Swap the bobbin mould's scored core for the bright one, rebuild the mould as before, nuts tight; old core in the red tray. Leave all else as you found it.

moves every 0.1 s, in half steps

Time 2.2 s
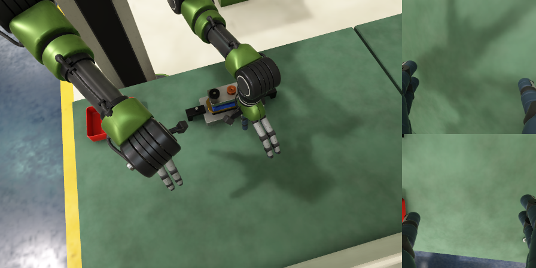C564 R463655306500600500549500413126t500425646i512574647m488574647e415567349 L527679329524588458457548576126t500575645i512426647m488426647e478619414

R494496506 L497498503
R494492506 L497492503
R494478506e499490501 L497478503e503476494
R494460506e497470500 L499460501e503458494
R494444506e499454499 L499446501e503444494
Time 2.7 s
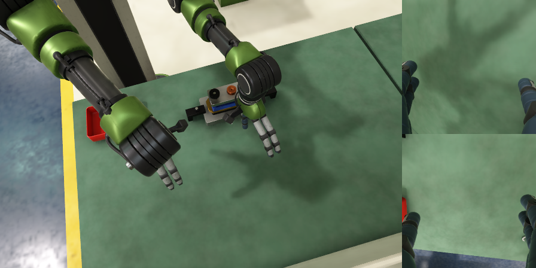C564 R463652306499600500549501413126t500425646i512574647m488574647e415564348 L527676329523588458457548576126t500575645i512426647m488426647e478617414

R493440507e497452500 L497442503e503440494
R493448507e496468501 L497450503e503440494
R489472511e496486501 L497468503e503456494
hold
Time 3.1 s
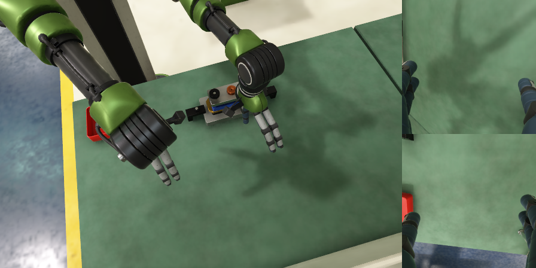C564 R462644306499600501549501413126t500425646i512574647m488574647e415556349 L527668329523588458457548576126t500575645i512426647m488426647e478609414

hold
R496494501
hold
hold
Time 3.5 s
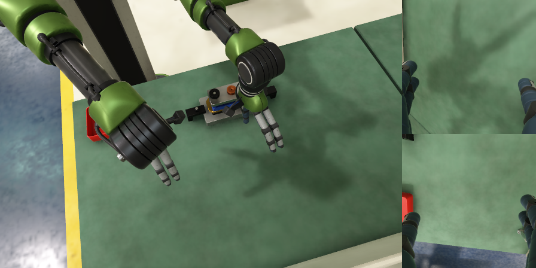C564 R463644306499600501549501413126t500425646i512574647m488574647e415556349 L527668329523588458457548576126t500575645i512426647m488426647e478608414

L497496503
R500498497496496496500t500506500i500494500m500494500 L493494499496508499500t500493500i500507500m500507500
R516506479487484484500t500512500i500488500m500488500 L486488491487526496500t500488500i500512500m500512500
R530514459479474476500t500511500i500489500m500489500e486580514 L476482487479544493500t500488500i500512500m500512500
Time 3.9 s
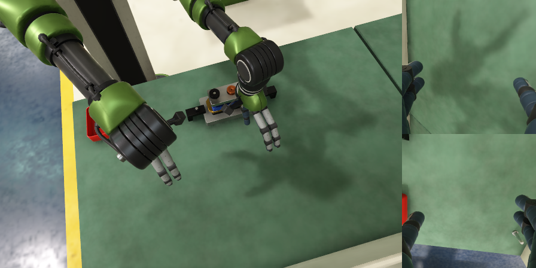C564 R465645303504600497553495415114t500434646i512565647m488565647e415557349 L526667328521586453463551578114t500566646i512435647m488435647e478609415

R535514453475466472500t500511499i500490499m500490499e477614525 L467476490472556489500t500489500i500511500m500511500
R531514460472462472500t500511500i500489500m500489500e470636532 L462470498469560486500t500489500i500511500m500511500
R524510470468460470500t500511500i500489500m500489500 L455466508469562483500t500489500i500511500m500511500
R520508483466460472500t500512500i500488500m500488500 L452464517472562480500t500489500i500511500m500511500
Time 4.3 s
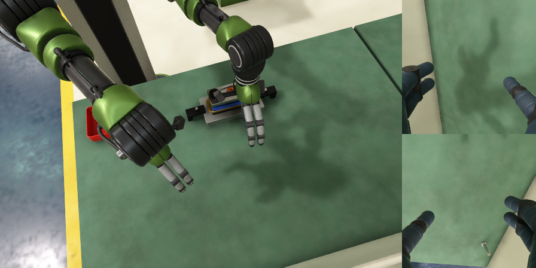C564 R471647296522596485567474431088t500447646i512552647m488552647e411577353 L519662327508575435494566575088t500553646i512448647m488448647e473617424

R511506497465458473500t500511500i500489500m500489500 L448466527473562479500t500489500i500511500m500511500
R503504511466458477500t500511500i500489500m500489500 L446468534477562477500t500489500i500511500m500511500
R491504528468458482500t500512500i500488500m500488500 L445470541480560474500t500489500i500511500m500511500
R484504544469458486500t500512500i500488500m500488500 L443472545483560475500t500489500i500512500m500512500
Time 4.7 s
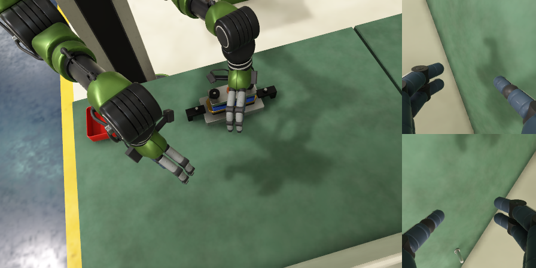C564 R472648297539589475576454455061t500461646i512538647m488538647e403597363 L510657332493566426528573562062t500540646i512461647m488461647e467624435

R476504558470458490500t500502500i500498500m500498500 L440474551486560472500t500495500i500503500m500503500
R470504569473458493500t500516497i500488498m500488498 L439478555487562470500t500484497i500512498m500512498
R464506578476458499500t500505500i500495500m500495500 L436482561490562470500t500495500i500505500m500505500
R460508585479456501500t500517495i500486497m500486497 L436488563492560469500t500485496i500513498m500513498
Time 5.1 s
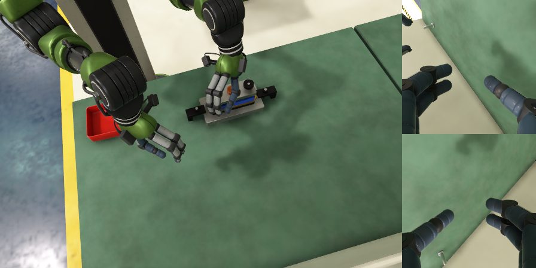C564 R468649308548583472582446482040t500472645i512529646m488529646e394612376 L500653341477564427558569542041t500528645i512471646m488471646e461628445

R459512592480456506500t500497501i500500501m500500501 L435492568493560467500t500503501i500500501m500500501
R457514596482454507500 L436496572497560466500
R457514602484454510500 L436498575499560465500i500496501m500496501
R456516606484454513500 L436502578500560466500
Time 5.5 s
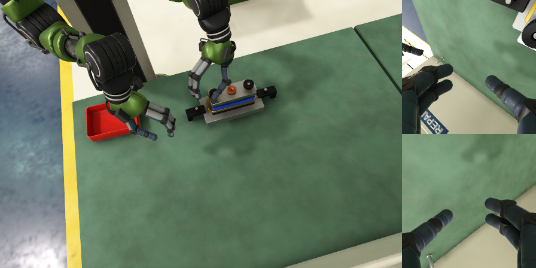C564 R461652324551583477586449510042t500470645i512529647m488529647e384622388 L489653353466568435581556517043t500531646i512471647m488471647e454631456

R457516610487452516500i500501500m500501500 L436506580502560465500
R456518614487450518500 L438508582504560465500
R456518617489448520500 L438510585506562463500
R456520620490448521500 L438514585506562463500
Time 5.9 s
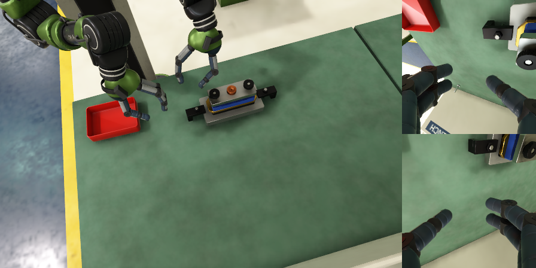C564 R454655343548586485584460537044t500469646i512530647m488530647e374628400 L479655366461577450592538488043t500531646i512471647m488470647e448633468

R456522623491446523500 L439516586509564463500
R456522623490444524500 L440518588509564463500
R456522623490442527500 L442518589510564462500
R456520623490440527500 L445518589510566462500
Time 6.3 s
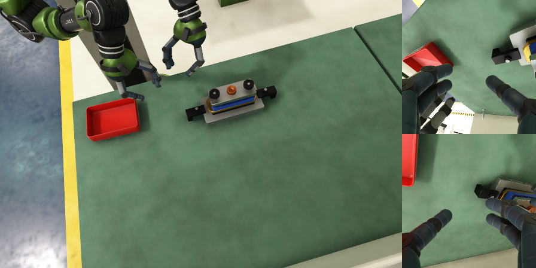C564 R447659363539592494572474565044t500469646i512530647m488530647e364632409 L469658381464588468588520456043t500531646i512470647m488470647e442632481

R456518623490438530500 L447518589513566462500
R457518619490436530500 L453518583513568462500
R459516609490436533500 L459516578513568462500
R460512596489438531500 L469514571510568462500
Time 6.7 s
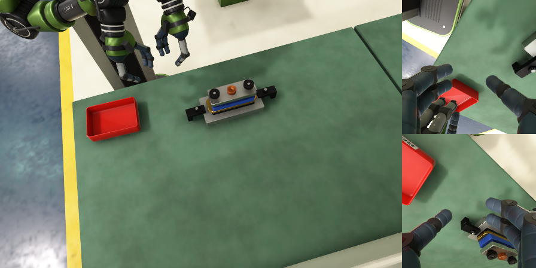C564 R439661383524597499547489587044t500469646i512530647m488530647e355633414 L462661395476596486567507426043t500531646i512470647m488470647e439629493

R463508579489442531500 L477510562509568460500
R469506559490452527500 L486508548507560465500
R479502535493470518500 L493504530504540476500
L497502514503520489500
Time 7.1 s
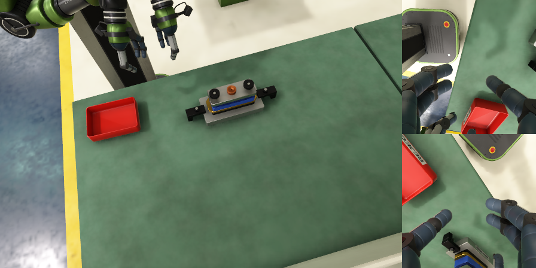C564 R434662392510599497525500597044t500469646i512530647m488530647e351633415 L460662403491599495543500409043t500531646i512470647m488470647e439626503

hold
hold
hold
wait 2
L496498501
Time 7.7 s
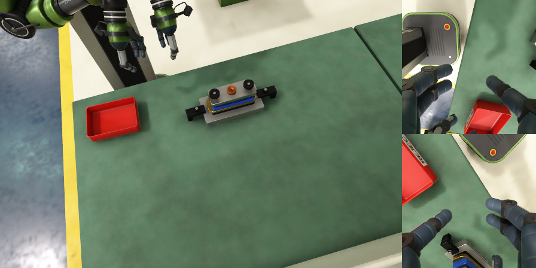C564 R434663392509600498524500597044t500469646i512530647m488530647e351633415 L461663403492600496541500409043t500531646i512470647m488470647e439626503

R497498503
L496498501
hold
R499500501
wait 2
B501502500
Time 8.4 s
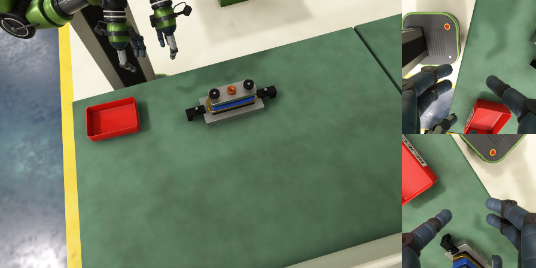C564 R434663392509600498524500597044t500469646i512530647m488530647e351633415 L460663403491600496541500409043t500531646i512470647m488470647e440626503

B505511500
B511524500
B517537500
B522547500
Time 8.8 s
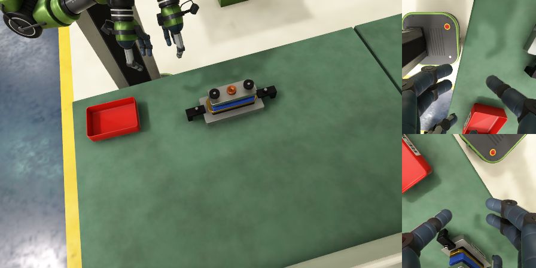C564 R442662393510599498524500597044t500469646i512530647m488530647e361633416 L468662404492600496541500409043t500531646i512470647m488470647e449626504

B524552500
B524552500
B522546500
B518537500
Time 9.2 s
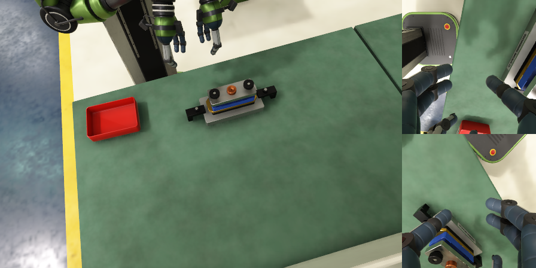C564 R467663395509600497524500597044t500469646i512530647m488530647e385633418 L493663406491600496541500409043t500531646i512470647m488470647e474626506

B511525500
B505511500
B507504496
B518506488
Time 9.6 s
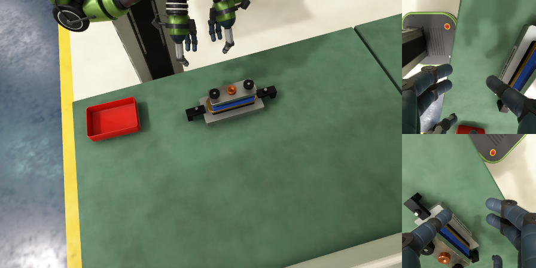C564 R476662395509600497524500597044t500469646i512530647m488530647e392633418 L502662406491600496541500409043t500531646i512470647m488470647e482626506

L500500497 B532513479
B544517472
B551520468
B554521467
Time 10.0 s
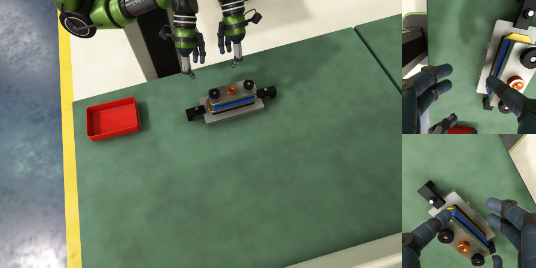C564 R484662380509600497532500595044t500469646i512530647m488530647e404633409 L511662388491600497534500406043t500531646i512470647m488470647e499626489

B551520468
B544516472
B533512478
B519507487
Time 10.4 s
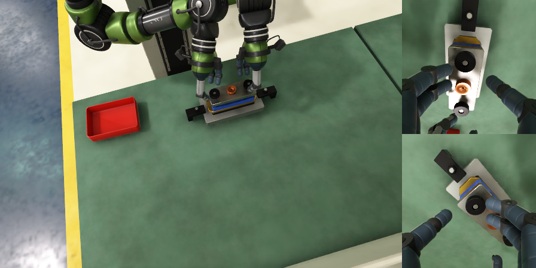C564 R493663361509600496540500592044t500469646i512530647m488530647e414633398 L521663368491600498526500403043t500531646i512470647m488470647e517626471

hold
hold
hold
hold
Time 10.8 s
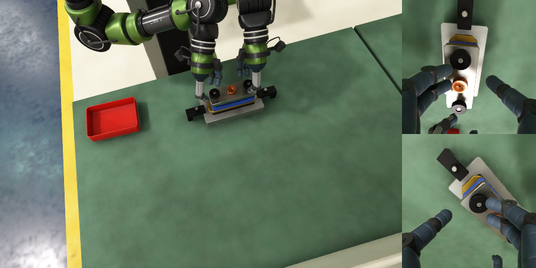C564 R493662361509600496540500592044t500469646i512530647m488530647e415633397 L520662368491600497525500403043t500531646i512470647m488470647e518626470

hold
hold
hold
hold
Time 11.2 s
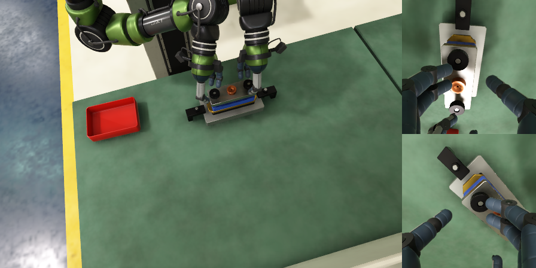C564 R493663360509600496540500591044t500469646i512530647m488530647e415633397 L521663366491600498525500403043t500531646i512470647m488470647e518626469

hold
R502510511 L501510516
R509522519500498500500 L505522523500498500500
R512532521500496500500 L509530529
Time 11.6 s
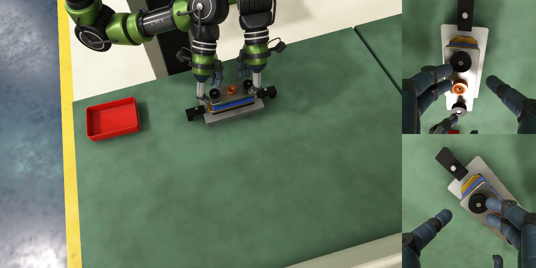C564 R494664362509600496540500592044t500469646i512530647m488530647e415633397 L521664368491600498525500403043t500531646i512470647m488470647e517625471

R512534521 L510532527500496500500
R507534515 L506532519
R503530510 L502530511
R499520504 L499520504
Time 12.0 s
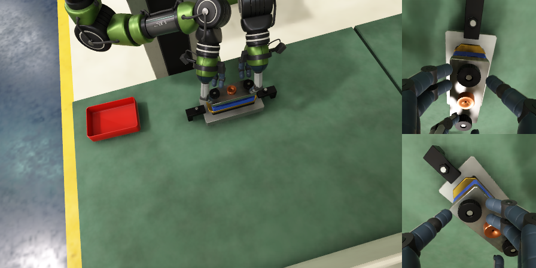C564 R495670364509600496539500592044t500469646i512530647m488530647e415633398 L523669372491600498527500404043t500531646i512470647m488470647e516623475

L499510502
hold
hold
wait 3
L498500499
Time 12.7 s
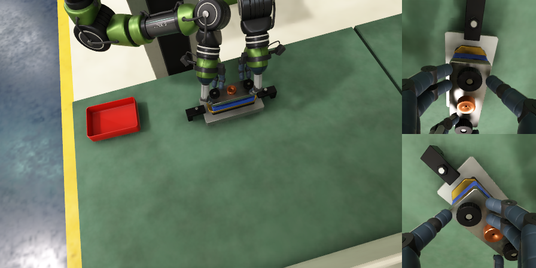C564 R495671364509600496539500592044t500469646i512530647m488530647e414633398 L523671372491600497527500404043t500531646i512470647m488470647e516623476

hold
hold
L500498500
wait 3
Rt500505500i500494500m500494500 Lt500495500i500505500m500505500
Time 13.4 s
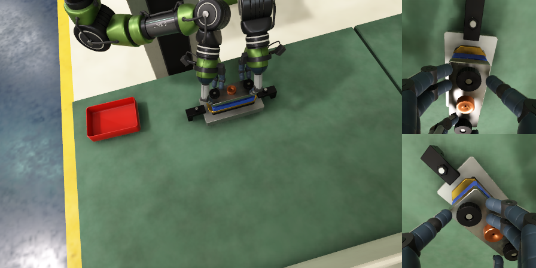C564 R495671364509600496539500592044t500469646i512530647m488530647e414633398 L523671371491600497527500404043t500531646i512470647m488470647e516623475

hold
Rt500505500 Lt500495500i500505500m500505500
Rt500505500i500494500m500494500 Lt500495500i500506500m500506500
Rt500505500i500494500m500494500 Lt500495500i500505500m500505500
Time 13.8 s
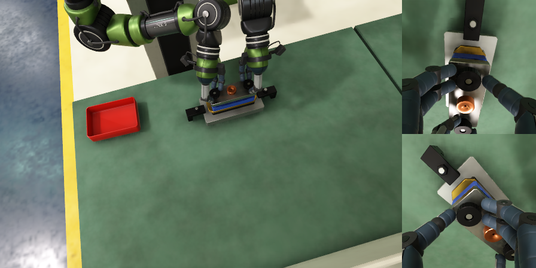C564 R496671364509600496539500592032t500475646i512524647m488524647e414633398 L523671371491600497527500404032t500525646i512476647m488476647e516623475

Rt500505500i500494500m500494500 Lt500495500i500506500m500506500
Rt500501500i500494500m500494500 Lt500499500i500506500m500506500
Ri500494500m500499500 Lt500499500i500501500m500501500
Rt500510497i500493498m500493498 Lt500482493i500513495m500513495
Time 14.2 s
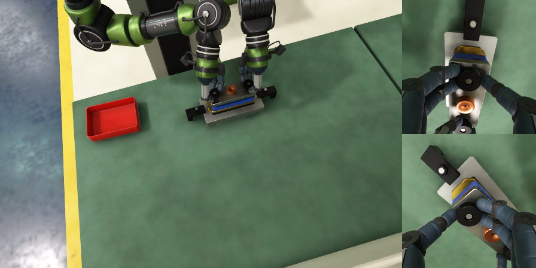C564 R496671364509600496539500592026t500476646i512518647m488520648e414633398 L523671371491600497527500404026t500524646i512480647m488480647e516623475

Rt500527488i500482492m500480492 Lt500467483i500524489m500524489
Rt500538478i500472485m500470485 Lt500458473i500533483m500533483
Rt500532483i500476488m500475488 Lt500460474
R499498502500492500500t500529485i500477489m500475489 L498498503500492500500t500461475
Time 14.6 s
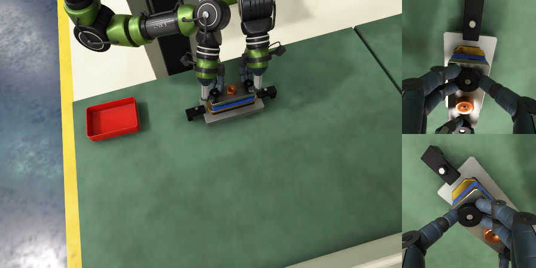C564 R495671364509600496539500592021t500480644i512517646m488519647e414633398 L523671371491600498527500404021t500520644i512482646m488481646e516623475

R500498500500478500500 L498498503500478500500t500462476m500533483
R500498500500464500500t500531484i500475488m500474488 L498498503500466500500
R500498500498456499500t500529486i500477490m500475489 L498498503500458500500
R500498500498454499500t500532483i500474488m500472487 L498498503498454499500
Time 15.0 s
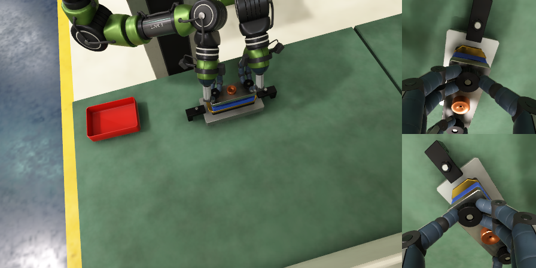C564 R495671364509600498524499597021t500480644i512517646m488519647e412633398 L523671371491600497541501409021t500520644i512482646m488481646e518624475

R500498500498454499500 L498498503498452499500
R502498501498454499500t500529486i500477489m500475489 L498498503498452499500
R502498501498452499500t500532483i500474487m500472487 L498498503498452499500
R502498501498452499500t500536479i500471485m500469484 L498498503498452499500
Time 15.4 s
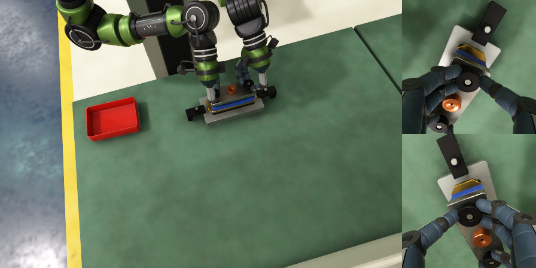C564 R496671364509600501498500600021t500480644i512517646m488518647e407632399 L523671371493600495564501423021t500520644i512482646m488481646e522624474

R502498501498452499500t500539476i500468483m500466482 L498498503498452499500
R502496501498462499500 L498498503498460499500
R502496501498476499500
hold
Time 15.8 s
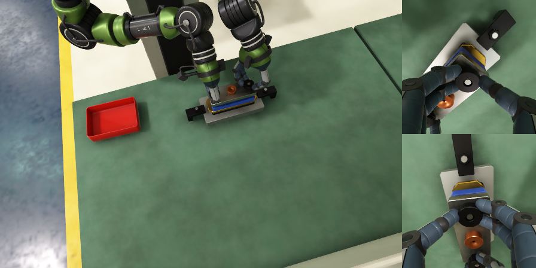C564 R496671364509600502475500597020t500480644i512517646m488518646e404632400 L523671372494600493579500439021t500520644i512482646m488481646e525625471

hold
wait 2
R500496503t500521491i500483493m500482493 L498496503t500479491i500517494m500518493
Rt500499500i500499500m500499500 Lt500501500i500501500m500501500
Rt500499500i500501500m500501500 Lt500501500i500499500m500499500
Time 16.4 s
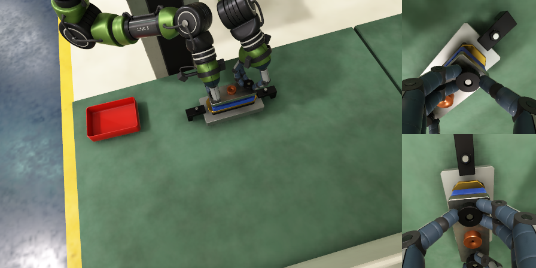C564 R496671364509600502474500596022t500479644i512518646m488519647e404632400 L523671372494600493580500440023t500521644i512482646m488481646e525625471

R500498503500500500500t500498500i500502500m500502500 L499498502500502500500t500502500i500497500m500497500
R501500506t500498500i500503500m500503500 L499500504501512498500t500502500i500496500m500496500
R499500509500500503500t500492500i500510500m500509500 L497500508501524498500t500507500i500490500m500491500
R496500512499500504500t500481500i500519499m500517499 L496500509502532497500t500518500i500483500m500483500
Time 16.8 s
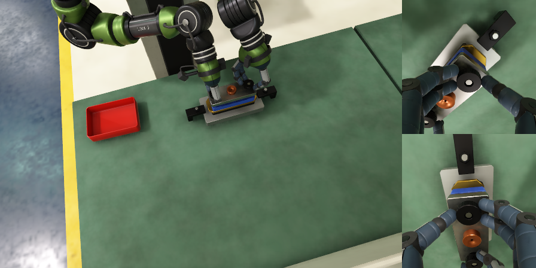C564 R496671364509600502474500596031t500474645i512522647m488523647e404632400 L523671372495600493577500436032t500526645i512477646m488476647e525625472

R495500514498500506500t500473500i500524500m500523500 L495500511502536497500t500524500i500477500m500477500
R495500514498500506500t500480501i500521500m500521500 L495500511503538495500t500519501i500479500m500480500
R496500512498500506500t500490500 L495500511503538495500
R497500510498500506500 L495500511502540494500
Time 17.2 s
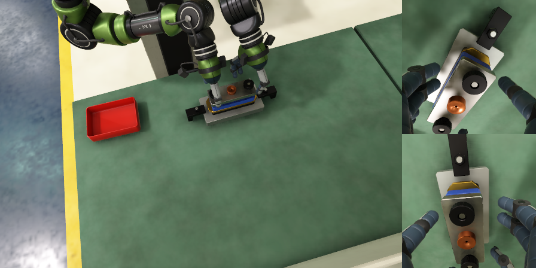C564 R495671366506600501473500596079t500450646i512547647m488547647e405632400 L522671374496600496562500421078t500548646i512453647m488453647e524623475

R497500510498500506500 L495498511502540494500
R496500512 L495498511501538496500
R496500512499500504500 L495500511502538497500
R496500512499500504500 L495500511502538497500
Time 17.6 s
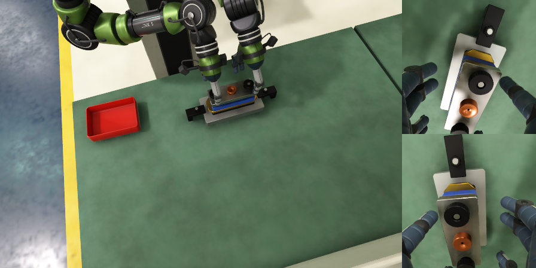C564 R495671368503600501473500596082t500450645i512549647m488549647e405632399 L521671376498600498543499410081t500549646i512451647m488452647e524622478

R496500512498500506500 L496500509503536495500
L495500507502526497500
R499498504
hold
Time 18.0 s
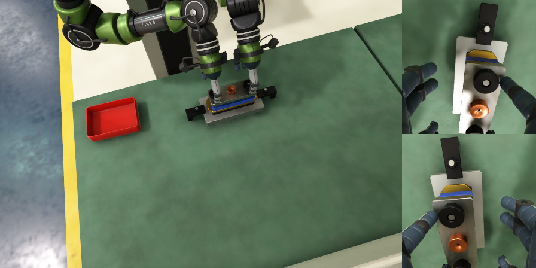C564 R494671369500600500473500596082t500450645i512549647m488549647e406632399 L521671377500600500528500404081t500549646i512451647m488452647e523621479

hold
R499500502
L499498502
R505500513 L507498515
R519500535 L519500535
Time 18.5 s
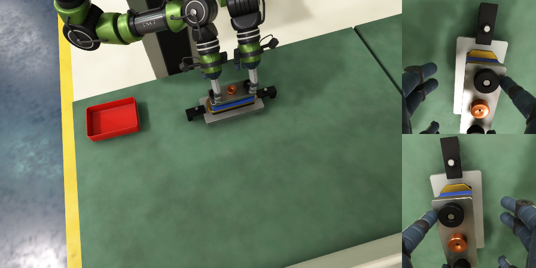C564 R495671370500600500473500596082t500450645i512549647m488549647e406632399 L521671377500600500527500404081t500549646i512451647m488452647e522621480

R522500552502500501500 L522500552
R512500560 L512500560
R489500554 L488500555
R462498539t500506501 L463500542t500494500
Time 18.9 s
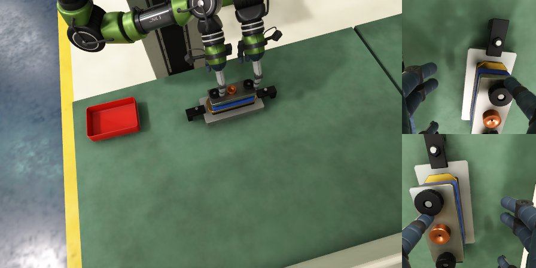C564 R498671378500600500473500596087t500445645i512549647m488549647e408632398 L524671385500600500527500404088t500556645i512451647m488452647e520616488

R443498518t500507501 L443498518t500492500
R431500490t500507501 L431498490t500491500
R437502465 L436498462t500495500
R462502446 L461498445
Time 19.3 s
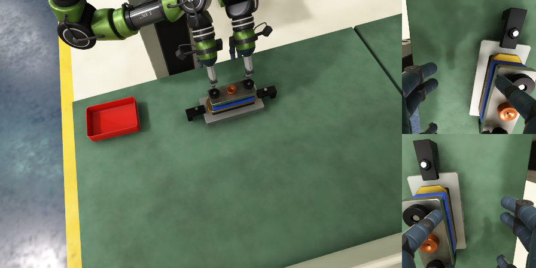C564 R490670380500600500472500596074t500458646i512549647m488549647e400631398 L517671387500600499529499404073t500542645i512451647m488452647e534616486

R500502444t500494500 L498500444t500506501
R537502458t500492500 L534502458502504501500t500508501
R559500483500502500500t500491500 L558502484t500510500
R565500512t500492499 L564502513t500509500
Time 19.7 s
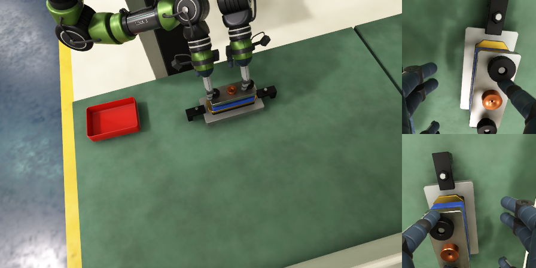C564 R490671372499600501475499597083t500449646i512549647m488549647e403632399 L517671379500600500526500403082t500550646i512451647m488452647e526620482

R557498537t500497500 L554502538
R529498552t500503500 L526500553t500498500
R491498550t500505501 L493498551t500495500
R462498537t500506500 L463498538t500493500
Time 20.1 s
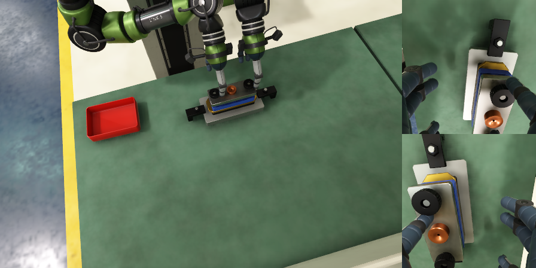C564 R498671378500600500474500597087t500444645i512549647m488549647e408632398 L524671386500600500526500404090t500558645i512451647m488452647e520616489

R442500513t500506500 L444498514t500491501
R433500487t500506500 L432498486t500491501
R439502462t500502500 L437498460t500495500
R465502446 L462500443t500502500
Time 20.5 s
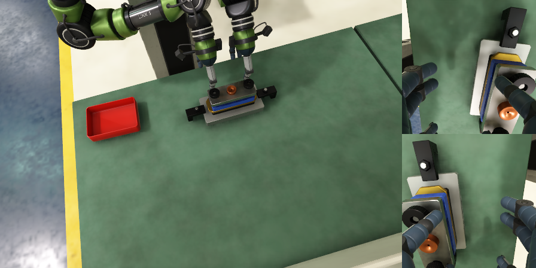C564 R490670380500600500473500596075t500457645i512549647m488549647e400631398 L516671387500600500528500404073t500542646i512451647m488452647e534616486

R502502445t500493500 L499500446t500507500
R537502458t500492500 L534502458t500509500
R559500483t500491500 L558502484t500510500
R566500510t500492500 L564502511t500508500
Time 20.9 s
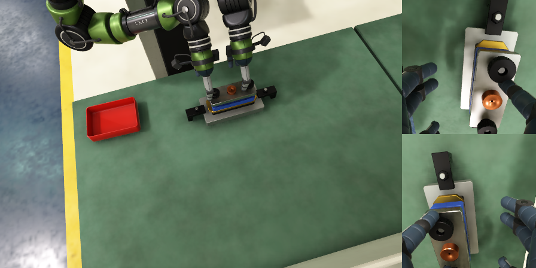C564 R490671372500600501475499597084t500448645i512549647m488549647e403632399 L517670379500600500525500403082t500551645i512451647m488452647e526620482

R556496535t500498500 L552500537t500503500
R528496551t500503500 L526500553t500498500
R491498550t500506501 L492498553t500495500
R462498537t500507501 L462498539t500493500
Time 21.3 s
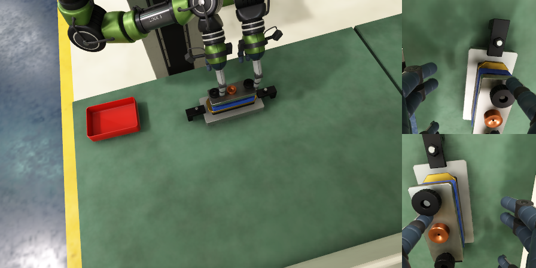C564 R498671378500600500474500597088t500444645i512549647m488549647e408632398 L524671385500600500526500404090t500558645i512451647m488452647e520616489

R444500514t500507501 L442498516t500491501
R433500487t500507500 L432498486t500491501
R439502462 L437498460t500496500
R466504444 L463500445t500502500
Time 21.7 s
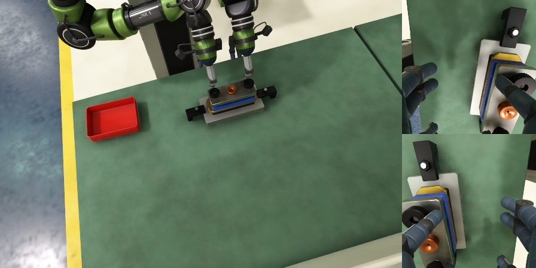C564 R490670380500600500473500596074t500457645i512549647m488549647e400631398 L516670387500600500528500404073t500542645i512451647m488452647e534616486

R503502443t500493500 L500500444t500507500
R537502458t500492500 L536502459t500509500
R559500483t500491500 L556502483t500510500
R566498510t500492500 L564502511t500508500
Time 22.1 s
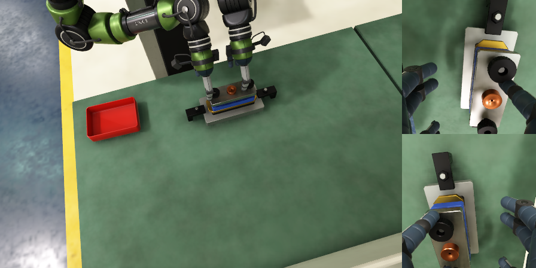C564 R490671372500600501475499597083t500448645i512549647m488549647e403632399 L517670379500600500525500403083t500551645i512451647m488452647e526620482

R558498536t500498500 L554502538
R529498552t500503500 L528500554t500498500
R491498550t500505500 L493498551t500495500
R462498537t500506500 L462498537t500493500
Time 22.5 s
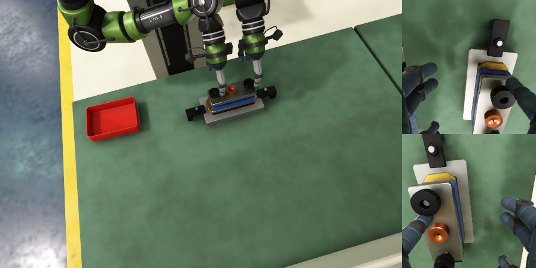C564 R498671378500600500474500597088t500444645i512549647m488549647e408632398 L524671386500600500526500404089t500558645i512451647m488452647e520616489

R442498513t500507501 L442498513t500492501
R434500485t500506501 L430498487t500492501
R439502462t500502500 L437498460t500496501
R466502444 L463500445
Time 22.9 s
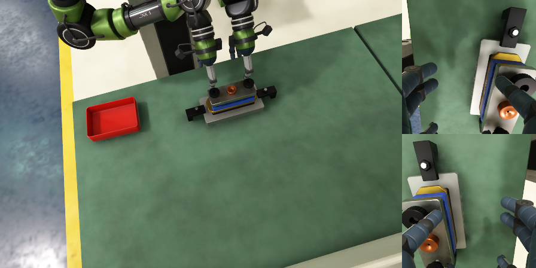C564 R490670380500600500473500596074t500458646i512549647m488549647e400631398 L516670387500600499528500404073t500542646i512451647m488452647e534616486

R503502443t500493500 L500500444t500507500
R538502456t500491500 L534502458t500509500
R559500483t500491500 L556502483t500510499
R566500510t500492500 L565502512t500509499
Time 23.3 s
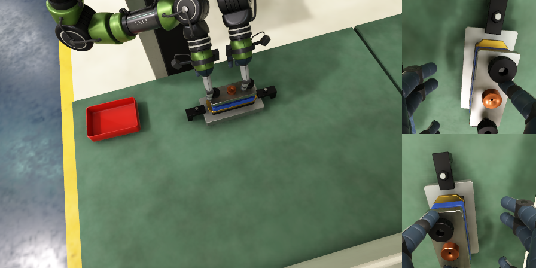C564 R489671372500600501475499597081t500451646i512549647m488549647e403632399 L515670379500600500526500403079t500547646i512451647m488452647e526620482

R555498536t500498500 L554500538
R528496551t500503500 L526500553
R493496549t500505500 L491498550t500496500
R462498537t500506500 L462498537t500495501
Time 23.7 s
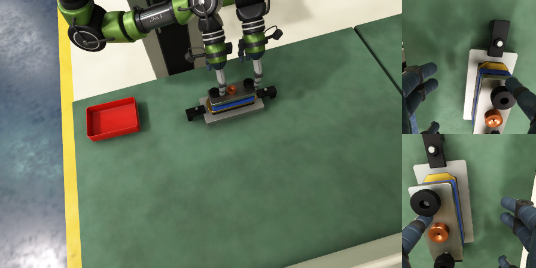C564 R498670378500600500474500596088t500444645i512549647m488549647e408632398 L524670386500600500527500404088t500556645i512451647m488452647e520615489

R443500511t500507500 L443498511t500494501
R434500485t500507500 L434498485t500496501
R445502461 L445500461t500499500
R472502446t500497500 L469500446t500504500
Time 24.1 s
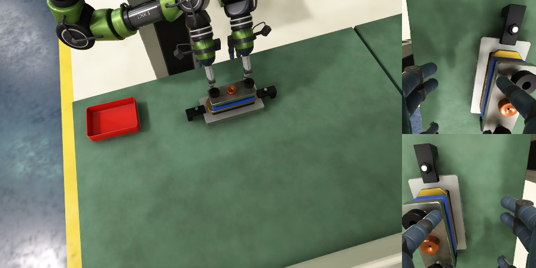C564 R489670380500600500473500596075t500456645i512549647m488549647e400631398 L516670387500600499527499404076t500544646i512451647m488452647e533616486

R506502446t500494501 L504502446t500506500
R539502459t500493501 L538502460t500507500
R558500484t500494500 L556500486t500505499
R564498513t500496500 L561500514
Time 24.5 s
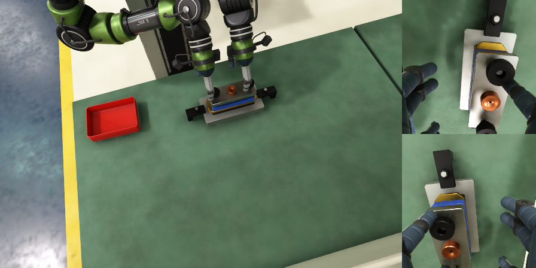C564 R491670372500600501475499597085t500446645i512549647m488549647e404632399 L518670379500600500526500403085t500553645i512451647m488452647e526620482

R550498537t500502500 L547498538
R523498551t500504500 L520498551t500496500
R488498548t500506500 L490498549t500495501
R461498534t500506500 L460498536t500494501
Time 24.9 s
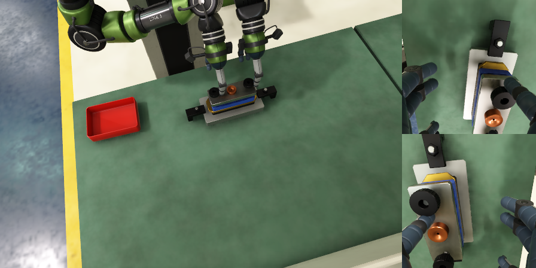C564 R498670379500600500474500596085t500447645i512549647m488549647e408632398 L524670386500600500527500404086t500554645i512451647m488452647e520616489

R443498511 L443498511t500494501
R437500485 L434500485
R449502461 L449500461
R475502445 L474500447t500504500
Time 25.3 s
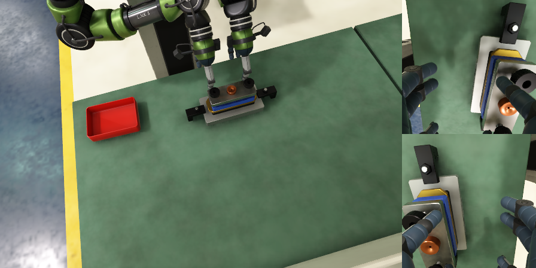C564 R489670380500600500473500596076t500456645i512549647m488549647e400631398 L515670387500600500527500404076t500545646i512451647m488452647e533616486

R509502443t500494501 L506500443t500505500
R544500445t500493501 L540500447t500506499
R553500459t500494500 L552500461
R543498477t500497500 L541500480t500503499
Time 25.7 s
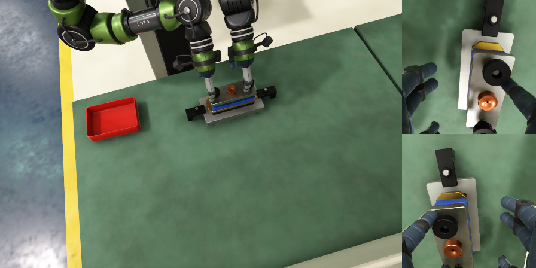C564 R492670370500600501474499597083t500449646i512549647m488549647e404632399 L518670378500600501526501403082t500551645i512451647m488452647e525621480

Rt500499500 Lt500501500
Rt500501500 Lt500499500
Rt500502500
hold
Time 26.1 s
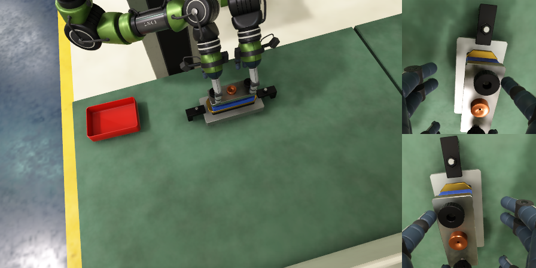C564 R495670370500600501474499597084t500448646i512549647m488549647e407632399 L521670377500600500526500403083t500551645i512451647m488452647e522621479

L498500499
hold
hold
R500500500 L500500500
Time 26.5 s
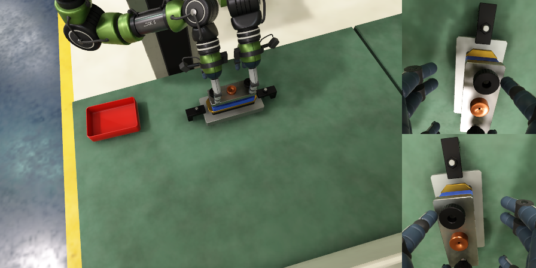C564 R495670369500600501474499597082t500449646i512549647m488549647e407632399 L521670377500600500526500403082t500551645i512451647m488452647e522621479

hold
hold
R499498494t500507500i500492500m500492500 L501500496t500490501i500508500m500508500
R501498491502500501500t500511500i500488500m500489500 L501500491503500500500t500487501i500512500m500512500
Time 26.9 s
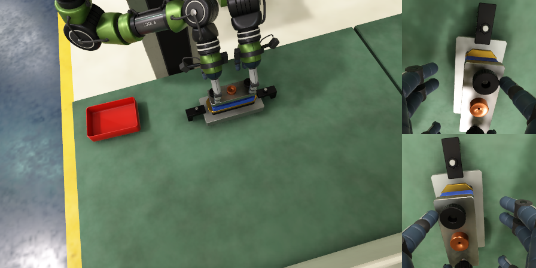C564 R495670369500600501474499597076t500453646i512545647m488546647e407632399 L521670376500600500526500404074t500546646i512454647m488455647e522621479

R504498488t500511500i500488500m500489500 L502498487504500501500t500488500i500512500m500512500
R503498485504500501500t500511500i500488500m500488500 L503498485t500488500i500512500m500512500
R503498485t500511500i500490500m500489500 L503498485504500501500t500497500i500502500m500502500
R503498485503500500500t500511498i500491499m500491499 L503498485t500485496i500511498m500511498
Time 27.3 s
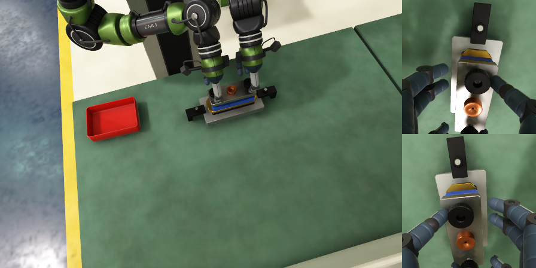C564 R495670366499600503474497597048t500466646i512532647m488532647e409632399 L522670374499600503526503404052t500535646i512465647m488466647e521623475

R502498487503498500500t500503500i500497500m500497500 L502498487504498501500t500466487i500527493m500527492
R502498487t500509498i500493499m500493499 L503498485t500456478i500536487m500536487
R502498487503500502500t500500501i500500501m500499500 L503498490504500501500t500466484i500526491m500525491
R503498490503500502500i500501500 L503496492504500501500t500510504i500488504m500487504
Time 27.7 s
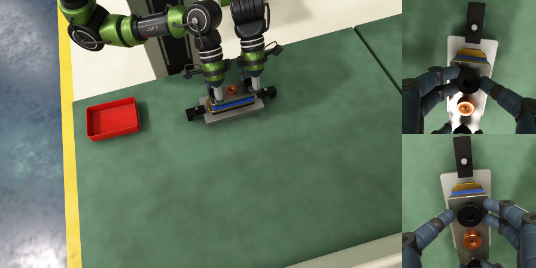C564 R496670364499600505473495596038t500472645i512527647m488527646e410633399 L522670371499600505527505404021t500520641i512481643m488482643e520625471

R502498494i500502500m500502500 L502496494t500514506i500486505m500485505
Rt500499500 L501498496t500516505i500486503m500485504
Lt500508502i500494501m500493501
Lt500500499i500501499m500501499
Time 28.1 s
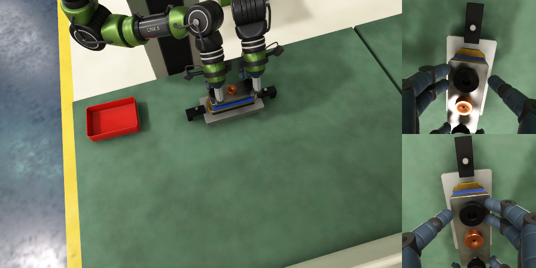C564 R496670363498600505473494596041t500470646i512529646m488529646e411633398 L523670370499600506527506404049t500534646i512468647m488468647e520626469

Lt500497499
Lt500497499
R499498502
Li500501500m500501500
R499498502 L498498503
R499498502
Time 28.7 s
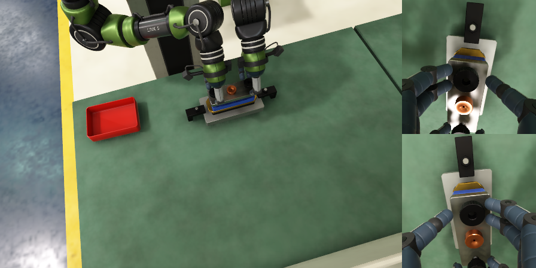C564 R496670363498600505473495596041t500470646i512529646m488529646e411633398 L523670371499600506527506404043t500531645i512471646m488471646e520626469

hold
hold
Rt500505500i500496500m500496500 Lt500496500i500504500m500504500
Ri500495500m500495500 Lt500495500i500505500
Rt500505500 Lm500504500
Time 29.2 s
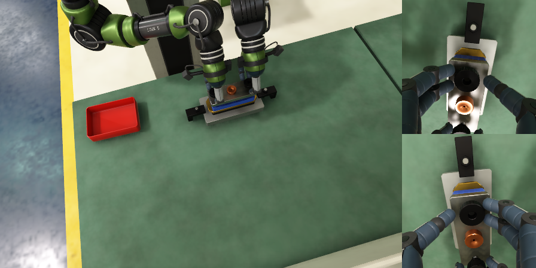C564 R496670363498600505473495596034t500474646i512525646m488525646e411633398 L523670371499600506527506404036t500527645i512474646m488474646e520626470

Rt500505500i500495500m500495500 Lt500495500i500505500m500504500
Rt500505500i500495500m500495500 Lt500495500i500505500m500504500
Rt500505500i500495500m500495500 Lm500504500
Rt500505500i500501500m500501500 Lt500495500i500505500m500504500
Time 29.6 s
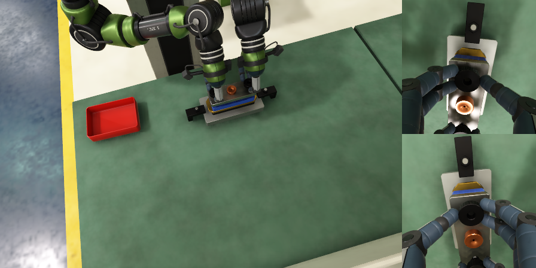C564 R496669363498600505473494596026t500479646i512522647m488522647e411633398 L522670371499600506527506404027t500522645i512478647m488478646e520626470

Rt500503499i500498499m500498499 Lt500495500i500499500m500504500
Rt500507497i500494498m500494498 Lt500501500i500499500m500504500
Rt500511495i500489497m500489497 Lt500498499i500503499m500501500
Rt500512495i500488497m500489497 Lt500493497i500508498m500505498
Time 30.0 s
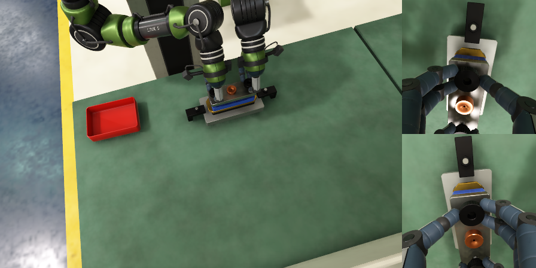C564 R496670363498600505473494596024t500481645i512522646m488521646e411633398 L523670371499600506527506404025t500521645i512478647m488479647e520626470

Lt500490497i500509498m500506498
R499498502 Lm500507498
R499494502 L500494500i500507498m500506498
R499490502 L499488502
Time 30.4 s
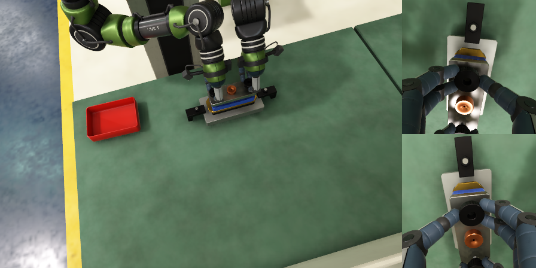C564 R496669363498600505473494596023t500481645i512522647m488521646e411633398 L523669371499600506527506404023t500520645i512479647m488480646e520626470

R499488502 L499476502
R499484502 L502468501500498500500
R497474500 L519462501500490500500
R491462499 L540462502500480500500
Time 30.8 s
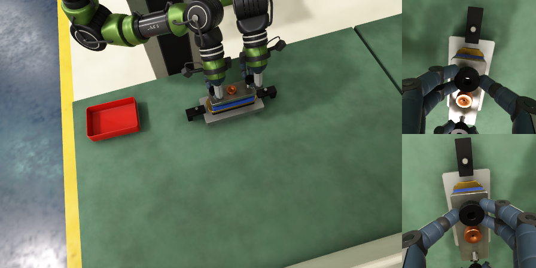C564 R496666363498600505473495596023t500481645i512522647m488521646e412633398 L524664371498600506530506405023t500520645i512479647m488480646e519626469

R469462492 L564472503500468500500t500491497i500508498m500507498
R443472487 L580484505500460500500t500489496i500509497m500508497
R419484479 L588494504500456500500t500488496i500510497m500509497
R407492476 L591498503500454497500
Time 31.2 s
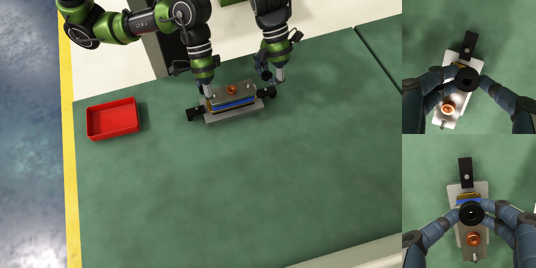C564 R487662361499600505473494596023t500481645i512522647m488521646e407632400 L537662371496600505550506413023t500519645i512479647m488480646e513627466

R401496474 L591498503500454497500
R400500476 L591500506500454497500
R403510478 L593498504501454498500
R409520477 L593500504501456498500
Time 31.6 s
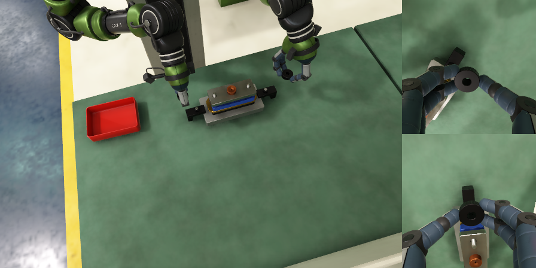C564 R473662357499600506473494596023t500481645i512522647m488521646e395630407 L550662372496600504568506427023t500519645i512479647m488480646e509629459

R423540480 L593502504501456498500
R442556486 L591508506500456497500
R461572492 L589526506500456497500
R480580498 L581548503500460497500
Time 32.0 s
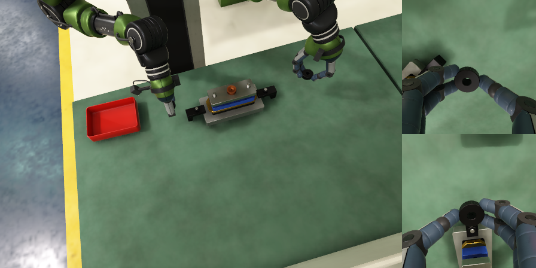C564 R462672354498600506473494596023t500481645i512522647m488521646e388627416 L567664372495600503586506449023t500519645i512479647m488480646e509631450

R490584500 L561576504501470498500
R497584500 L537596504500482500500
R499584502 L515606503
R499580502 L503608502
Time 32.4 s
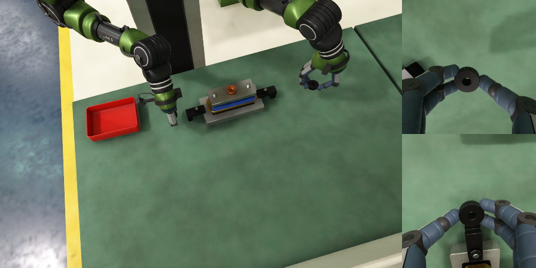C564 R461686354498600506474494596023t500481645i512522647m488521646e387626417 L574680372494600502591506458023t500519645i512479647m488480646e510631447

R498560503 L499594502
R499538502 L498578503
R499522502 L499554502
R499514502 L499536502
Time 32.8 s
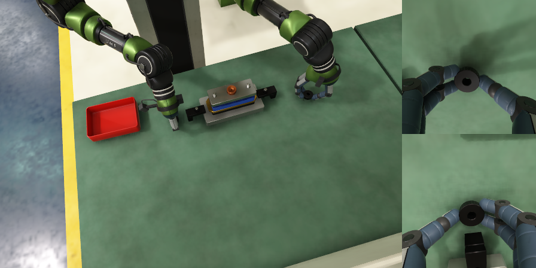C564 R461693354498600505473494596023t500481645i512522647m488521646e387626417 L573692372495600502591506458023t500519645i512479647m488480646e509631448

R499510502 L499518502
hold
Rt500510497i500489496m500490497
hold
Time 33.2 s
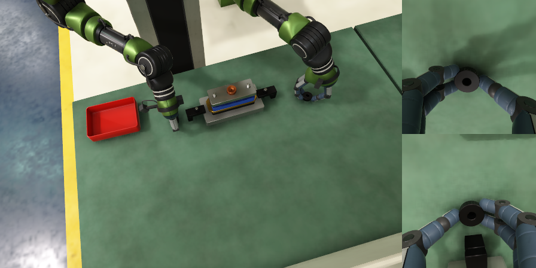C564 R461694354498600505473494596023t500481645i512521646m488521646e387626417 L573694372495600502591505458023t500519645i512479647m488480646e509631448

hold
Rt500505499i500495499m500495499 Lt500494499i500505499m500505499
R500498500t500500499i500500501m500501500 L499498502t500499500i500500501m500501500
R500494500t500499499i500502500m500502500 L499496502t500501500i500498500m500498500
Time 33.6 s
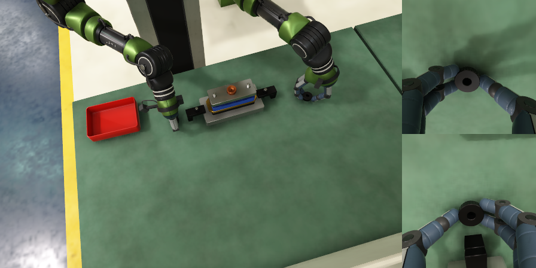C564 R461694354498600505473494596025t500480645i512522647m488521646e387626417 L573694372495600502591505458024t500520645i512479647m488480646e509631448

R500490500t500498500i500503500m500503500 L499488502t500502500i500497500m500497500
R499480502t500497500i500504500m500504500 L500454500t500504499i500496499m500496499
R499468502t500491500i500508500m500508500 L500416500t500509500i500493500m500492500
R499460502t500483500i500515500m500515500 L500388500t500517500i500485500m500485500
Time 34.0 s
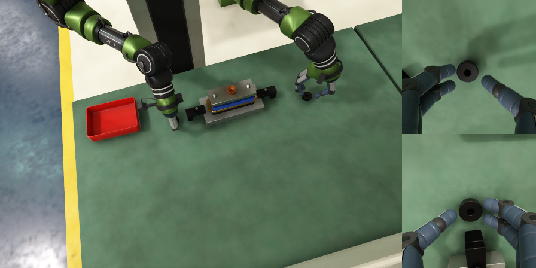C564 R461690354498600505474495596038t500473645i512528647m488528646e387626417 L573686372495600502591505458037t500527645i512473647m488473646e509631448

R499454502t500484501 L496380502t500515501i500486500m500486501
R499454502m500509500 L477384501500508500500m500490500
R499454502 L454396499500516500500t500505500m500495500
R499454502t500498500 L426426497500528500500
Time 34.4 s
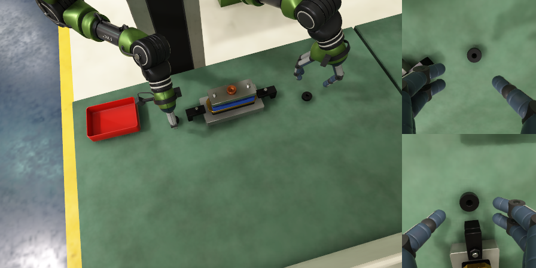C564 R461683354499600505473495596062t500460646i512539647m488539647e387626417 L569667372496600502588505454062t500540646i512461647m488461647e510631448

R499454502 L405456496500536500500
R499454502 L391482494500542500500
R500454503 L386494495500544500500
R502454501 L384498494500546500500
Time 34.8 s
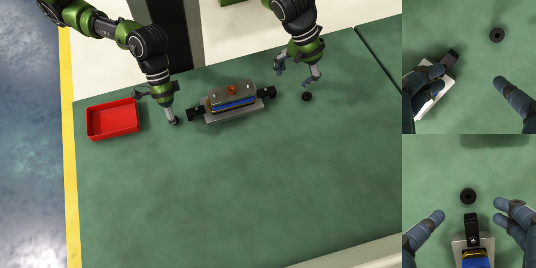C564 R461675354498600505473495596063t500459646i512539647m488539646e387626417 L552663371497600503575504434063t500541646i512461647m488461646e509629457

R503454502 L384500494497546500500
R508456503 L384500494497546500500
R512456504 L384500494499544502500
R520460507498500499500 L384500494499544502500
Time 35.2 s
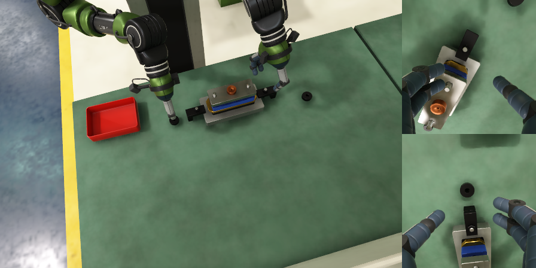C564 R463668354499600505473495596063t500459646i512539647m488539647e388627416 L533663370499600503556503417063t500541646i512461647m488461646e515627466

R527466510 L384502494499544502500
R532474513 L383502493499544502500
R538482515 L388508492499544502500
R543488516498500499500 L411532494499534502500
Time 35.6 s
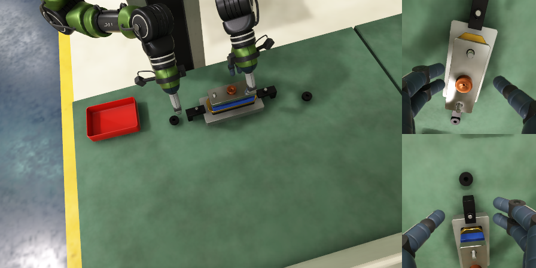C564 R468664356499600504473496596063t500459646i512539647m488539647e390628411 L515664369500600503534503406063t500541646i512461647m488461646e525627466

R544494517 L441560497499524502500
R544496517497500500500 L468568500
R543498516 L486558500
R531500512 L494536501
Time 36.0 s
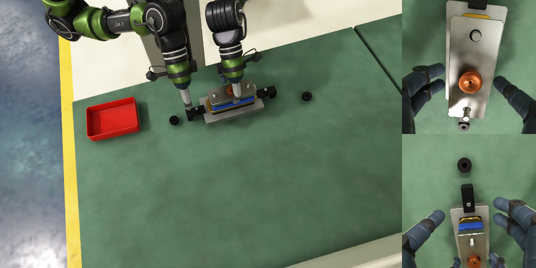C564 R475663359499600503474497596063t500459646i512539647m488539646e394630406 L509674368500600503527503404063t500541646i512461647m488461646e528627466

R517500507
hold
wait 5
R500500500
hold
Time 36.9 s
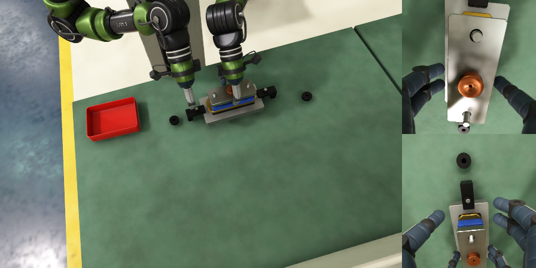C564 R477664359499600503474497596063t500459646i512539647m488539646e396630405 L509675368499600503527503404063t500541646i512461647m488461646e528627466

hold
L500498500t500495500i500505500m500505500
hold
Lt500495500i500505500m500505500
Lt500501500i500505500m500505500
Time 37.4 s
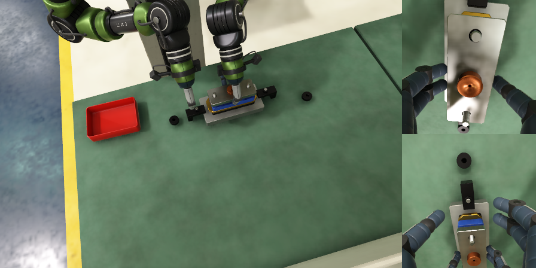C564 R477664359499600503474497596063t500459646i512539647m488539646e396630405 L509675368499600503527503404056t500538646i512465647m488465647e528627466

Li500505500m500501500
Lt500491498i500506499m500506499
Lt500472492i500518496m500519496
Lt500457483i500530490m500531490
L499494502t500455480i500534488m500534488
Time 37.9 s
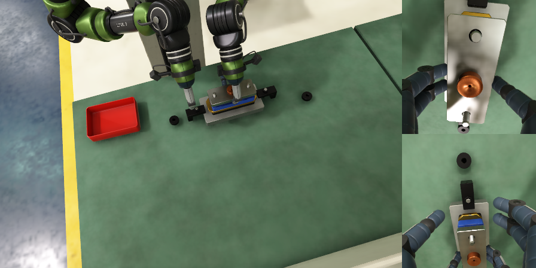C564 R477664359499600503474497596063t500459646i512539647m488539646e396630405 L509675368499600503527503404052t500536645i512467646m488467646e528627466

L499488502t500455480i500536487m500536487
L499478502t500456480
L499462502
L499446502
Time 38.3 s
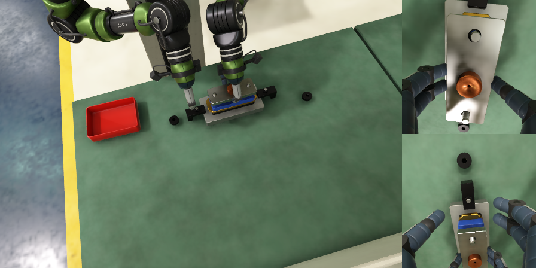C564 R477664359499600503474497596063t500459646i512539647m488539646e396630405 L509673368499600503527503404051t500535644i512467646m488467646e528627466

L499430502
L517424493500496500500
L551434477500486500500
R523500509 L587456464500478500500
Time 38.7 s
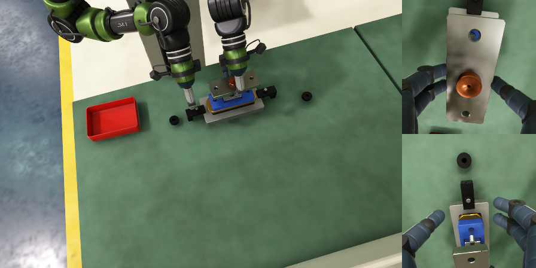C564 R477664359499600503474497596063t500459646i512539647m488539646e396630405 L512663367499600502529503404051t500535644i512467646m488467646e526628464

R567500520 L614476453500472500500
R608500530 L627488448500470500500
R633500537 L634494445500468500500
R634508539 L631506446498468499500
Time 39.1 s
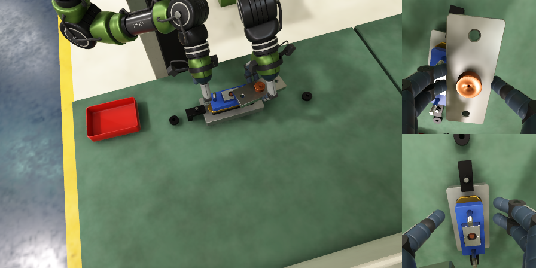C564 R491664363499600503473497596063t500459646i512539647m488539647e407632400 L531661359498600503544503410051t500535644i512467646m488467646e517630455

R626524537 L621526451500470497500
R596550531 L595554462500476497500
R557580520 L562580475500484497500
R524590512 L531600488
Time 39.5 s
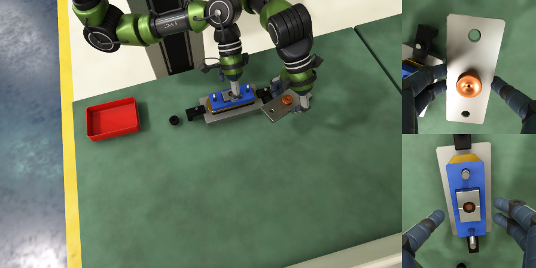C564 R509671367498600503474497596063t500459646i512539647m488539646e421632396 L549669351497600503557504418051t500535644i512467646m488467646e516632445

R504580505500500497500 L510610497
R496554502 L499608502
R496528502 L496596502
L496574502
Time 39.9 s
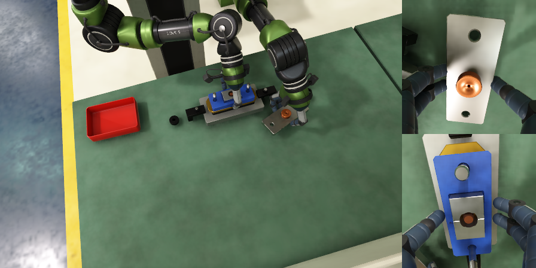C564 R509682368499600503473497596063t500459646i512539647m488539646e420633397 L550687351498600503558503419051t500535644i512467646m488467646e516632446

L496548502
L496526502
R497500500
hold
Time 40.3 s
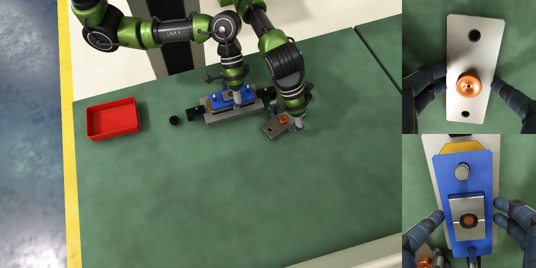C564 R510682368499600503473497596063t500459646i512539647m488539646e420632397 L550694351498600502558503419051t500535644i512467646m488467646e516632446

Lt500457482
hold
hold
R499498502t500505500i500495500m500495500 L496502502t500477494i500519496m500519496
Lt500500499i500501500m500501500
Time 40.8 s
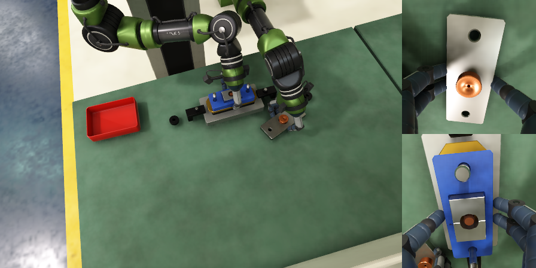C564 R509682368499600503473497596059t500461646i512537647m488537647e420632397 L550694351499600502558502419052t500535644i512467647m488466646e516632447

R499496502t500505500i500495500m500495500 Lt500502500i500499500m500499500
Rt500500499i500495500m500495500 Lt500502500i500497500m500497500
Rt500508498i500494499m500494499 L499502502t500502500i500496500m500496500
Rt500526493i500481496m500481496 Lt500502500
Rt500541484i500469490m500469490 Lt500502500i500497500
Rt500544480i500465488m500465488 Lt500502500i500497500m500498500
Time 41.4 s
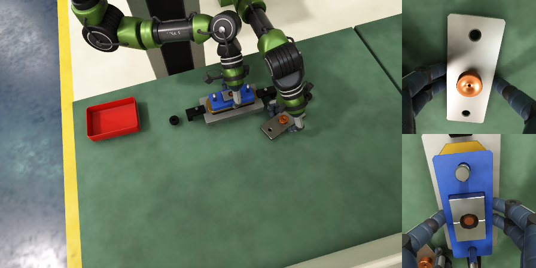C564 R510682368499600503474497596052t500465645i512534646m488534646e420633397 L550694351499600502558502419059t500538644i512463646m488463646e516632446

Rt500544480i500463487m500463487 Lt500503501i500497500
hold
R498494503 Li500499500
R498488503 Li500501500
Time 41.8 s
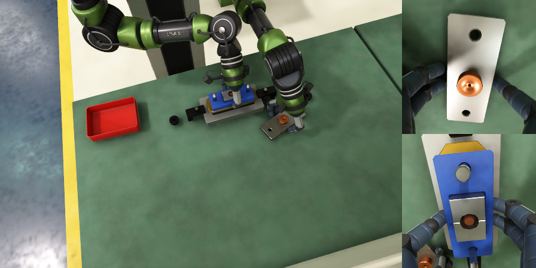C564 R509682368499600503474497596051t500466644i512534646m488534646e420633397 L550694351499600502558502419061t500539644i512461646m488461646e516632446

R499478502 Lt500503500
R499464502
R499446502 L499480502
R499432502 L498440503t500503500
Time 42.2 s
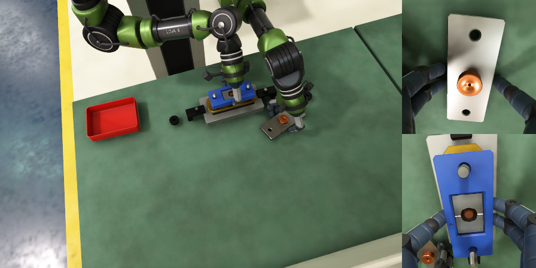C564 R509677368499600503473497596051t500466644i512534646m488534646e421633397 L550693351498600502558502419063t500541644i512461646m488461646e516632446

R499416502 L499400502t500500501i500499500
R499412502 L498376503t500499501m500499500
R491416489 L487372508500502500500
R478430465 L468380514500508500500
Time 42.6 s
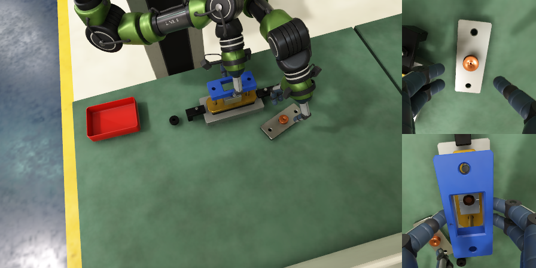C564 R509666367499600503473497596051t500466644i512534646m488534646e423632396 L550676351499600502558502418063t500541645i512461646m488461646e516632446

R463448435 L438404525502514501500
R449470405 L406438539502522501500
R438486387 L384470550502528501500
R432494378 L371488554502530501500
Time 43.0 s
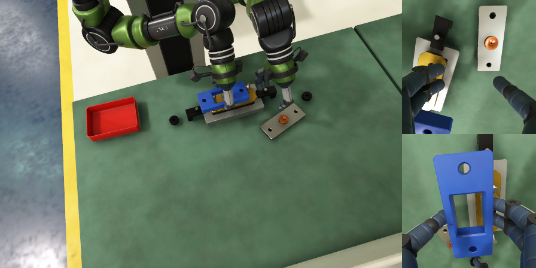C564 R501660351499600503473497596051t500466644i512534646m488534646e421632395 L535664357499600502547503412063t500541645i512461646m488461646e516631452

R434508382 L370498555500532500500
R441530390 L370506555500532500500
R454558413 L385526551500528500500
R469584444 L411558540500522503500
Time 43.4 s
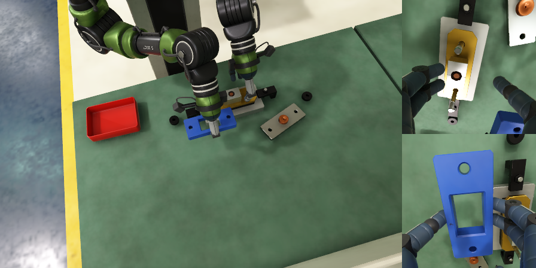C564 R492667334499600503473497596051t500466644i512534646m488534646e419633395 L515666365500600502531502405063t500541645i512461646m488461646e524628463

R482602473 L440586526500514503500
R491612491 L467604516
R497608500 L484598508
R499594502 L495580504
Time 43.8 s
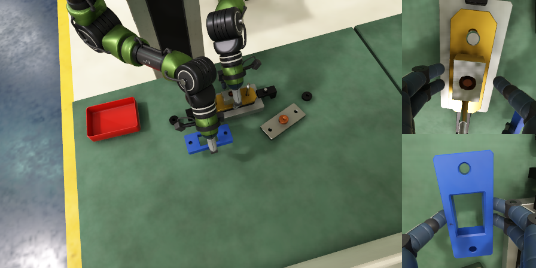C564 R491685331499600503474497596051t500466644i512534646m488534646e416633397 L509681367500600503527503404063t500541645i512461646m488461646e528627466

R499572504 L498552503
R499548504 L499528502
R499524504
hold
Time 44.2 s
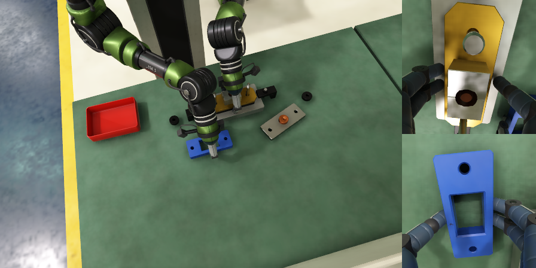C564 R491694332499600503474497596051t500466644i512534646m488534646e416633397 L509687367499600503527503404063t500541645i512461646m488461646e528627466

R499498502
hold
hold
R499500502t500523493i500480495m500480495 Lt500495500i500505500m500505500
Rt500499500i500499500m500499500 L499498502
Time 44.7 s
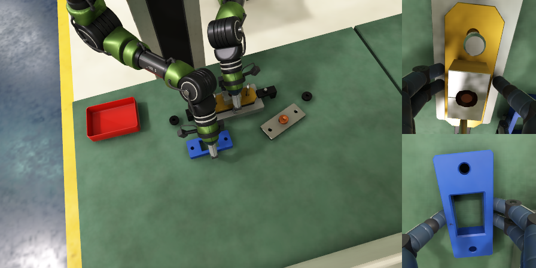C564 R491694332499600503473497596052t500466644i512534646m488534646e416633397 L509687367499600503527503404059t500538645i512462646m488462646e528627466

Rt500499500i500501500m500501500 Lt500495500i500505500m500505500
Rt500498500i500502500m500502500 Lt500495500i500499500m500499500
Rt500497500i500503500m500503500 Lt500493499i500506499m500506499
Ri500503500m500503500 Lt500475493i500520496m500520496
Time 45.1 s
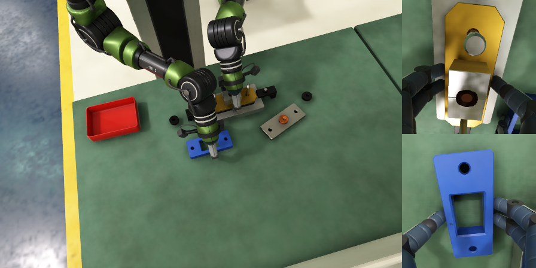C564 R491694332499600503474497596058t500462644i512538647m488538646e416633397 L509687367499600503527503404054t500535645i512464646m488463646e528627466

L499498502t500461484i500533490m500533490
Lt500458480i500537488m500537488
Rt500499501 L499494502t500458480i500538487m500538487
L499490502
Rt500499501 L498482503
L498472503
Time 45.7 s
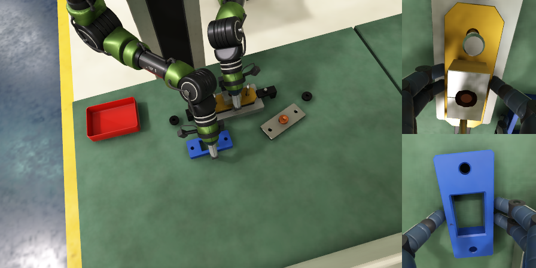C564 R491694331499600503473497596062t500460645i512539647m488539646e416633397 L509686368499600503527503404051t500533644i512465646m488465646e528627466

Rt500499500 L499460502
L499448502
L497440500
L497436500
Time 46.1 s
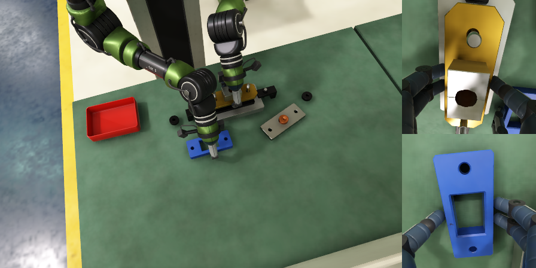C564 R491694332499600503473497596062t500459645i512539647m488539646e416633397 L509680368499600503527503404051t500533644i512465646m488465646e528627466

L499426502
L499426502
R499476502 L500426500
R499436502 L502430501
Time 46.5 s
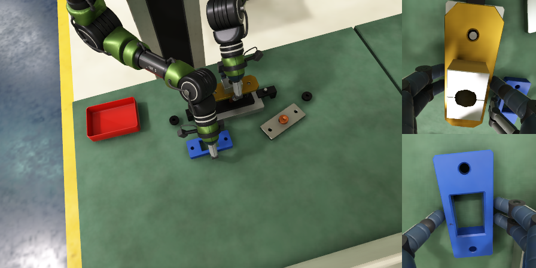C564 R491693332499600503473497596062t500459645i512539647m488539646e416633397 L509670368499600503527503404051t500533644i512465646m488465646e528627465

R499400502 L519440501500494500500
R499378502 L546454501500486500500
R504376515 L573470500500478500500
R515382535 L590482500501474498500
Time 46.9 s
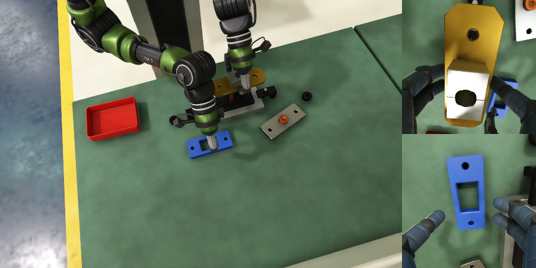C564 R491676332500600502474498596063t500459645i512539647m488539646e417633396 L515662367499600502533503406051t500533644i512465646m488465646e524627465

R529408562 L598490500501472498500
R544442590 L599494502501472498500
R555472610 L599494502500472500500
R559488620 L600494500498470499500
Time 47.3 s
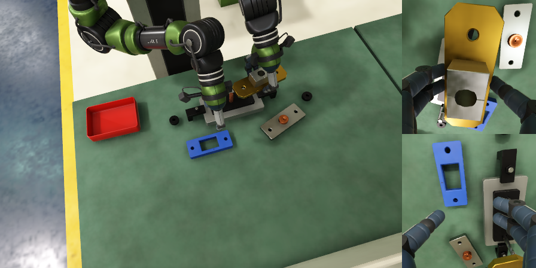C564 R497664344499600502473498596063t500459645i512539647m488539646e418633396 L532662367498600503547504412051t500533644i512465646m488465646e516628464

R558502622 L599492499498470499500
R556518618 L600492500500470497500
R547542600 L593492500500472497500
R532572569 L586492500500476497500
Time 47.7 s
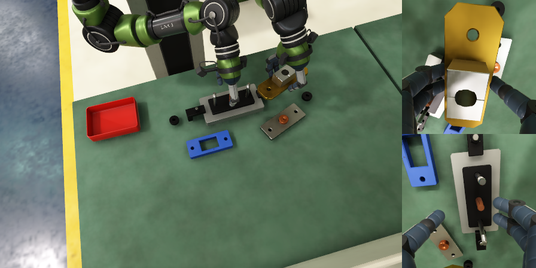C564 R507666363499600502473498596063t500459645i512539647m488539646e421632396 L548662367497600502561503421051t500533644i512465646m488465646e511629458

R517594539 L573492500501478498500
R505606518 L563492501501482498500
R499598509 L546492501501486498500
R496578502 L527492500
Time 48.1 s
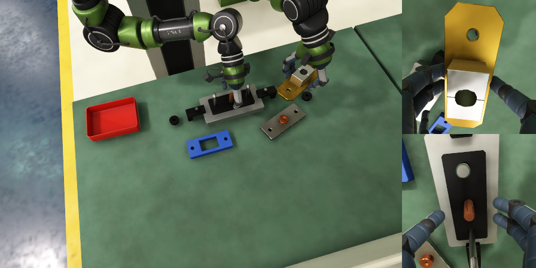C564 R510683368498600502474497596063t500459645i512539647m488539646e421633397 L560662367497600502570503428051t500533644i512465646m488465646e510631451

R496550502
R496526502
hold
hold
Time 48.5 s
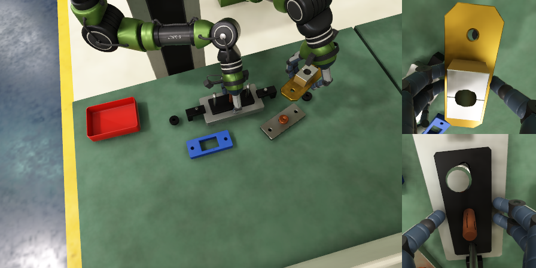C564 R510688368499600502474498596062t500459645i512539647m488539646e420632397 L561662367498600502571503430051t500533644i512465646m488465646e510631450

Rt500500501
hold
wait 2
Rt500505500i500495500m500495500
hold
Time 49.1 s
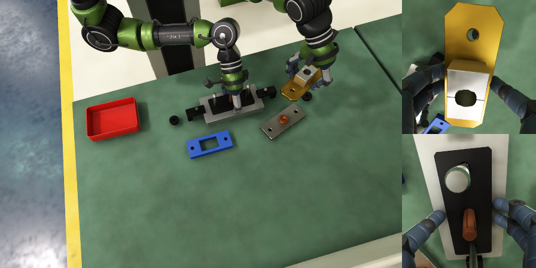C564 R510688368500600501474499596062t500460645i512539647m488539646e420633397 L561662367498600502571503430051t500533644i512465646m488465646e511631450

Rm500495500
Ri500495500m500499500
Ri500499500
Rt500500501
Rt500518497i500487498m500487498
Rt500534490i500474494m500474494
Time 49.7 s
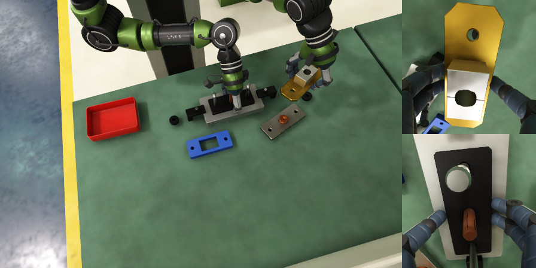C564 R510688368500600501474499596053t500464645i512535646m488535646e420633397 L561662367498600502571503430051t500533644i512465646m488465646e511631450

Rt500545480i500464488m500464488
Rt500542482
R496504502t500542481i500463487m500463487
R496498502t500542482
R496486502
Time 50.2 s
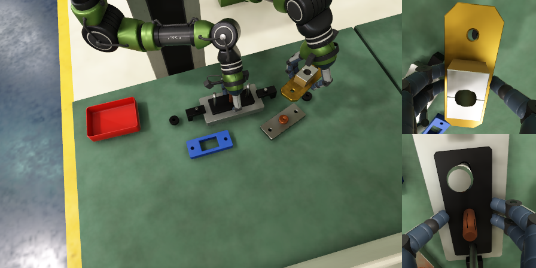C564 R510688368499600502473498596051t500466644i512534646m488534646e420633397 L561662367498600502571503430051t500533644i512465646m488465646e511631450

R496472502
R497452500 L496490502
R497432500
R497422500
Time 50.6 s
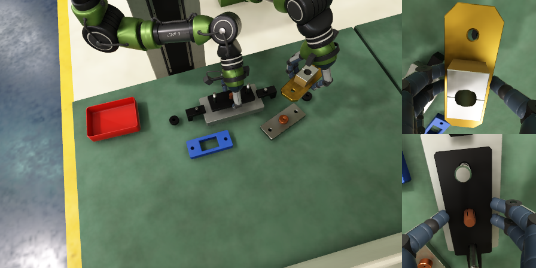C564 R510682368499600503473497596051t500466644i512534646m488534646e420633397 L562662367498600502571503430051t500533644i512465646m488465646e511631450

R497418500
R498412499
R498410499
R503418485
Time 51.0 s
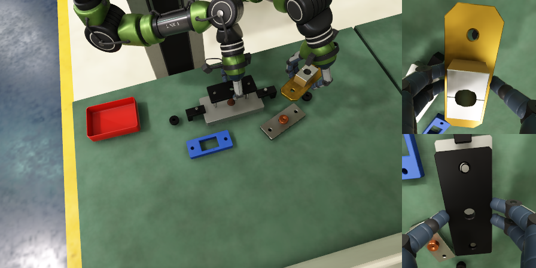C564 R510668367499600503473497596051t500466644i512534646m488534646e422632396 L561662367498600502571503430051t500533644i512465646m488465646e511631451

R513432460
R526452428
R537472399
R544486379
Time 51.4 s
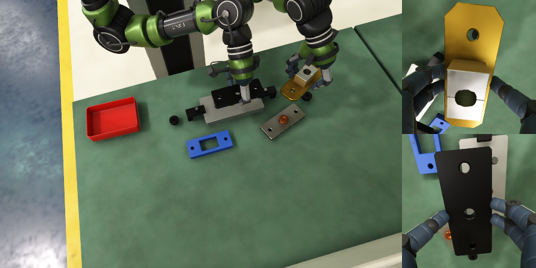C564 R514662355499600503474497596051t500466644i512534646m488534646e429631394 L561662367498600502571503430051t500533644i512465646m488465646e511631450

R545492370
R546496369
R546496369
R544508375
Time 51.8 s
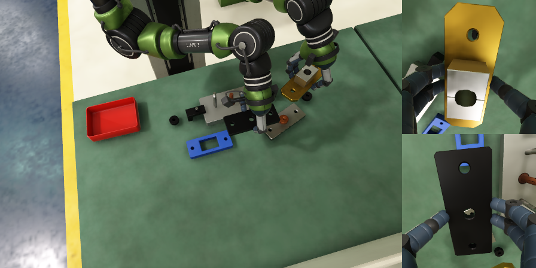C564 R523662333499600503474496596051t500466644i512534646m488534646e441628386 L561662367498600502571503430051t500533644i512465646m488465646e510631451

R540530384
R531558411
R518584444
R508602474
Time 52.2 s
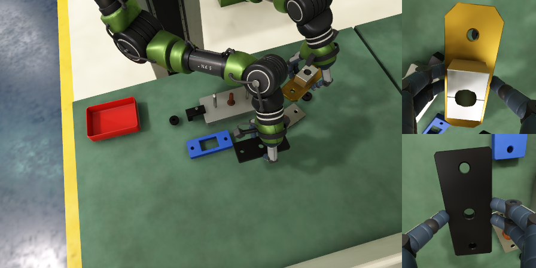C564 R528673319498600503474496596051t500466644i512534646m488534646e449624378 L562662366498600502571503430051t500533644i512465646m488465646e510631451

R500610493
R498606503
R495592507
R495572507
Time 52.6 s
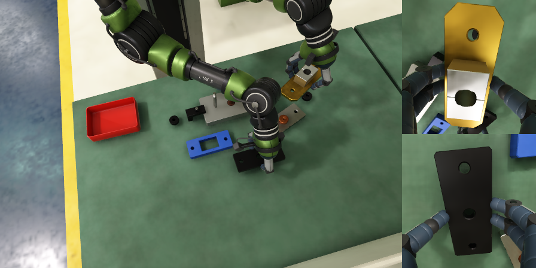C564 R528690318499600503474497596051t500466644i512534646m488534646e450624377 L561662367498600502571503430051t500533644i512465646m488465646e510631451

R497546505
R498524503
R498508503 Lt500459482
hold
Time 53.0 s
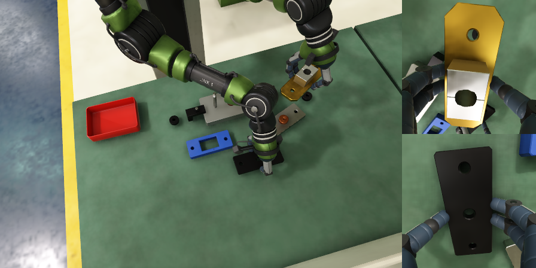C564 R528695319499600502474498596051t500466644i512534646m488534646e450623377 L561662367498600502571503430051t500533644i512465646m488465646e510631451

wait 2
R495508504t500532489i500471492m500471492
Rt500511498i500490499m500490499
R495504504t500499500i500501500m500501500
R495496504t500498500i500502500m500502500
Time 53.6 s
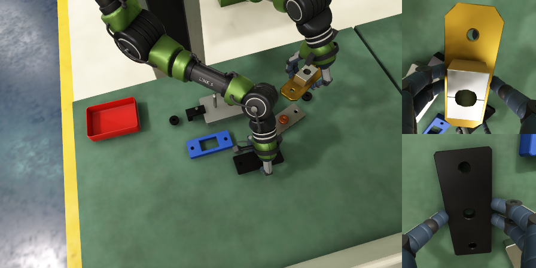C564 R528695319499600502473498596053t500465644i512535646m488535646e450623377 L561662367498600502571503430051t500533644i512465646m488465646e510631451

R496466502502500501500t500497500i500503500m500503500
R496430502t500497500i500503500m500503500
R496396502i500503500m500503500
R495382507t500498501
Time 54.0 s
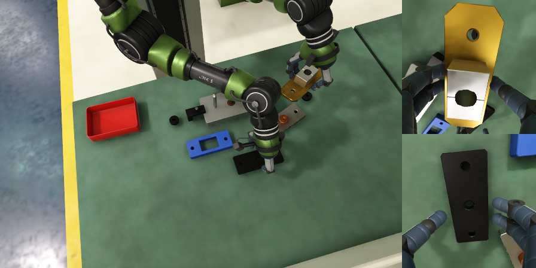C564 R528686318499600503473497596060t500462644i512538646m488538646e449624378 L562662366498600502571503430051t500533644i512465646m488465646e510631451

R490380517t500498501
R486388534t500498501
R474416565502500501500t500499501
R463446594
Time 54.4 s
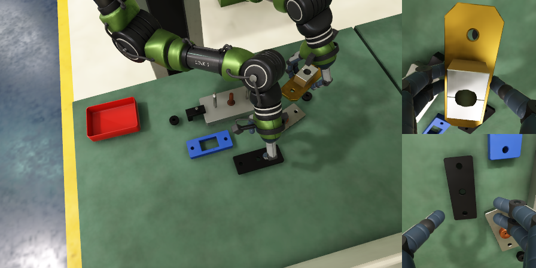C564 R527668323499600503474497596063t500459645i512539646m488539646e447625380 L561662367498600502571503430051t500533644i512465646m488465646e510631451

R454474614504500501500
R449488623
R448496625504500501500
R448500625503500502500
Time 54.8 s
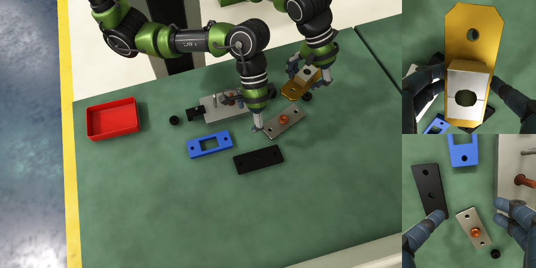C564 R519664342499600504473496596063t500459645i512539646m488539646e438630388 L561662367498600502571503430051t500533644i512465646m488465646e510631451

R451500625503500502500
R452504620503500502500
R459522603
R466540579
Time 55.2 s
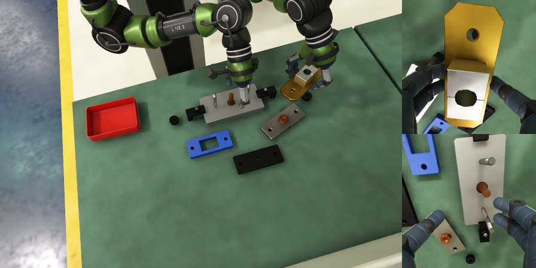C564 R512665361498600505474495596063t500459645i512539646m488539646e427632395 L561662367498600502571503430051t500533644i512465646m488465646e511631450

R478550548
R488546524503500500500
R494530508
hold
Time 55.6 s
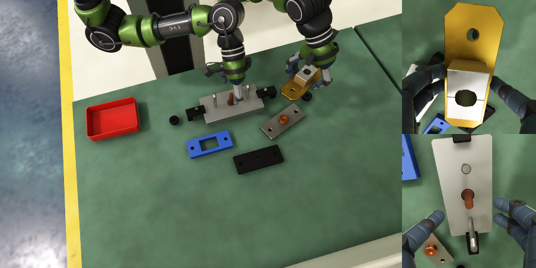C564 R510673367498600506474494596063t500459645i512539646m488539646e423632396 L561662367498600502571503430051t500533644i512465646m488465646e511631450

hold
R496500502
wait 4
R496498502
hold
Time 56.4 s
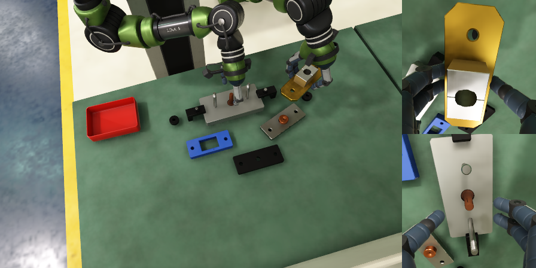C564 R510674367498600507474493596063t500459645i512539646m488539646e422632396 L561662367498600502571503430051t500533644i512465646m488465646e511631450

hold
R496508502t500508500i500492500m500492500
R496520502t500512500i500488500m500488500
R496528502t500512500i500488500m500488500
R496532502t500512500i500488500m500488500
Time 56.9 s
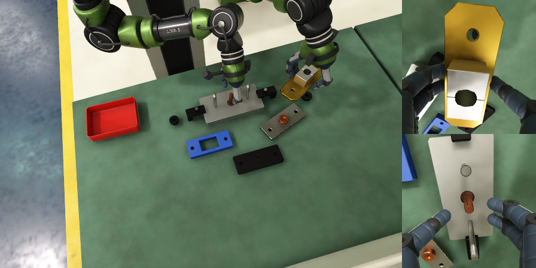C564 R509676367498600507474493596044t500469645i512530646m488530646e422632396 L561662367498600502571503430051t500533644i512465646m488465646e511631450

R497528500t500510498i500492499m500492499
R497526500t500502500i500498500m500498500
R497520500t500507498i500495499m500495499
R496516502t500520492i500484495m500484495
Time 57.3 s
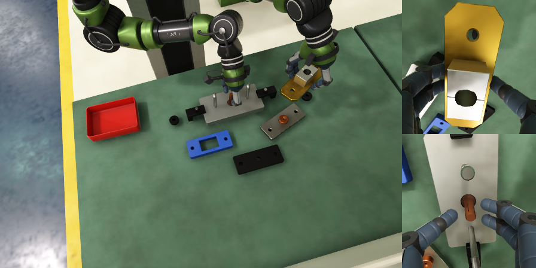C564 R509681367498600507474493596029t500477645i512523646m488523646e421632396 L561662367498600502571503430051t500533644i512465646m488465646e511631450

R496510502t500504500i500497500m500497500
Rt500494503i500503502m500503502
Rt500487505i500508503m500508503
Rt500493502
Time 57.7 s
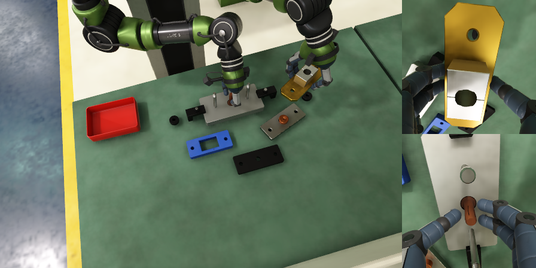C564 R509682367498600507474493596024t500479645i512520646m488520646e421632396 L561662367498600502571503430051t500533644i512465646m488465646e511631450

hold
hold
Rt500505500i500495500m500495500
hold
Rt500505500i500495500m500495500
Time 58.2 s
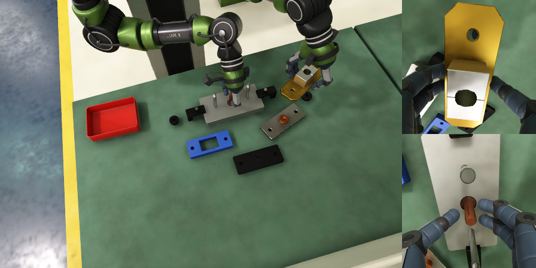C564 R509682367498600506474493596021t500480646i512519647m488519647e421632396 L561662367498600502571503430051t500533644i512465646m488465646e511631450

Rt500505500i500495500m500495500
Rt500505500i500495500m500495500
Rt500505500i500495500m500495500
Rt500505500i500495500m500495500
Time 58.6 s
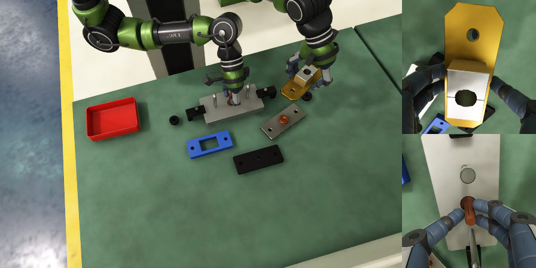C564 R509682367498600506474493596010t500486646i512513647m488513647e421632396 L561662367498600502571503430051t500533644i512465646m488465646e511631450

Rt500505500i500495500m500495500
Rt500505500i500495500m500495500
Rt500501500i500499500m500499500
Rt500504498i500498499m500497499
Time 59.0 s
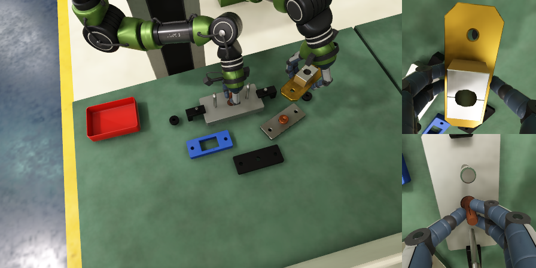C564 R509682367498600506474493596005t500488646i512510647m488510647e421632396 L561662367498600502571503430051t500533644i512465646m488465646e511631450

hold
R496492502t500506498i500496499m500496499
R497482500m500496498
R497458500
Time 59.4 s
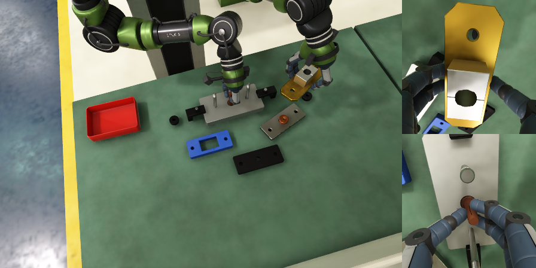C564 R509681367498600507474493596003t500490646i512510647m488510647e421632396 L561662367498600502571503430051t500533644i512465646m488465646e511631450

R499432502
R496406502
R494390501
R474394499499508502500
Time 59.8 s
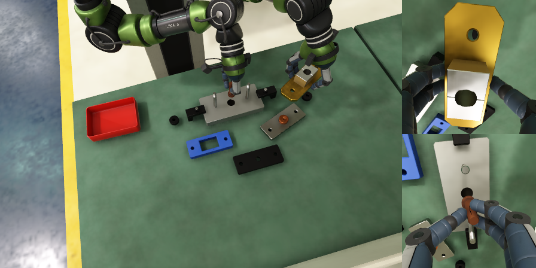C564 R509666367499600506474494596003t500490646i512510647m488510647e423632396 L561662367498600502571503430051t500533644i512465646m488465646e511631450

R440412494499518502500
R404440491499530502500
R374468487500538500500
R360488487502544501500
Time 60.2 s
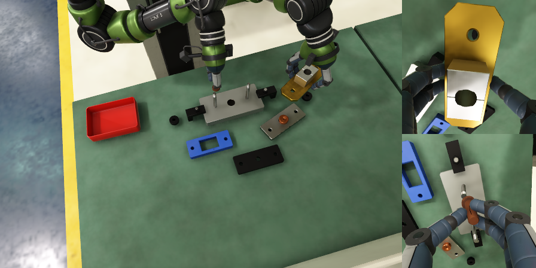C564 R494656365500600506490494599003t500490646i512510647m488510647e417633397 L562662367498600502571503430051t500533644i512465646m488465646e511631450

R353496487502546501500
R353500487499548502500
R354500485499548502500
R356504486499546502500
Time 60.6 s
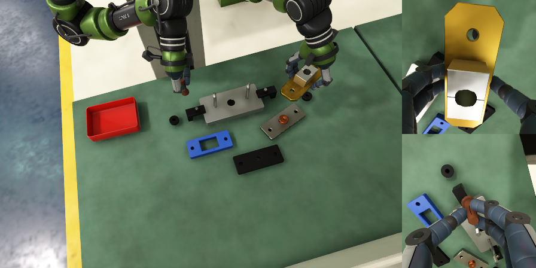C564 R471656362502600507517493598003t500490646i512510647m488510647e399631403 L561662367498600502571503430051t500533644i512465646m488465646e510631450

R358510486499544502500
R364520487499544502500
R369528488499542502500
R376536488499540502500
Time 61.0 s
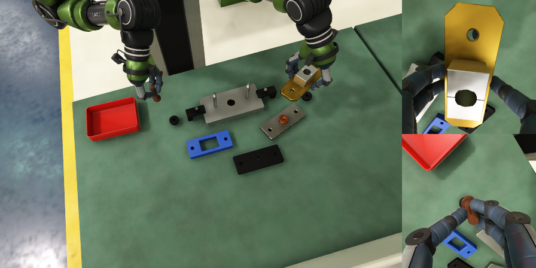C564 R449660360503600506540493591003t500490646i512510647m488510647e385626415 L561662367498600502571503430051t500533644i512465646m488465646e511631450

R382542490499538502500
R386546491499536502500
R389548490499534502500
R391550491499534502500
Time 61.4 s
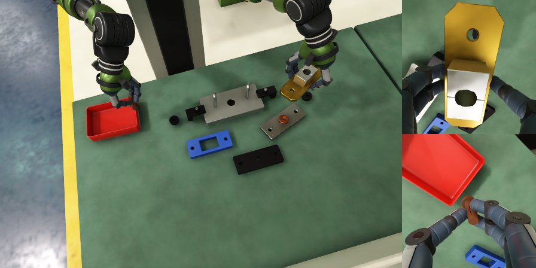C564 R432666358504600506556493582003t500490646i512510647m488510647e383620433 L561662367498600502571503430051t500533644i512465646m488465646e511631450

R391552491499534502500
R410542493499530502500
R442528496
R472512498
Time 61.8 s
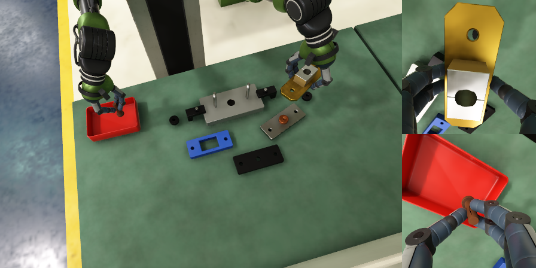C564 R417674356504600505570493571003t500490646i512510647m488510647e396617446 L561662367498600502571503430051t500533644i512465646m488465646e511631450

hold
R494500501
hold
R499502502
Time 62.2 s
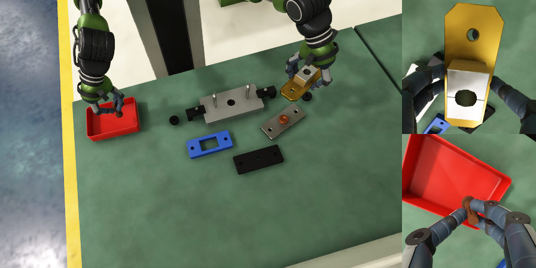C564 R416674356504600505570494571003t500490646i512510647m488510647e397616447 L561662367498600502571503430051t500533644i512465646m488465646e511631450

R502516497498500499500
R505534493
R505548493
R502554497
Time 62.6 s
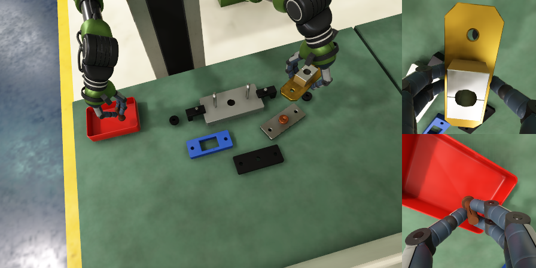C564 R417680355504600505570494571003t500490646i512510647m488510647e397617446 L561662367498600502571503430051t500533644i512465646m488465646e511631450

R500548500
R499538502
R499522502
hold
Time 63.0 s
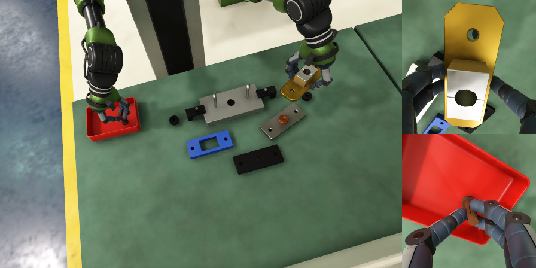C564 R417685355504600504570494571003t500490646i512510647m488509646e397618445 L561662367498600502571503430051t500533644i512465646m488465646e511631450

hold
hold
Rt500503499i500498499m500498500
R499500502t500496499i500504499m500504500
R499498502t500490499i500510499m500510500
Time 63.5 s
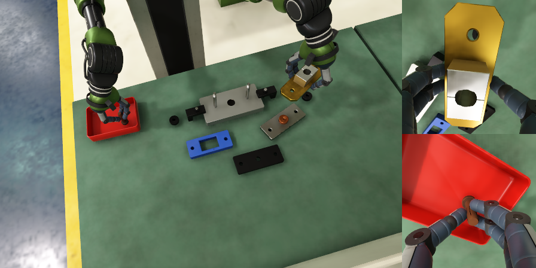C564 R417686355504600504570494571004t500489646i512510647m488510647e397618445 L561662367498600502571503430051t500533644i512465646m488465646e511631450

R499490502t500488500i500512500m500512500
R499458502t500490500m500510500
R498428496t500495500
R503424468501496498500i500502500m500502500
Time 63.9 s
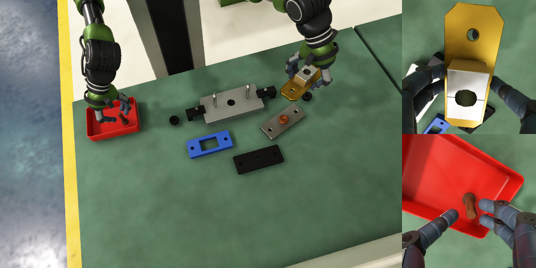C564 R417680355504600504570494571027t500477645i512521647m488521646e397617446 L561662367498600502571503430051t500533644i512465646m488465646e511631450

R507440434501490498500
R514466400500486500500
R517484379500482500500
R518496371500480500500
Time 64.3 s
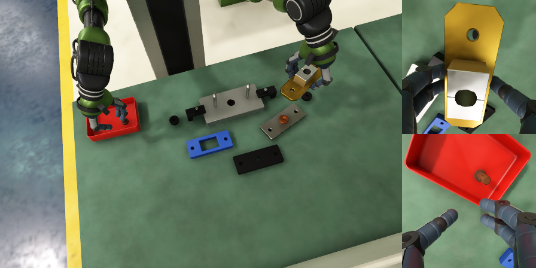C564 R420673341504600505565493576028t500477645i512522647m488522646e405625434 L561662367498600502571503430051t500533644i512465646m488465646e511631450

R516500367500480500500
R517500368500480500500
R517498368497480500500
R519498369498480499500
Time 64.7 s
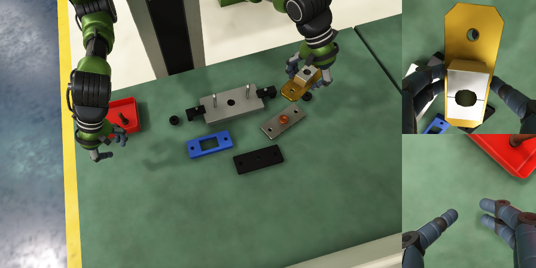C564 R423673319504600506556493583028t500477645i512522647m488522646e412631413 L561662366498600502571503430051t500533644i512465646m488465646e511631450

R517498368497480500500
R517500368498480499500
R517500368498480499500 Lt500459483i500538486m500538486
R519500369498482499500
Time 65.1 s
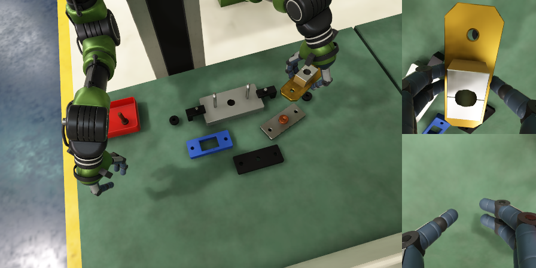C564 R426674297503600506546493589028t500477645i512522647m488522646e416633392 L561662367498600502571503430051t500533644i512465646m488465646e511631451

R518498371497482500500
R519498369497480500500
R519498369497480500500
R519498369498480499500
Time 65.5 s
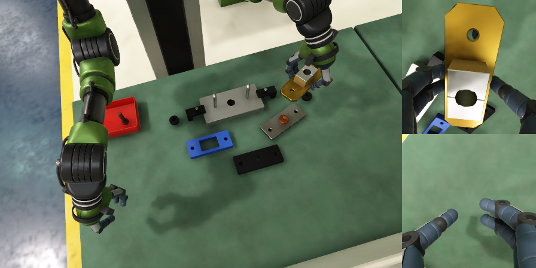C564 R430674275502600507536493593028t500477645i512522647m488522646e420629372 L561662367498600502571503430051t500533644i512465646m488465646e510631451

R516498369498480499500
R516498369498480499500
R516498369497480500500
R519498369497480500500
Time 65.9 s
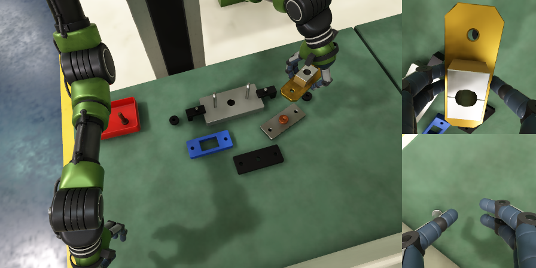C564 R433674253502600507525493597028t500477645i512522647m488522646e422620352 L561662366498600502571503430051t500533644i512465646m488465646e510631451

R519498376497482500500
R514498412498488499500
hold
hold
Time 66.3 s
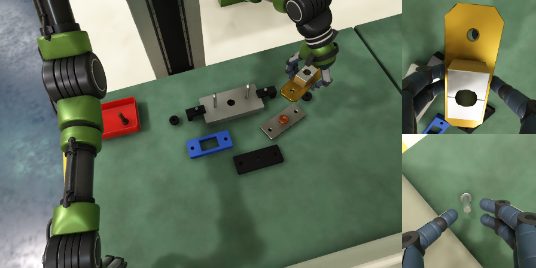C564 R435674236501600507517493598028t500477645i512522647m488522646e425608335 L561662366498600502571503430051t500533644i512465646m488465646e510631451

hold
hold
hold
hold
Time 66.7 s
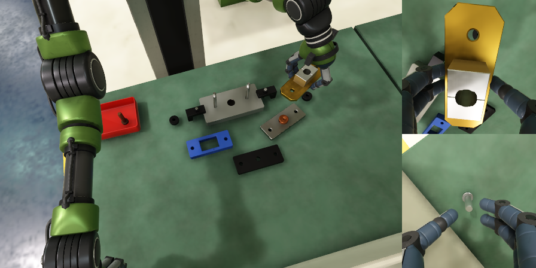C564 R435674236501600507517493598028t500477645i512522647m488522646e425608335 L561662367498600502571503430051t500533644i512465646m488465646e510631451

hold
R500498503
R500498503
hold
hold
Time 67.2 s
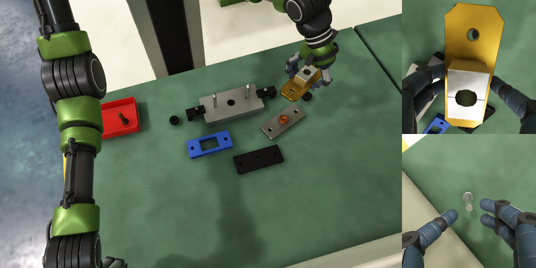C564 R436674236501600507517493598028t500477645i512522647m488522646e425608335 L561662367498600502571503430051t500533644i512465646m488465646e510631451

hold
R507510500500490500500
R513524499500480500500
R513542499
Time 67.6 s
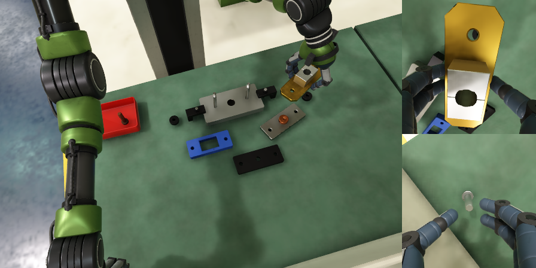C564 R437677236501600507511493599028t500477645i512522647m488522646e425608335 L561662367498600502571503430051t500533644i512465646m488465646e510631451

R506552502
R502552504
R499544504
R498528503
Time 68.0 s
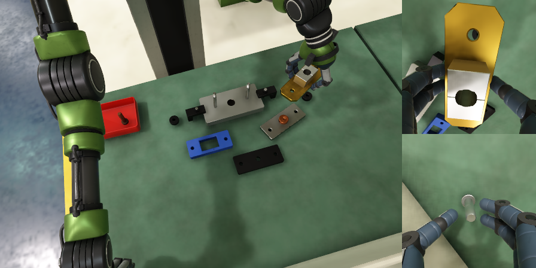C564 R438685236500600507508493599028t500477645i512522647m488522646e425606332 L561662366498600502571503430051t500533644i512465646m488465646e510631451

hold
hold
hold
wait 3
R499496504
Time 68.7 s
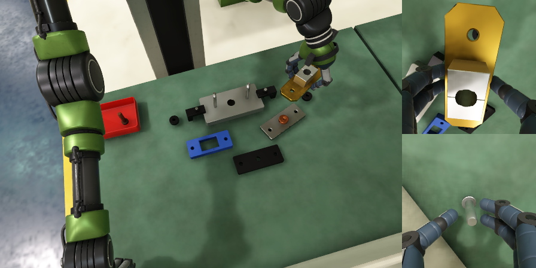C564 R437687236501600507508493599028t500477645i512522647m488522646e426605332 L561662367498600502571503430051t500533644i512465646m488465646e510631451

hold
hold
hold
Rt500503500i500495500m500496500
Rt500504500m500495500
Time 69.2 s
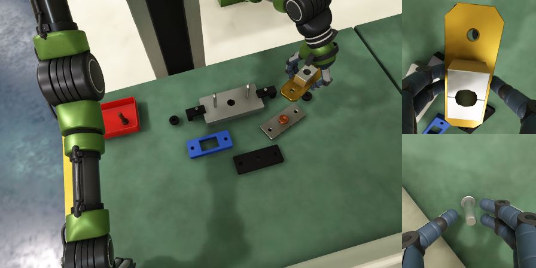C564 R438686236501600507508493599027t500477645i512521647m488521646e426606332 L561662367498600502571503430051t500533644i512465646m488465646e510631451

Rt500504500i500495500
Rt500504500i500494500m500495500
Rt500504500i500495500m500495500
Rt500504500i500494500m500495500
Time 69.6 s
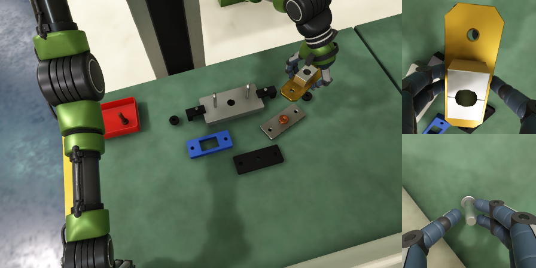C564 R438686236501600507508493599017t500482645i512515647m488516647e426605332 L561662367498600502571503430051t500533644i512465646m488465646e510631451

Rt500504500i500494500m500495500
Rt500504500i500494500m500495500
Rt500504500i500494499m500495500
Rt500504500i500494499m500495500
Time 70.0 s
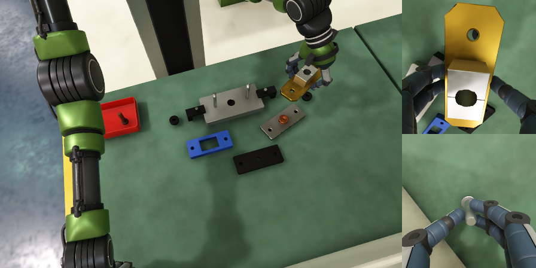C564 R438686236500600507508493599006t500487645i512509647m488510647e426605332 L561662367498600502571503430051t500533644i512465646m488465646e510631451

Rt500499500i500499499m500498500
Rt500503499i500497499m500498499
R499496502
R499486502t500504499
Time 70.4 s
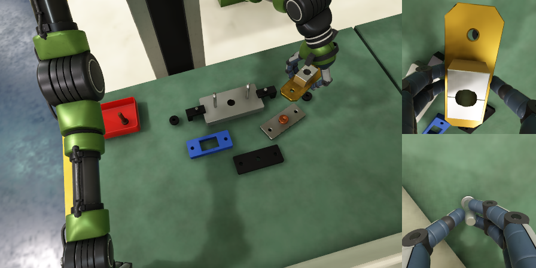C564 R438686236501600507508493599004t500487645i512508647m488508647e426605332 L561662367498600502571503430051t500533644i512465646m488465646e510631451

R498470503m500498499
R498438503i500496499
R499408504500498500500
R500386507
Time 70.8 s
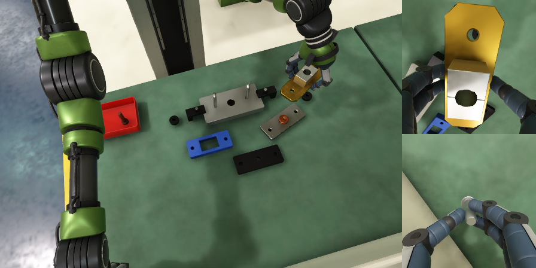C564 R437679236500600506508494599003t500487645i512508647m488508647e425608334 L561662366498600502571503430051t500533644i512465646m488465646e510631451

R506380516
R518390540500498500500
R534406566500496500500
R549436593500492500500
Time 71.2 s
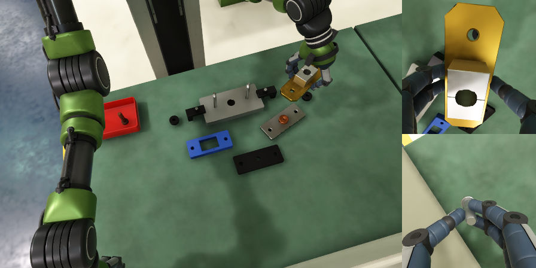C564 R440661240500600506507494600003t500487645i512507647m488508646e426612340 L561662366498600502571503430051t500533644i512465646m488465646e510631451

R558464615502490501500
R565486627502490501500
R569496632503490500500
R569500632503490500500
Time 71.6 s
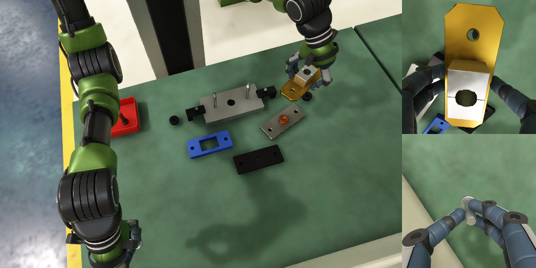C564 R450656259500600505502495600003t500487645i512507647m488508646e428621354 L561662367498600502571503430051t500533644i512465646m488465646e510631451

R569500632503490500500
R569500632503490500500
R569500632501490498500
R569502632500490500500
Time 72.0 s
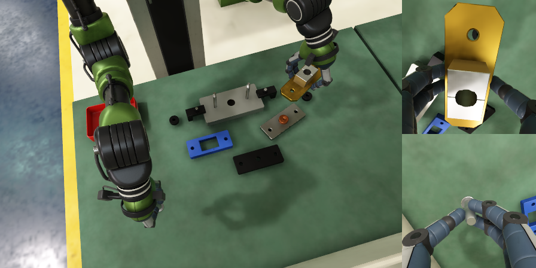C564 R462656280499600506496494600003t500487645i512507647m488508646e428627369 L561662367498600502571503430051t500533644i512465646m488465646e510631451

R569502632500490500500
R567500631502492501500
R567500631503490500500
R567500631503490500500
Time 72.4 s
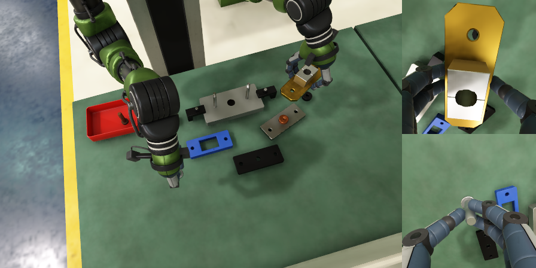C564 R473656302499600506491494599003t500487645i512507647m488508646e426631382 L561662367498600502571503430051t500533644i512465646m488465646e510631451

R568500629501490498500
R567500631501490498500
R567500631501490498500
R565500629503490500500
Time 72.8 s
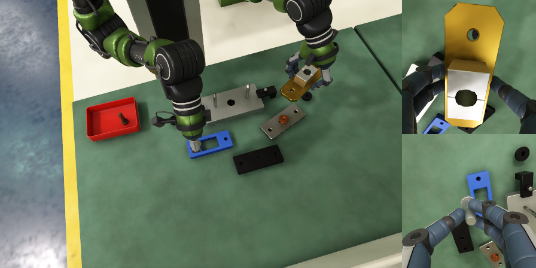C564 R485657323499600506485494599003t500487645i512507647m488508646e423632391 L561662367498600502571503430051t500533644i512465646m488465646e510631451

R566498628501490498500
R567498631503490500500
R567498631501490498500
R567500631501492498500
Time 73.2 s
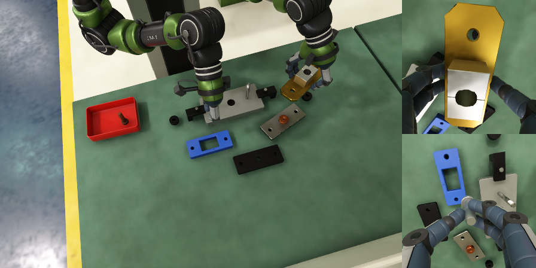C564 R496657344498600506479494598003t500487645i512507647m488508646e422632394 L561662367498600502571503430051t500533644i512465646m488465646e511631451

R566502628501492498500
R561516619503492500500
R553536601503492500500
R535568569
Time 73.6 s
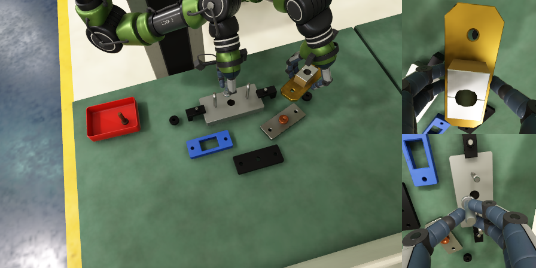C564 R507659363498600506475494597003t500487645i512507647m488508646e424632395 L561662367498600502571503430051t500533644i512465646m488465646e511631450

R516592536
R502596514
R497584505
R496556502
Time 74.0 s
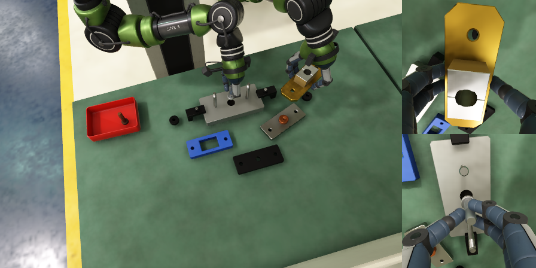C564 R509674368498600507474493596003t500487645i512507647m488508646e422632396 L561662367498600502571503430051t500533644i512465646m488465646e511631450

hold
hold
Rt500504498m500499500
hold
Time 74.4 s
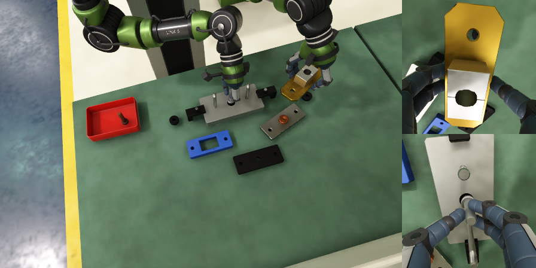C564 R509678368498600507474493596003t500488645i512507647m488508647e421632396 L561662367498600502571503430051t500533644i512465646m488465646e511631450

hold
hold
hold
R497498500t500502499m500497498
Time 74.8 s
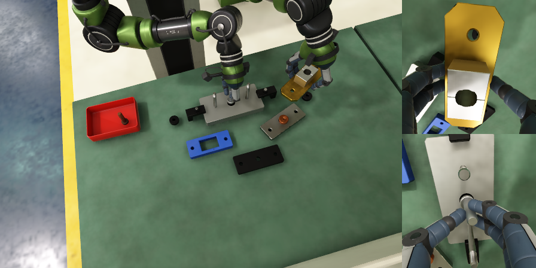C564 R509678368498600507474493596003t500488645i512507647m488509647e421632396 L561662367498600502571503430051t500533644i512465646m488465646e511631450

hold
hold
R497504500
R499508502t500503499m500499500
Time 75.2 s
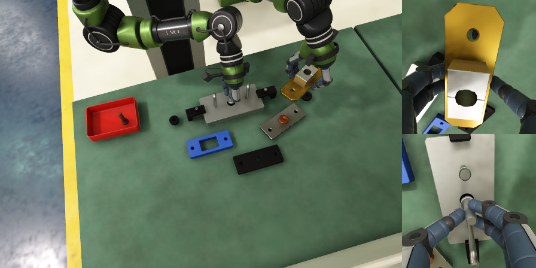C564 R509678368498600507474493596003t500488645i512507647m488508646e421632396 L561662367498600502571503430051t500533644i512465646m488465646e511631450

R499510502
R499508502
R499508502
R497508500m500497499
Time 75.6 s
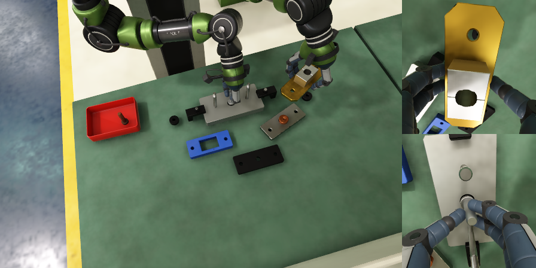C564 R509680368498600507474493596003t500488645i512507647m488509647e421632396 L561662367498600502571503430051t500533644i512465646m488465646e511631450

R496510502
R496510502
R496510502
R499508502
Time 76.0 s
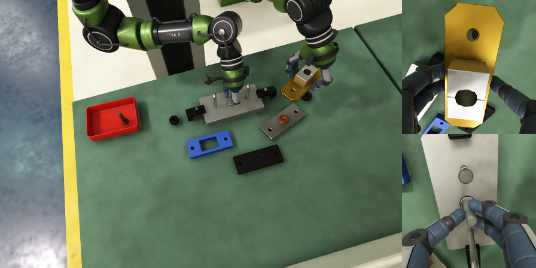C564 R509682368498600507474493596003t500488645i512507647m488508646e421632396 L561662367498600502571503430051t500533644i512465646m488465646e511631450

R499506502
hold
hold
R496500502
hold
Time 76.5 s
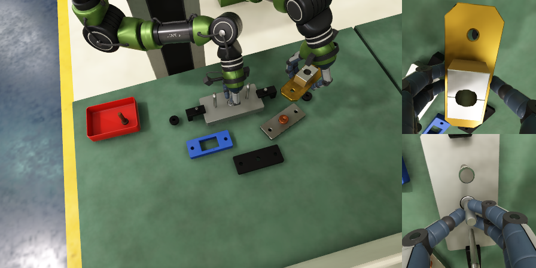C564 R509682368498600507474493596003t500488645i512507647m488508646e421632396 L561662367498600502571503430051t500533644i512465646m488465646e511631450

hold
Rt500501500i500499500m500499500
R496498502t500499500i500499500m500499500
R496496502t500498500i500502500m500502500
R496488502t500497500i500503500m500503500
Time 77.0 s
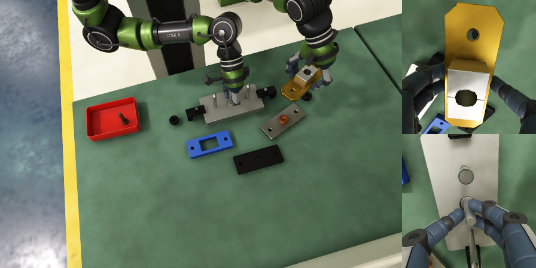C564 R509682368498600507474493596005t500486645i512508647m488509647e421632396 L561662367498600502571503430051t500533644i512465646m488465646e511631450

R499454502t500497500i500505500m500505500
R501416496t500492500i500512500m500510500
R508398474498500499500t500485500i500519499m500517500
R518406447t500478500i500524499m500523500
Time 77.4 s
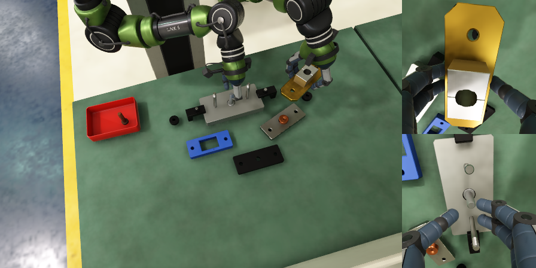C564 R510670365499600506474494596030t500475645i512522647m488521647e423632396 L561662367498600502571503430051t500533644i512465646m488465646e511631450

R530436416497500500500t500480500i500522499m500521500
R539464393t500489500i500514500
R544486379497500500500m500507500
R544494375496500499500t500499500
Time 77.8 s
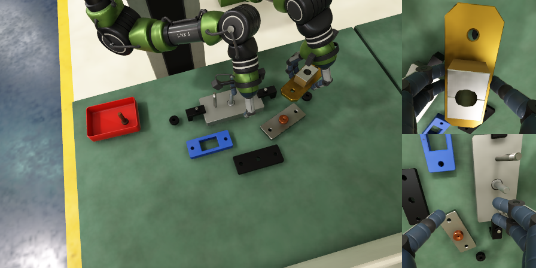C564 R517664348498600506474494596061t500460645i512539647m488538647e433631391 L561662367498600502571503430051t500533644i512465646m488465646e511631450

R543496374
R543500376m500501500 Lt500459484i500538485
R541512382497500498500
R537530392
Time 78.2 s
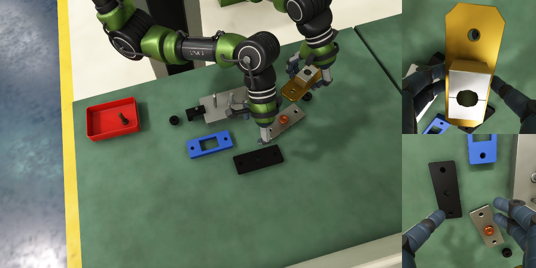C564 R525665328498600504474495596062t500460645i512539647m488539647e445627383 L561662367498600502571503430051t500534645i512466646m488466646e510631451

R527558421497500498500
R516582450
R505596479
R499592494
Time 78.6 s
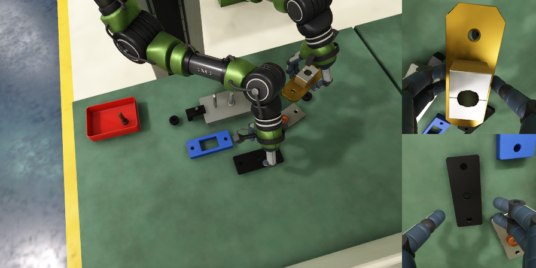C564 R528678319499600504474496596062t500460645i512539647m488539647e449624378 L561662367498600502571503430051t500534645i512466646m488466646e510631451

R496566502
hold
hold
hold
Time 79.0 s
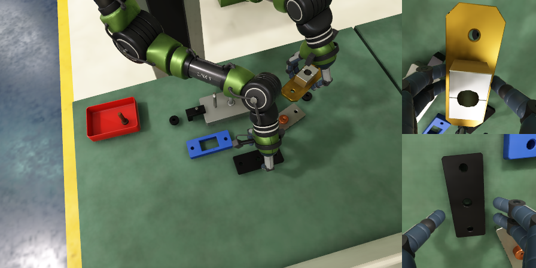C564 R528684319499600503474497596062t500460645i512539647m488539647e449624378 L561662367498600502571503430051t500534645i512466646m488466646e510631451

hold
hold
R497514500
R497532500
R497546500498498499500
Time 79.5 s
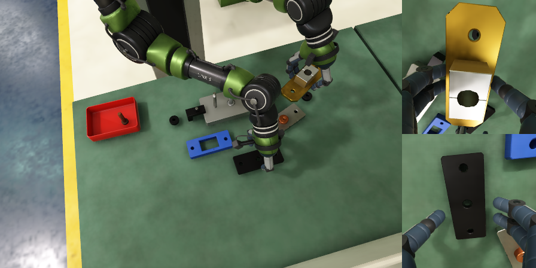C564 R528687319499600503474497596062t500460645i512539647m488539647e449624378 L561662367498600502571503430051t500534645i512466646m488466646e510631451

R497548500
R497540500
R497530500
R497518500 Lt500457482i500536486m500536486
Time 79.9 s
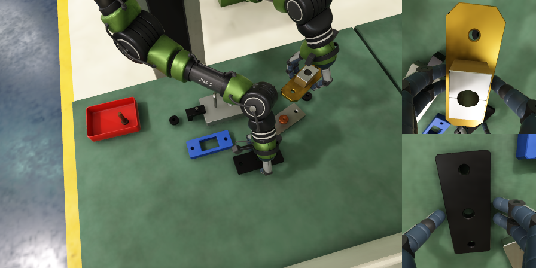C564 R528694319499600503473497596062t500460645i512539647m488539647e449624377 L561662367498600502571503430051t500534645i512466646m488466646e510631451

hold
hold
hold
Rt500498501
hold
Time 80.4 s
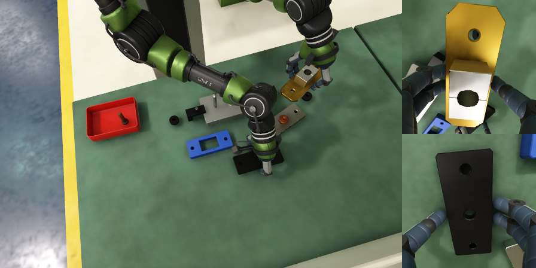C564 R528694318500600501473499596061t500461645i512539647m488539647e450624377 L561662367498600502571503430051t500534645i512466646m488466646e510631451

Rt500505501i500495500m500495500
Rt500505500
Ri500495500m500495500
Rt500505500i500500499m500500499
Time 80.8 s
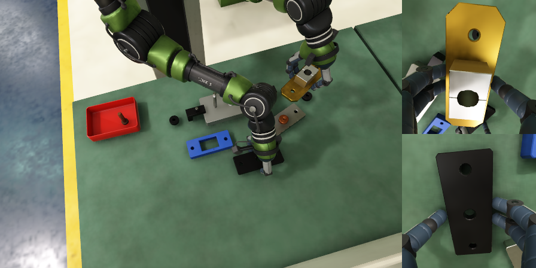C564 R528694318500600501473499596058t500463645i512538646m488538646e450624377 L561662367498600502571503430051t500534645i512466646m488466646e511631450

Rt500505500i500501500m500501500
Rt500501500i500499500m500499500
R495506507t500511498i500490499m500490499
Rt500527492i500478495m500478495
Rt500541483i500467490m500467490
Rt500543481i500465489m500465489
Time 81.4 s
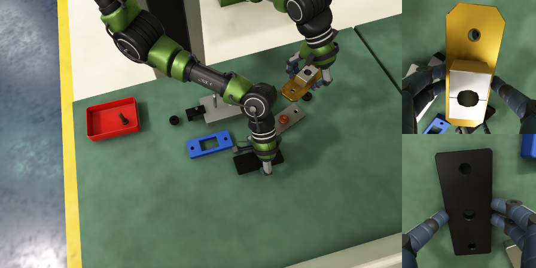C564 R528694318500600501473499596052t500466644i512535646m488534646e450624377 L561662367498600502571503430051t500534645i512466646m488466646e510631451

R495500504t500543480i500464488m500464488
R494494505
R494482505
R495464504t500542481
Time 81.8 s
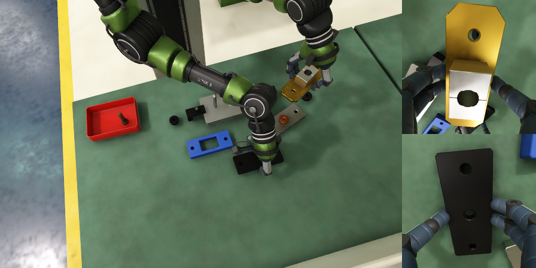C564 R528694319499600502473498596051t500467644i512535646m488535646e449624378 L562662367498600502571503430051t500534645i512466646m488466646e510631451

R499438502
R500414500
R499396502
R499390502
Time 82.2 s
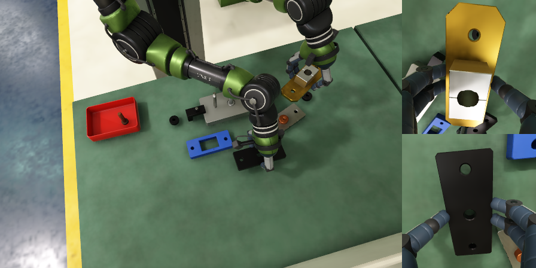C564 R528683319500600502473497596051t500467644i512535646m488535646e448625378 L561662367498600502571503430051t500534645i512466646m488466646e510631451

R497390505
R494392513
R485404536
R472428568
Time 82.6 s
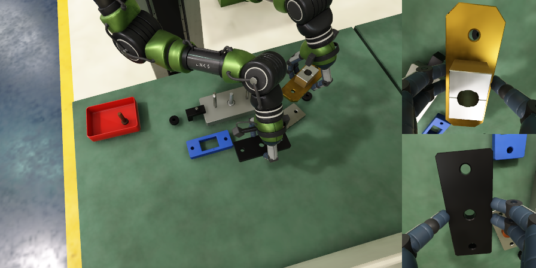C564 R527667320500600502473498596051t500467644i512535646m488535646e448625379 L562662367498600502571503430051t500534645i512466646m488466646e510631451

R460456599
R453476619
R451486625
R452492627502502501500
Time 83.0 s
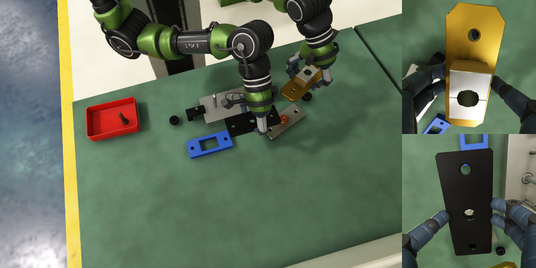C564 R521662337500600502473498596051t500467644i512535646m488535646e440629387 L561662367498600502571503430051t500534645i512466646m488466646e510631451

R452494627
R452496627
R452500620
R455510608
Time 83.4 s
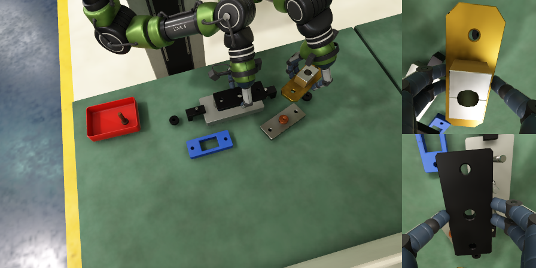C564 R514661358500600502474497596051t500467644i512535646m488535646e429632394 L561662367498600502571503430051t500534645i512466646m488466646e510631451

R467514582
R478510548
hold
hold
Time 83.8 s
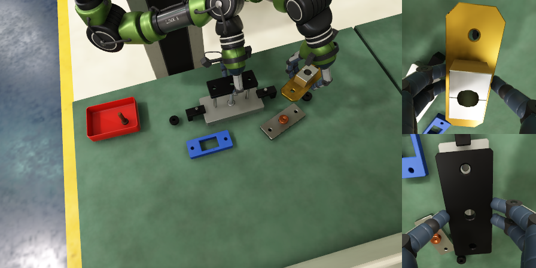C564 R509664368499600503474497596051t500467644i512535646m488535646e423632396 L561662367498600502571503430051t500534645i512466646m488466646e511631450

hold
hold
hold
hold
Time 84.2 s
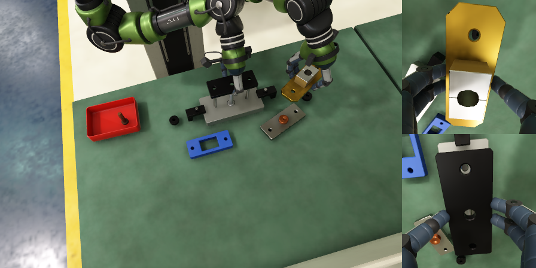C564 R509664368499600503474497596051t500467644i512535646m488535646e423632396 L561662367498600502571503430051t500534645i512466646m488466646e511631450

R497494505
hold
hold
hold
R496500502
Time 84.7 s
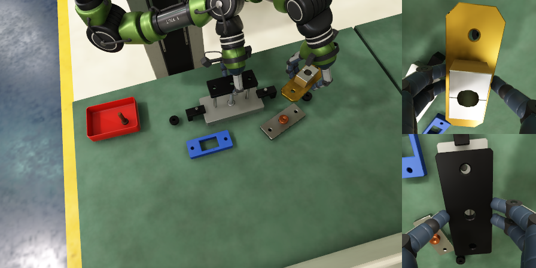C564 R510664368499600503474497596051t500467644i512535646m488535646e423632396 L561662367498600502571503430051t500534645i512466646m488466646e511631450

R496504499500498500500
R496506499
R497506498501498498500
R497506500
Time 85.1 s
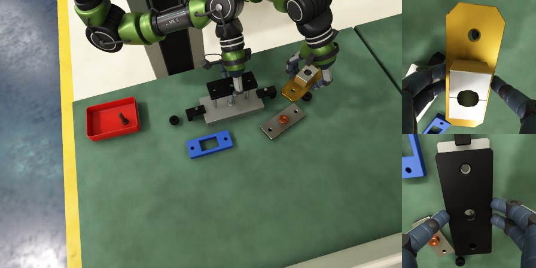C564 R509666368499600503473497596051t500467644i512535646m488535646e423632396 L561662367498600502571503430051t500534645i512466646m488466646e511631450

R497508500
R496508502
R496510502
R496512502
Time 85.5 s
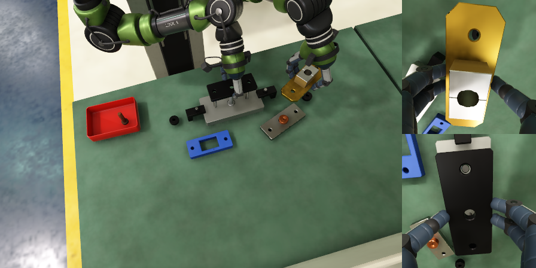C564 R509668368500600504472496596051t500467644i512535646m488535646e422632396 L561662367498600502571503430051t500534645i512466646m488466646e511631450

R496516502
R496520502498500499500
R496526502
R496524502
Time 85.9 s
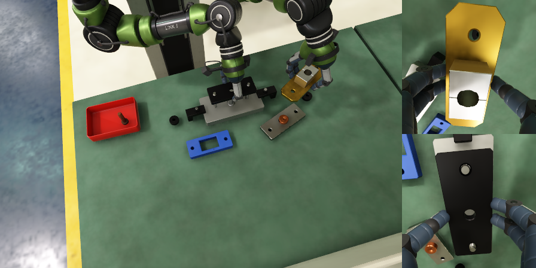C564 R509673368500600503472497596051t500467644i512535646m488535646e421632397 L561662367498600502571503430051t500534645i512466646m488466646e511631451

R496520502
R499514502
R499512502
R499518502
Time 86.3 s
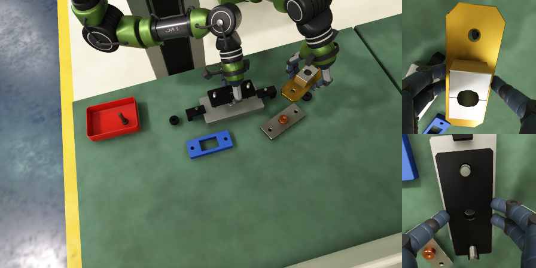C564 R509676368500600503473497596051t500467644i512535646m488535646e420633397 L561662367498600502571503430051t500534645i512466646m488466646e511631451

R496526502
R496534502
R496536502
R496536502
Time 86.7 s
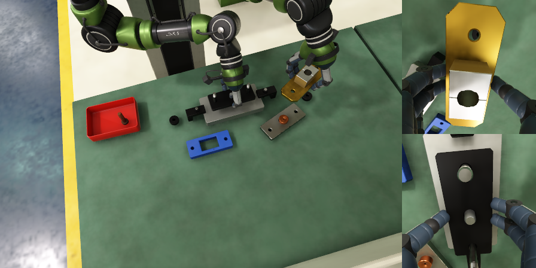C564 R509683368500600503472497596051t500467644i512535646m488535646e420633397 L561662367498600502571503430051t500534645i512466646m488466646e511631450

R496534502
R496528502
R496520502 Li500536487
hold
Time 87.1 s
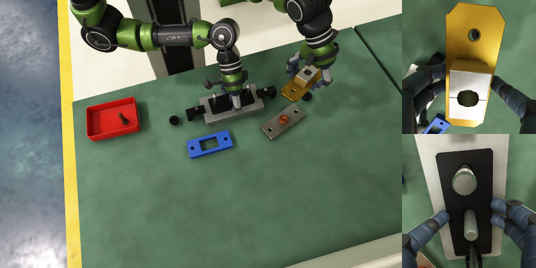C564 R509688368500600503472497596051t500467644i512535646m488535646e419633397 L561662367498600502571503430051t500534645i512466646m488466646e511631450

hold
hold
R497502500t500533488i500471492m500471492
R497500500t500512498i500490499m500490499
R496498502t500499500i500501500m500501500
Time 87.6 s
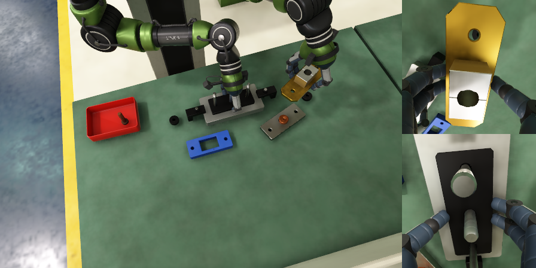C564 R509688368500600503472498596052t500466644i512536647m488536647e419633397 L561662367498600502571503430051t500534645i512466646m488466646e511631451

R496488502t500498500i500502500m500502500 L494492501
R497456500t500497500i500503500m500503500 L480492501500504500500
R497420500t500498500 L459492503500510500500
R497394498t500497500 L436492504498518499500
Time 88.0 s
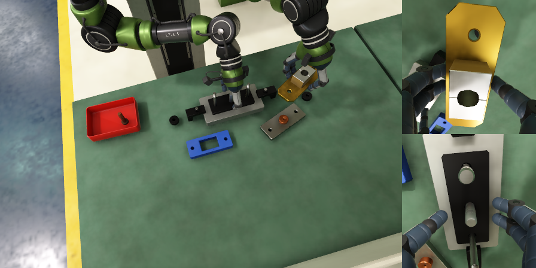C564 R509681367500600503473497596058t500463644i512538647m488538647e419633397 L558662366498600502569503427051t500534645i512466646m488466646e510631452

R490388490t500497501 L419492504498522499500
R477402464m500501500 L406492505500526500500
R463426435t500498501 L399492504500528500500
R450456408 L394494504500530500500
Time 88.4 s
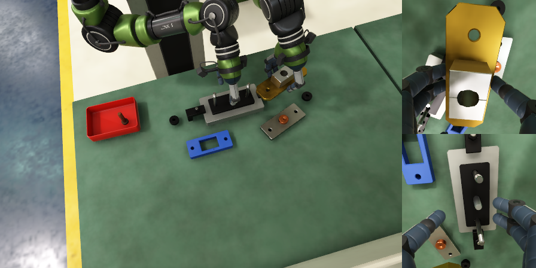C564 R506665361500600503472497596062t500460645i512539647m488539647e420633396 L543663367499600503557503418051t500534645i512466646m488466646e512629460

R443478396 L394494504500530500500
R438490390499502502500 L394494504499530502500
R440498391 L393494505500530503500
R442516398 L396494505499530502500
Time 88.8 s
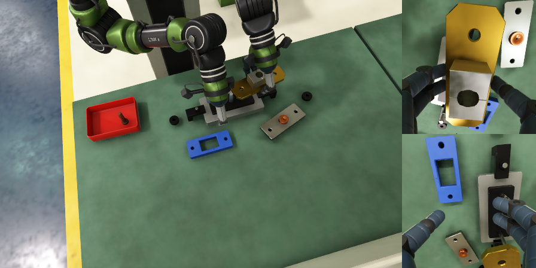C564 R497664342500600504473496596062t500459645i512539647m488539647e419633396 L526663367499600503542503410051t500534645i512466646m488466646e518628465

R449536410 L401494506499528502500
R462564436 L413494505500524500500
R477584464 L429496504502520501500
R488592486 L447504502502514501500
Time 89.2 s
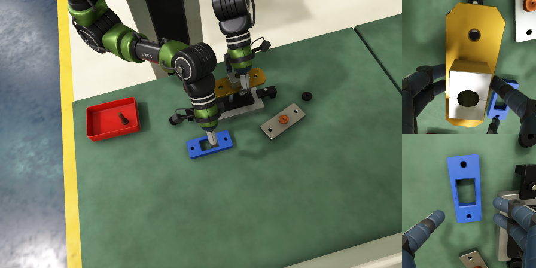C564 R491675332499600504473496596062t500459645i512539647m488539647e417633396 L513663368500600503530503405051t500534645i512466646m488466646e526627465

R494586498 L463510503500510503500
R499560502 L478510504
hold
L496496502
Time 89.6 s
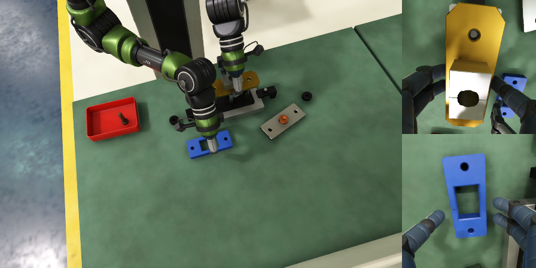C564 R491684332499600503473497596062t500459645i512539647m488539647e416633397 L509666368499600503527503404051t500534645i512466646m488466646e528627464

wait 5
R499498502
hold
hold
R499512502 L497498500500500497500
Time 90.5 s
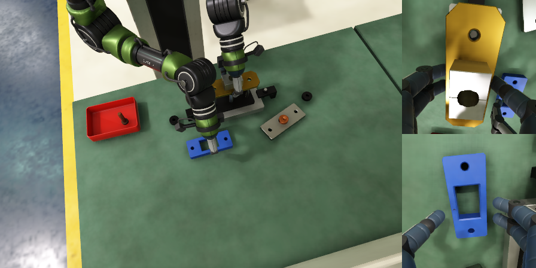C564 R491684332499600503473497596062t500459645i512539647m488539647e416633397 L509666368499600503527503404051t500534645i512466646m488466646e528627464

R499528502 L497504500498500496500
R498540503499502502500 L497506500
R496542502 L498506503500500497500
R498534503 L498506503
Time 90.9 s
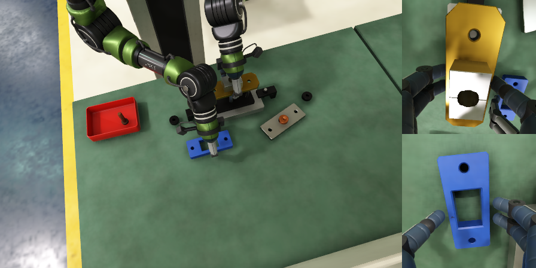C564 R491690332499600503474497597062t500459645i512539647m488539647e416633397 L509668368500600502527502404051t500534645i512466646m488466646e528627465

R498526503500500500500 L499506502
R499516502 L499510502
L499514502
L499520502
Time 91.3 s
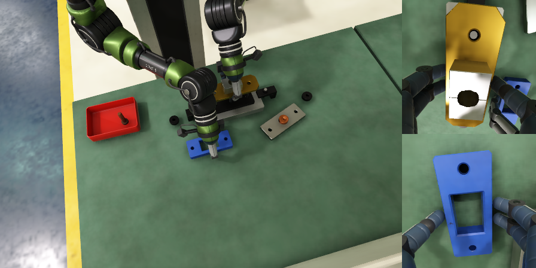C564 R491693332499600503474497597062t500459645i512539647m488539647e416633397 L509671368501600503527502404051t500534645i512466646m488466646e528627465

L499524502
L499522502
L498518503
L497512500
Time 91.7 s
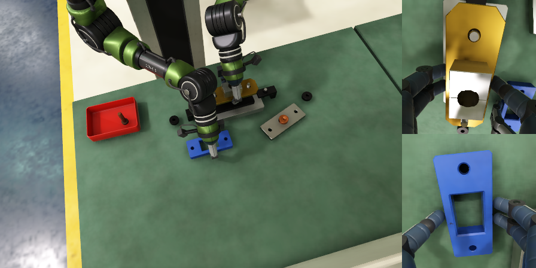C564 R491693332499600503474497597062t500459645i512539647m488539647e416633397 L509676368501600503527502404051t500534645i512466646m488466646e529627466

L497510500
L499518502
L499526502
L499534502
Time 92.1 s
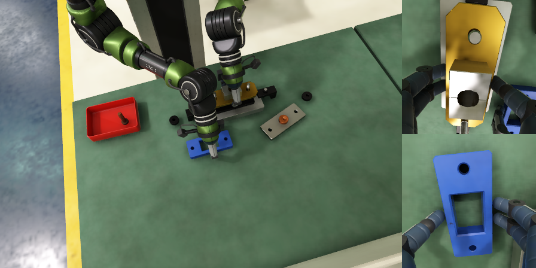C564 R491693332499600503474497597062t500459645i512539647m488539647e416633397 L509679368501600503527502404051t500534645i512466646m488466646e529627466

L499534502
L499528502
L499518502
L499508502
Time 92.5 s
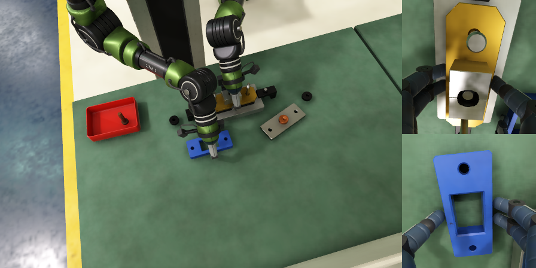C564 R491693332499600503474497597062t500459645i512539647m488539647e416633397 L509686368501600503527502404051t500534645i512466646m488466646e529627466

hold
L499496502
hold
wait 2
Rt500505500i500495500m500495500 L499500502t500476494i500519496m500519496
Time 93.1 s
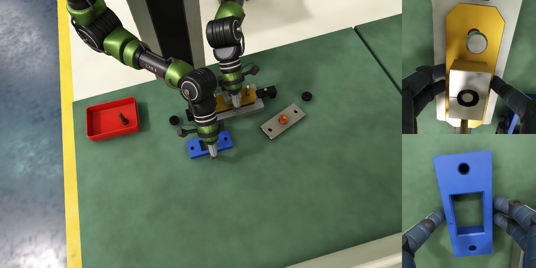C564 R491693332499600503474497597062t500459645i512539647m488539647e416633397 L509687368501600502527502404051t500534645i512466646m488466646e529627466

Lt500500499i500501500m500501500
Rt500505500i500495500m500495500 Lt500502500i500499500m500499500
Rt500500501i500499500m500495500 Lt500503500i500498500m500498500
Rt500516497i500488498m500488498 Lt500503500i500497500m500497500
Rt500534489i500475494m500475494 Li500497500
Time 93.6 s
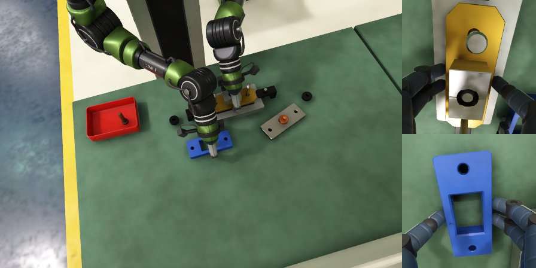C564 R491693332499600503474497597056t500463646i512535647m488535647e416633397 L509687368501600502527502404057t500537645i512463646m488463646e529627466

Rt500545479i500464488m500465488 Lm500498500
Lt500502500i500499500
R498494503t500544479i500463487m500463487 L498496503
R498490503t500543480 L498492503
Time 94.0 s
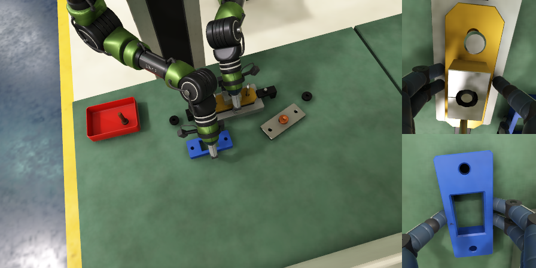C564 R491694332499600503474496596051t500466644i512534646m488534646e416633396 L509687367501600503527502404062t500540645i512461646m488461646e529627466

R498478503 L498470503
R499462502 L499434502t500500501
R500438500 L504402498500498500500
R500418500 L513388495500496500500
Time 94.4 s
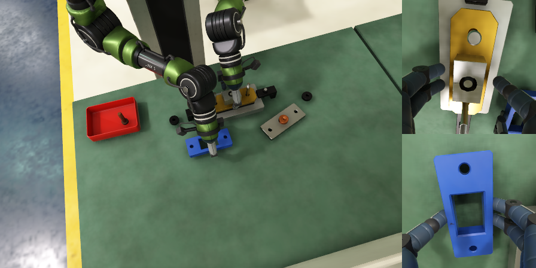C564 R490690332499600503474497597051t500466644i512534646m488534647e416633397 L509678367501600502527502404062t500540646i512461646m488461646e528627466

R500400500 L536398487500490500500
R499392502 L567426474500484500500
R501390506 L594456464500478500500
R505392513 L612478456500474500500
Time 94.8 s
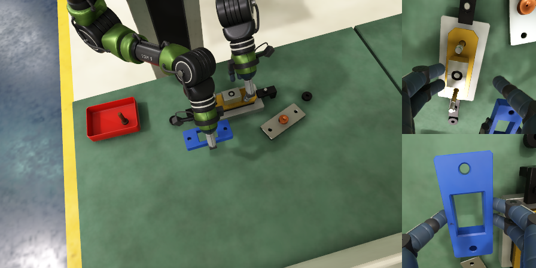C564 R490674332499600503474497597051t500466644i512534646m488534647e417633396 L518665364500600502534502406062t500540646i512461646m488461646e523628462

R517406534 L618492454500472500500
R533430565 L622496452500470500500
R546456591 L618508454500470500500
R554476607 L610524458500472500500
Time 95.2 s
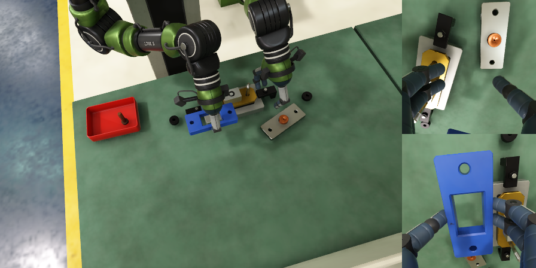C564 R495662340499600503474497597051t500466644i512534646m488534647e419633395 L538664355498600503549503413062t500540646i512461646m488461646e516631451

R558486615 L587550466500478500500
R559492618 L558576477500486497500
R555498612501498498500 L530592489
R547510600 L510596497
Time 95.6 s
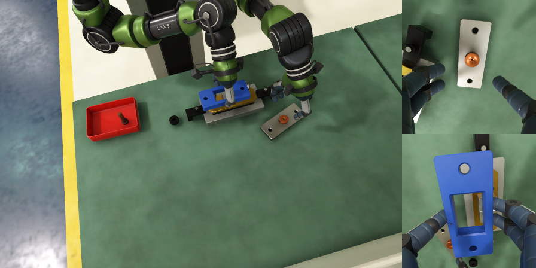C564 R503661356499600502474497597051t500466644i512534646m488534647e422632396 L549672351498600503557504418062t500540646i512461646m488461646e516632445

R535514576 L500576503
L498546503
R509500519
R501496506 L497506500
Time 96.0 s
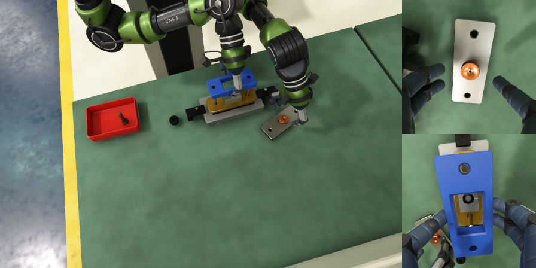C564 R509663368499600503473497596051t500466644i512534646m488534647e423632396 L550684351498600503558503418062t500540646i512461646m488461646e516632446

hold
hold
R499496502 L497514500
R499500502502502501500 L496530502
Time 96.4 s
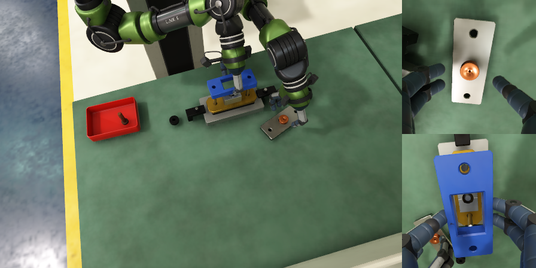C564 R509664368499600503473497596051t500466644i512534646m488534647e423632396 L550685351499600502558503418062t500540646i512461646m488461646e516632446

R500504500 L496544502
R500504500 L497548500499500502500
R498504499 L497542500
R497506500 L497530500
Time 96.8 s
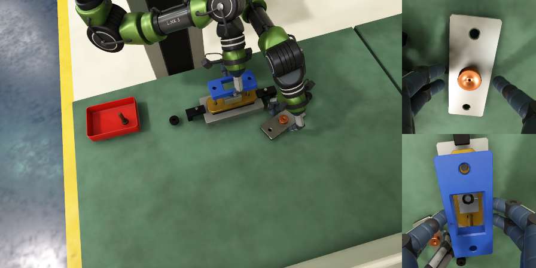C564 R510665368499600504474496596051t500466644i512534646m488534647e424632396 L550692351498600502558503418062t500540646i512461646m488461646e516632446

R497508500 L497518500
R498508503 L498508503
R498510503 Lt500501500
R499514502
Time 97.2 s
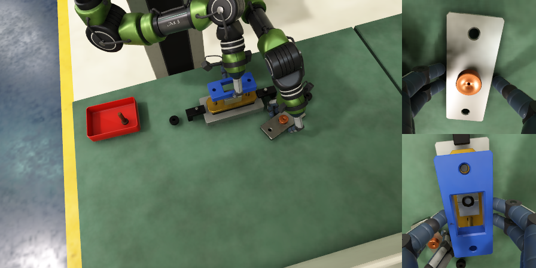C564 R509668368499600504474496596051t500466644i512534646m488534647e423632396 L550694350498600501558502418062t500540645i512461646m488461646e516632446

R500522500 Lt500501500
R500526500
R499524502 Lt500502500
R499518502
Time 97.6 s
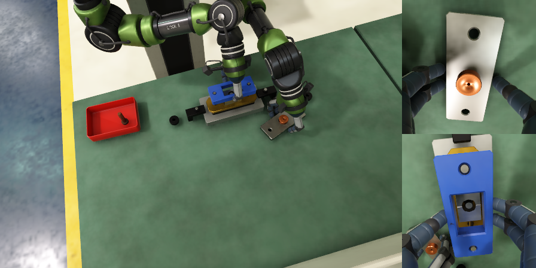C564 R510672368499600504474496596051t500466644i512534646m488534647e422632396 L550694350499600501558502418061t500540645i512461646m488461646e516632446

R499514502
R499512502
R499516502 Lt500502501
R499522502
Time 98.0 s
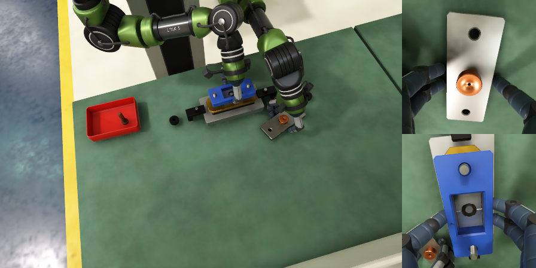C564 R510675368499600504474496596051t500466644i512534646m488534647e422632396 L550694350499600501558502418062t500540645i512461646m488461646e516632446

R499524502
R499524502
R499520502
R499514502
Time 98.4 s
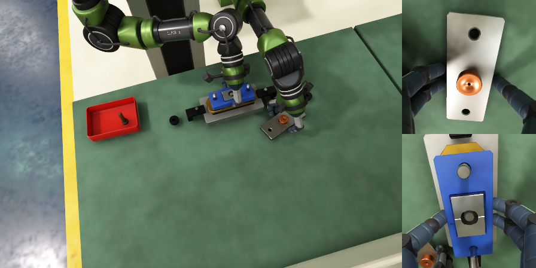C564 R510681368499600504474496596051t500466644i512534646m488534647e421632396 L550694350499600501558502418062t500540645i512461646m488461646e516632446

Lt500503501
hold
hold
R499502502t500534488i500471492m500471492 Lt500497500i500504500m500504500
Rt500512497i500490498m500490498 Lt500495500i500505501m500505501
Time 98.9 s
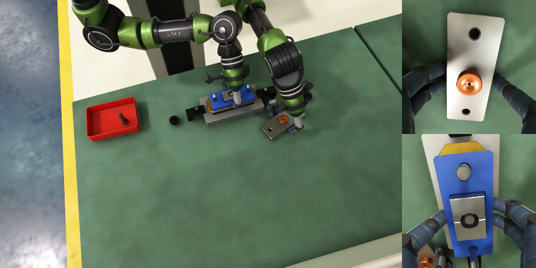C564 R510682368499600504474496596051t500466644i512534646m488534646e421632396 L550694350499600501558502418061t500540646i512462646m488462646e516632447

Rt500499500i500501500m500501500
Rt500498500i500502500m500502500 Lt500495500i500501500m500501500
Rt500497500i500503500m500503500 Li500500499m500500499
Rt500497500i500503500m500503500 Lt500495500
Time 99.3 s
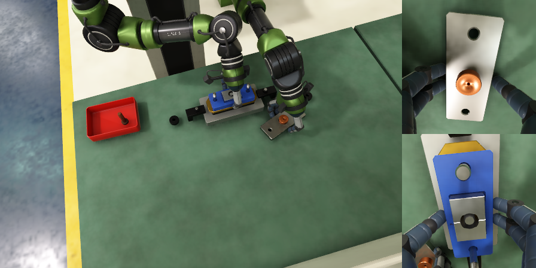C564 R510682368499600504474496596058t500463645i512537646m488538647e421632396 L550694350499600501558501418058t500539646i512463646m488463646e516632446

Lt500495500
Rt500498500 Lt500495500
Lt500495500i500500501m500500501
Rt500499501
Rt500499501 Lt500495500
Lt500499500i500501500m500501500
Lt500488498i500509499m500509499
Lt500473492i500522495m500521495
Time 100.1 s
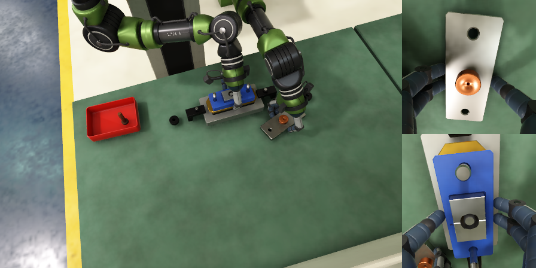C564 R510682368499600504474496596062t500460645i512539646m488539647e421632397 L550694350499600501558502418054t500535645i512464647m488464647e516632446

Lt500459483i500533490m500533490
Lt500457480i500535488m500535488
L497502505t500456480i500537488m500536488
R497494500 L497498505t500457480m500537488
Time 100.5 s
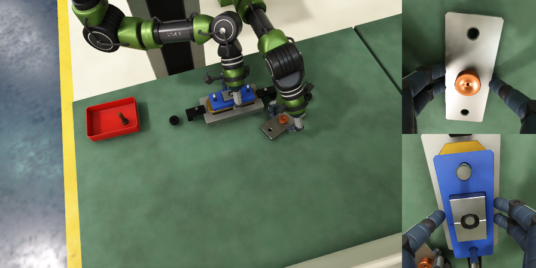C564 R510682368499600504474496596062t500460645i512539646m488539647e421632397 L550694350498600501558502418051t500533644i512465646m488465646e516632446

R497484500 L497492505
R497452500 L497478505
R493420500 L498462503
R470402494 L498436499
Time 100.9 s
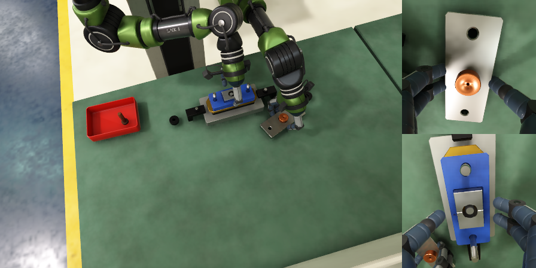C564 R509674367499600504474496596062t500460645i512539646m488539647e421633396 L550692351498600502558503418051t500533644i512465647m488465646e515632447

R440408487 L498416499
R410438478 L498398499
R388466472502500501500 L497394498
R374486467 L496394499
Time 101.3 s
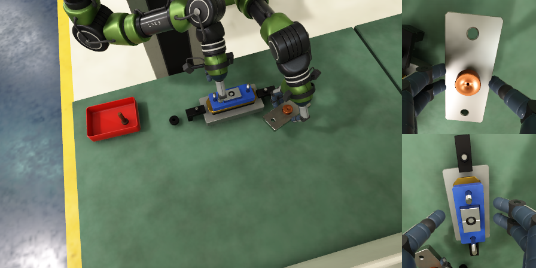C564 R495664363499600504474496596062t500460645i512539646m488539647e413633398 L550677350498600502558503418051t500533644i512465647m488465646e516632446

R371494465 L490398503501502498500
R371496465 L469408512501506498500
R372500466 L444424524500514500500
R377514469 L417448537500520500500
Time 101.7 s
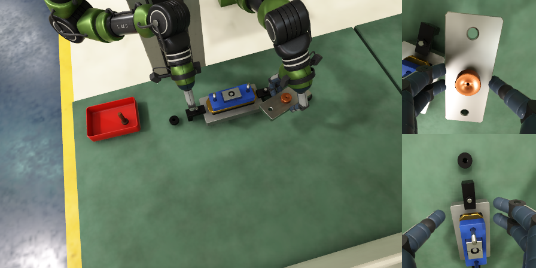C564 R474664357499600505474495596062t500460645i512539646m488539647e397630405 L545664352499600502554502416051t500533644i512465647m488465646e516632446

R391534474500498500500 L400470544502524501500
R419562482 L391484550502526501500
R451584490 L388492551502528501500
R478594497 L387494550500528500500
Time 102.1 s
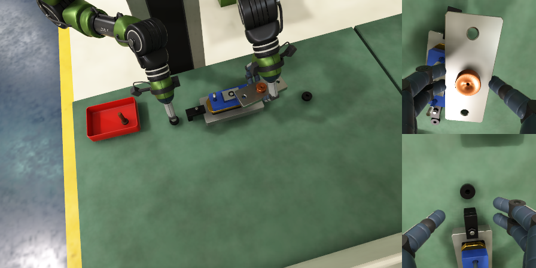C564 R462674354499600506473494596062t500460645i512539646m488539647e388627416 L527661360499600503541503409051t500533644i512465647m488465646e518630456

R493590500 L390496548500528500500
R497564500 L400504544500524500500
R499534502 L417512537500520503500
L445512525
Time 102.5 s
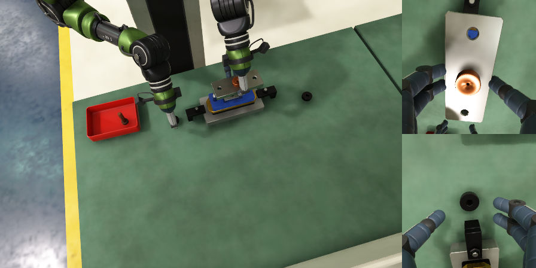C564 R461684354499600505473495596062t500460645i512539646m488539647e387626417 L511663367500600503528503404051t500533644i512465647m488465646e525628463

L471506514
R499500502 L488500506500502500500
L496496502
hold
hold
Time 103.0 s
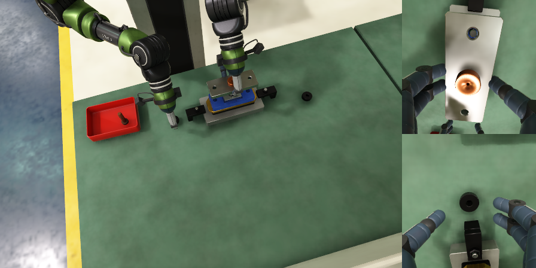C564 R461684354499600505473495596062t500460645i512539646m488539647e387626417 L509664368500600503527503404051t500533644i512465647m488465646e527628464

hold
L499498502
L497500500
L497504500498502499500
L496504499
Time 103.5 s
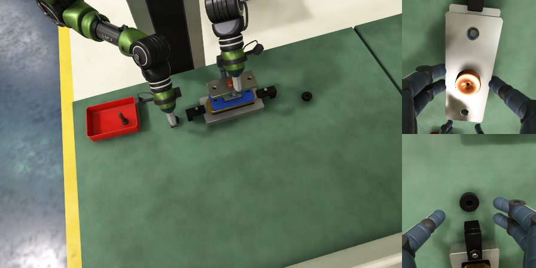C564 R461684354499600505473495596062t500460645i512539646m488539647e387626417 L509665367500600503527503404051t500533644i512465647m488465646e528628464

L497506500
L497506500498500499500
L499506502
L499508502
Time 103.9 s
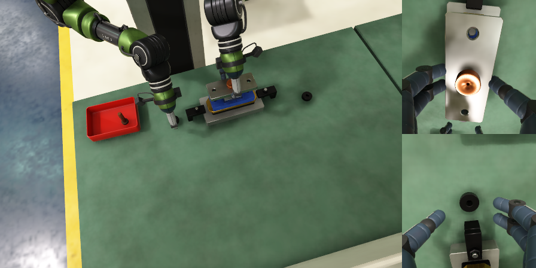C564 R461684354499600505473495596062t500460645i512539646m488539647e387626417 L509667367500600502526502404051t500533644i512465647m488465646e528627464

L500512503
L500514503
L499520502
L499522502t500458481i500537486m500537487
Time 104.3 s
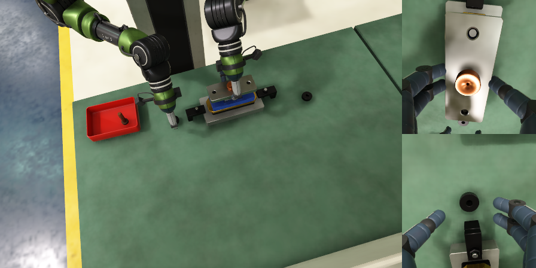C564 R461684354499600505473495596062t500460645i512539646m488539647e387626417 L509670367500600502526502404051t500533644i512465647m488465647e528627465

L499520502
L499516502
L499512502
L499506502
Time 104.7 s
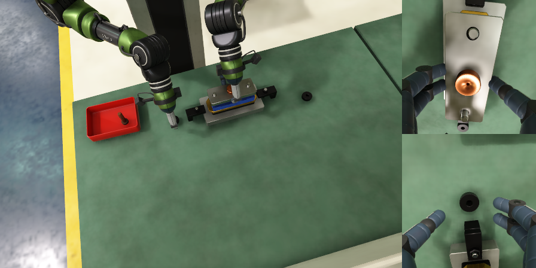C564 R461684354499600505473495596062t500460645i512539646m488539647e387626417 L509674367500600502526502404051t500533644i512465647m488465646e528627465

L499502502
hold
hold
hold
Rt500508500i500492500m500492500 L499500502t500477494i500520496m500520496
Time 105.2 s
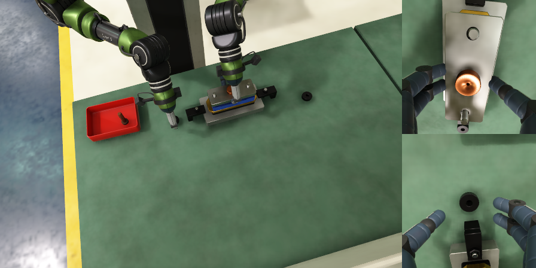C564 R461684354499600505473495596062t500460645i512539646m488539647e387626417 L509675367500600502526502404051t500533644i512465647m488465646e528627465

R499502502t500505500i500496500m500496500 L499498502t500499500i500500501m500501500
Rt500520496i500485498m500485498 L499496502t500501500i500499500m500499500
Rt500505500i500495500m500495500 L502488501t500502500i500497500m500497500
Rt500501500i500499500m500499500 L516458502500494500500t500503500i500497500m500497500
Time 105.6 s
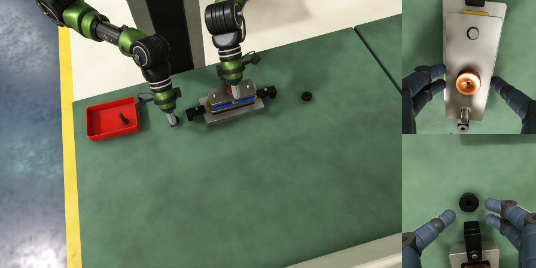C564 R461684354499600505473495596038t500473644i512529646m488529646e387626417 L509674367500600502526502404057t500536645i512462647m488462647e528627465

Rt500496502i500501501m500501501 L537430504500486500500t500505500i500495500m500495500
R500498500 L567430506500474500500t500506501i500497500m500497500
Rm500499500 L593452507502464501500
Ri500499500 L611476510502456501500
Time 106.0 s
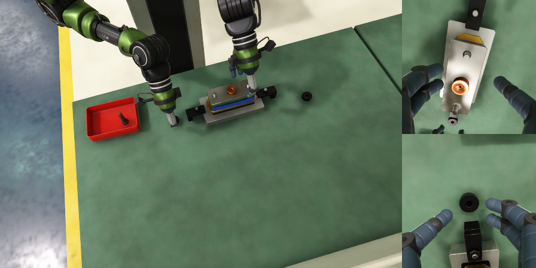C564 R461684354499600505473495596043t500470646i512530646m488530647e387626417 L520664368499600502540502409066t500542645i512459647m488459647e524627466

L618490510502454501500
L621496509503452500500
L621498509503452500500
L621500509503452500500
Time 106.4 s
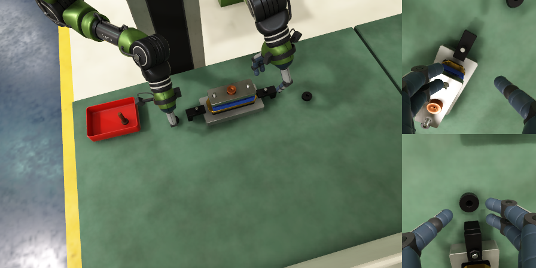C564 R461684354499600505473495596042t500470646i512529646m488529646e387626417 L539663369497600503563504423066t500542646i512459647m488459647e514628464

L622500511501454498500
L622500511501454498500
L622502511501454498500
L621512509503454500500
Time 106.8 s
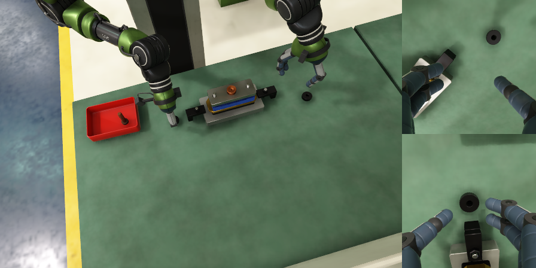C564 R461684354499600505473495596042t500470646i512529646m488529646e387626417 L559663371496600502581505442066t500542646i512459647m488459647e509630455

L612528508503456500500
L586558507503466500500
L555586505501478498500
L527600504
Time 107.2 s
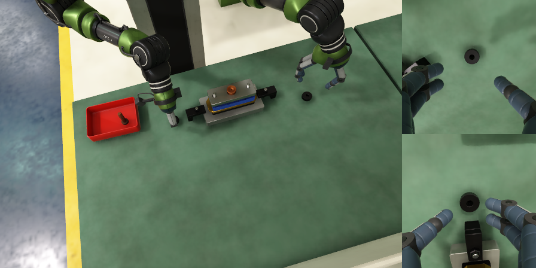C564 R461684354499600505473495596042t500470646i512529646m488529646e387626417 L573673372495600503590506458066t500542646i512459647m488459647e510631447

L510596503
L500566503
L499536502
L499512502
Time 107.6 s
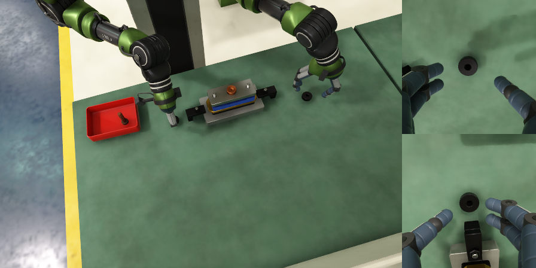C564 R461684354499600505473495596042t500470646i512529646m488529646e387626417 L573684372495600503591505458066t500542646i512459647m488459647e510631448

hold
hold
hold
R499514502 L500514503t500492500i500508500m500508500
R499530502502502501500 L499530504t500496500i500503500m500503500
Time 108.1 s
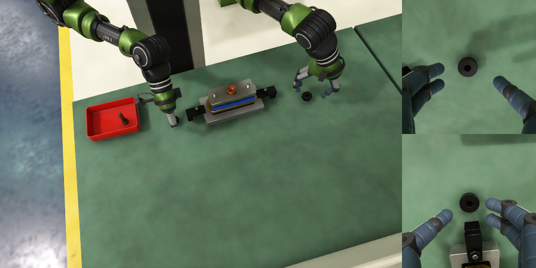C564 R461685354499600505473495596042t500470646i512529646m488529646e387626417 L574685372495600502591505458060t500539646i512462647m488462647e510631448

R500542500 L499544504t500481497i500514498m500515498
R500544500 L499546504t500495500i500505500m500505500
R500538500 L499540504499500502500t500495500i500505500m500505500
R499528502 L499530504t500491498i500508499m500507499
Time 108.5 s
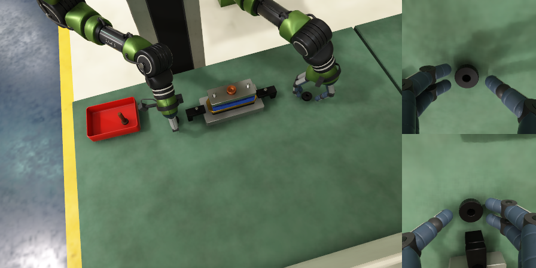C564 R461692354498600506474494596042t500470646i512529646m488529646e388626417 L574692372495600502591506458044t500530645i512469647m488470646e509631448

R499518502 L499518502t500475492i500519495m500519495
Lt500502501i500501500m500500501
Lm500495502
Lt500514504i500492502m500492502
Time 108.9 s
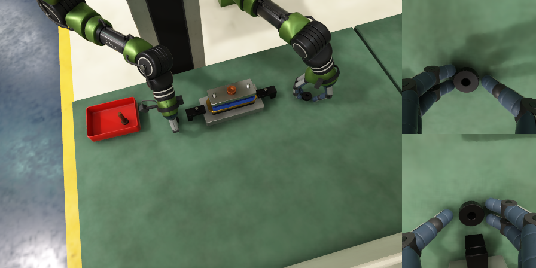C564 R461694354498600506474494596042t500470646i512529646m488529646e388626417 L573694373495600502591506458036t500527645i512473646m488473647e509631448

Lt500506501i500496501m500496501
Lt500504500m500499500
Rt500505500i500495500m500495500 Lt500495500i500505500m500505500
Lt500495500
Rt500506500i500495500 Li500505500m500506500
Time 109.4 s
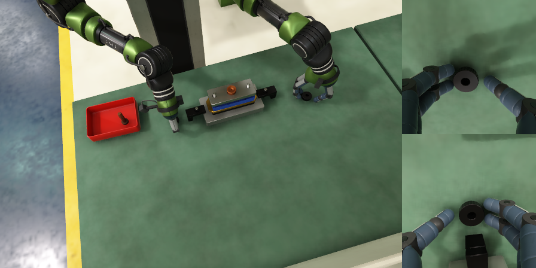C564 R461694353498600506474494596036t500473646i512526646m488526646e388626417 L574694372495600502591505458036t500527645i512474647m488474647e509631448

Rt500506500i500495500m500495500 Lt500495500i500505500m500505500
Rt500505500i500495500 Lt500495500i500505500m500505500
Rt500506500i500495500m500496500 Lt500495500i500506500m500506500
Rt500505500i500501500m500495500 L499500502t500495500i500506500m500506500
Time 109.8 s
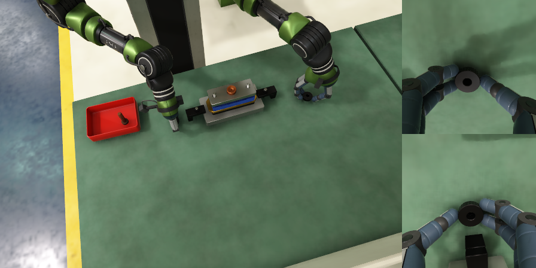C564 R461694354498600506474494596027t500478646i512522647m488522646e388626417 L573694373495600502591506458026t500522645i512479647m488479647e509631448

Rt500501500m500499500 Lt500499500i500501500m500501500
Rt500505498i500496499m500497499 Lt500494498i500504498m500504498
Rt500510496i500491498m500493498 Lt500489496i500508497m500507497
Rt500514495i500488497m500490497 Lt500487495i500510496m500510496
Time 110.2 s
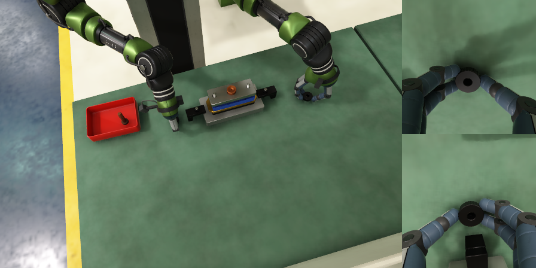C564 R461694354498600506474494596024t500480645i512521646m488521646e388626417 L573694373495600502591506458024t500521645i512480647m488480647e509631448

Ri500490497m500490497
R499496502m500490497 L499494502t500488496i500510497m500510497
R499488502i500490497 L499484502
R499476502 L500460500
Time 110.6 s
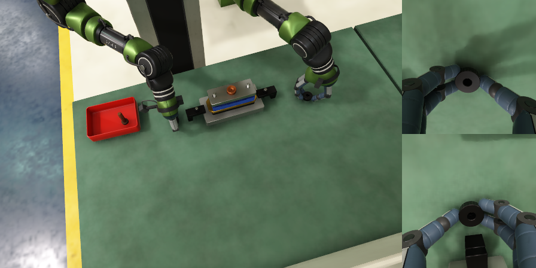C564 R461693354498600506474494596023t500481645i512521646m488521646e388626417 L573693373495600502591506458023t500520645i512480646m488481646e509631448

R500460500 L500428500
R502444501 L500400500
R502428501 L499384502
R499418502 L490382500500504500500
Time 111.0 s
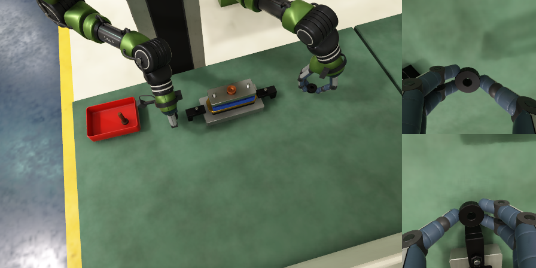C564 R461687354498600506474494596023t500481645i512521646m488521646e387626417 L574682372495600502591505458023t500520645i512480646m488481646e509631448

R499414502 L476386500500512500500
R500412503 L452408498502522501500
R505412503 L428438498502534501500
R521420508 L411468498502542501500
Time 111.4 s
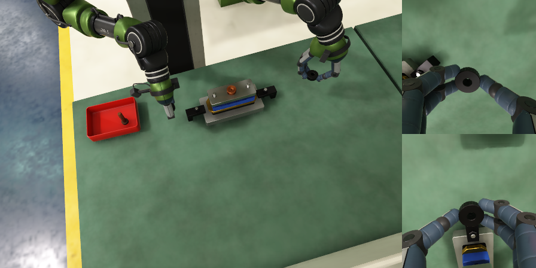C564 R462671354498600506474494596023t500481645i512521646m488521646e388627416 L567664372495600503586505449023t500520645i512480646m488481646e510631449

R542434513 L402486500500548500500
R565454519 L401494498500548500500
R581474523 L402498497499548502500
R589488526500500500500 L402500497499548502500
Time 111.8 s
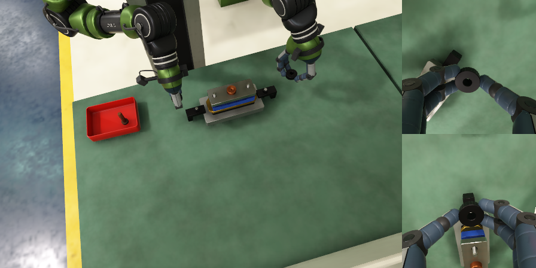C564 R470663356498600506474494596023t500481645i512521646m488521646e394629409 L551662371497600504569505428023t500520645i512480646m488481646e509629458

R594496527 L402500497499550502500
R594498527 L401500498499550502500
R594498527 L401500498500550503500
R585502526 L404504498500546503500
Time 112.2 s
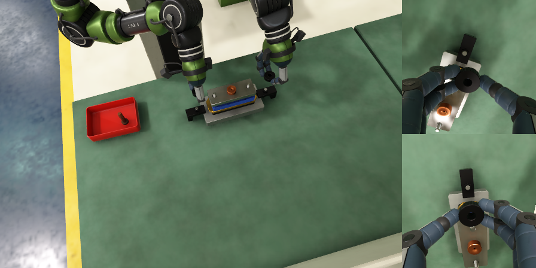C564 R486662360498600505474494596023t500481645i512521646m488521646e405632401 L535662371498600505546505412023t500520645i512480646m488481646e514627466

R573512522 L411512498499542502500
R553516515 L431516498499532502500
R530512509 L458512500499520502500
L480506501
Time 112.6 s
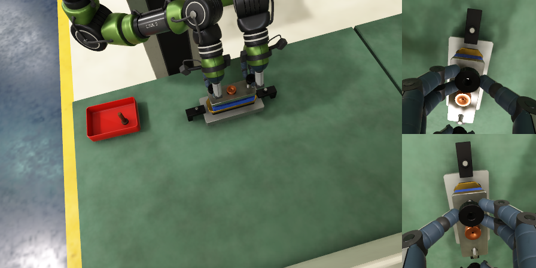C564 R496664363498600505474494596023t500481645i512521646m488521646e413633398 L523664370499600505528505404023t500520645i512480646m488481646e519626468

hold
hold
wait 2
R499498502
R499500502 L500502503502500501500
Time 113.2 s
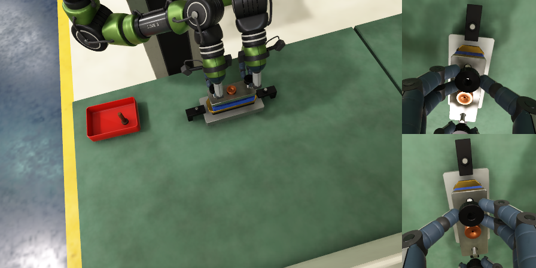C564 R497665363498600506474494596023t500481645i512521646m488521646e413633398 L522664370498600505527505404023t500520645i512480646m488481646e520626468

R498504503504500501500 L499506504504500501500
R496506502 L499508504504500501500
R497508500 L499508504
R497508500 L500508503
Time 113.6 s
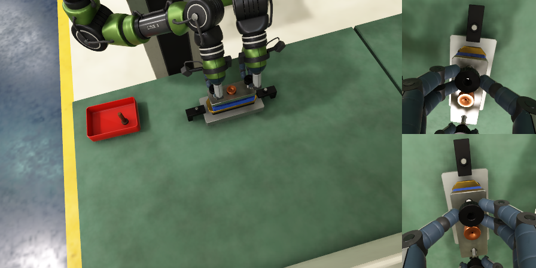C564 R496665363498600507474492596023t500481645i512521646m488521646e413633398 L523666371498600507527508404023t500520645i512480646m488481646e519626468

R499510502 L499510502
R499510502 L499510502
R499512502 L498512503
R499512502 L498512503
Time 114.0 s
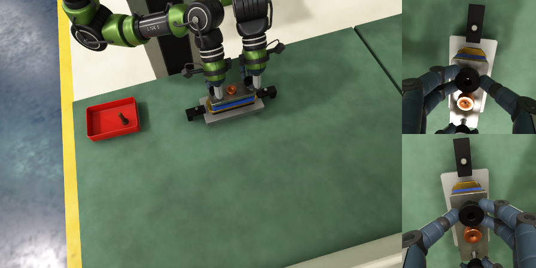C564 R496667363498600508474492596023t500481645i512521646m488521646e413633398 L523667371498600507527508404023t500520645i512480646m488481646e519626468

R499514502 L499514502
R499512502 L499512502
R499510502 L499510502
hold
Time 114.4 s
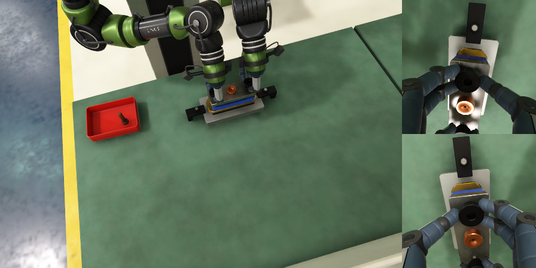C564 R496670363498600508474492596023t500481645i512521646m488521646e412633398 L523670371498600507527508404023t500520645i512480646m488481646e519626469

L499502502
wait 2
R499500502t500506498i500495498m500495498 Lt500494498i500505498m500505498
Rt500499500i500499500m500499500 L499500502t500501500i500501500m500501500
Rt500498500i500501500m500502500 Lt500502500i500498500m500498500
Rt500498500i500503500m500503500 Lt500503500i500497500m500497500
R499500504t500497500i500504500m500504500 L499502504t500503500i500496500m500496500
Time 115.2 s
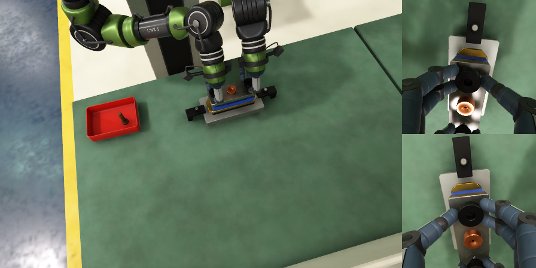C564 R496670364498600508474492596028t500478645i512523646m488523646e412633398 L523670371498600507527508404028t500523645i512478647m488478647e519626469

R497500508497498500500t500491500i500509500m500508500 L497500508498500499500t500508500i500492500m500492500
R496500512496498499500t500483500i500515500m500515500 L496500512497500498500t500515500i500485500m500484500
R495500514t500477500i500522500m500522500 L496498512496500499500t500522500i500478500m500478500
R495498514497500498500t500480500i500519500m500519500 L495498514496500499500t500520500i500480500m500479500
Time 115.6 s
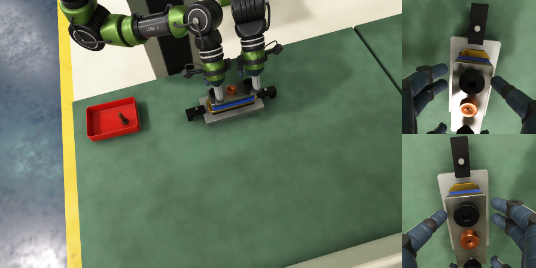C564 R496670365498600506473494596064t500459646i512540647m488540647e411633399 L522670373498600506527506404063t500541645i512461647m488461647e520625471

R495498514496500499500 L495498514496500499500
R495500514494500498500 L494498513496500499500
R495500514 L495498511496500499500
R495500514497500498500 L496500512496500499500
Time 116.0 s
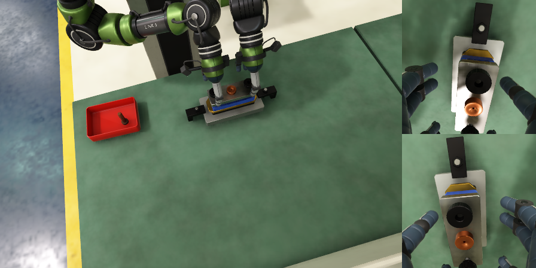C564 R495670367499600503473497596081t500450645i512548647m488548647e409632399 L522670375499600503527504404081t500550645i512452647m488451647e521624475

R495498514497500498500m500501500 L496500512495500497500i500499500
R495498514494500498500 L496500512
R496498512 L495500514496500499500
R496500509
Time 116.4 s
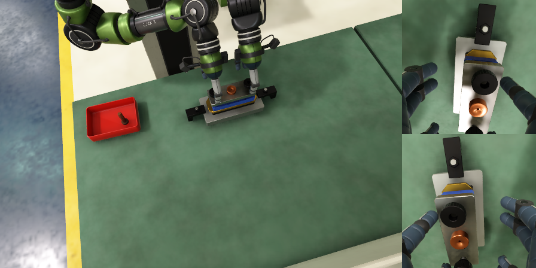C564 R495670369500600500473500596081t500450645i512549647m488549647e407632399 L521670376500600501527501404082t500550645i512451647m488451647e522622478

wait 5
L499498502
R500500500
hold
hold
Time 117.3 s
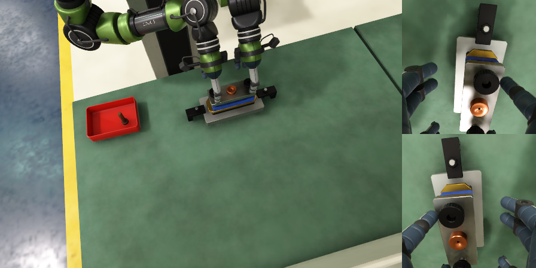C564 R495670369500600500473500596081t500450645i512549647m488549647e407632399 L521670377499600500527500404082t500550645i512451647m488451647e522621479

R476500513 L475500514
R457500526 L454500526500500497500
R451500541 L451500541
R467500550 L465498549
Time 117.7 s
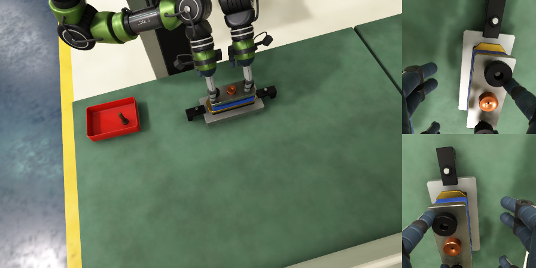C564 R490670372500600500473500596086t500446645i512549647m488549647e401632399 L516670380500600500527500404086t500554645i512451647m488451647e529620481

R496500554 L496500554t500496501
R526498550500500500500t500508501 L525500552t500494501
R552498537t500509501 L551500536t500493501
R573498517t500509501 L571502518t500494501
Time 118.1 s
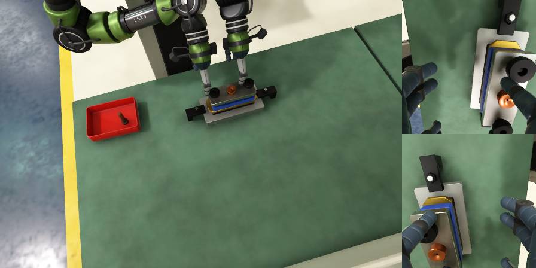C564 R488670378499600500476500597080t500451646i512549647m488549647e401632398 L514669386500600500524500403080t500548646i512451647m488451647e532615487

R575498491t500503500 L572504492t500499500
R554500462t500495500 L551504462t500505500
R511502446t500492500 L512504445t500507500
R472502446t500492500 L473500444t500509500
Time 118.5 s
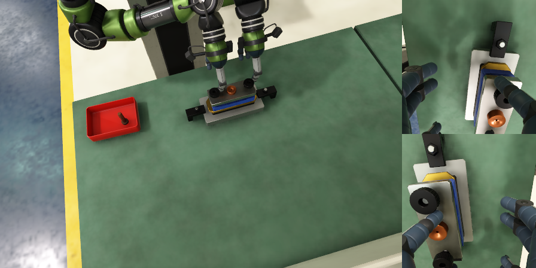C564 R499670377499600500474500596076t500455646i512549647m488549647e409632398 L525670385500600500527500404075t500543646i512451647m488451647e521617487

R445500466t500493500 L445498463t500510499
R431500490t500495500 L429498486t500507499
R441500522 L440498519
R463500542t500503500 L464500543t500497500
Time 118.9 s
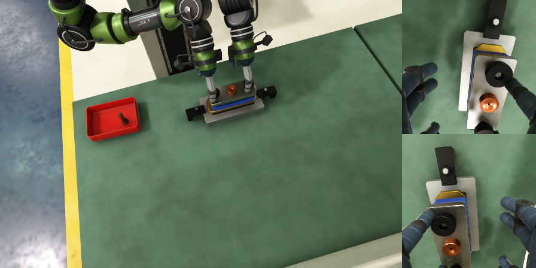C564 R489670372500600500473500596086t500445645i512549647m488549647e401632399 L516670380501600500527500404087t500555645i512451647m488451647e531620481

R500500552t500504500 L500500552t500496500
R531500546t500505500 L528502547t500495501
R554500531t500506500 L554500528t500494501
R571498511t500504500 L568502511t500496500
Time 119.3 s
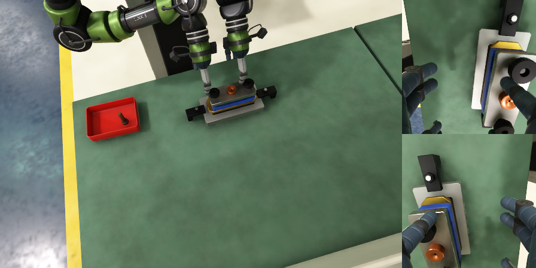C564 R487671379499600499476500597082t500449645i512549647m488549647e401632398 L514670386500600500524500403082t500550645i512451647m488451647e532615488

R571500486t500499500 L568504484
R549500461t500493500 L546504459t500506500
R509502445t500490500 L510502444t500508500
R475502445t500490500 L476502444t500510500
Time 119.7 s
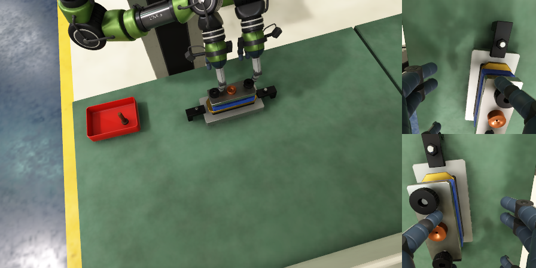C564 R498670377500600500473500596076t500455645i512549647m488549647e409632398 L525670385500600500527500404075t500543646i512451647m488451647e521617487

R447502465t500491500 L446500462500500500500t500511500
R432502489t500494500 L430498485
R440500519t500499500 L438498518
R464498541t500502500 L464498541t500497500
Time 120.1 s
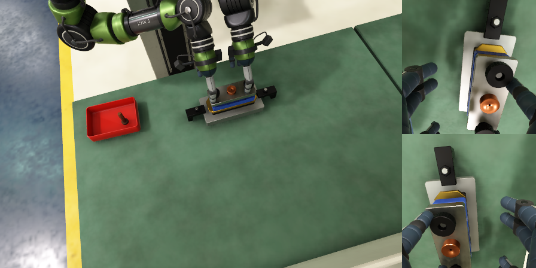C564 R490671372500600500473500596088t500444645i512549647m488549647e401632399 L516670380501600500527500404088t500556645i512451647m488451647e530620481

R499498550t500504500 L499500550t500496500
R529500545t500505500 L529502545t500495500
R555500529t500507500 L552502530t500494500
R572498512t500506501 L568502511t500495500
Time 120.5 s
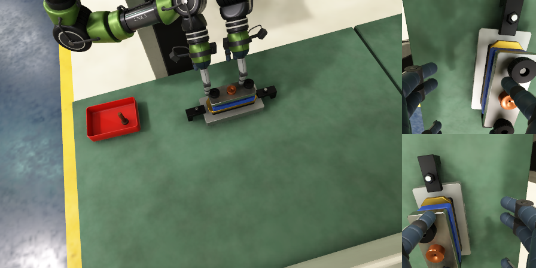C564 R488671379499600499477501597082t500450645i512549647m488549647e401632398 L514670387500600500524500403080t500548645i512451647m488451647e531615488

R575500487 L569504485
R554502462t500493500 L550504460t500506500
R512502445t500490500 L513504443t500509500
R473502444t500490500 L476500444t500511500
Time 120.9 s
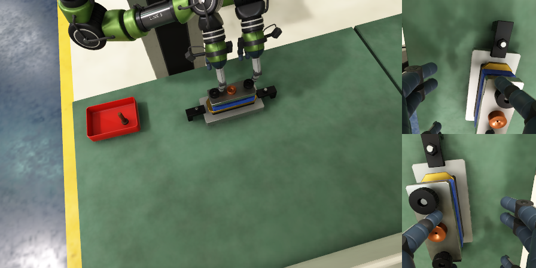C564 R499671377499600499474500596078t500454646i512549647m488549647e409632398 L525671385500600500526500404075t500544645i512451647m488451647e520617487

R445500463t500492500 L447498460t500511500
R432500489 L430498485
R442500520 L440498516
R466500542t500502500 L464498541t500497500
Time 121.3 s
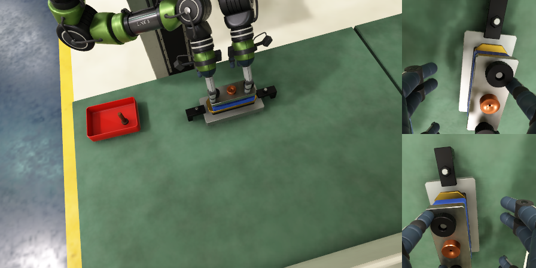C564 R489671372500600500473500596087t500445645i512549647m488549647e401632399 L516671380501600500527500404088t500556645i512451647m488451647e530620481

R501500550t500503500 L500498549t500496500
R531500546t500505500 L529500545t500495500
R555498529t500507500 L552502530t500494501
R571498511t500506500 L570502512t500495501
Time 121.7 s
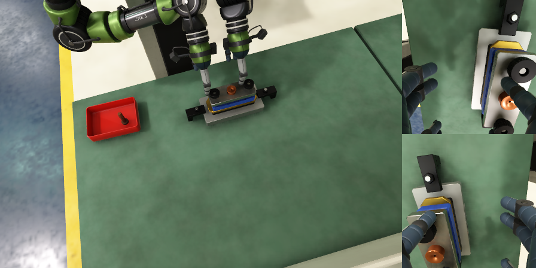C564 R488671379499600499476501597081t500451645i512549647m488549647e401632398 L514670387500600500524500403079t500547645i512451647m488451647e531615488

R574498486 L568504487t500501500
R552500461t500493500 L550506460t500506500
R513502436t500490500 L515504434t500508500
R483504427t500490500 L484502425t500510499
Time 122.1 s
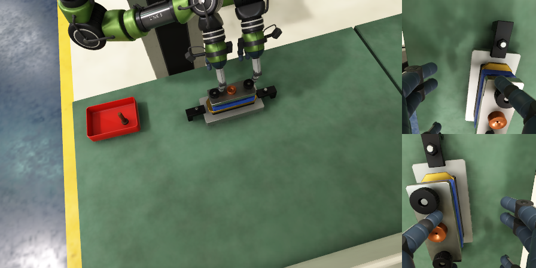C564 R499671377499600500473500596077t500455645i512549647m488549647e409632398 L525671385500600500526500404075t500543646i512451647m488451647e520617487

R472502443t500491500 L472498439t500511499
R474500467 Lt500507499
Rt500501500 L486496488t500501500
Lt500498500
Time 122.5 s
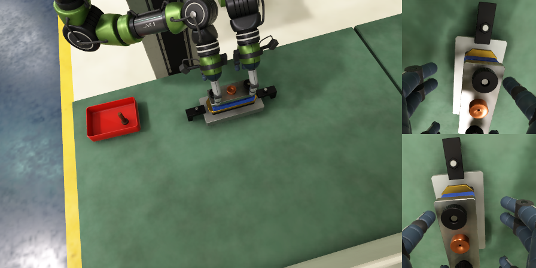C564 R494671369500600500473500596085t500447645i512549647m488549647e406632399 L520671376501600500527500404086t500554645i512451647m488451647e523621479

Rt500503500 L502500504t500497501
Lt500497500
hold
Lt500499500
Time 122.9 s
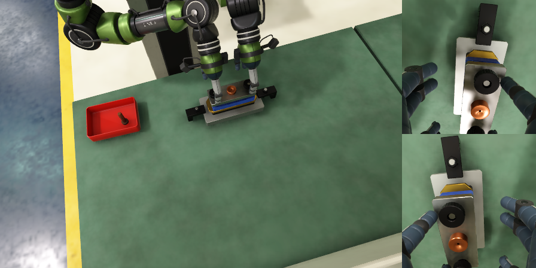C564 R495671369500600500473500596082t500450645i512549647m488549647e407632399 L521671377500600500527500404082t500550645i512451647m488451647e523621479

R498500499 L500500497
R498500499
hold
L500500500
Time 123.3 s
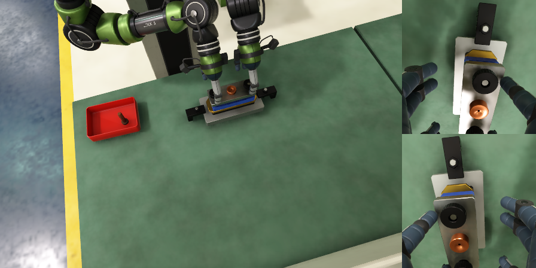C564 R495671369500600500473500596082t500450645i512549647m488549647e407632399 L521671376500600500526500404082t500550645i512451647m488451647e522621479

hold
hold
hold
R489498512 L490498500
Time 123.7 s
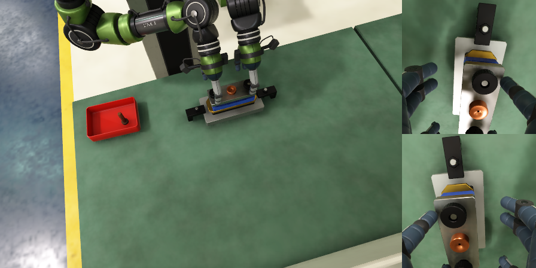C564 R495671369500600500473500596082t500450645i512549647m488549647e407632399 L521671376500600500527500404082t500550645i512451647m488451647e522621479

R481496523 L480498503
R470496525 L466498510
R467496523 L456498520
R467500526 L463498535
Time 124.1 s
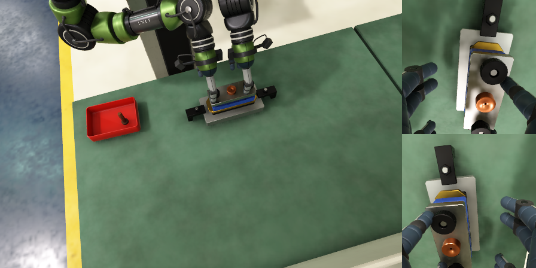C564 R491671372500600500473500596087t500445645i512549647m488549647e403632399 L516671378500600500527500404082t500550645i512451647m488451647e527621479

R474500533t500506501 L479498547
R487500542t500508501 L493498551
R498498548t500510501 L502498553
R507492556t500512501 L508492557502500501500
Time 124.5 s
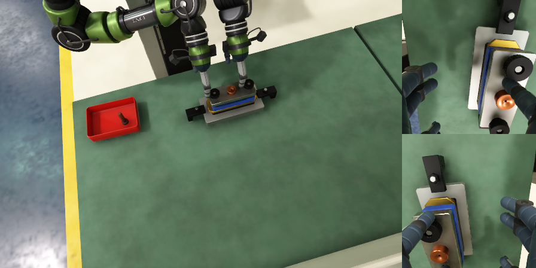C564 R487671378500600500475500597083t500448645i512549647m488549647e399631398 L513671385500600500526500403084t500552645i512451647m488451647e534617484

R516484560501498498500t500510501 L516486558t500496500
R540476540t500505500 L540480540
R563474515t500498500 L561476514t500499500
R571480479t500496500 L570480481t500501500
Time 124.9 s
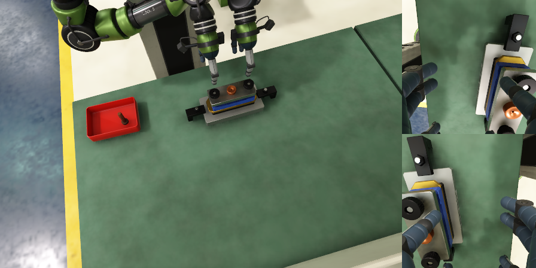C564 R495667384500600500474500597078t500454646i512549647m488549647e404632397 L521668392499600501526501404081t500549645i512451647m488451647e530612493

R560494442t500495500 L562492441t500501500
R533510425 L534508424
R497524434 L499522436
R470526459 L470526459
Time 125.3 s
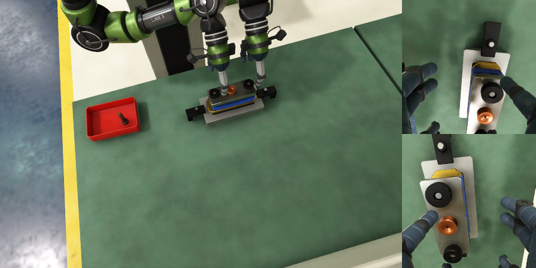C564 R499669374500600501474499597082t500450646i512549647m488549647e412633398 L525669381500600501526501404082t500550645i512451647m488451647e516618484

R452518481 L452518481
R447508495 L447508495
R449502503 L449502506
R454502514t500503500 L455500515
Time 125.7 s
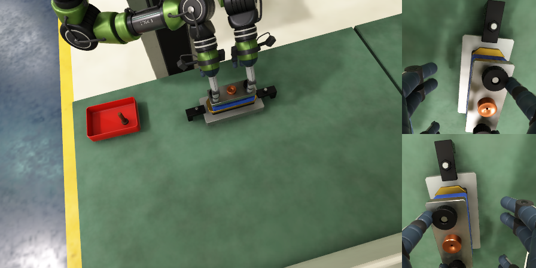C564 R492671372500600500474500596087t500445645i512549647m488549647e404632399 L518671379500600500526500404087t500555645i512451647m488451647e526620481

R462500527t500506500 L464500526t500494501
R476498537t500507500 L478500538t500493501
R492498546t500509500 L492500546t500492501
R505494552t500510500 L502496553t500491501
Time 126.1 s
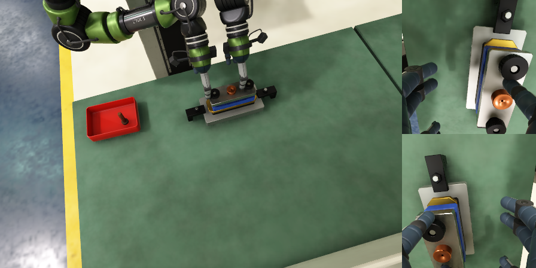C564 R487671376500600500475500597084t500447645i512549647m488549647e399631398 L514671384500600500525500403084t500552646i512451647m488451647e533618483

R511488561t500510500 L508490562
R525480554 L522484555t500495500
R549476532t500501501 L547478531t500501500
R568474504t500496501 L568474501t500503500
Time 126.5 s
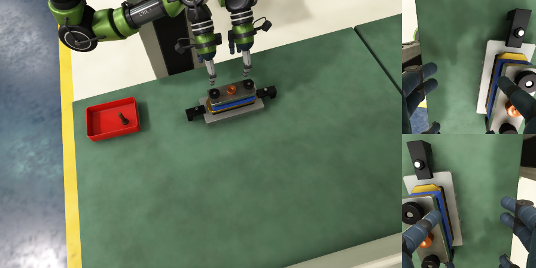C564 R493668384500600500474500597077t500454645i512549647m488549647e402632397 L519668392500600501526501403079t500547646i512451647m488451647e534612491

R567486464 L567484464t500504500
R552500429t500497500 L554498430
R519516425 L520516426
R483526444 L486526444
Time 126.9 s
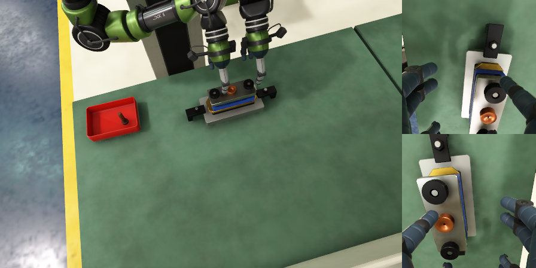C564 R500668375500600501474499597081t500450646i512549647m488549647e413633398 L526668382500600501526501404082t500550646i512451647m488451647e515618486

R460524470 L461524468
R449514489 L450514487
R448506500 L448504500
R450502509 L450500509
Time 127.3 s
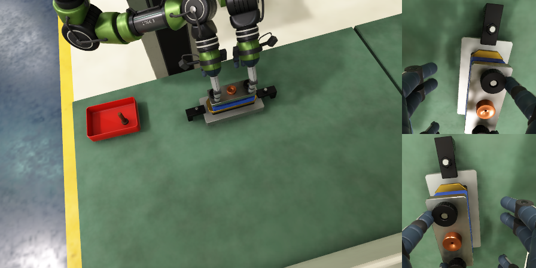C564 R493671372500600500474500596086t500445645i512549647m488549647e405632399 L519671379500600501526501404086t500555646i512451647m488451647e524620481

R457500519 L459500520t500496500
R466500530t500507500 L468500531t500494500
R483500542 L484500543t500493500
R495498548t500509501 L497498549t500492500
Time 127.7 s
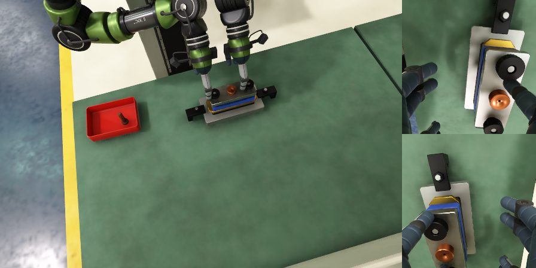C564 R488671375500600500475500597087t500445645i512549647m488549647e399631399 L514671383500600500526500403086t500554645i512451647m488451647e532619482

R507492556t500510501 L507494556
R513484561t500511501 L511488561t500491500
R535478547 L534480549
R558474522t500499500 L558476522t500501500
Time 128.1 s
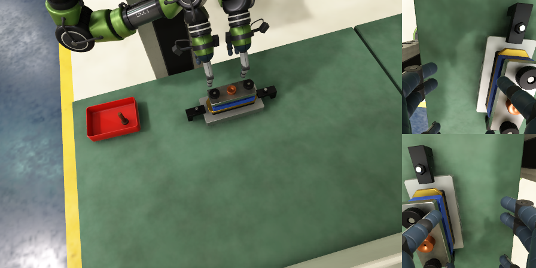C564 R491669384501600500474500597076t500455646i512549647m488549647e401632397 L517669391500600500526500403077t500546645i512451647m488451647e535613490

R571478489t500496500 L571478489t500504500
R563490449t500495500 L564490447
R538506422 L539506420
R493522417 L496520416
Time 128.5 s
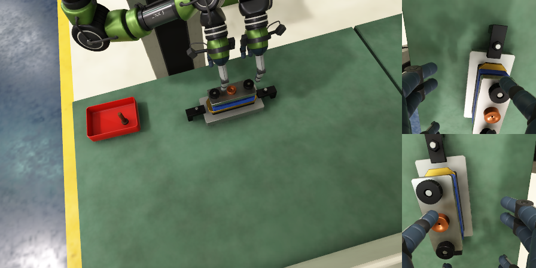C564 R500667376500600500474500597081t500450646i512549647m488549647e412633398 L526668384500600501526501404081t500549645i512451647m488451647e516616488

R462526432 L464526433
R459522461 L460520460
hold
hold
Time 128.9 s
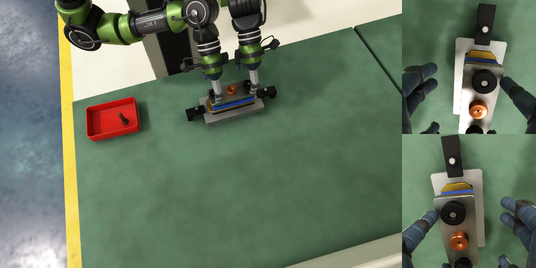C564 R495671369500600501474499596081t500450646i512549647m488549647e407632399 L521671376500600501526501404081t500550645i512451647m488451647e522622479

hold
hold
R501500496t500501500i500498500m500498500 L500500497499490502500t500498500i500501500m500501500
R500500493501500498500t500509500i500490500m500490500 L502500494498478503500t500489500i500510500m500510500
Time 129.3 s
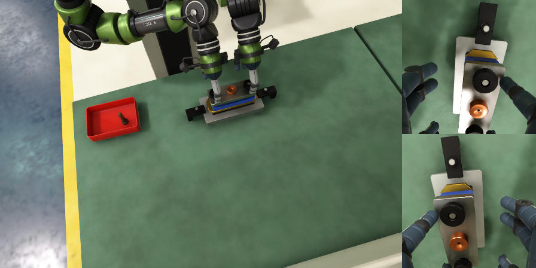C564 R495671369500600500474500597080t500451646i512548647m488548647e407632399 L521671376499600500529500404080t500549645i512452647m488451647e522622479

R501500491501500496500t500511500i500488500m500488500 L503500492498470503500t500487500i500512500m500512500
R500500490502500494500t500511500i500488500m500488500 L503498492496468502500t500488500i500512500m500512500
R501500491t500511500i500488500m500488500 L503498492496468502500t500496501i500512500m500512500
R501498491501500496500t500505499i500497500m500497500 L502498494498468503500t500496500i500502500m500502500
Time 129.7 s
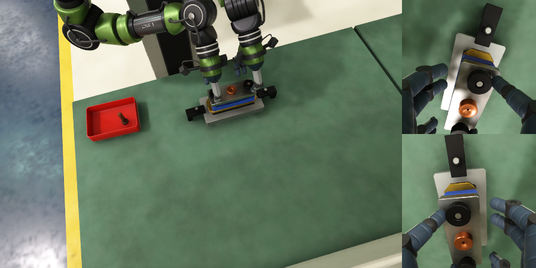C564 R495671367503600501474500597053t500463646i512533647m488533647e406632399 L522671375498600498545500411055t500538646i512466647m488466647e523622477

R501498491501500496500t500517496i500488498m500488498 L502500494498466503500t500483496i500510498m500510498
R501500491501500496500t500531488i500478493m500478493 L503500492498466503500t500463486i500525492m500525492
R500500493501498496500t500540481i500469489m500469489 L503500492498466503500t500456479i500534488m500534488
R499498494501498496500t500532486i500480493m500480493 L501498496498466503500t500464483i500524492m500524492
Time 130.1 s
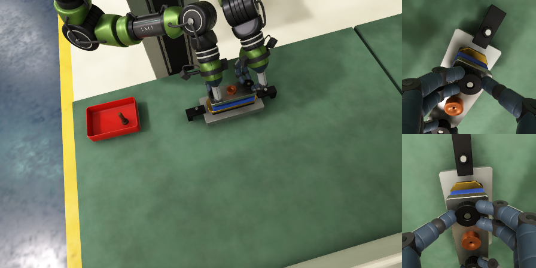C564 R496672364505600502474499596021t500478641i512517642m488516642e406632399 L523671372496600497562500421021t500521642i512486641m488481642e524624474

R497494500502500494500t500492504i500513505m500514505 L496496502495468504500t500508504i500484506m500487505
R497494500499500494500t500489505i500515505m500517506 L494496501495468504500t500512505i500481506m500487505
R498498496499500494500t500488505i500517505m500518505 L497498498497466505500t500513505i500479505m500486504
R499500492501500496500t500494502i500507501m500507501 L500500493498468503500i500492501m500494501
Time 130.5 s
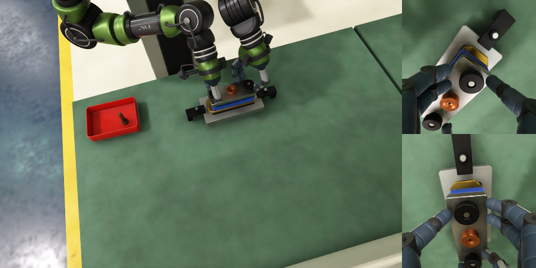C564 R496671365508600502474500596047t500467647i512532648m488532648e405632400 L522671373494600493575500434047t500533647i512468647m488469647e525624473

Rt500501500i500499500m500499500 L504500491499478502500t500500499i500501500m500501500
Rt500503499m500497499 L502500494500488500500i500504499m500503499
Lt500497499
L499498502
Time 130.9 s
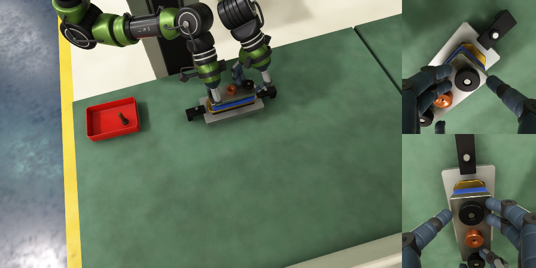C564 R496671363509600503474499596043t500469646i512530647m488530647e405632400 L523671371494600493580500440043t500531646i512470647m488471647e525625471

Rm500499500 Lt500499500
R499500502
hold
hold
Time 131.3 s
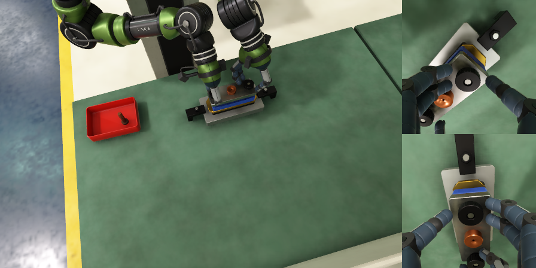C564 R496671363509600503474500596042t500470646i512529647m488529647e405632400 L523671371494600493580500440043t500530646i512471646m488471646e525625471

L499498502
hold
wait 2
Rt500505500i500495500m500496500 Lt500496500i500504500m500504500
Rt500506500i500494500m500495500 Lt500495500i500505500m500505500
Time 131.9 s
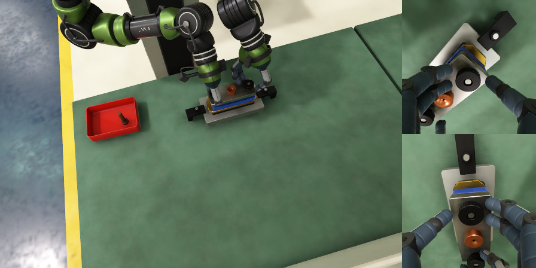C564 R496671363509600503474500596041t500471646i512529647m488528647e405632400 L523671372494600493580500440041t500530646i512471646m488471646e525625471

Rt500506500i500494500m500495500 Lt500495500
Rt500506500i500494500m500495500 Lt500495500i500505500m500505500
Rt500506500i500494500m500495500 Lt500495500i500504500m500505500
Rt500506500i500494500m500495500 Lt500495500i500504500m500505500
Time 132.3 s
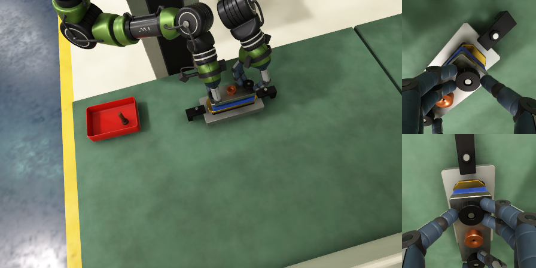C564 R496671363509600503474500596027t500478646i512522647m488522647e405632400 L523671372494600493580500440029t500523646i512477646m488478646e525625471

Rt500506500i500499499m500495500 Lt500495500i500504500m500505500
Rt500509497i500492497m500494498 Lt500500499i500504500m500501500
Rt500525487i500479491m500481492 Li500504500
Rt500537476i500467484m500470485 Lt500491497i500505498m500507498
Rt500539473i500464482m500467483 Lt500474489i500517493m500520492
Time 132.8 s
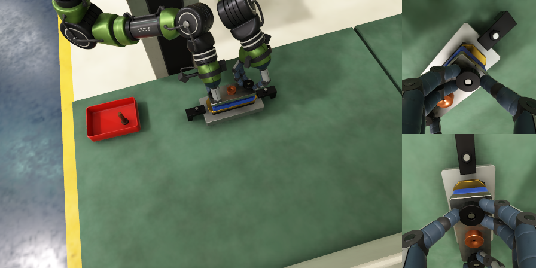C564 R496671363509600503474500596021t500482645i512521646m488520646e405632400 L523671372494600493580500440025t500522645i512481647m488480647e525625471

Lt500467484i500523490m500525489
Rt500538475 L499498502500502500500t500469484
R498496503498514499500 L497498500500514500500t500471485
R498496503498528499500 L497498500498528499500
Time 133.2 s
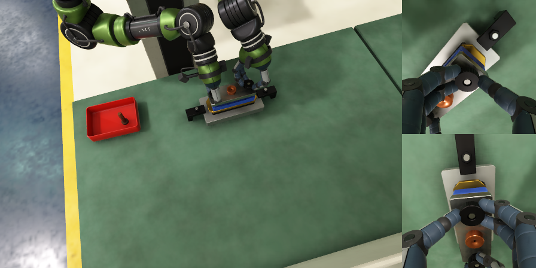C564 R496671363509600503475499597020t500483644i512521646m488520646e405632400 L523671371494600493579500439021t500519644i512481646m488481646e524625471

R498496503498540499500 L497498500498540499500m500525490
R498496503498544499500 L497498500498546499500t500468482i500526488m500527487
R498496503498546499500 L497498500499546502500t500464479i500529486m500530485
R498496503498548499500 L497498500499546502500t500461476i500532484m500533484
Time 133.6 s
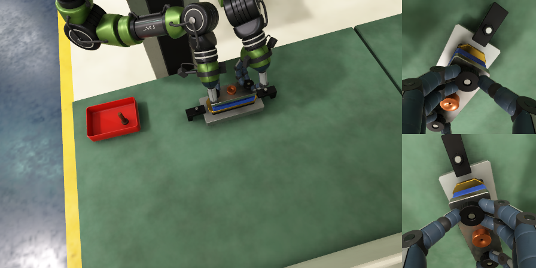C564 R496671363509600501495500600020t500483644i512520646m488520646e408632399 L523671371493600494565500424021t500519644i512481646m488481646e522624474

R498496503500548500500 L496498502499548502500
R498496503500548500500 L496498502498548499500m500533483
R499496504500548500500 L496498502498548499500
R499496504497546500500 L496498502498546499500
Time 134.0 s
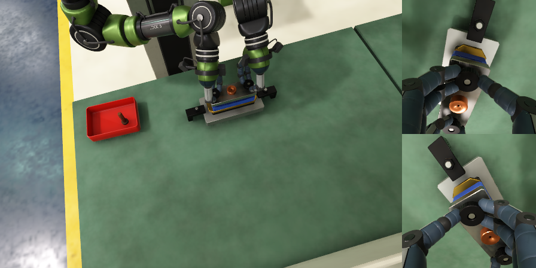C564 R496671363509600499524499597020t500483644i512520646m488520646e412633398 L523671371491600497540500408020t500519644i512481646m488481646e518624475

R499496504497534500500
L496498502499520502500
hold
hold
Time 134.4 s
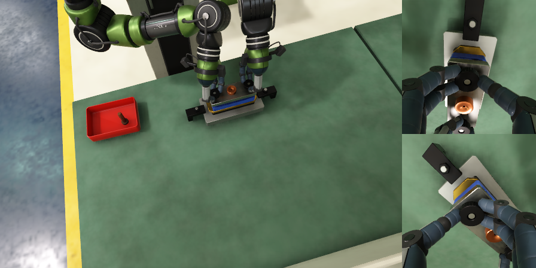C564 R496671363508600497537500593020t500483644i512520646m488520646e414633398 L523671371491600498527500404020t500519644i512481646m488481646e516623475

hold
hold
Rt500521490i500481493m500482493 Lt500479490i500518493m500518493
Rt500501500i500499500m500499500 Lt500501500i500501500m500501500
Rt500499500i500501500m500501500 Lt500501500i500499500m500499500
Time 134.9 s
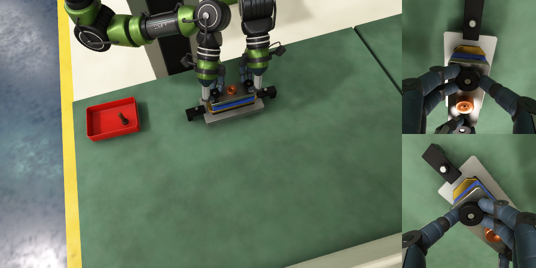C564 R496671364508600497538500593022t500481645i512520646m488520646e415633398 L523671371490600498527500404022t500520644i512481646m488481646e515623475

Rt500498500i500503500m500503500 L499498502t500502500i500498500m500497500
Rt500498499i500504500m500504500 Lt500502500i500497500m500496500
Rt500493500i500508500m500508500 Lt500506500i500492500m500492500
Rt500491500m500506500 Lt500508500m500493500
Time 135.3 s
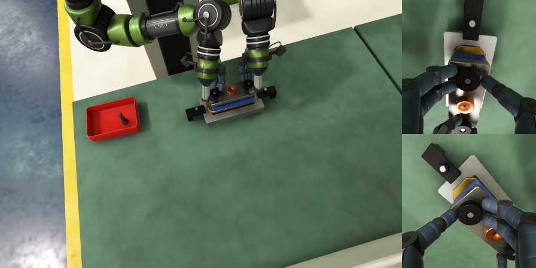C564 R496671364509600496538500592031t500477645i512525647m488525646e415633398 L523671371490599498526500403030t500524645i512477646m488476646e515623475

Rt500493501i500504500
Lt500503500
Lt500501501
R498500499500492500500 L499500502501492498500
R498500499500478500500 L499500502501478498500
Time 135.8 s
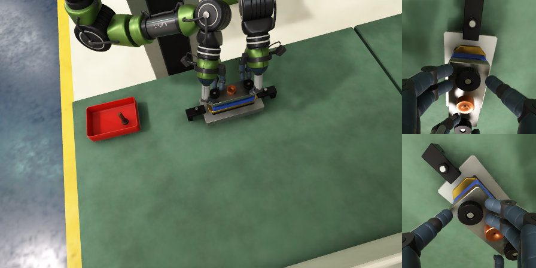C564 R496671364509600496537500593042t500470646i512529647m488528646e415633398 L523671371490600498527500404042t500530645i512471646m488472646e515623475

R498500499500466500500 L499498502500464500500
R499500502500458500500 L499498502500456500500
R499500502501454498500 L499498502498454499500
R499498502501454498500 L497498500498454499500
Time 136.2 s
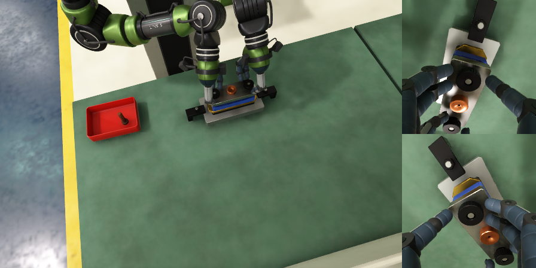C564 R496671364509600499517500599042t500470646i512529647m488528646e411633398 L523671371491600496547501412042t500530646i512471646m488472646e519624475

R500498500500454500500 L499498502498454499500
R500498500500454500500 L499500502500454500500
R500500500498454499500 L499500502500454500500
R498500499500454497500 L499500502501454498500
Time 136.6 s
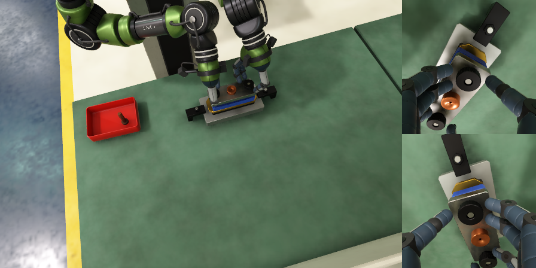C564 R496671363509600501491500600042t500470646i512529647m488528646e407632399 L523671371493599493569500427042t500530646i512471646m488471646e523624473

R498500499500462497500 L499500502501460498500
R498498499500476500500
R500498500500488500500
hold
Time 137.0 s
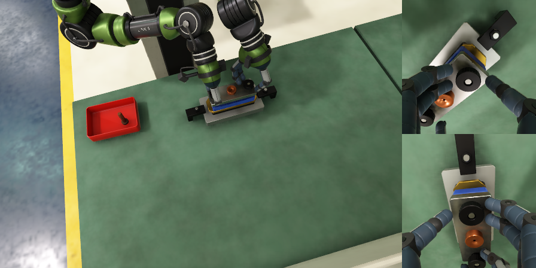C564 R496671363509600503474500597042t500470646i512529647m488528646e405632400 L523671372494600492580500440042t500530646i512471646m488471646e525625471

hold
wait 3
R498500503
R497500505
hold
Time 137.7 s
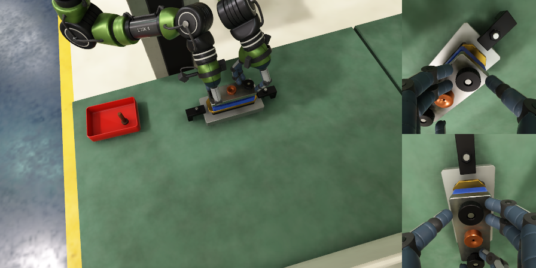C564 R496671364509600503473500596042t500470646i512529647m488528646e404632400 L523671372494600493580500440042t500530646i512471646m488471646e525625471

hold
hold
hold
Rt500505500i500495500m500495500 Lt500495500i500504500m500504500
hold
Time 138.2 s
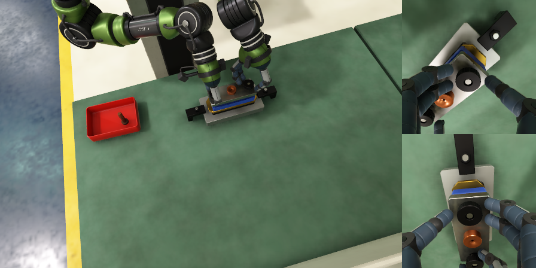C564 R496671364509600503473500596038t500472646i512527647m488527646e404632400 L523671372494600493580500440038t500528646i512473646m488473646e525625471

Rt500505500i500495500 Lt500495500i500504500m500504500
Rt500505500i500495500m500495500 Lt500495500i500504500m500504500
Rt500505500i500495500m500496500 Lt500495500i500504500m500504500
Rt500505500i500495500m500496500 Lt500495500i500504500m500504500
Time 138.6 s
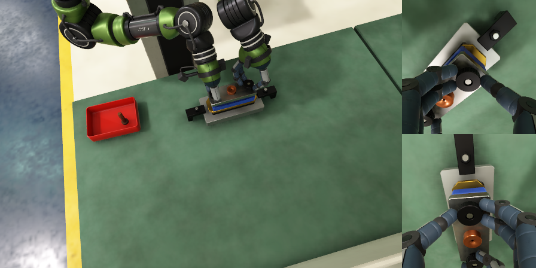C564 R496671364509600503473500596027t500477646i512521647m488521646e404632400 L523671372494600493580500440028t500523646i512477646m488478646e525625471

Rt500501500i500495500m500495500 Lt500499500i500504500m500504500
Ri500499500m500499500 Li500504500m500504500
Rt500517493i500488495m500489496 Li500504500m500499500
Rt500532483i500476489m500477490 Lt500491497i500505499m500505499
Rt500542473i500467483m500468484 Lt500474488i500516493m500518493
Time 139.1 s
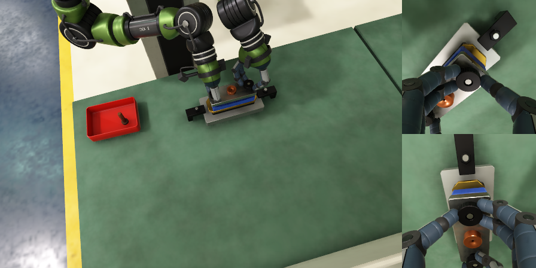C564 R496671364509600503473500596021t500480644i512519646m488519646e404632400 L523671372494600493580500440024t500521645i512481646m488480646e525625471

Rt500540475 Lt500467483i500522490m500524490
R499496502500508500500t500538476 L499498502500508500500t500470484i500522490
R498496503498522499500 L497496500498522499500t500471485m500524490
R498496503498534499500 L497496500498534499500t500469484i500524490m500525489
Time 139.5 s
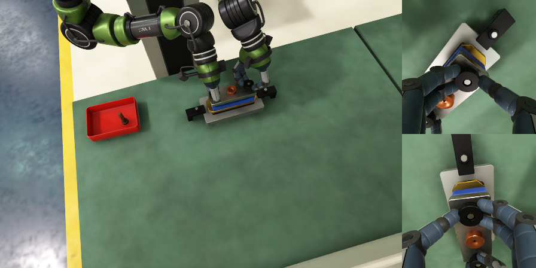C564 R496671364509600502480499598020t500481644i512519646m488519646e405632400 L523671371494600493576500435021t500519644i512481646m488481646e524625471

R498496503498542499500 L497496500498542499500t500468482i500526488m500526488
R498496503500546500500 L497496500500546500500t500464479i500529486m500529486
R498496503500548500500 L497496500499548502500t500461476i500532484m500532484
R498496503500548500500 L499498502499548502500
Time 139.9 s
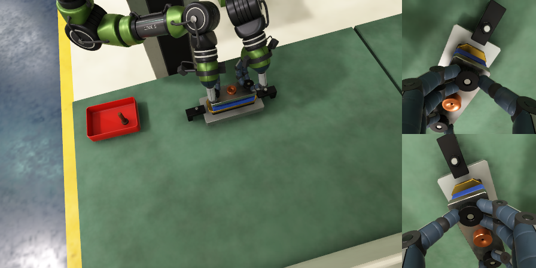C564 R496671364509600500504499600020t500481644i512518646m488519646e408632399 L523671371492600495558501418021t500519644i512481646m488482646e522624474

R498498503498548499500 L498498503497548500500t500462476m500531484
R498498503497548500500 L498498503498548499500
R499498502499550502500 L498496503498550499500
R499498502499542502500t500538477m500468484 L498496503500542500500
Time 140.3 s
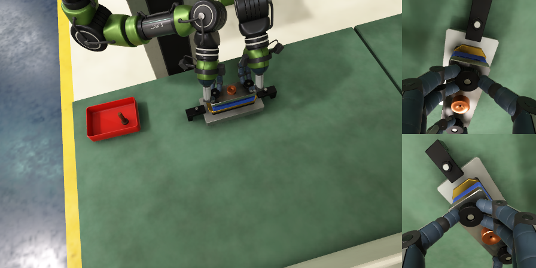C564 R495671364509600498530500595020t500481644i512518646m488520646e412633398 L523671371491600497535500406021t500519644i512481646m488482646e518623475

R499496502500528500500 L498496503500528500500
hold
L498498503
Rm500467483 Li500534482
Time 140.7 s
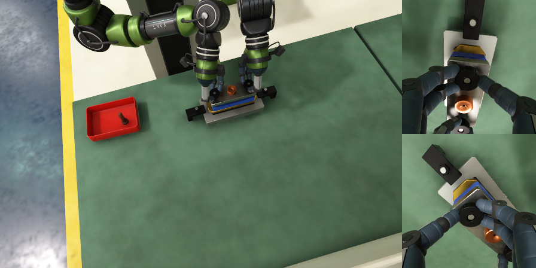C564 R495671364509600497537499593020t500481644i512517646m488520646e414633398 L522671371491600498528500404021t500519644i512480646m488482646e516624475

hold
Rt500530484i500476489m500473488 Lt500470484i500527488m500523489
Rt500511496i500492497m500490497 L502496504t500489496i500510497m500508497
R502496501t500499500i500501500m500501500 Lt500501500i500499500m500499500
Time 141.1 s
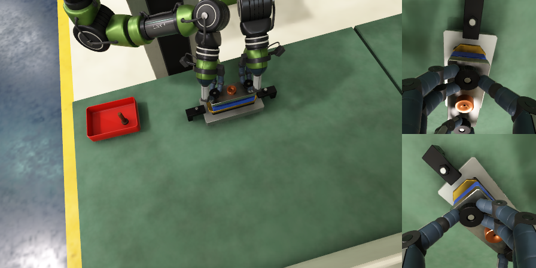C564 R495671364509600497537500593022t500480644i512518646m488521646e414633398 L522671371491600498527500404022t500520644i512479646m488482646e516624475

R502494501t500498500i500502500m500502500 L502494504t500502500i500498500m500498500
R502490501t500497500i500503500m500502500 L500490503t500503500i500497500m500497500
R500478503t500497500i500503500m500503500 L500474503t500503500i500497500m500496500
R499464502t500486501i500514500m500511500 L502456501t500513500i500489500m500485500
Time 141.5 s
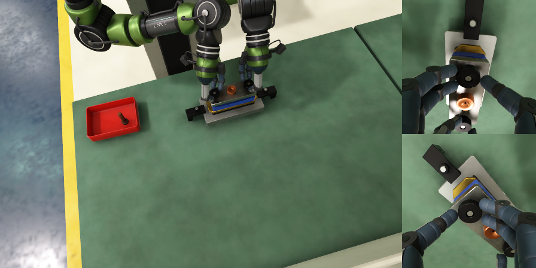C564 R496669364509600497538500592030t500476644i512522646m488524647e415633398 L523668371491600498527500404031t500524645i512475647m488478646e516624475

R494452501500498500500t500478501i500523500m500519500 L511442498500494500500t500522500i500481500m500477500
R487444501499494502500t500482501i500519500 L523438495501486498500t500518501m500481500
R474444502500486503500i500511500m500511500 L540442489502476497500m500489500
R460448501501478506500 L554448482503468495500
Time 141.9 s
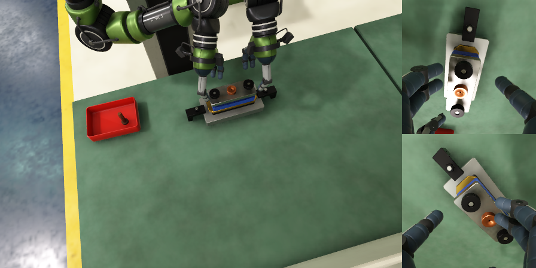C564 R493660364508600497534500594068t500457646i512542646m488542647e415633397 L527659370492600497535500406069t500544646i512458647m488458647e515625471

R450452501501472508500 L564454479505462493500m500499500
R446452501501468508500 L568456480506460492500
R446454501501466508500 L568456480506460492500
R446454501501466508500 L569456478504460491500
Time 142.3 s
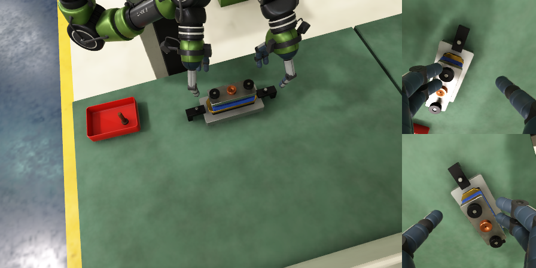C564 R485652364504600499516500599069t500456646i512543646m488543647e410632399 L539652366496600499555501416070t500544646i512458646m488457647e513629461

R446454501501466508500 L571456479503460492500
R447456502501468508500 L565458480503460492500
R462468502501478506500 L548468487503472495500
R479482502 L525482493502484497500
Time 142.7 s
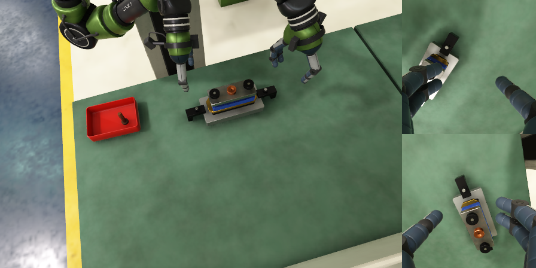C564 R477646364500600500500500600069t500456646i512543646m488543647e404632400 L549645363499600500570501429070t500544646i512458646m488457647e515631449

hold
hold
hold
hold
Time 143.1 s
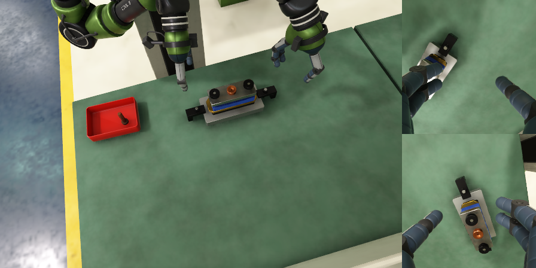C564 R477646364500600500500500600069t500456646i512543646m488543647e404632400 L549645363500600500571501430070t500544646i512458646m488457647e515632447

hold
hold
hold
hold
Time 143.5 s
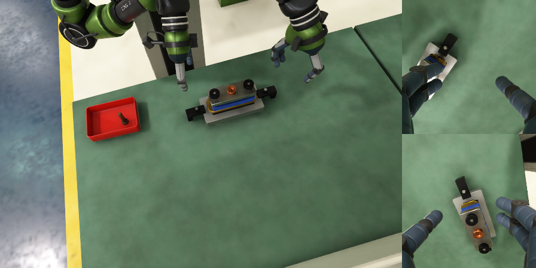C564 R477646364500600500500500600069t500456646i512543646m488543647e404632400 L549645363500600500571500430070t500544646i512458646m488457647e515632447

done
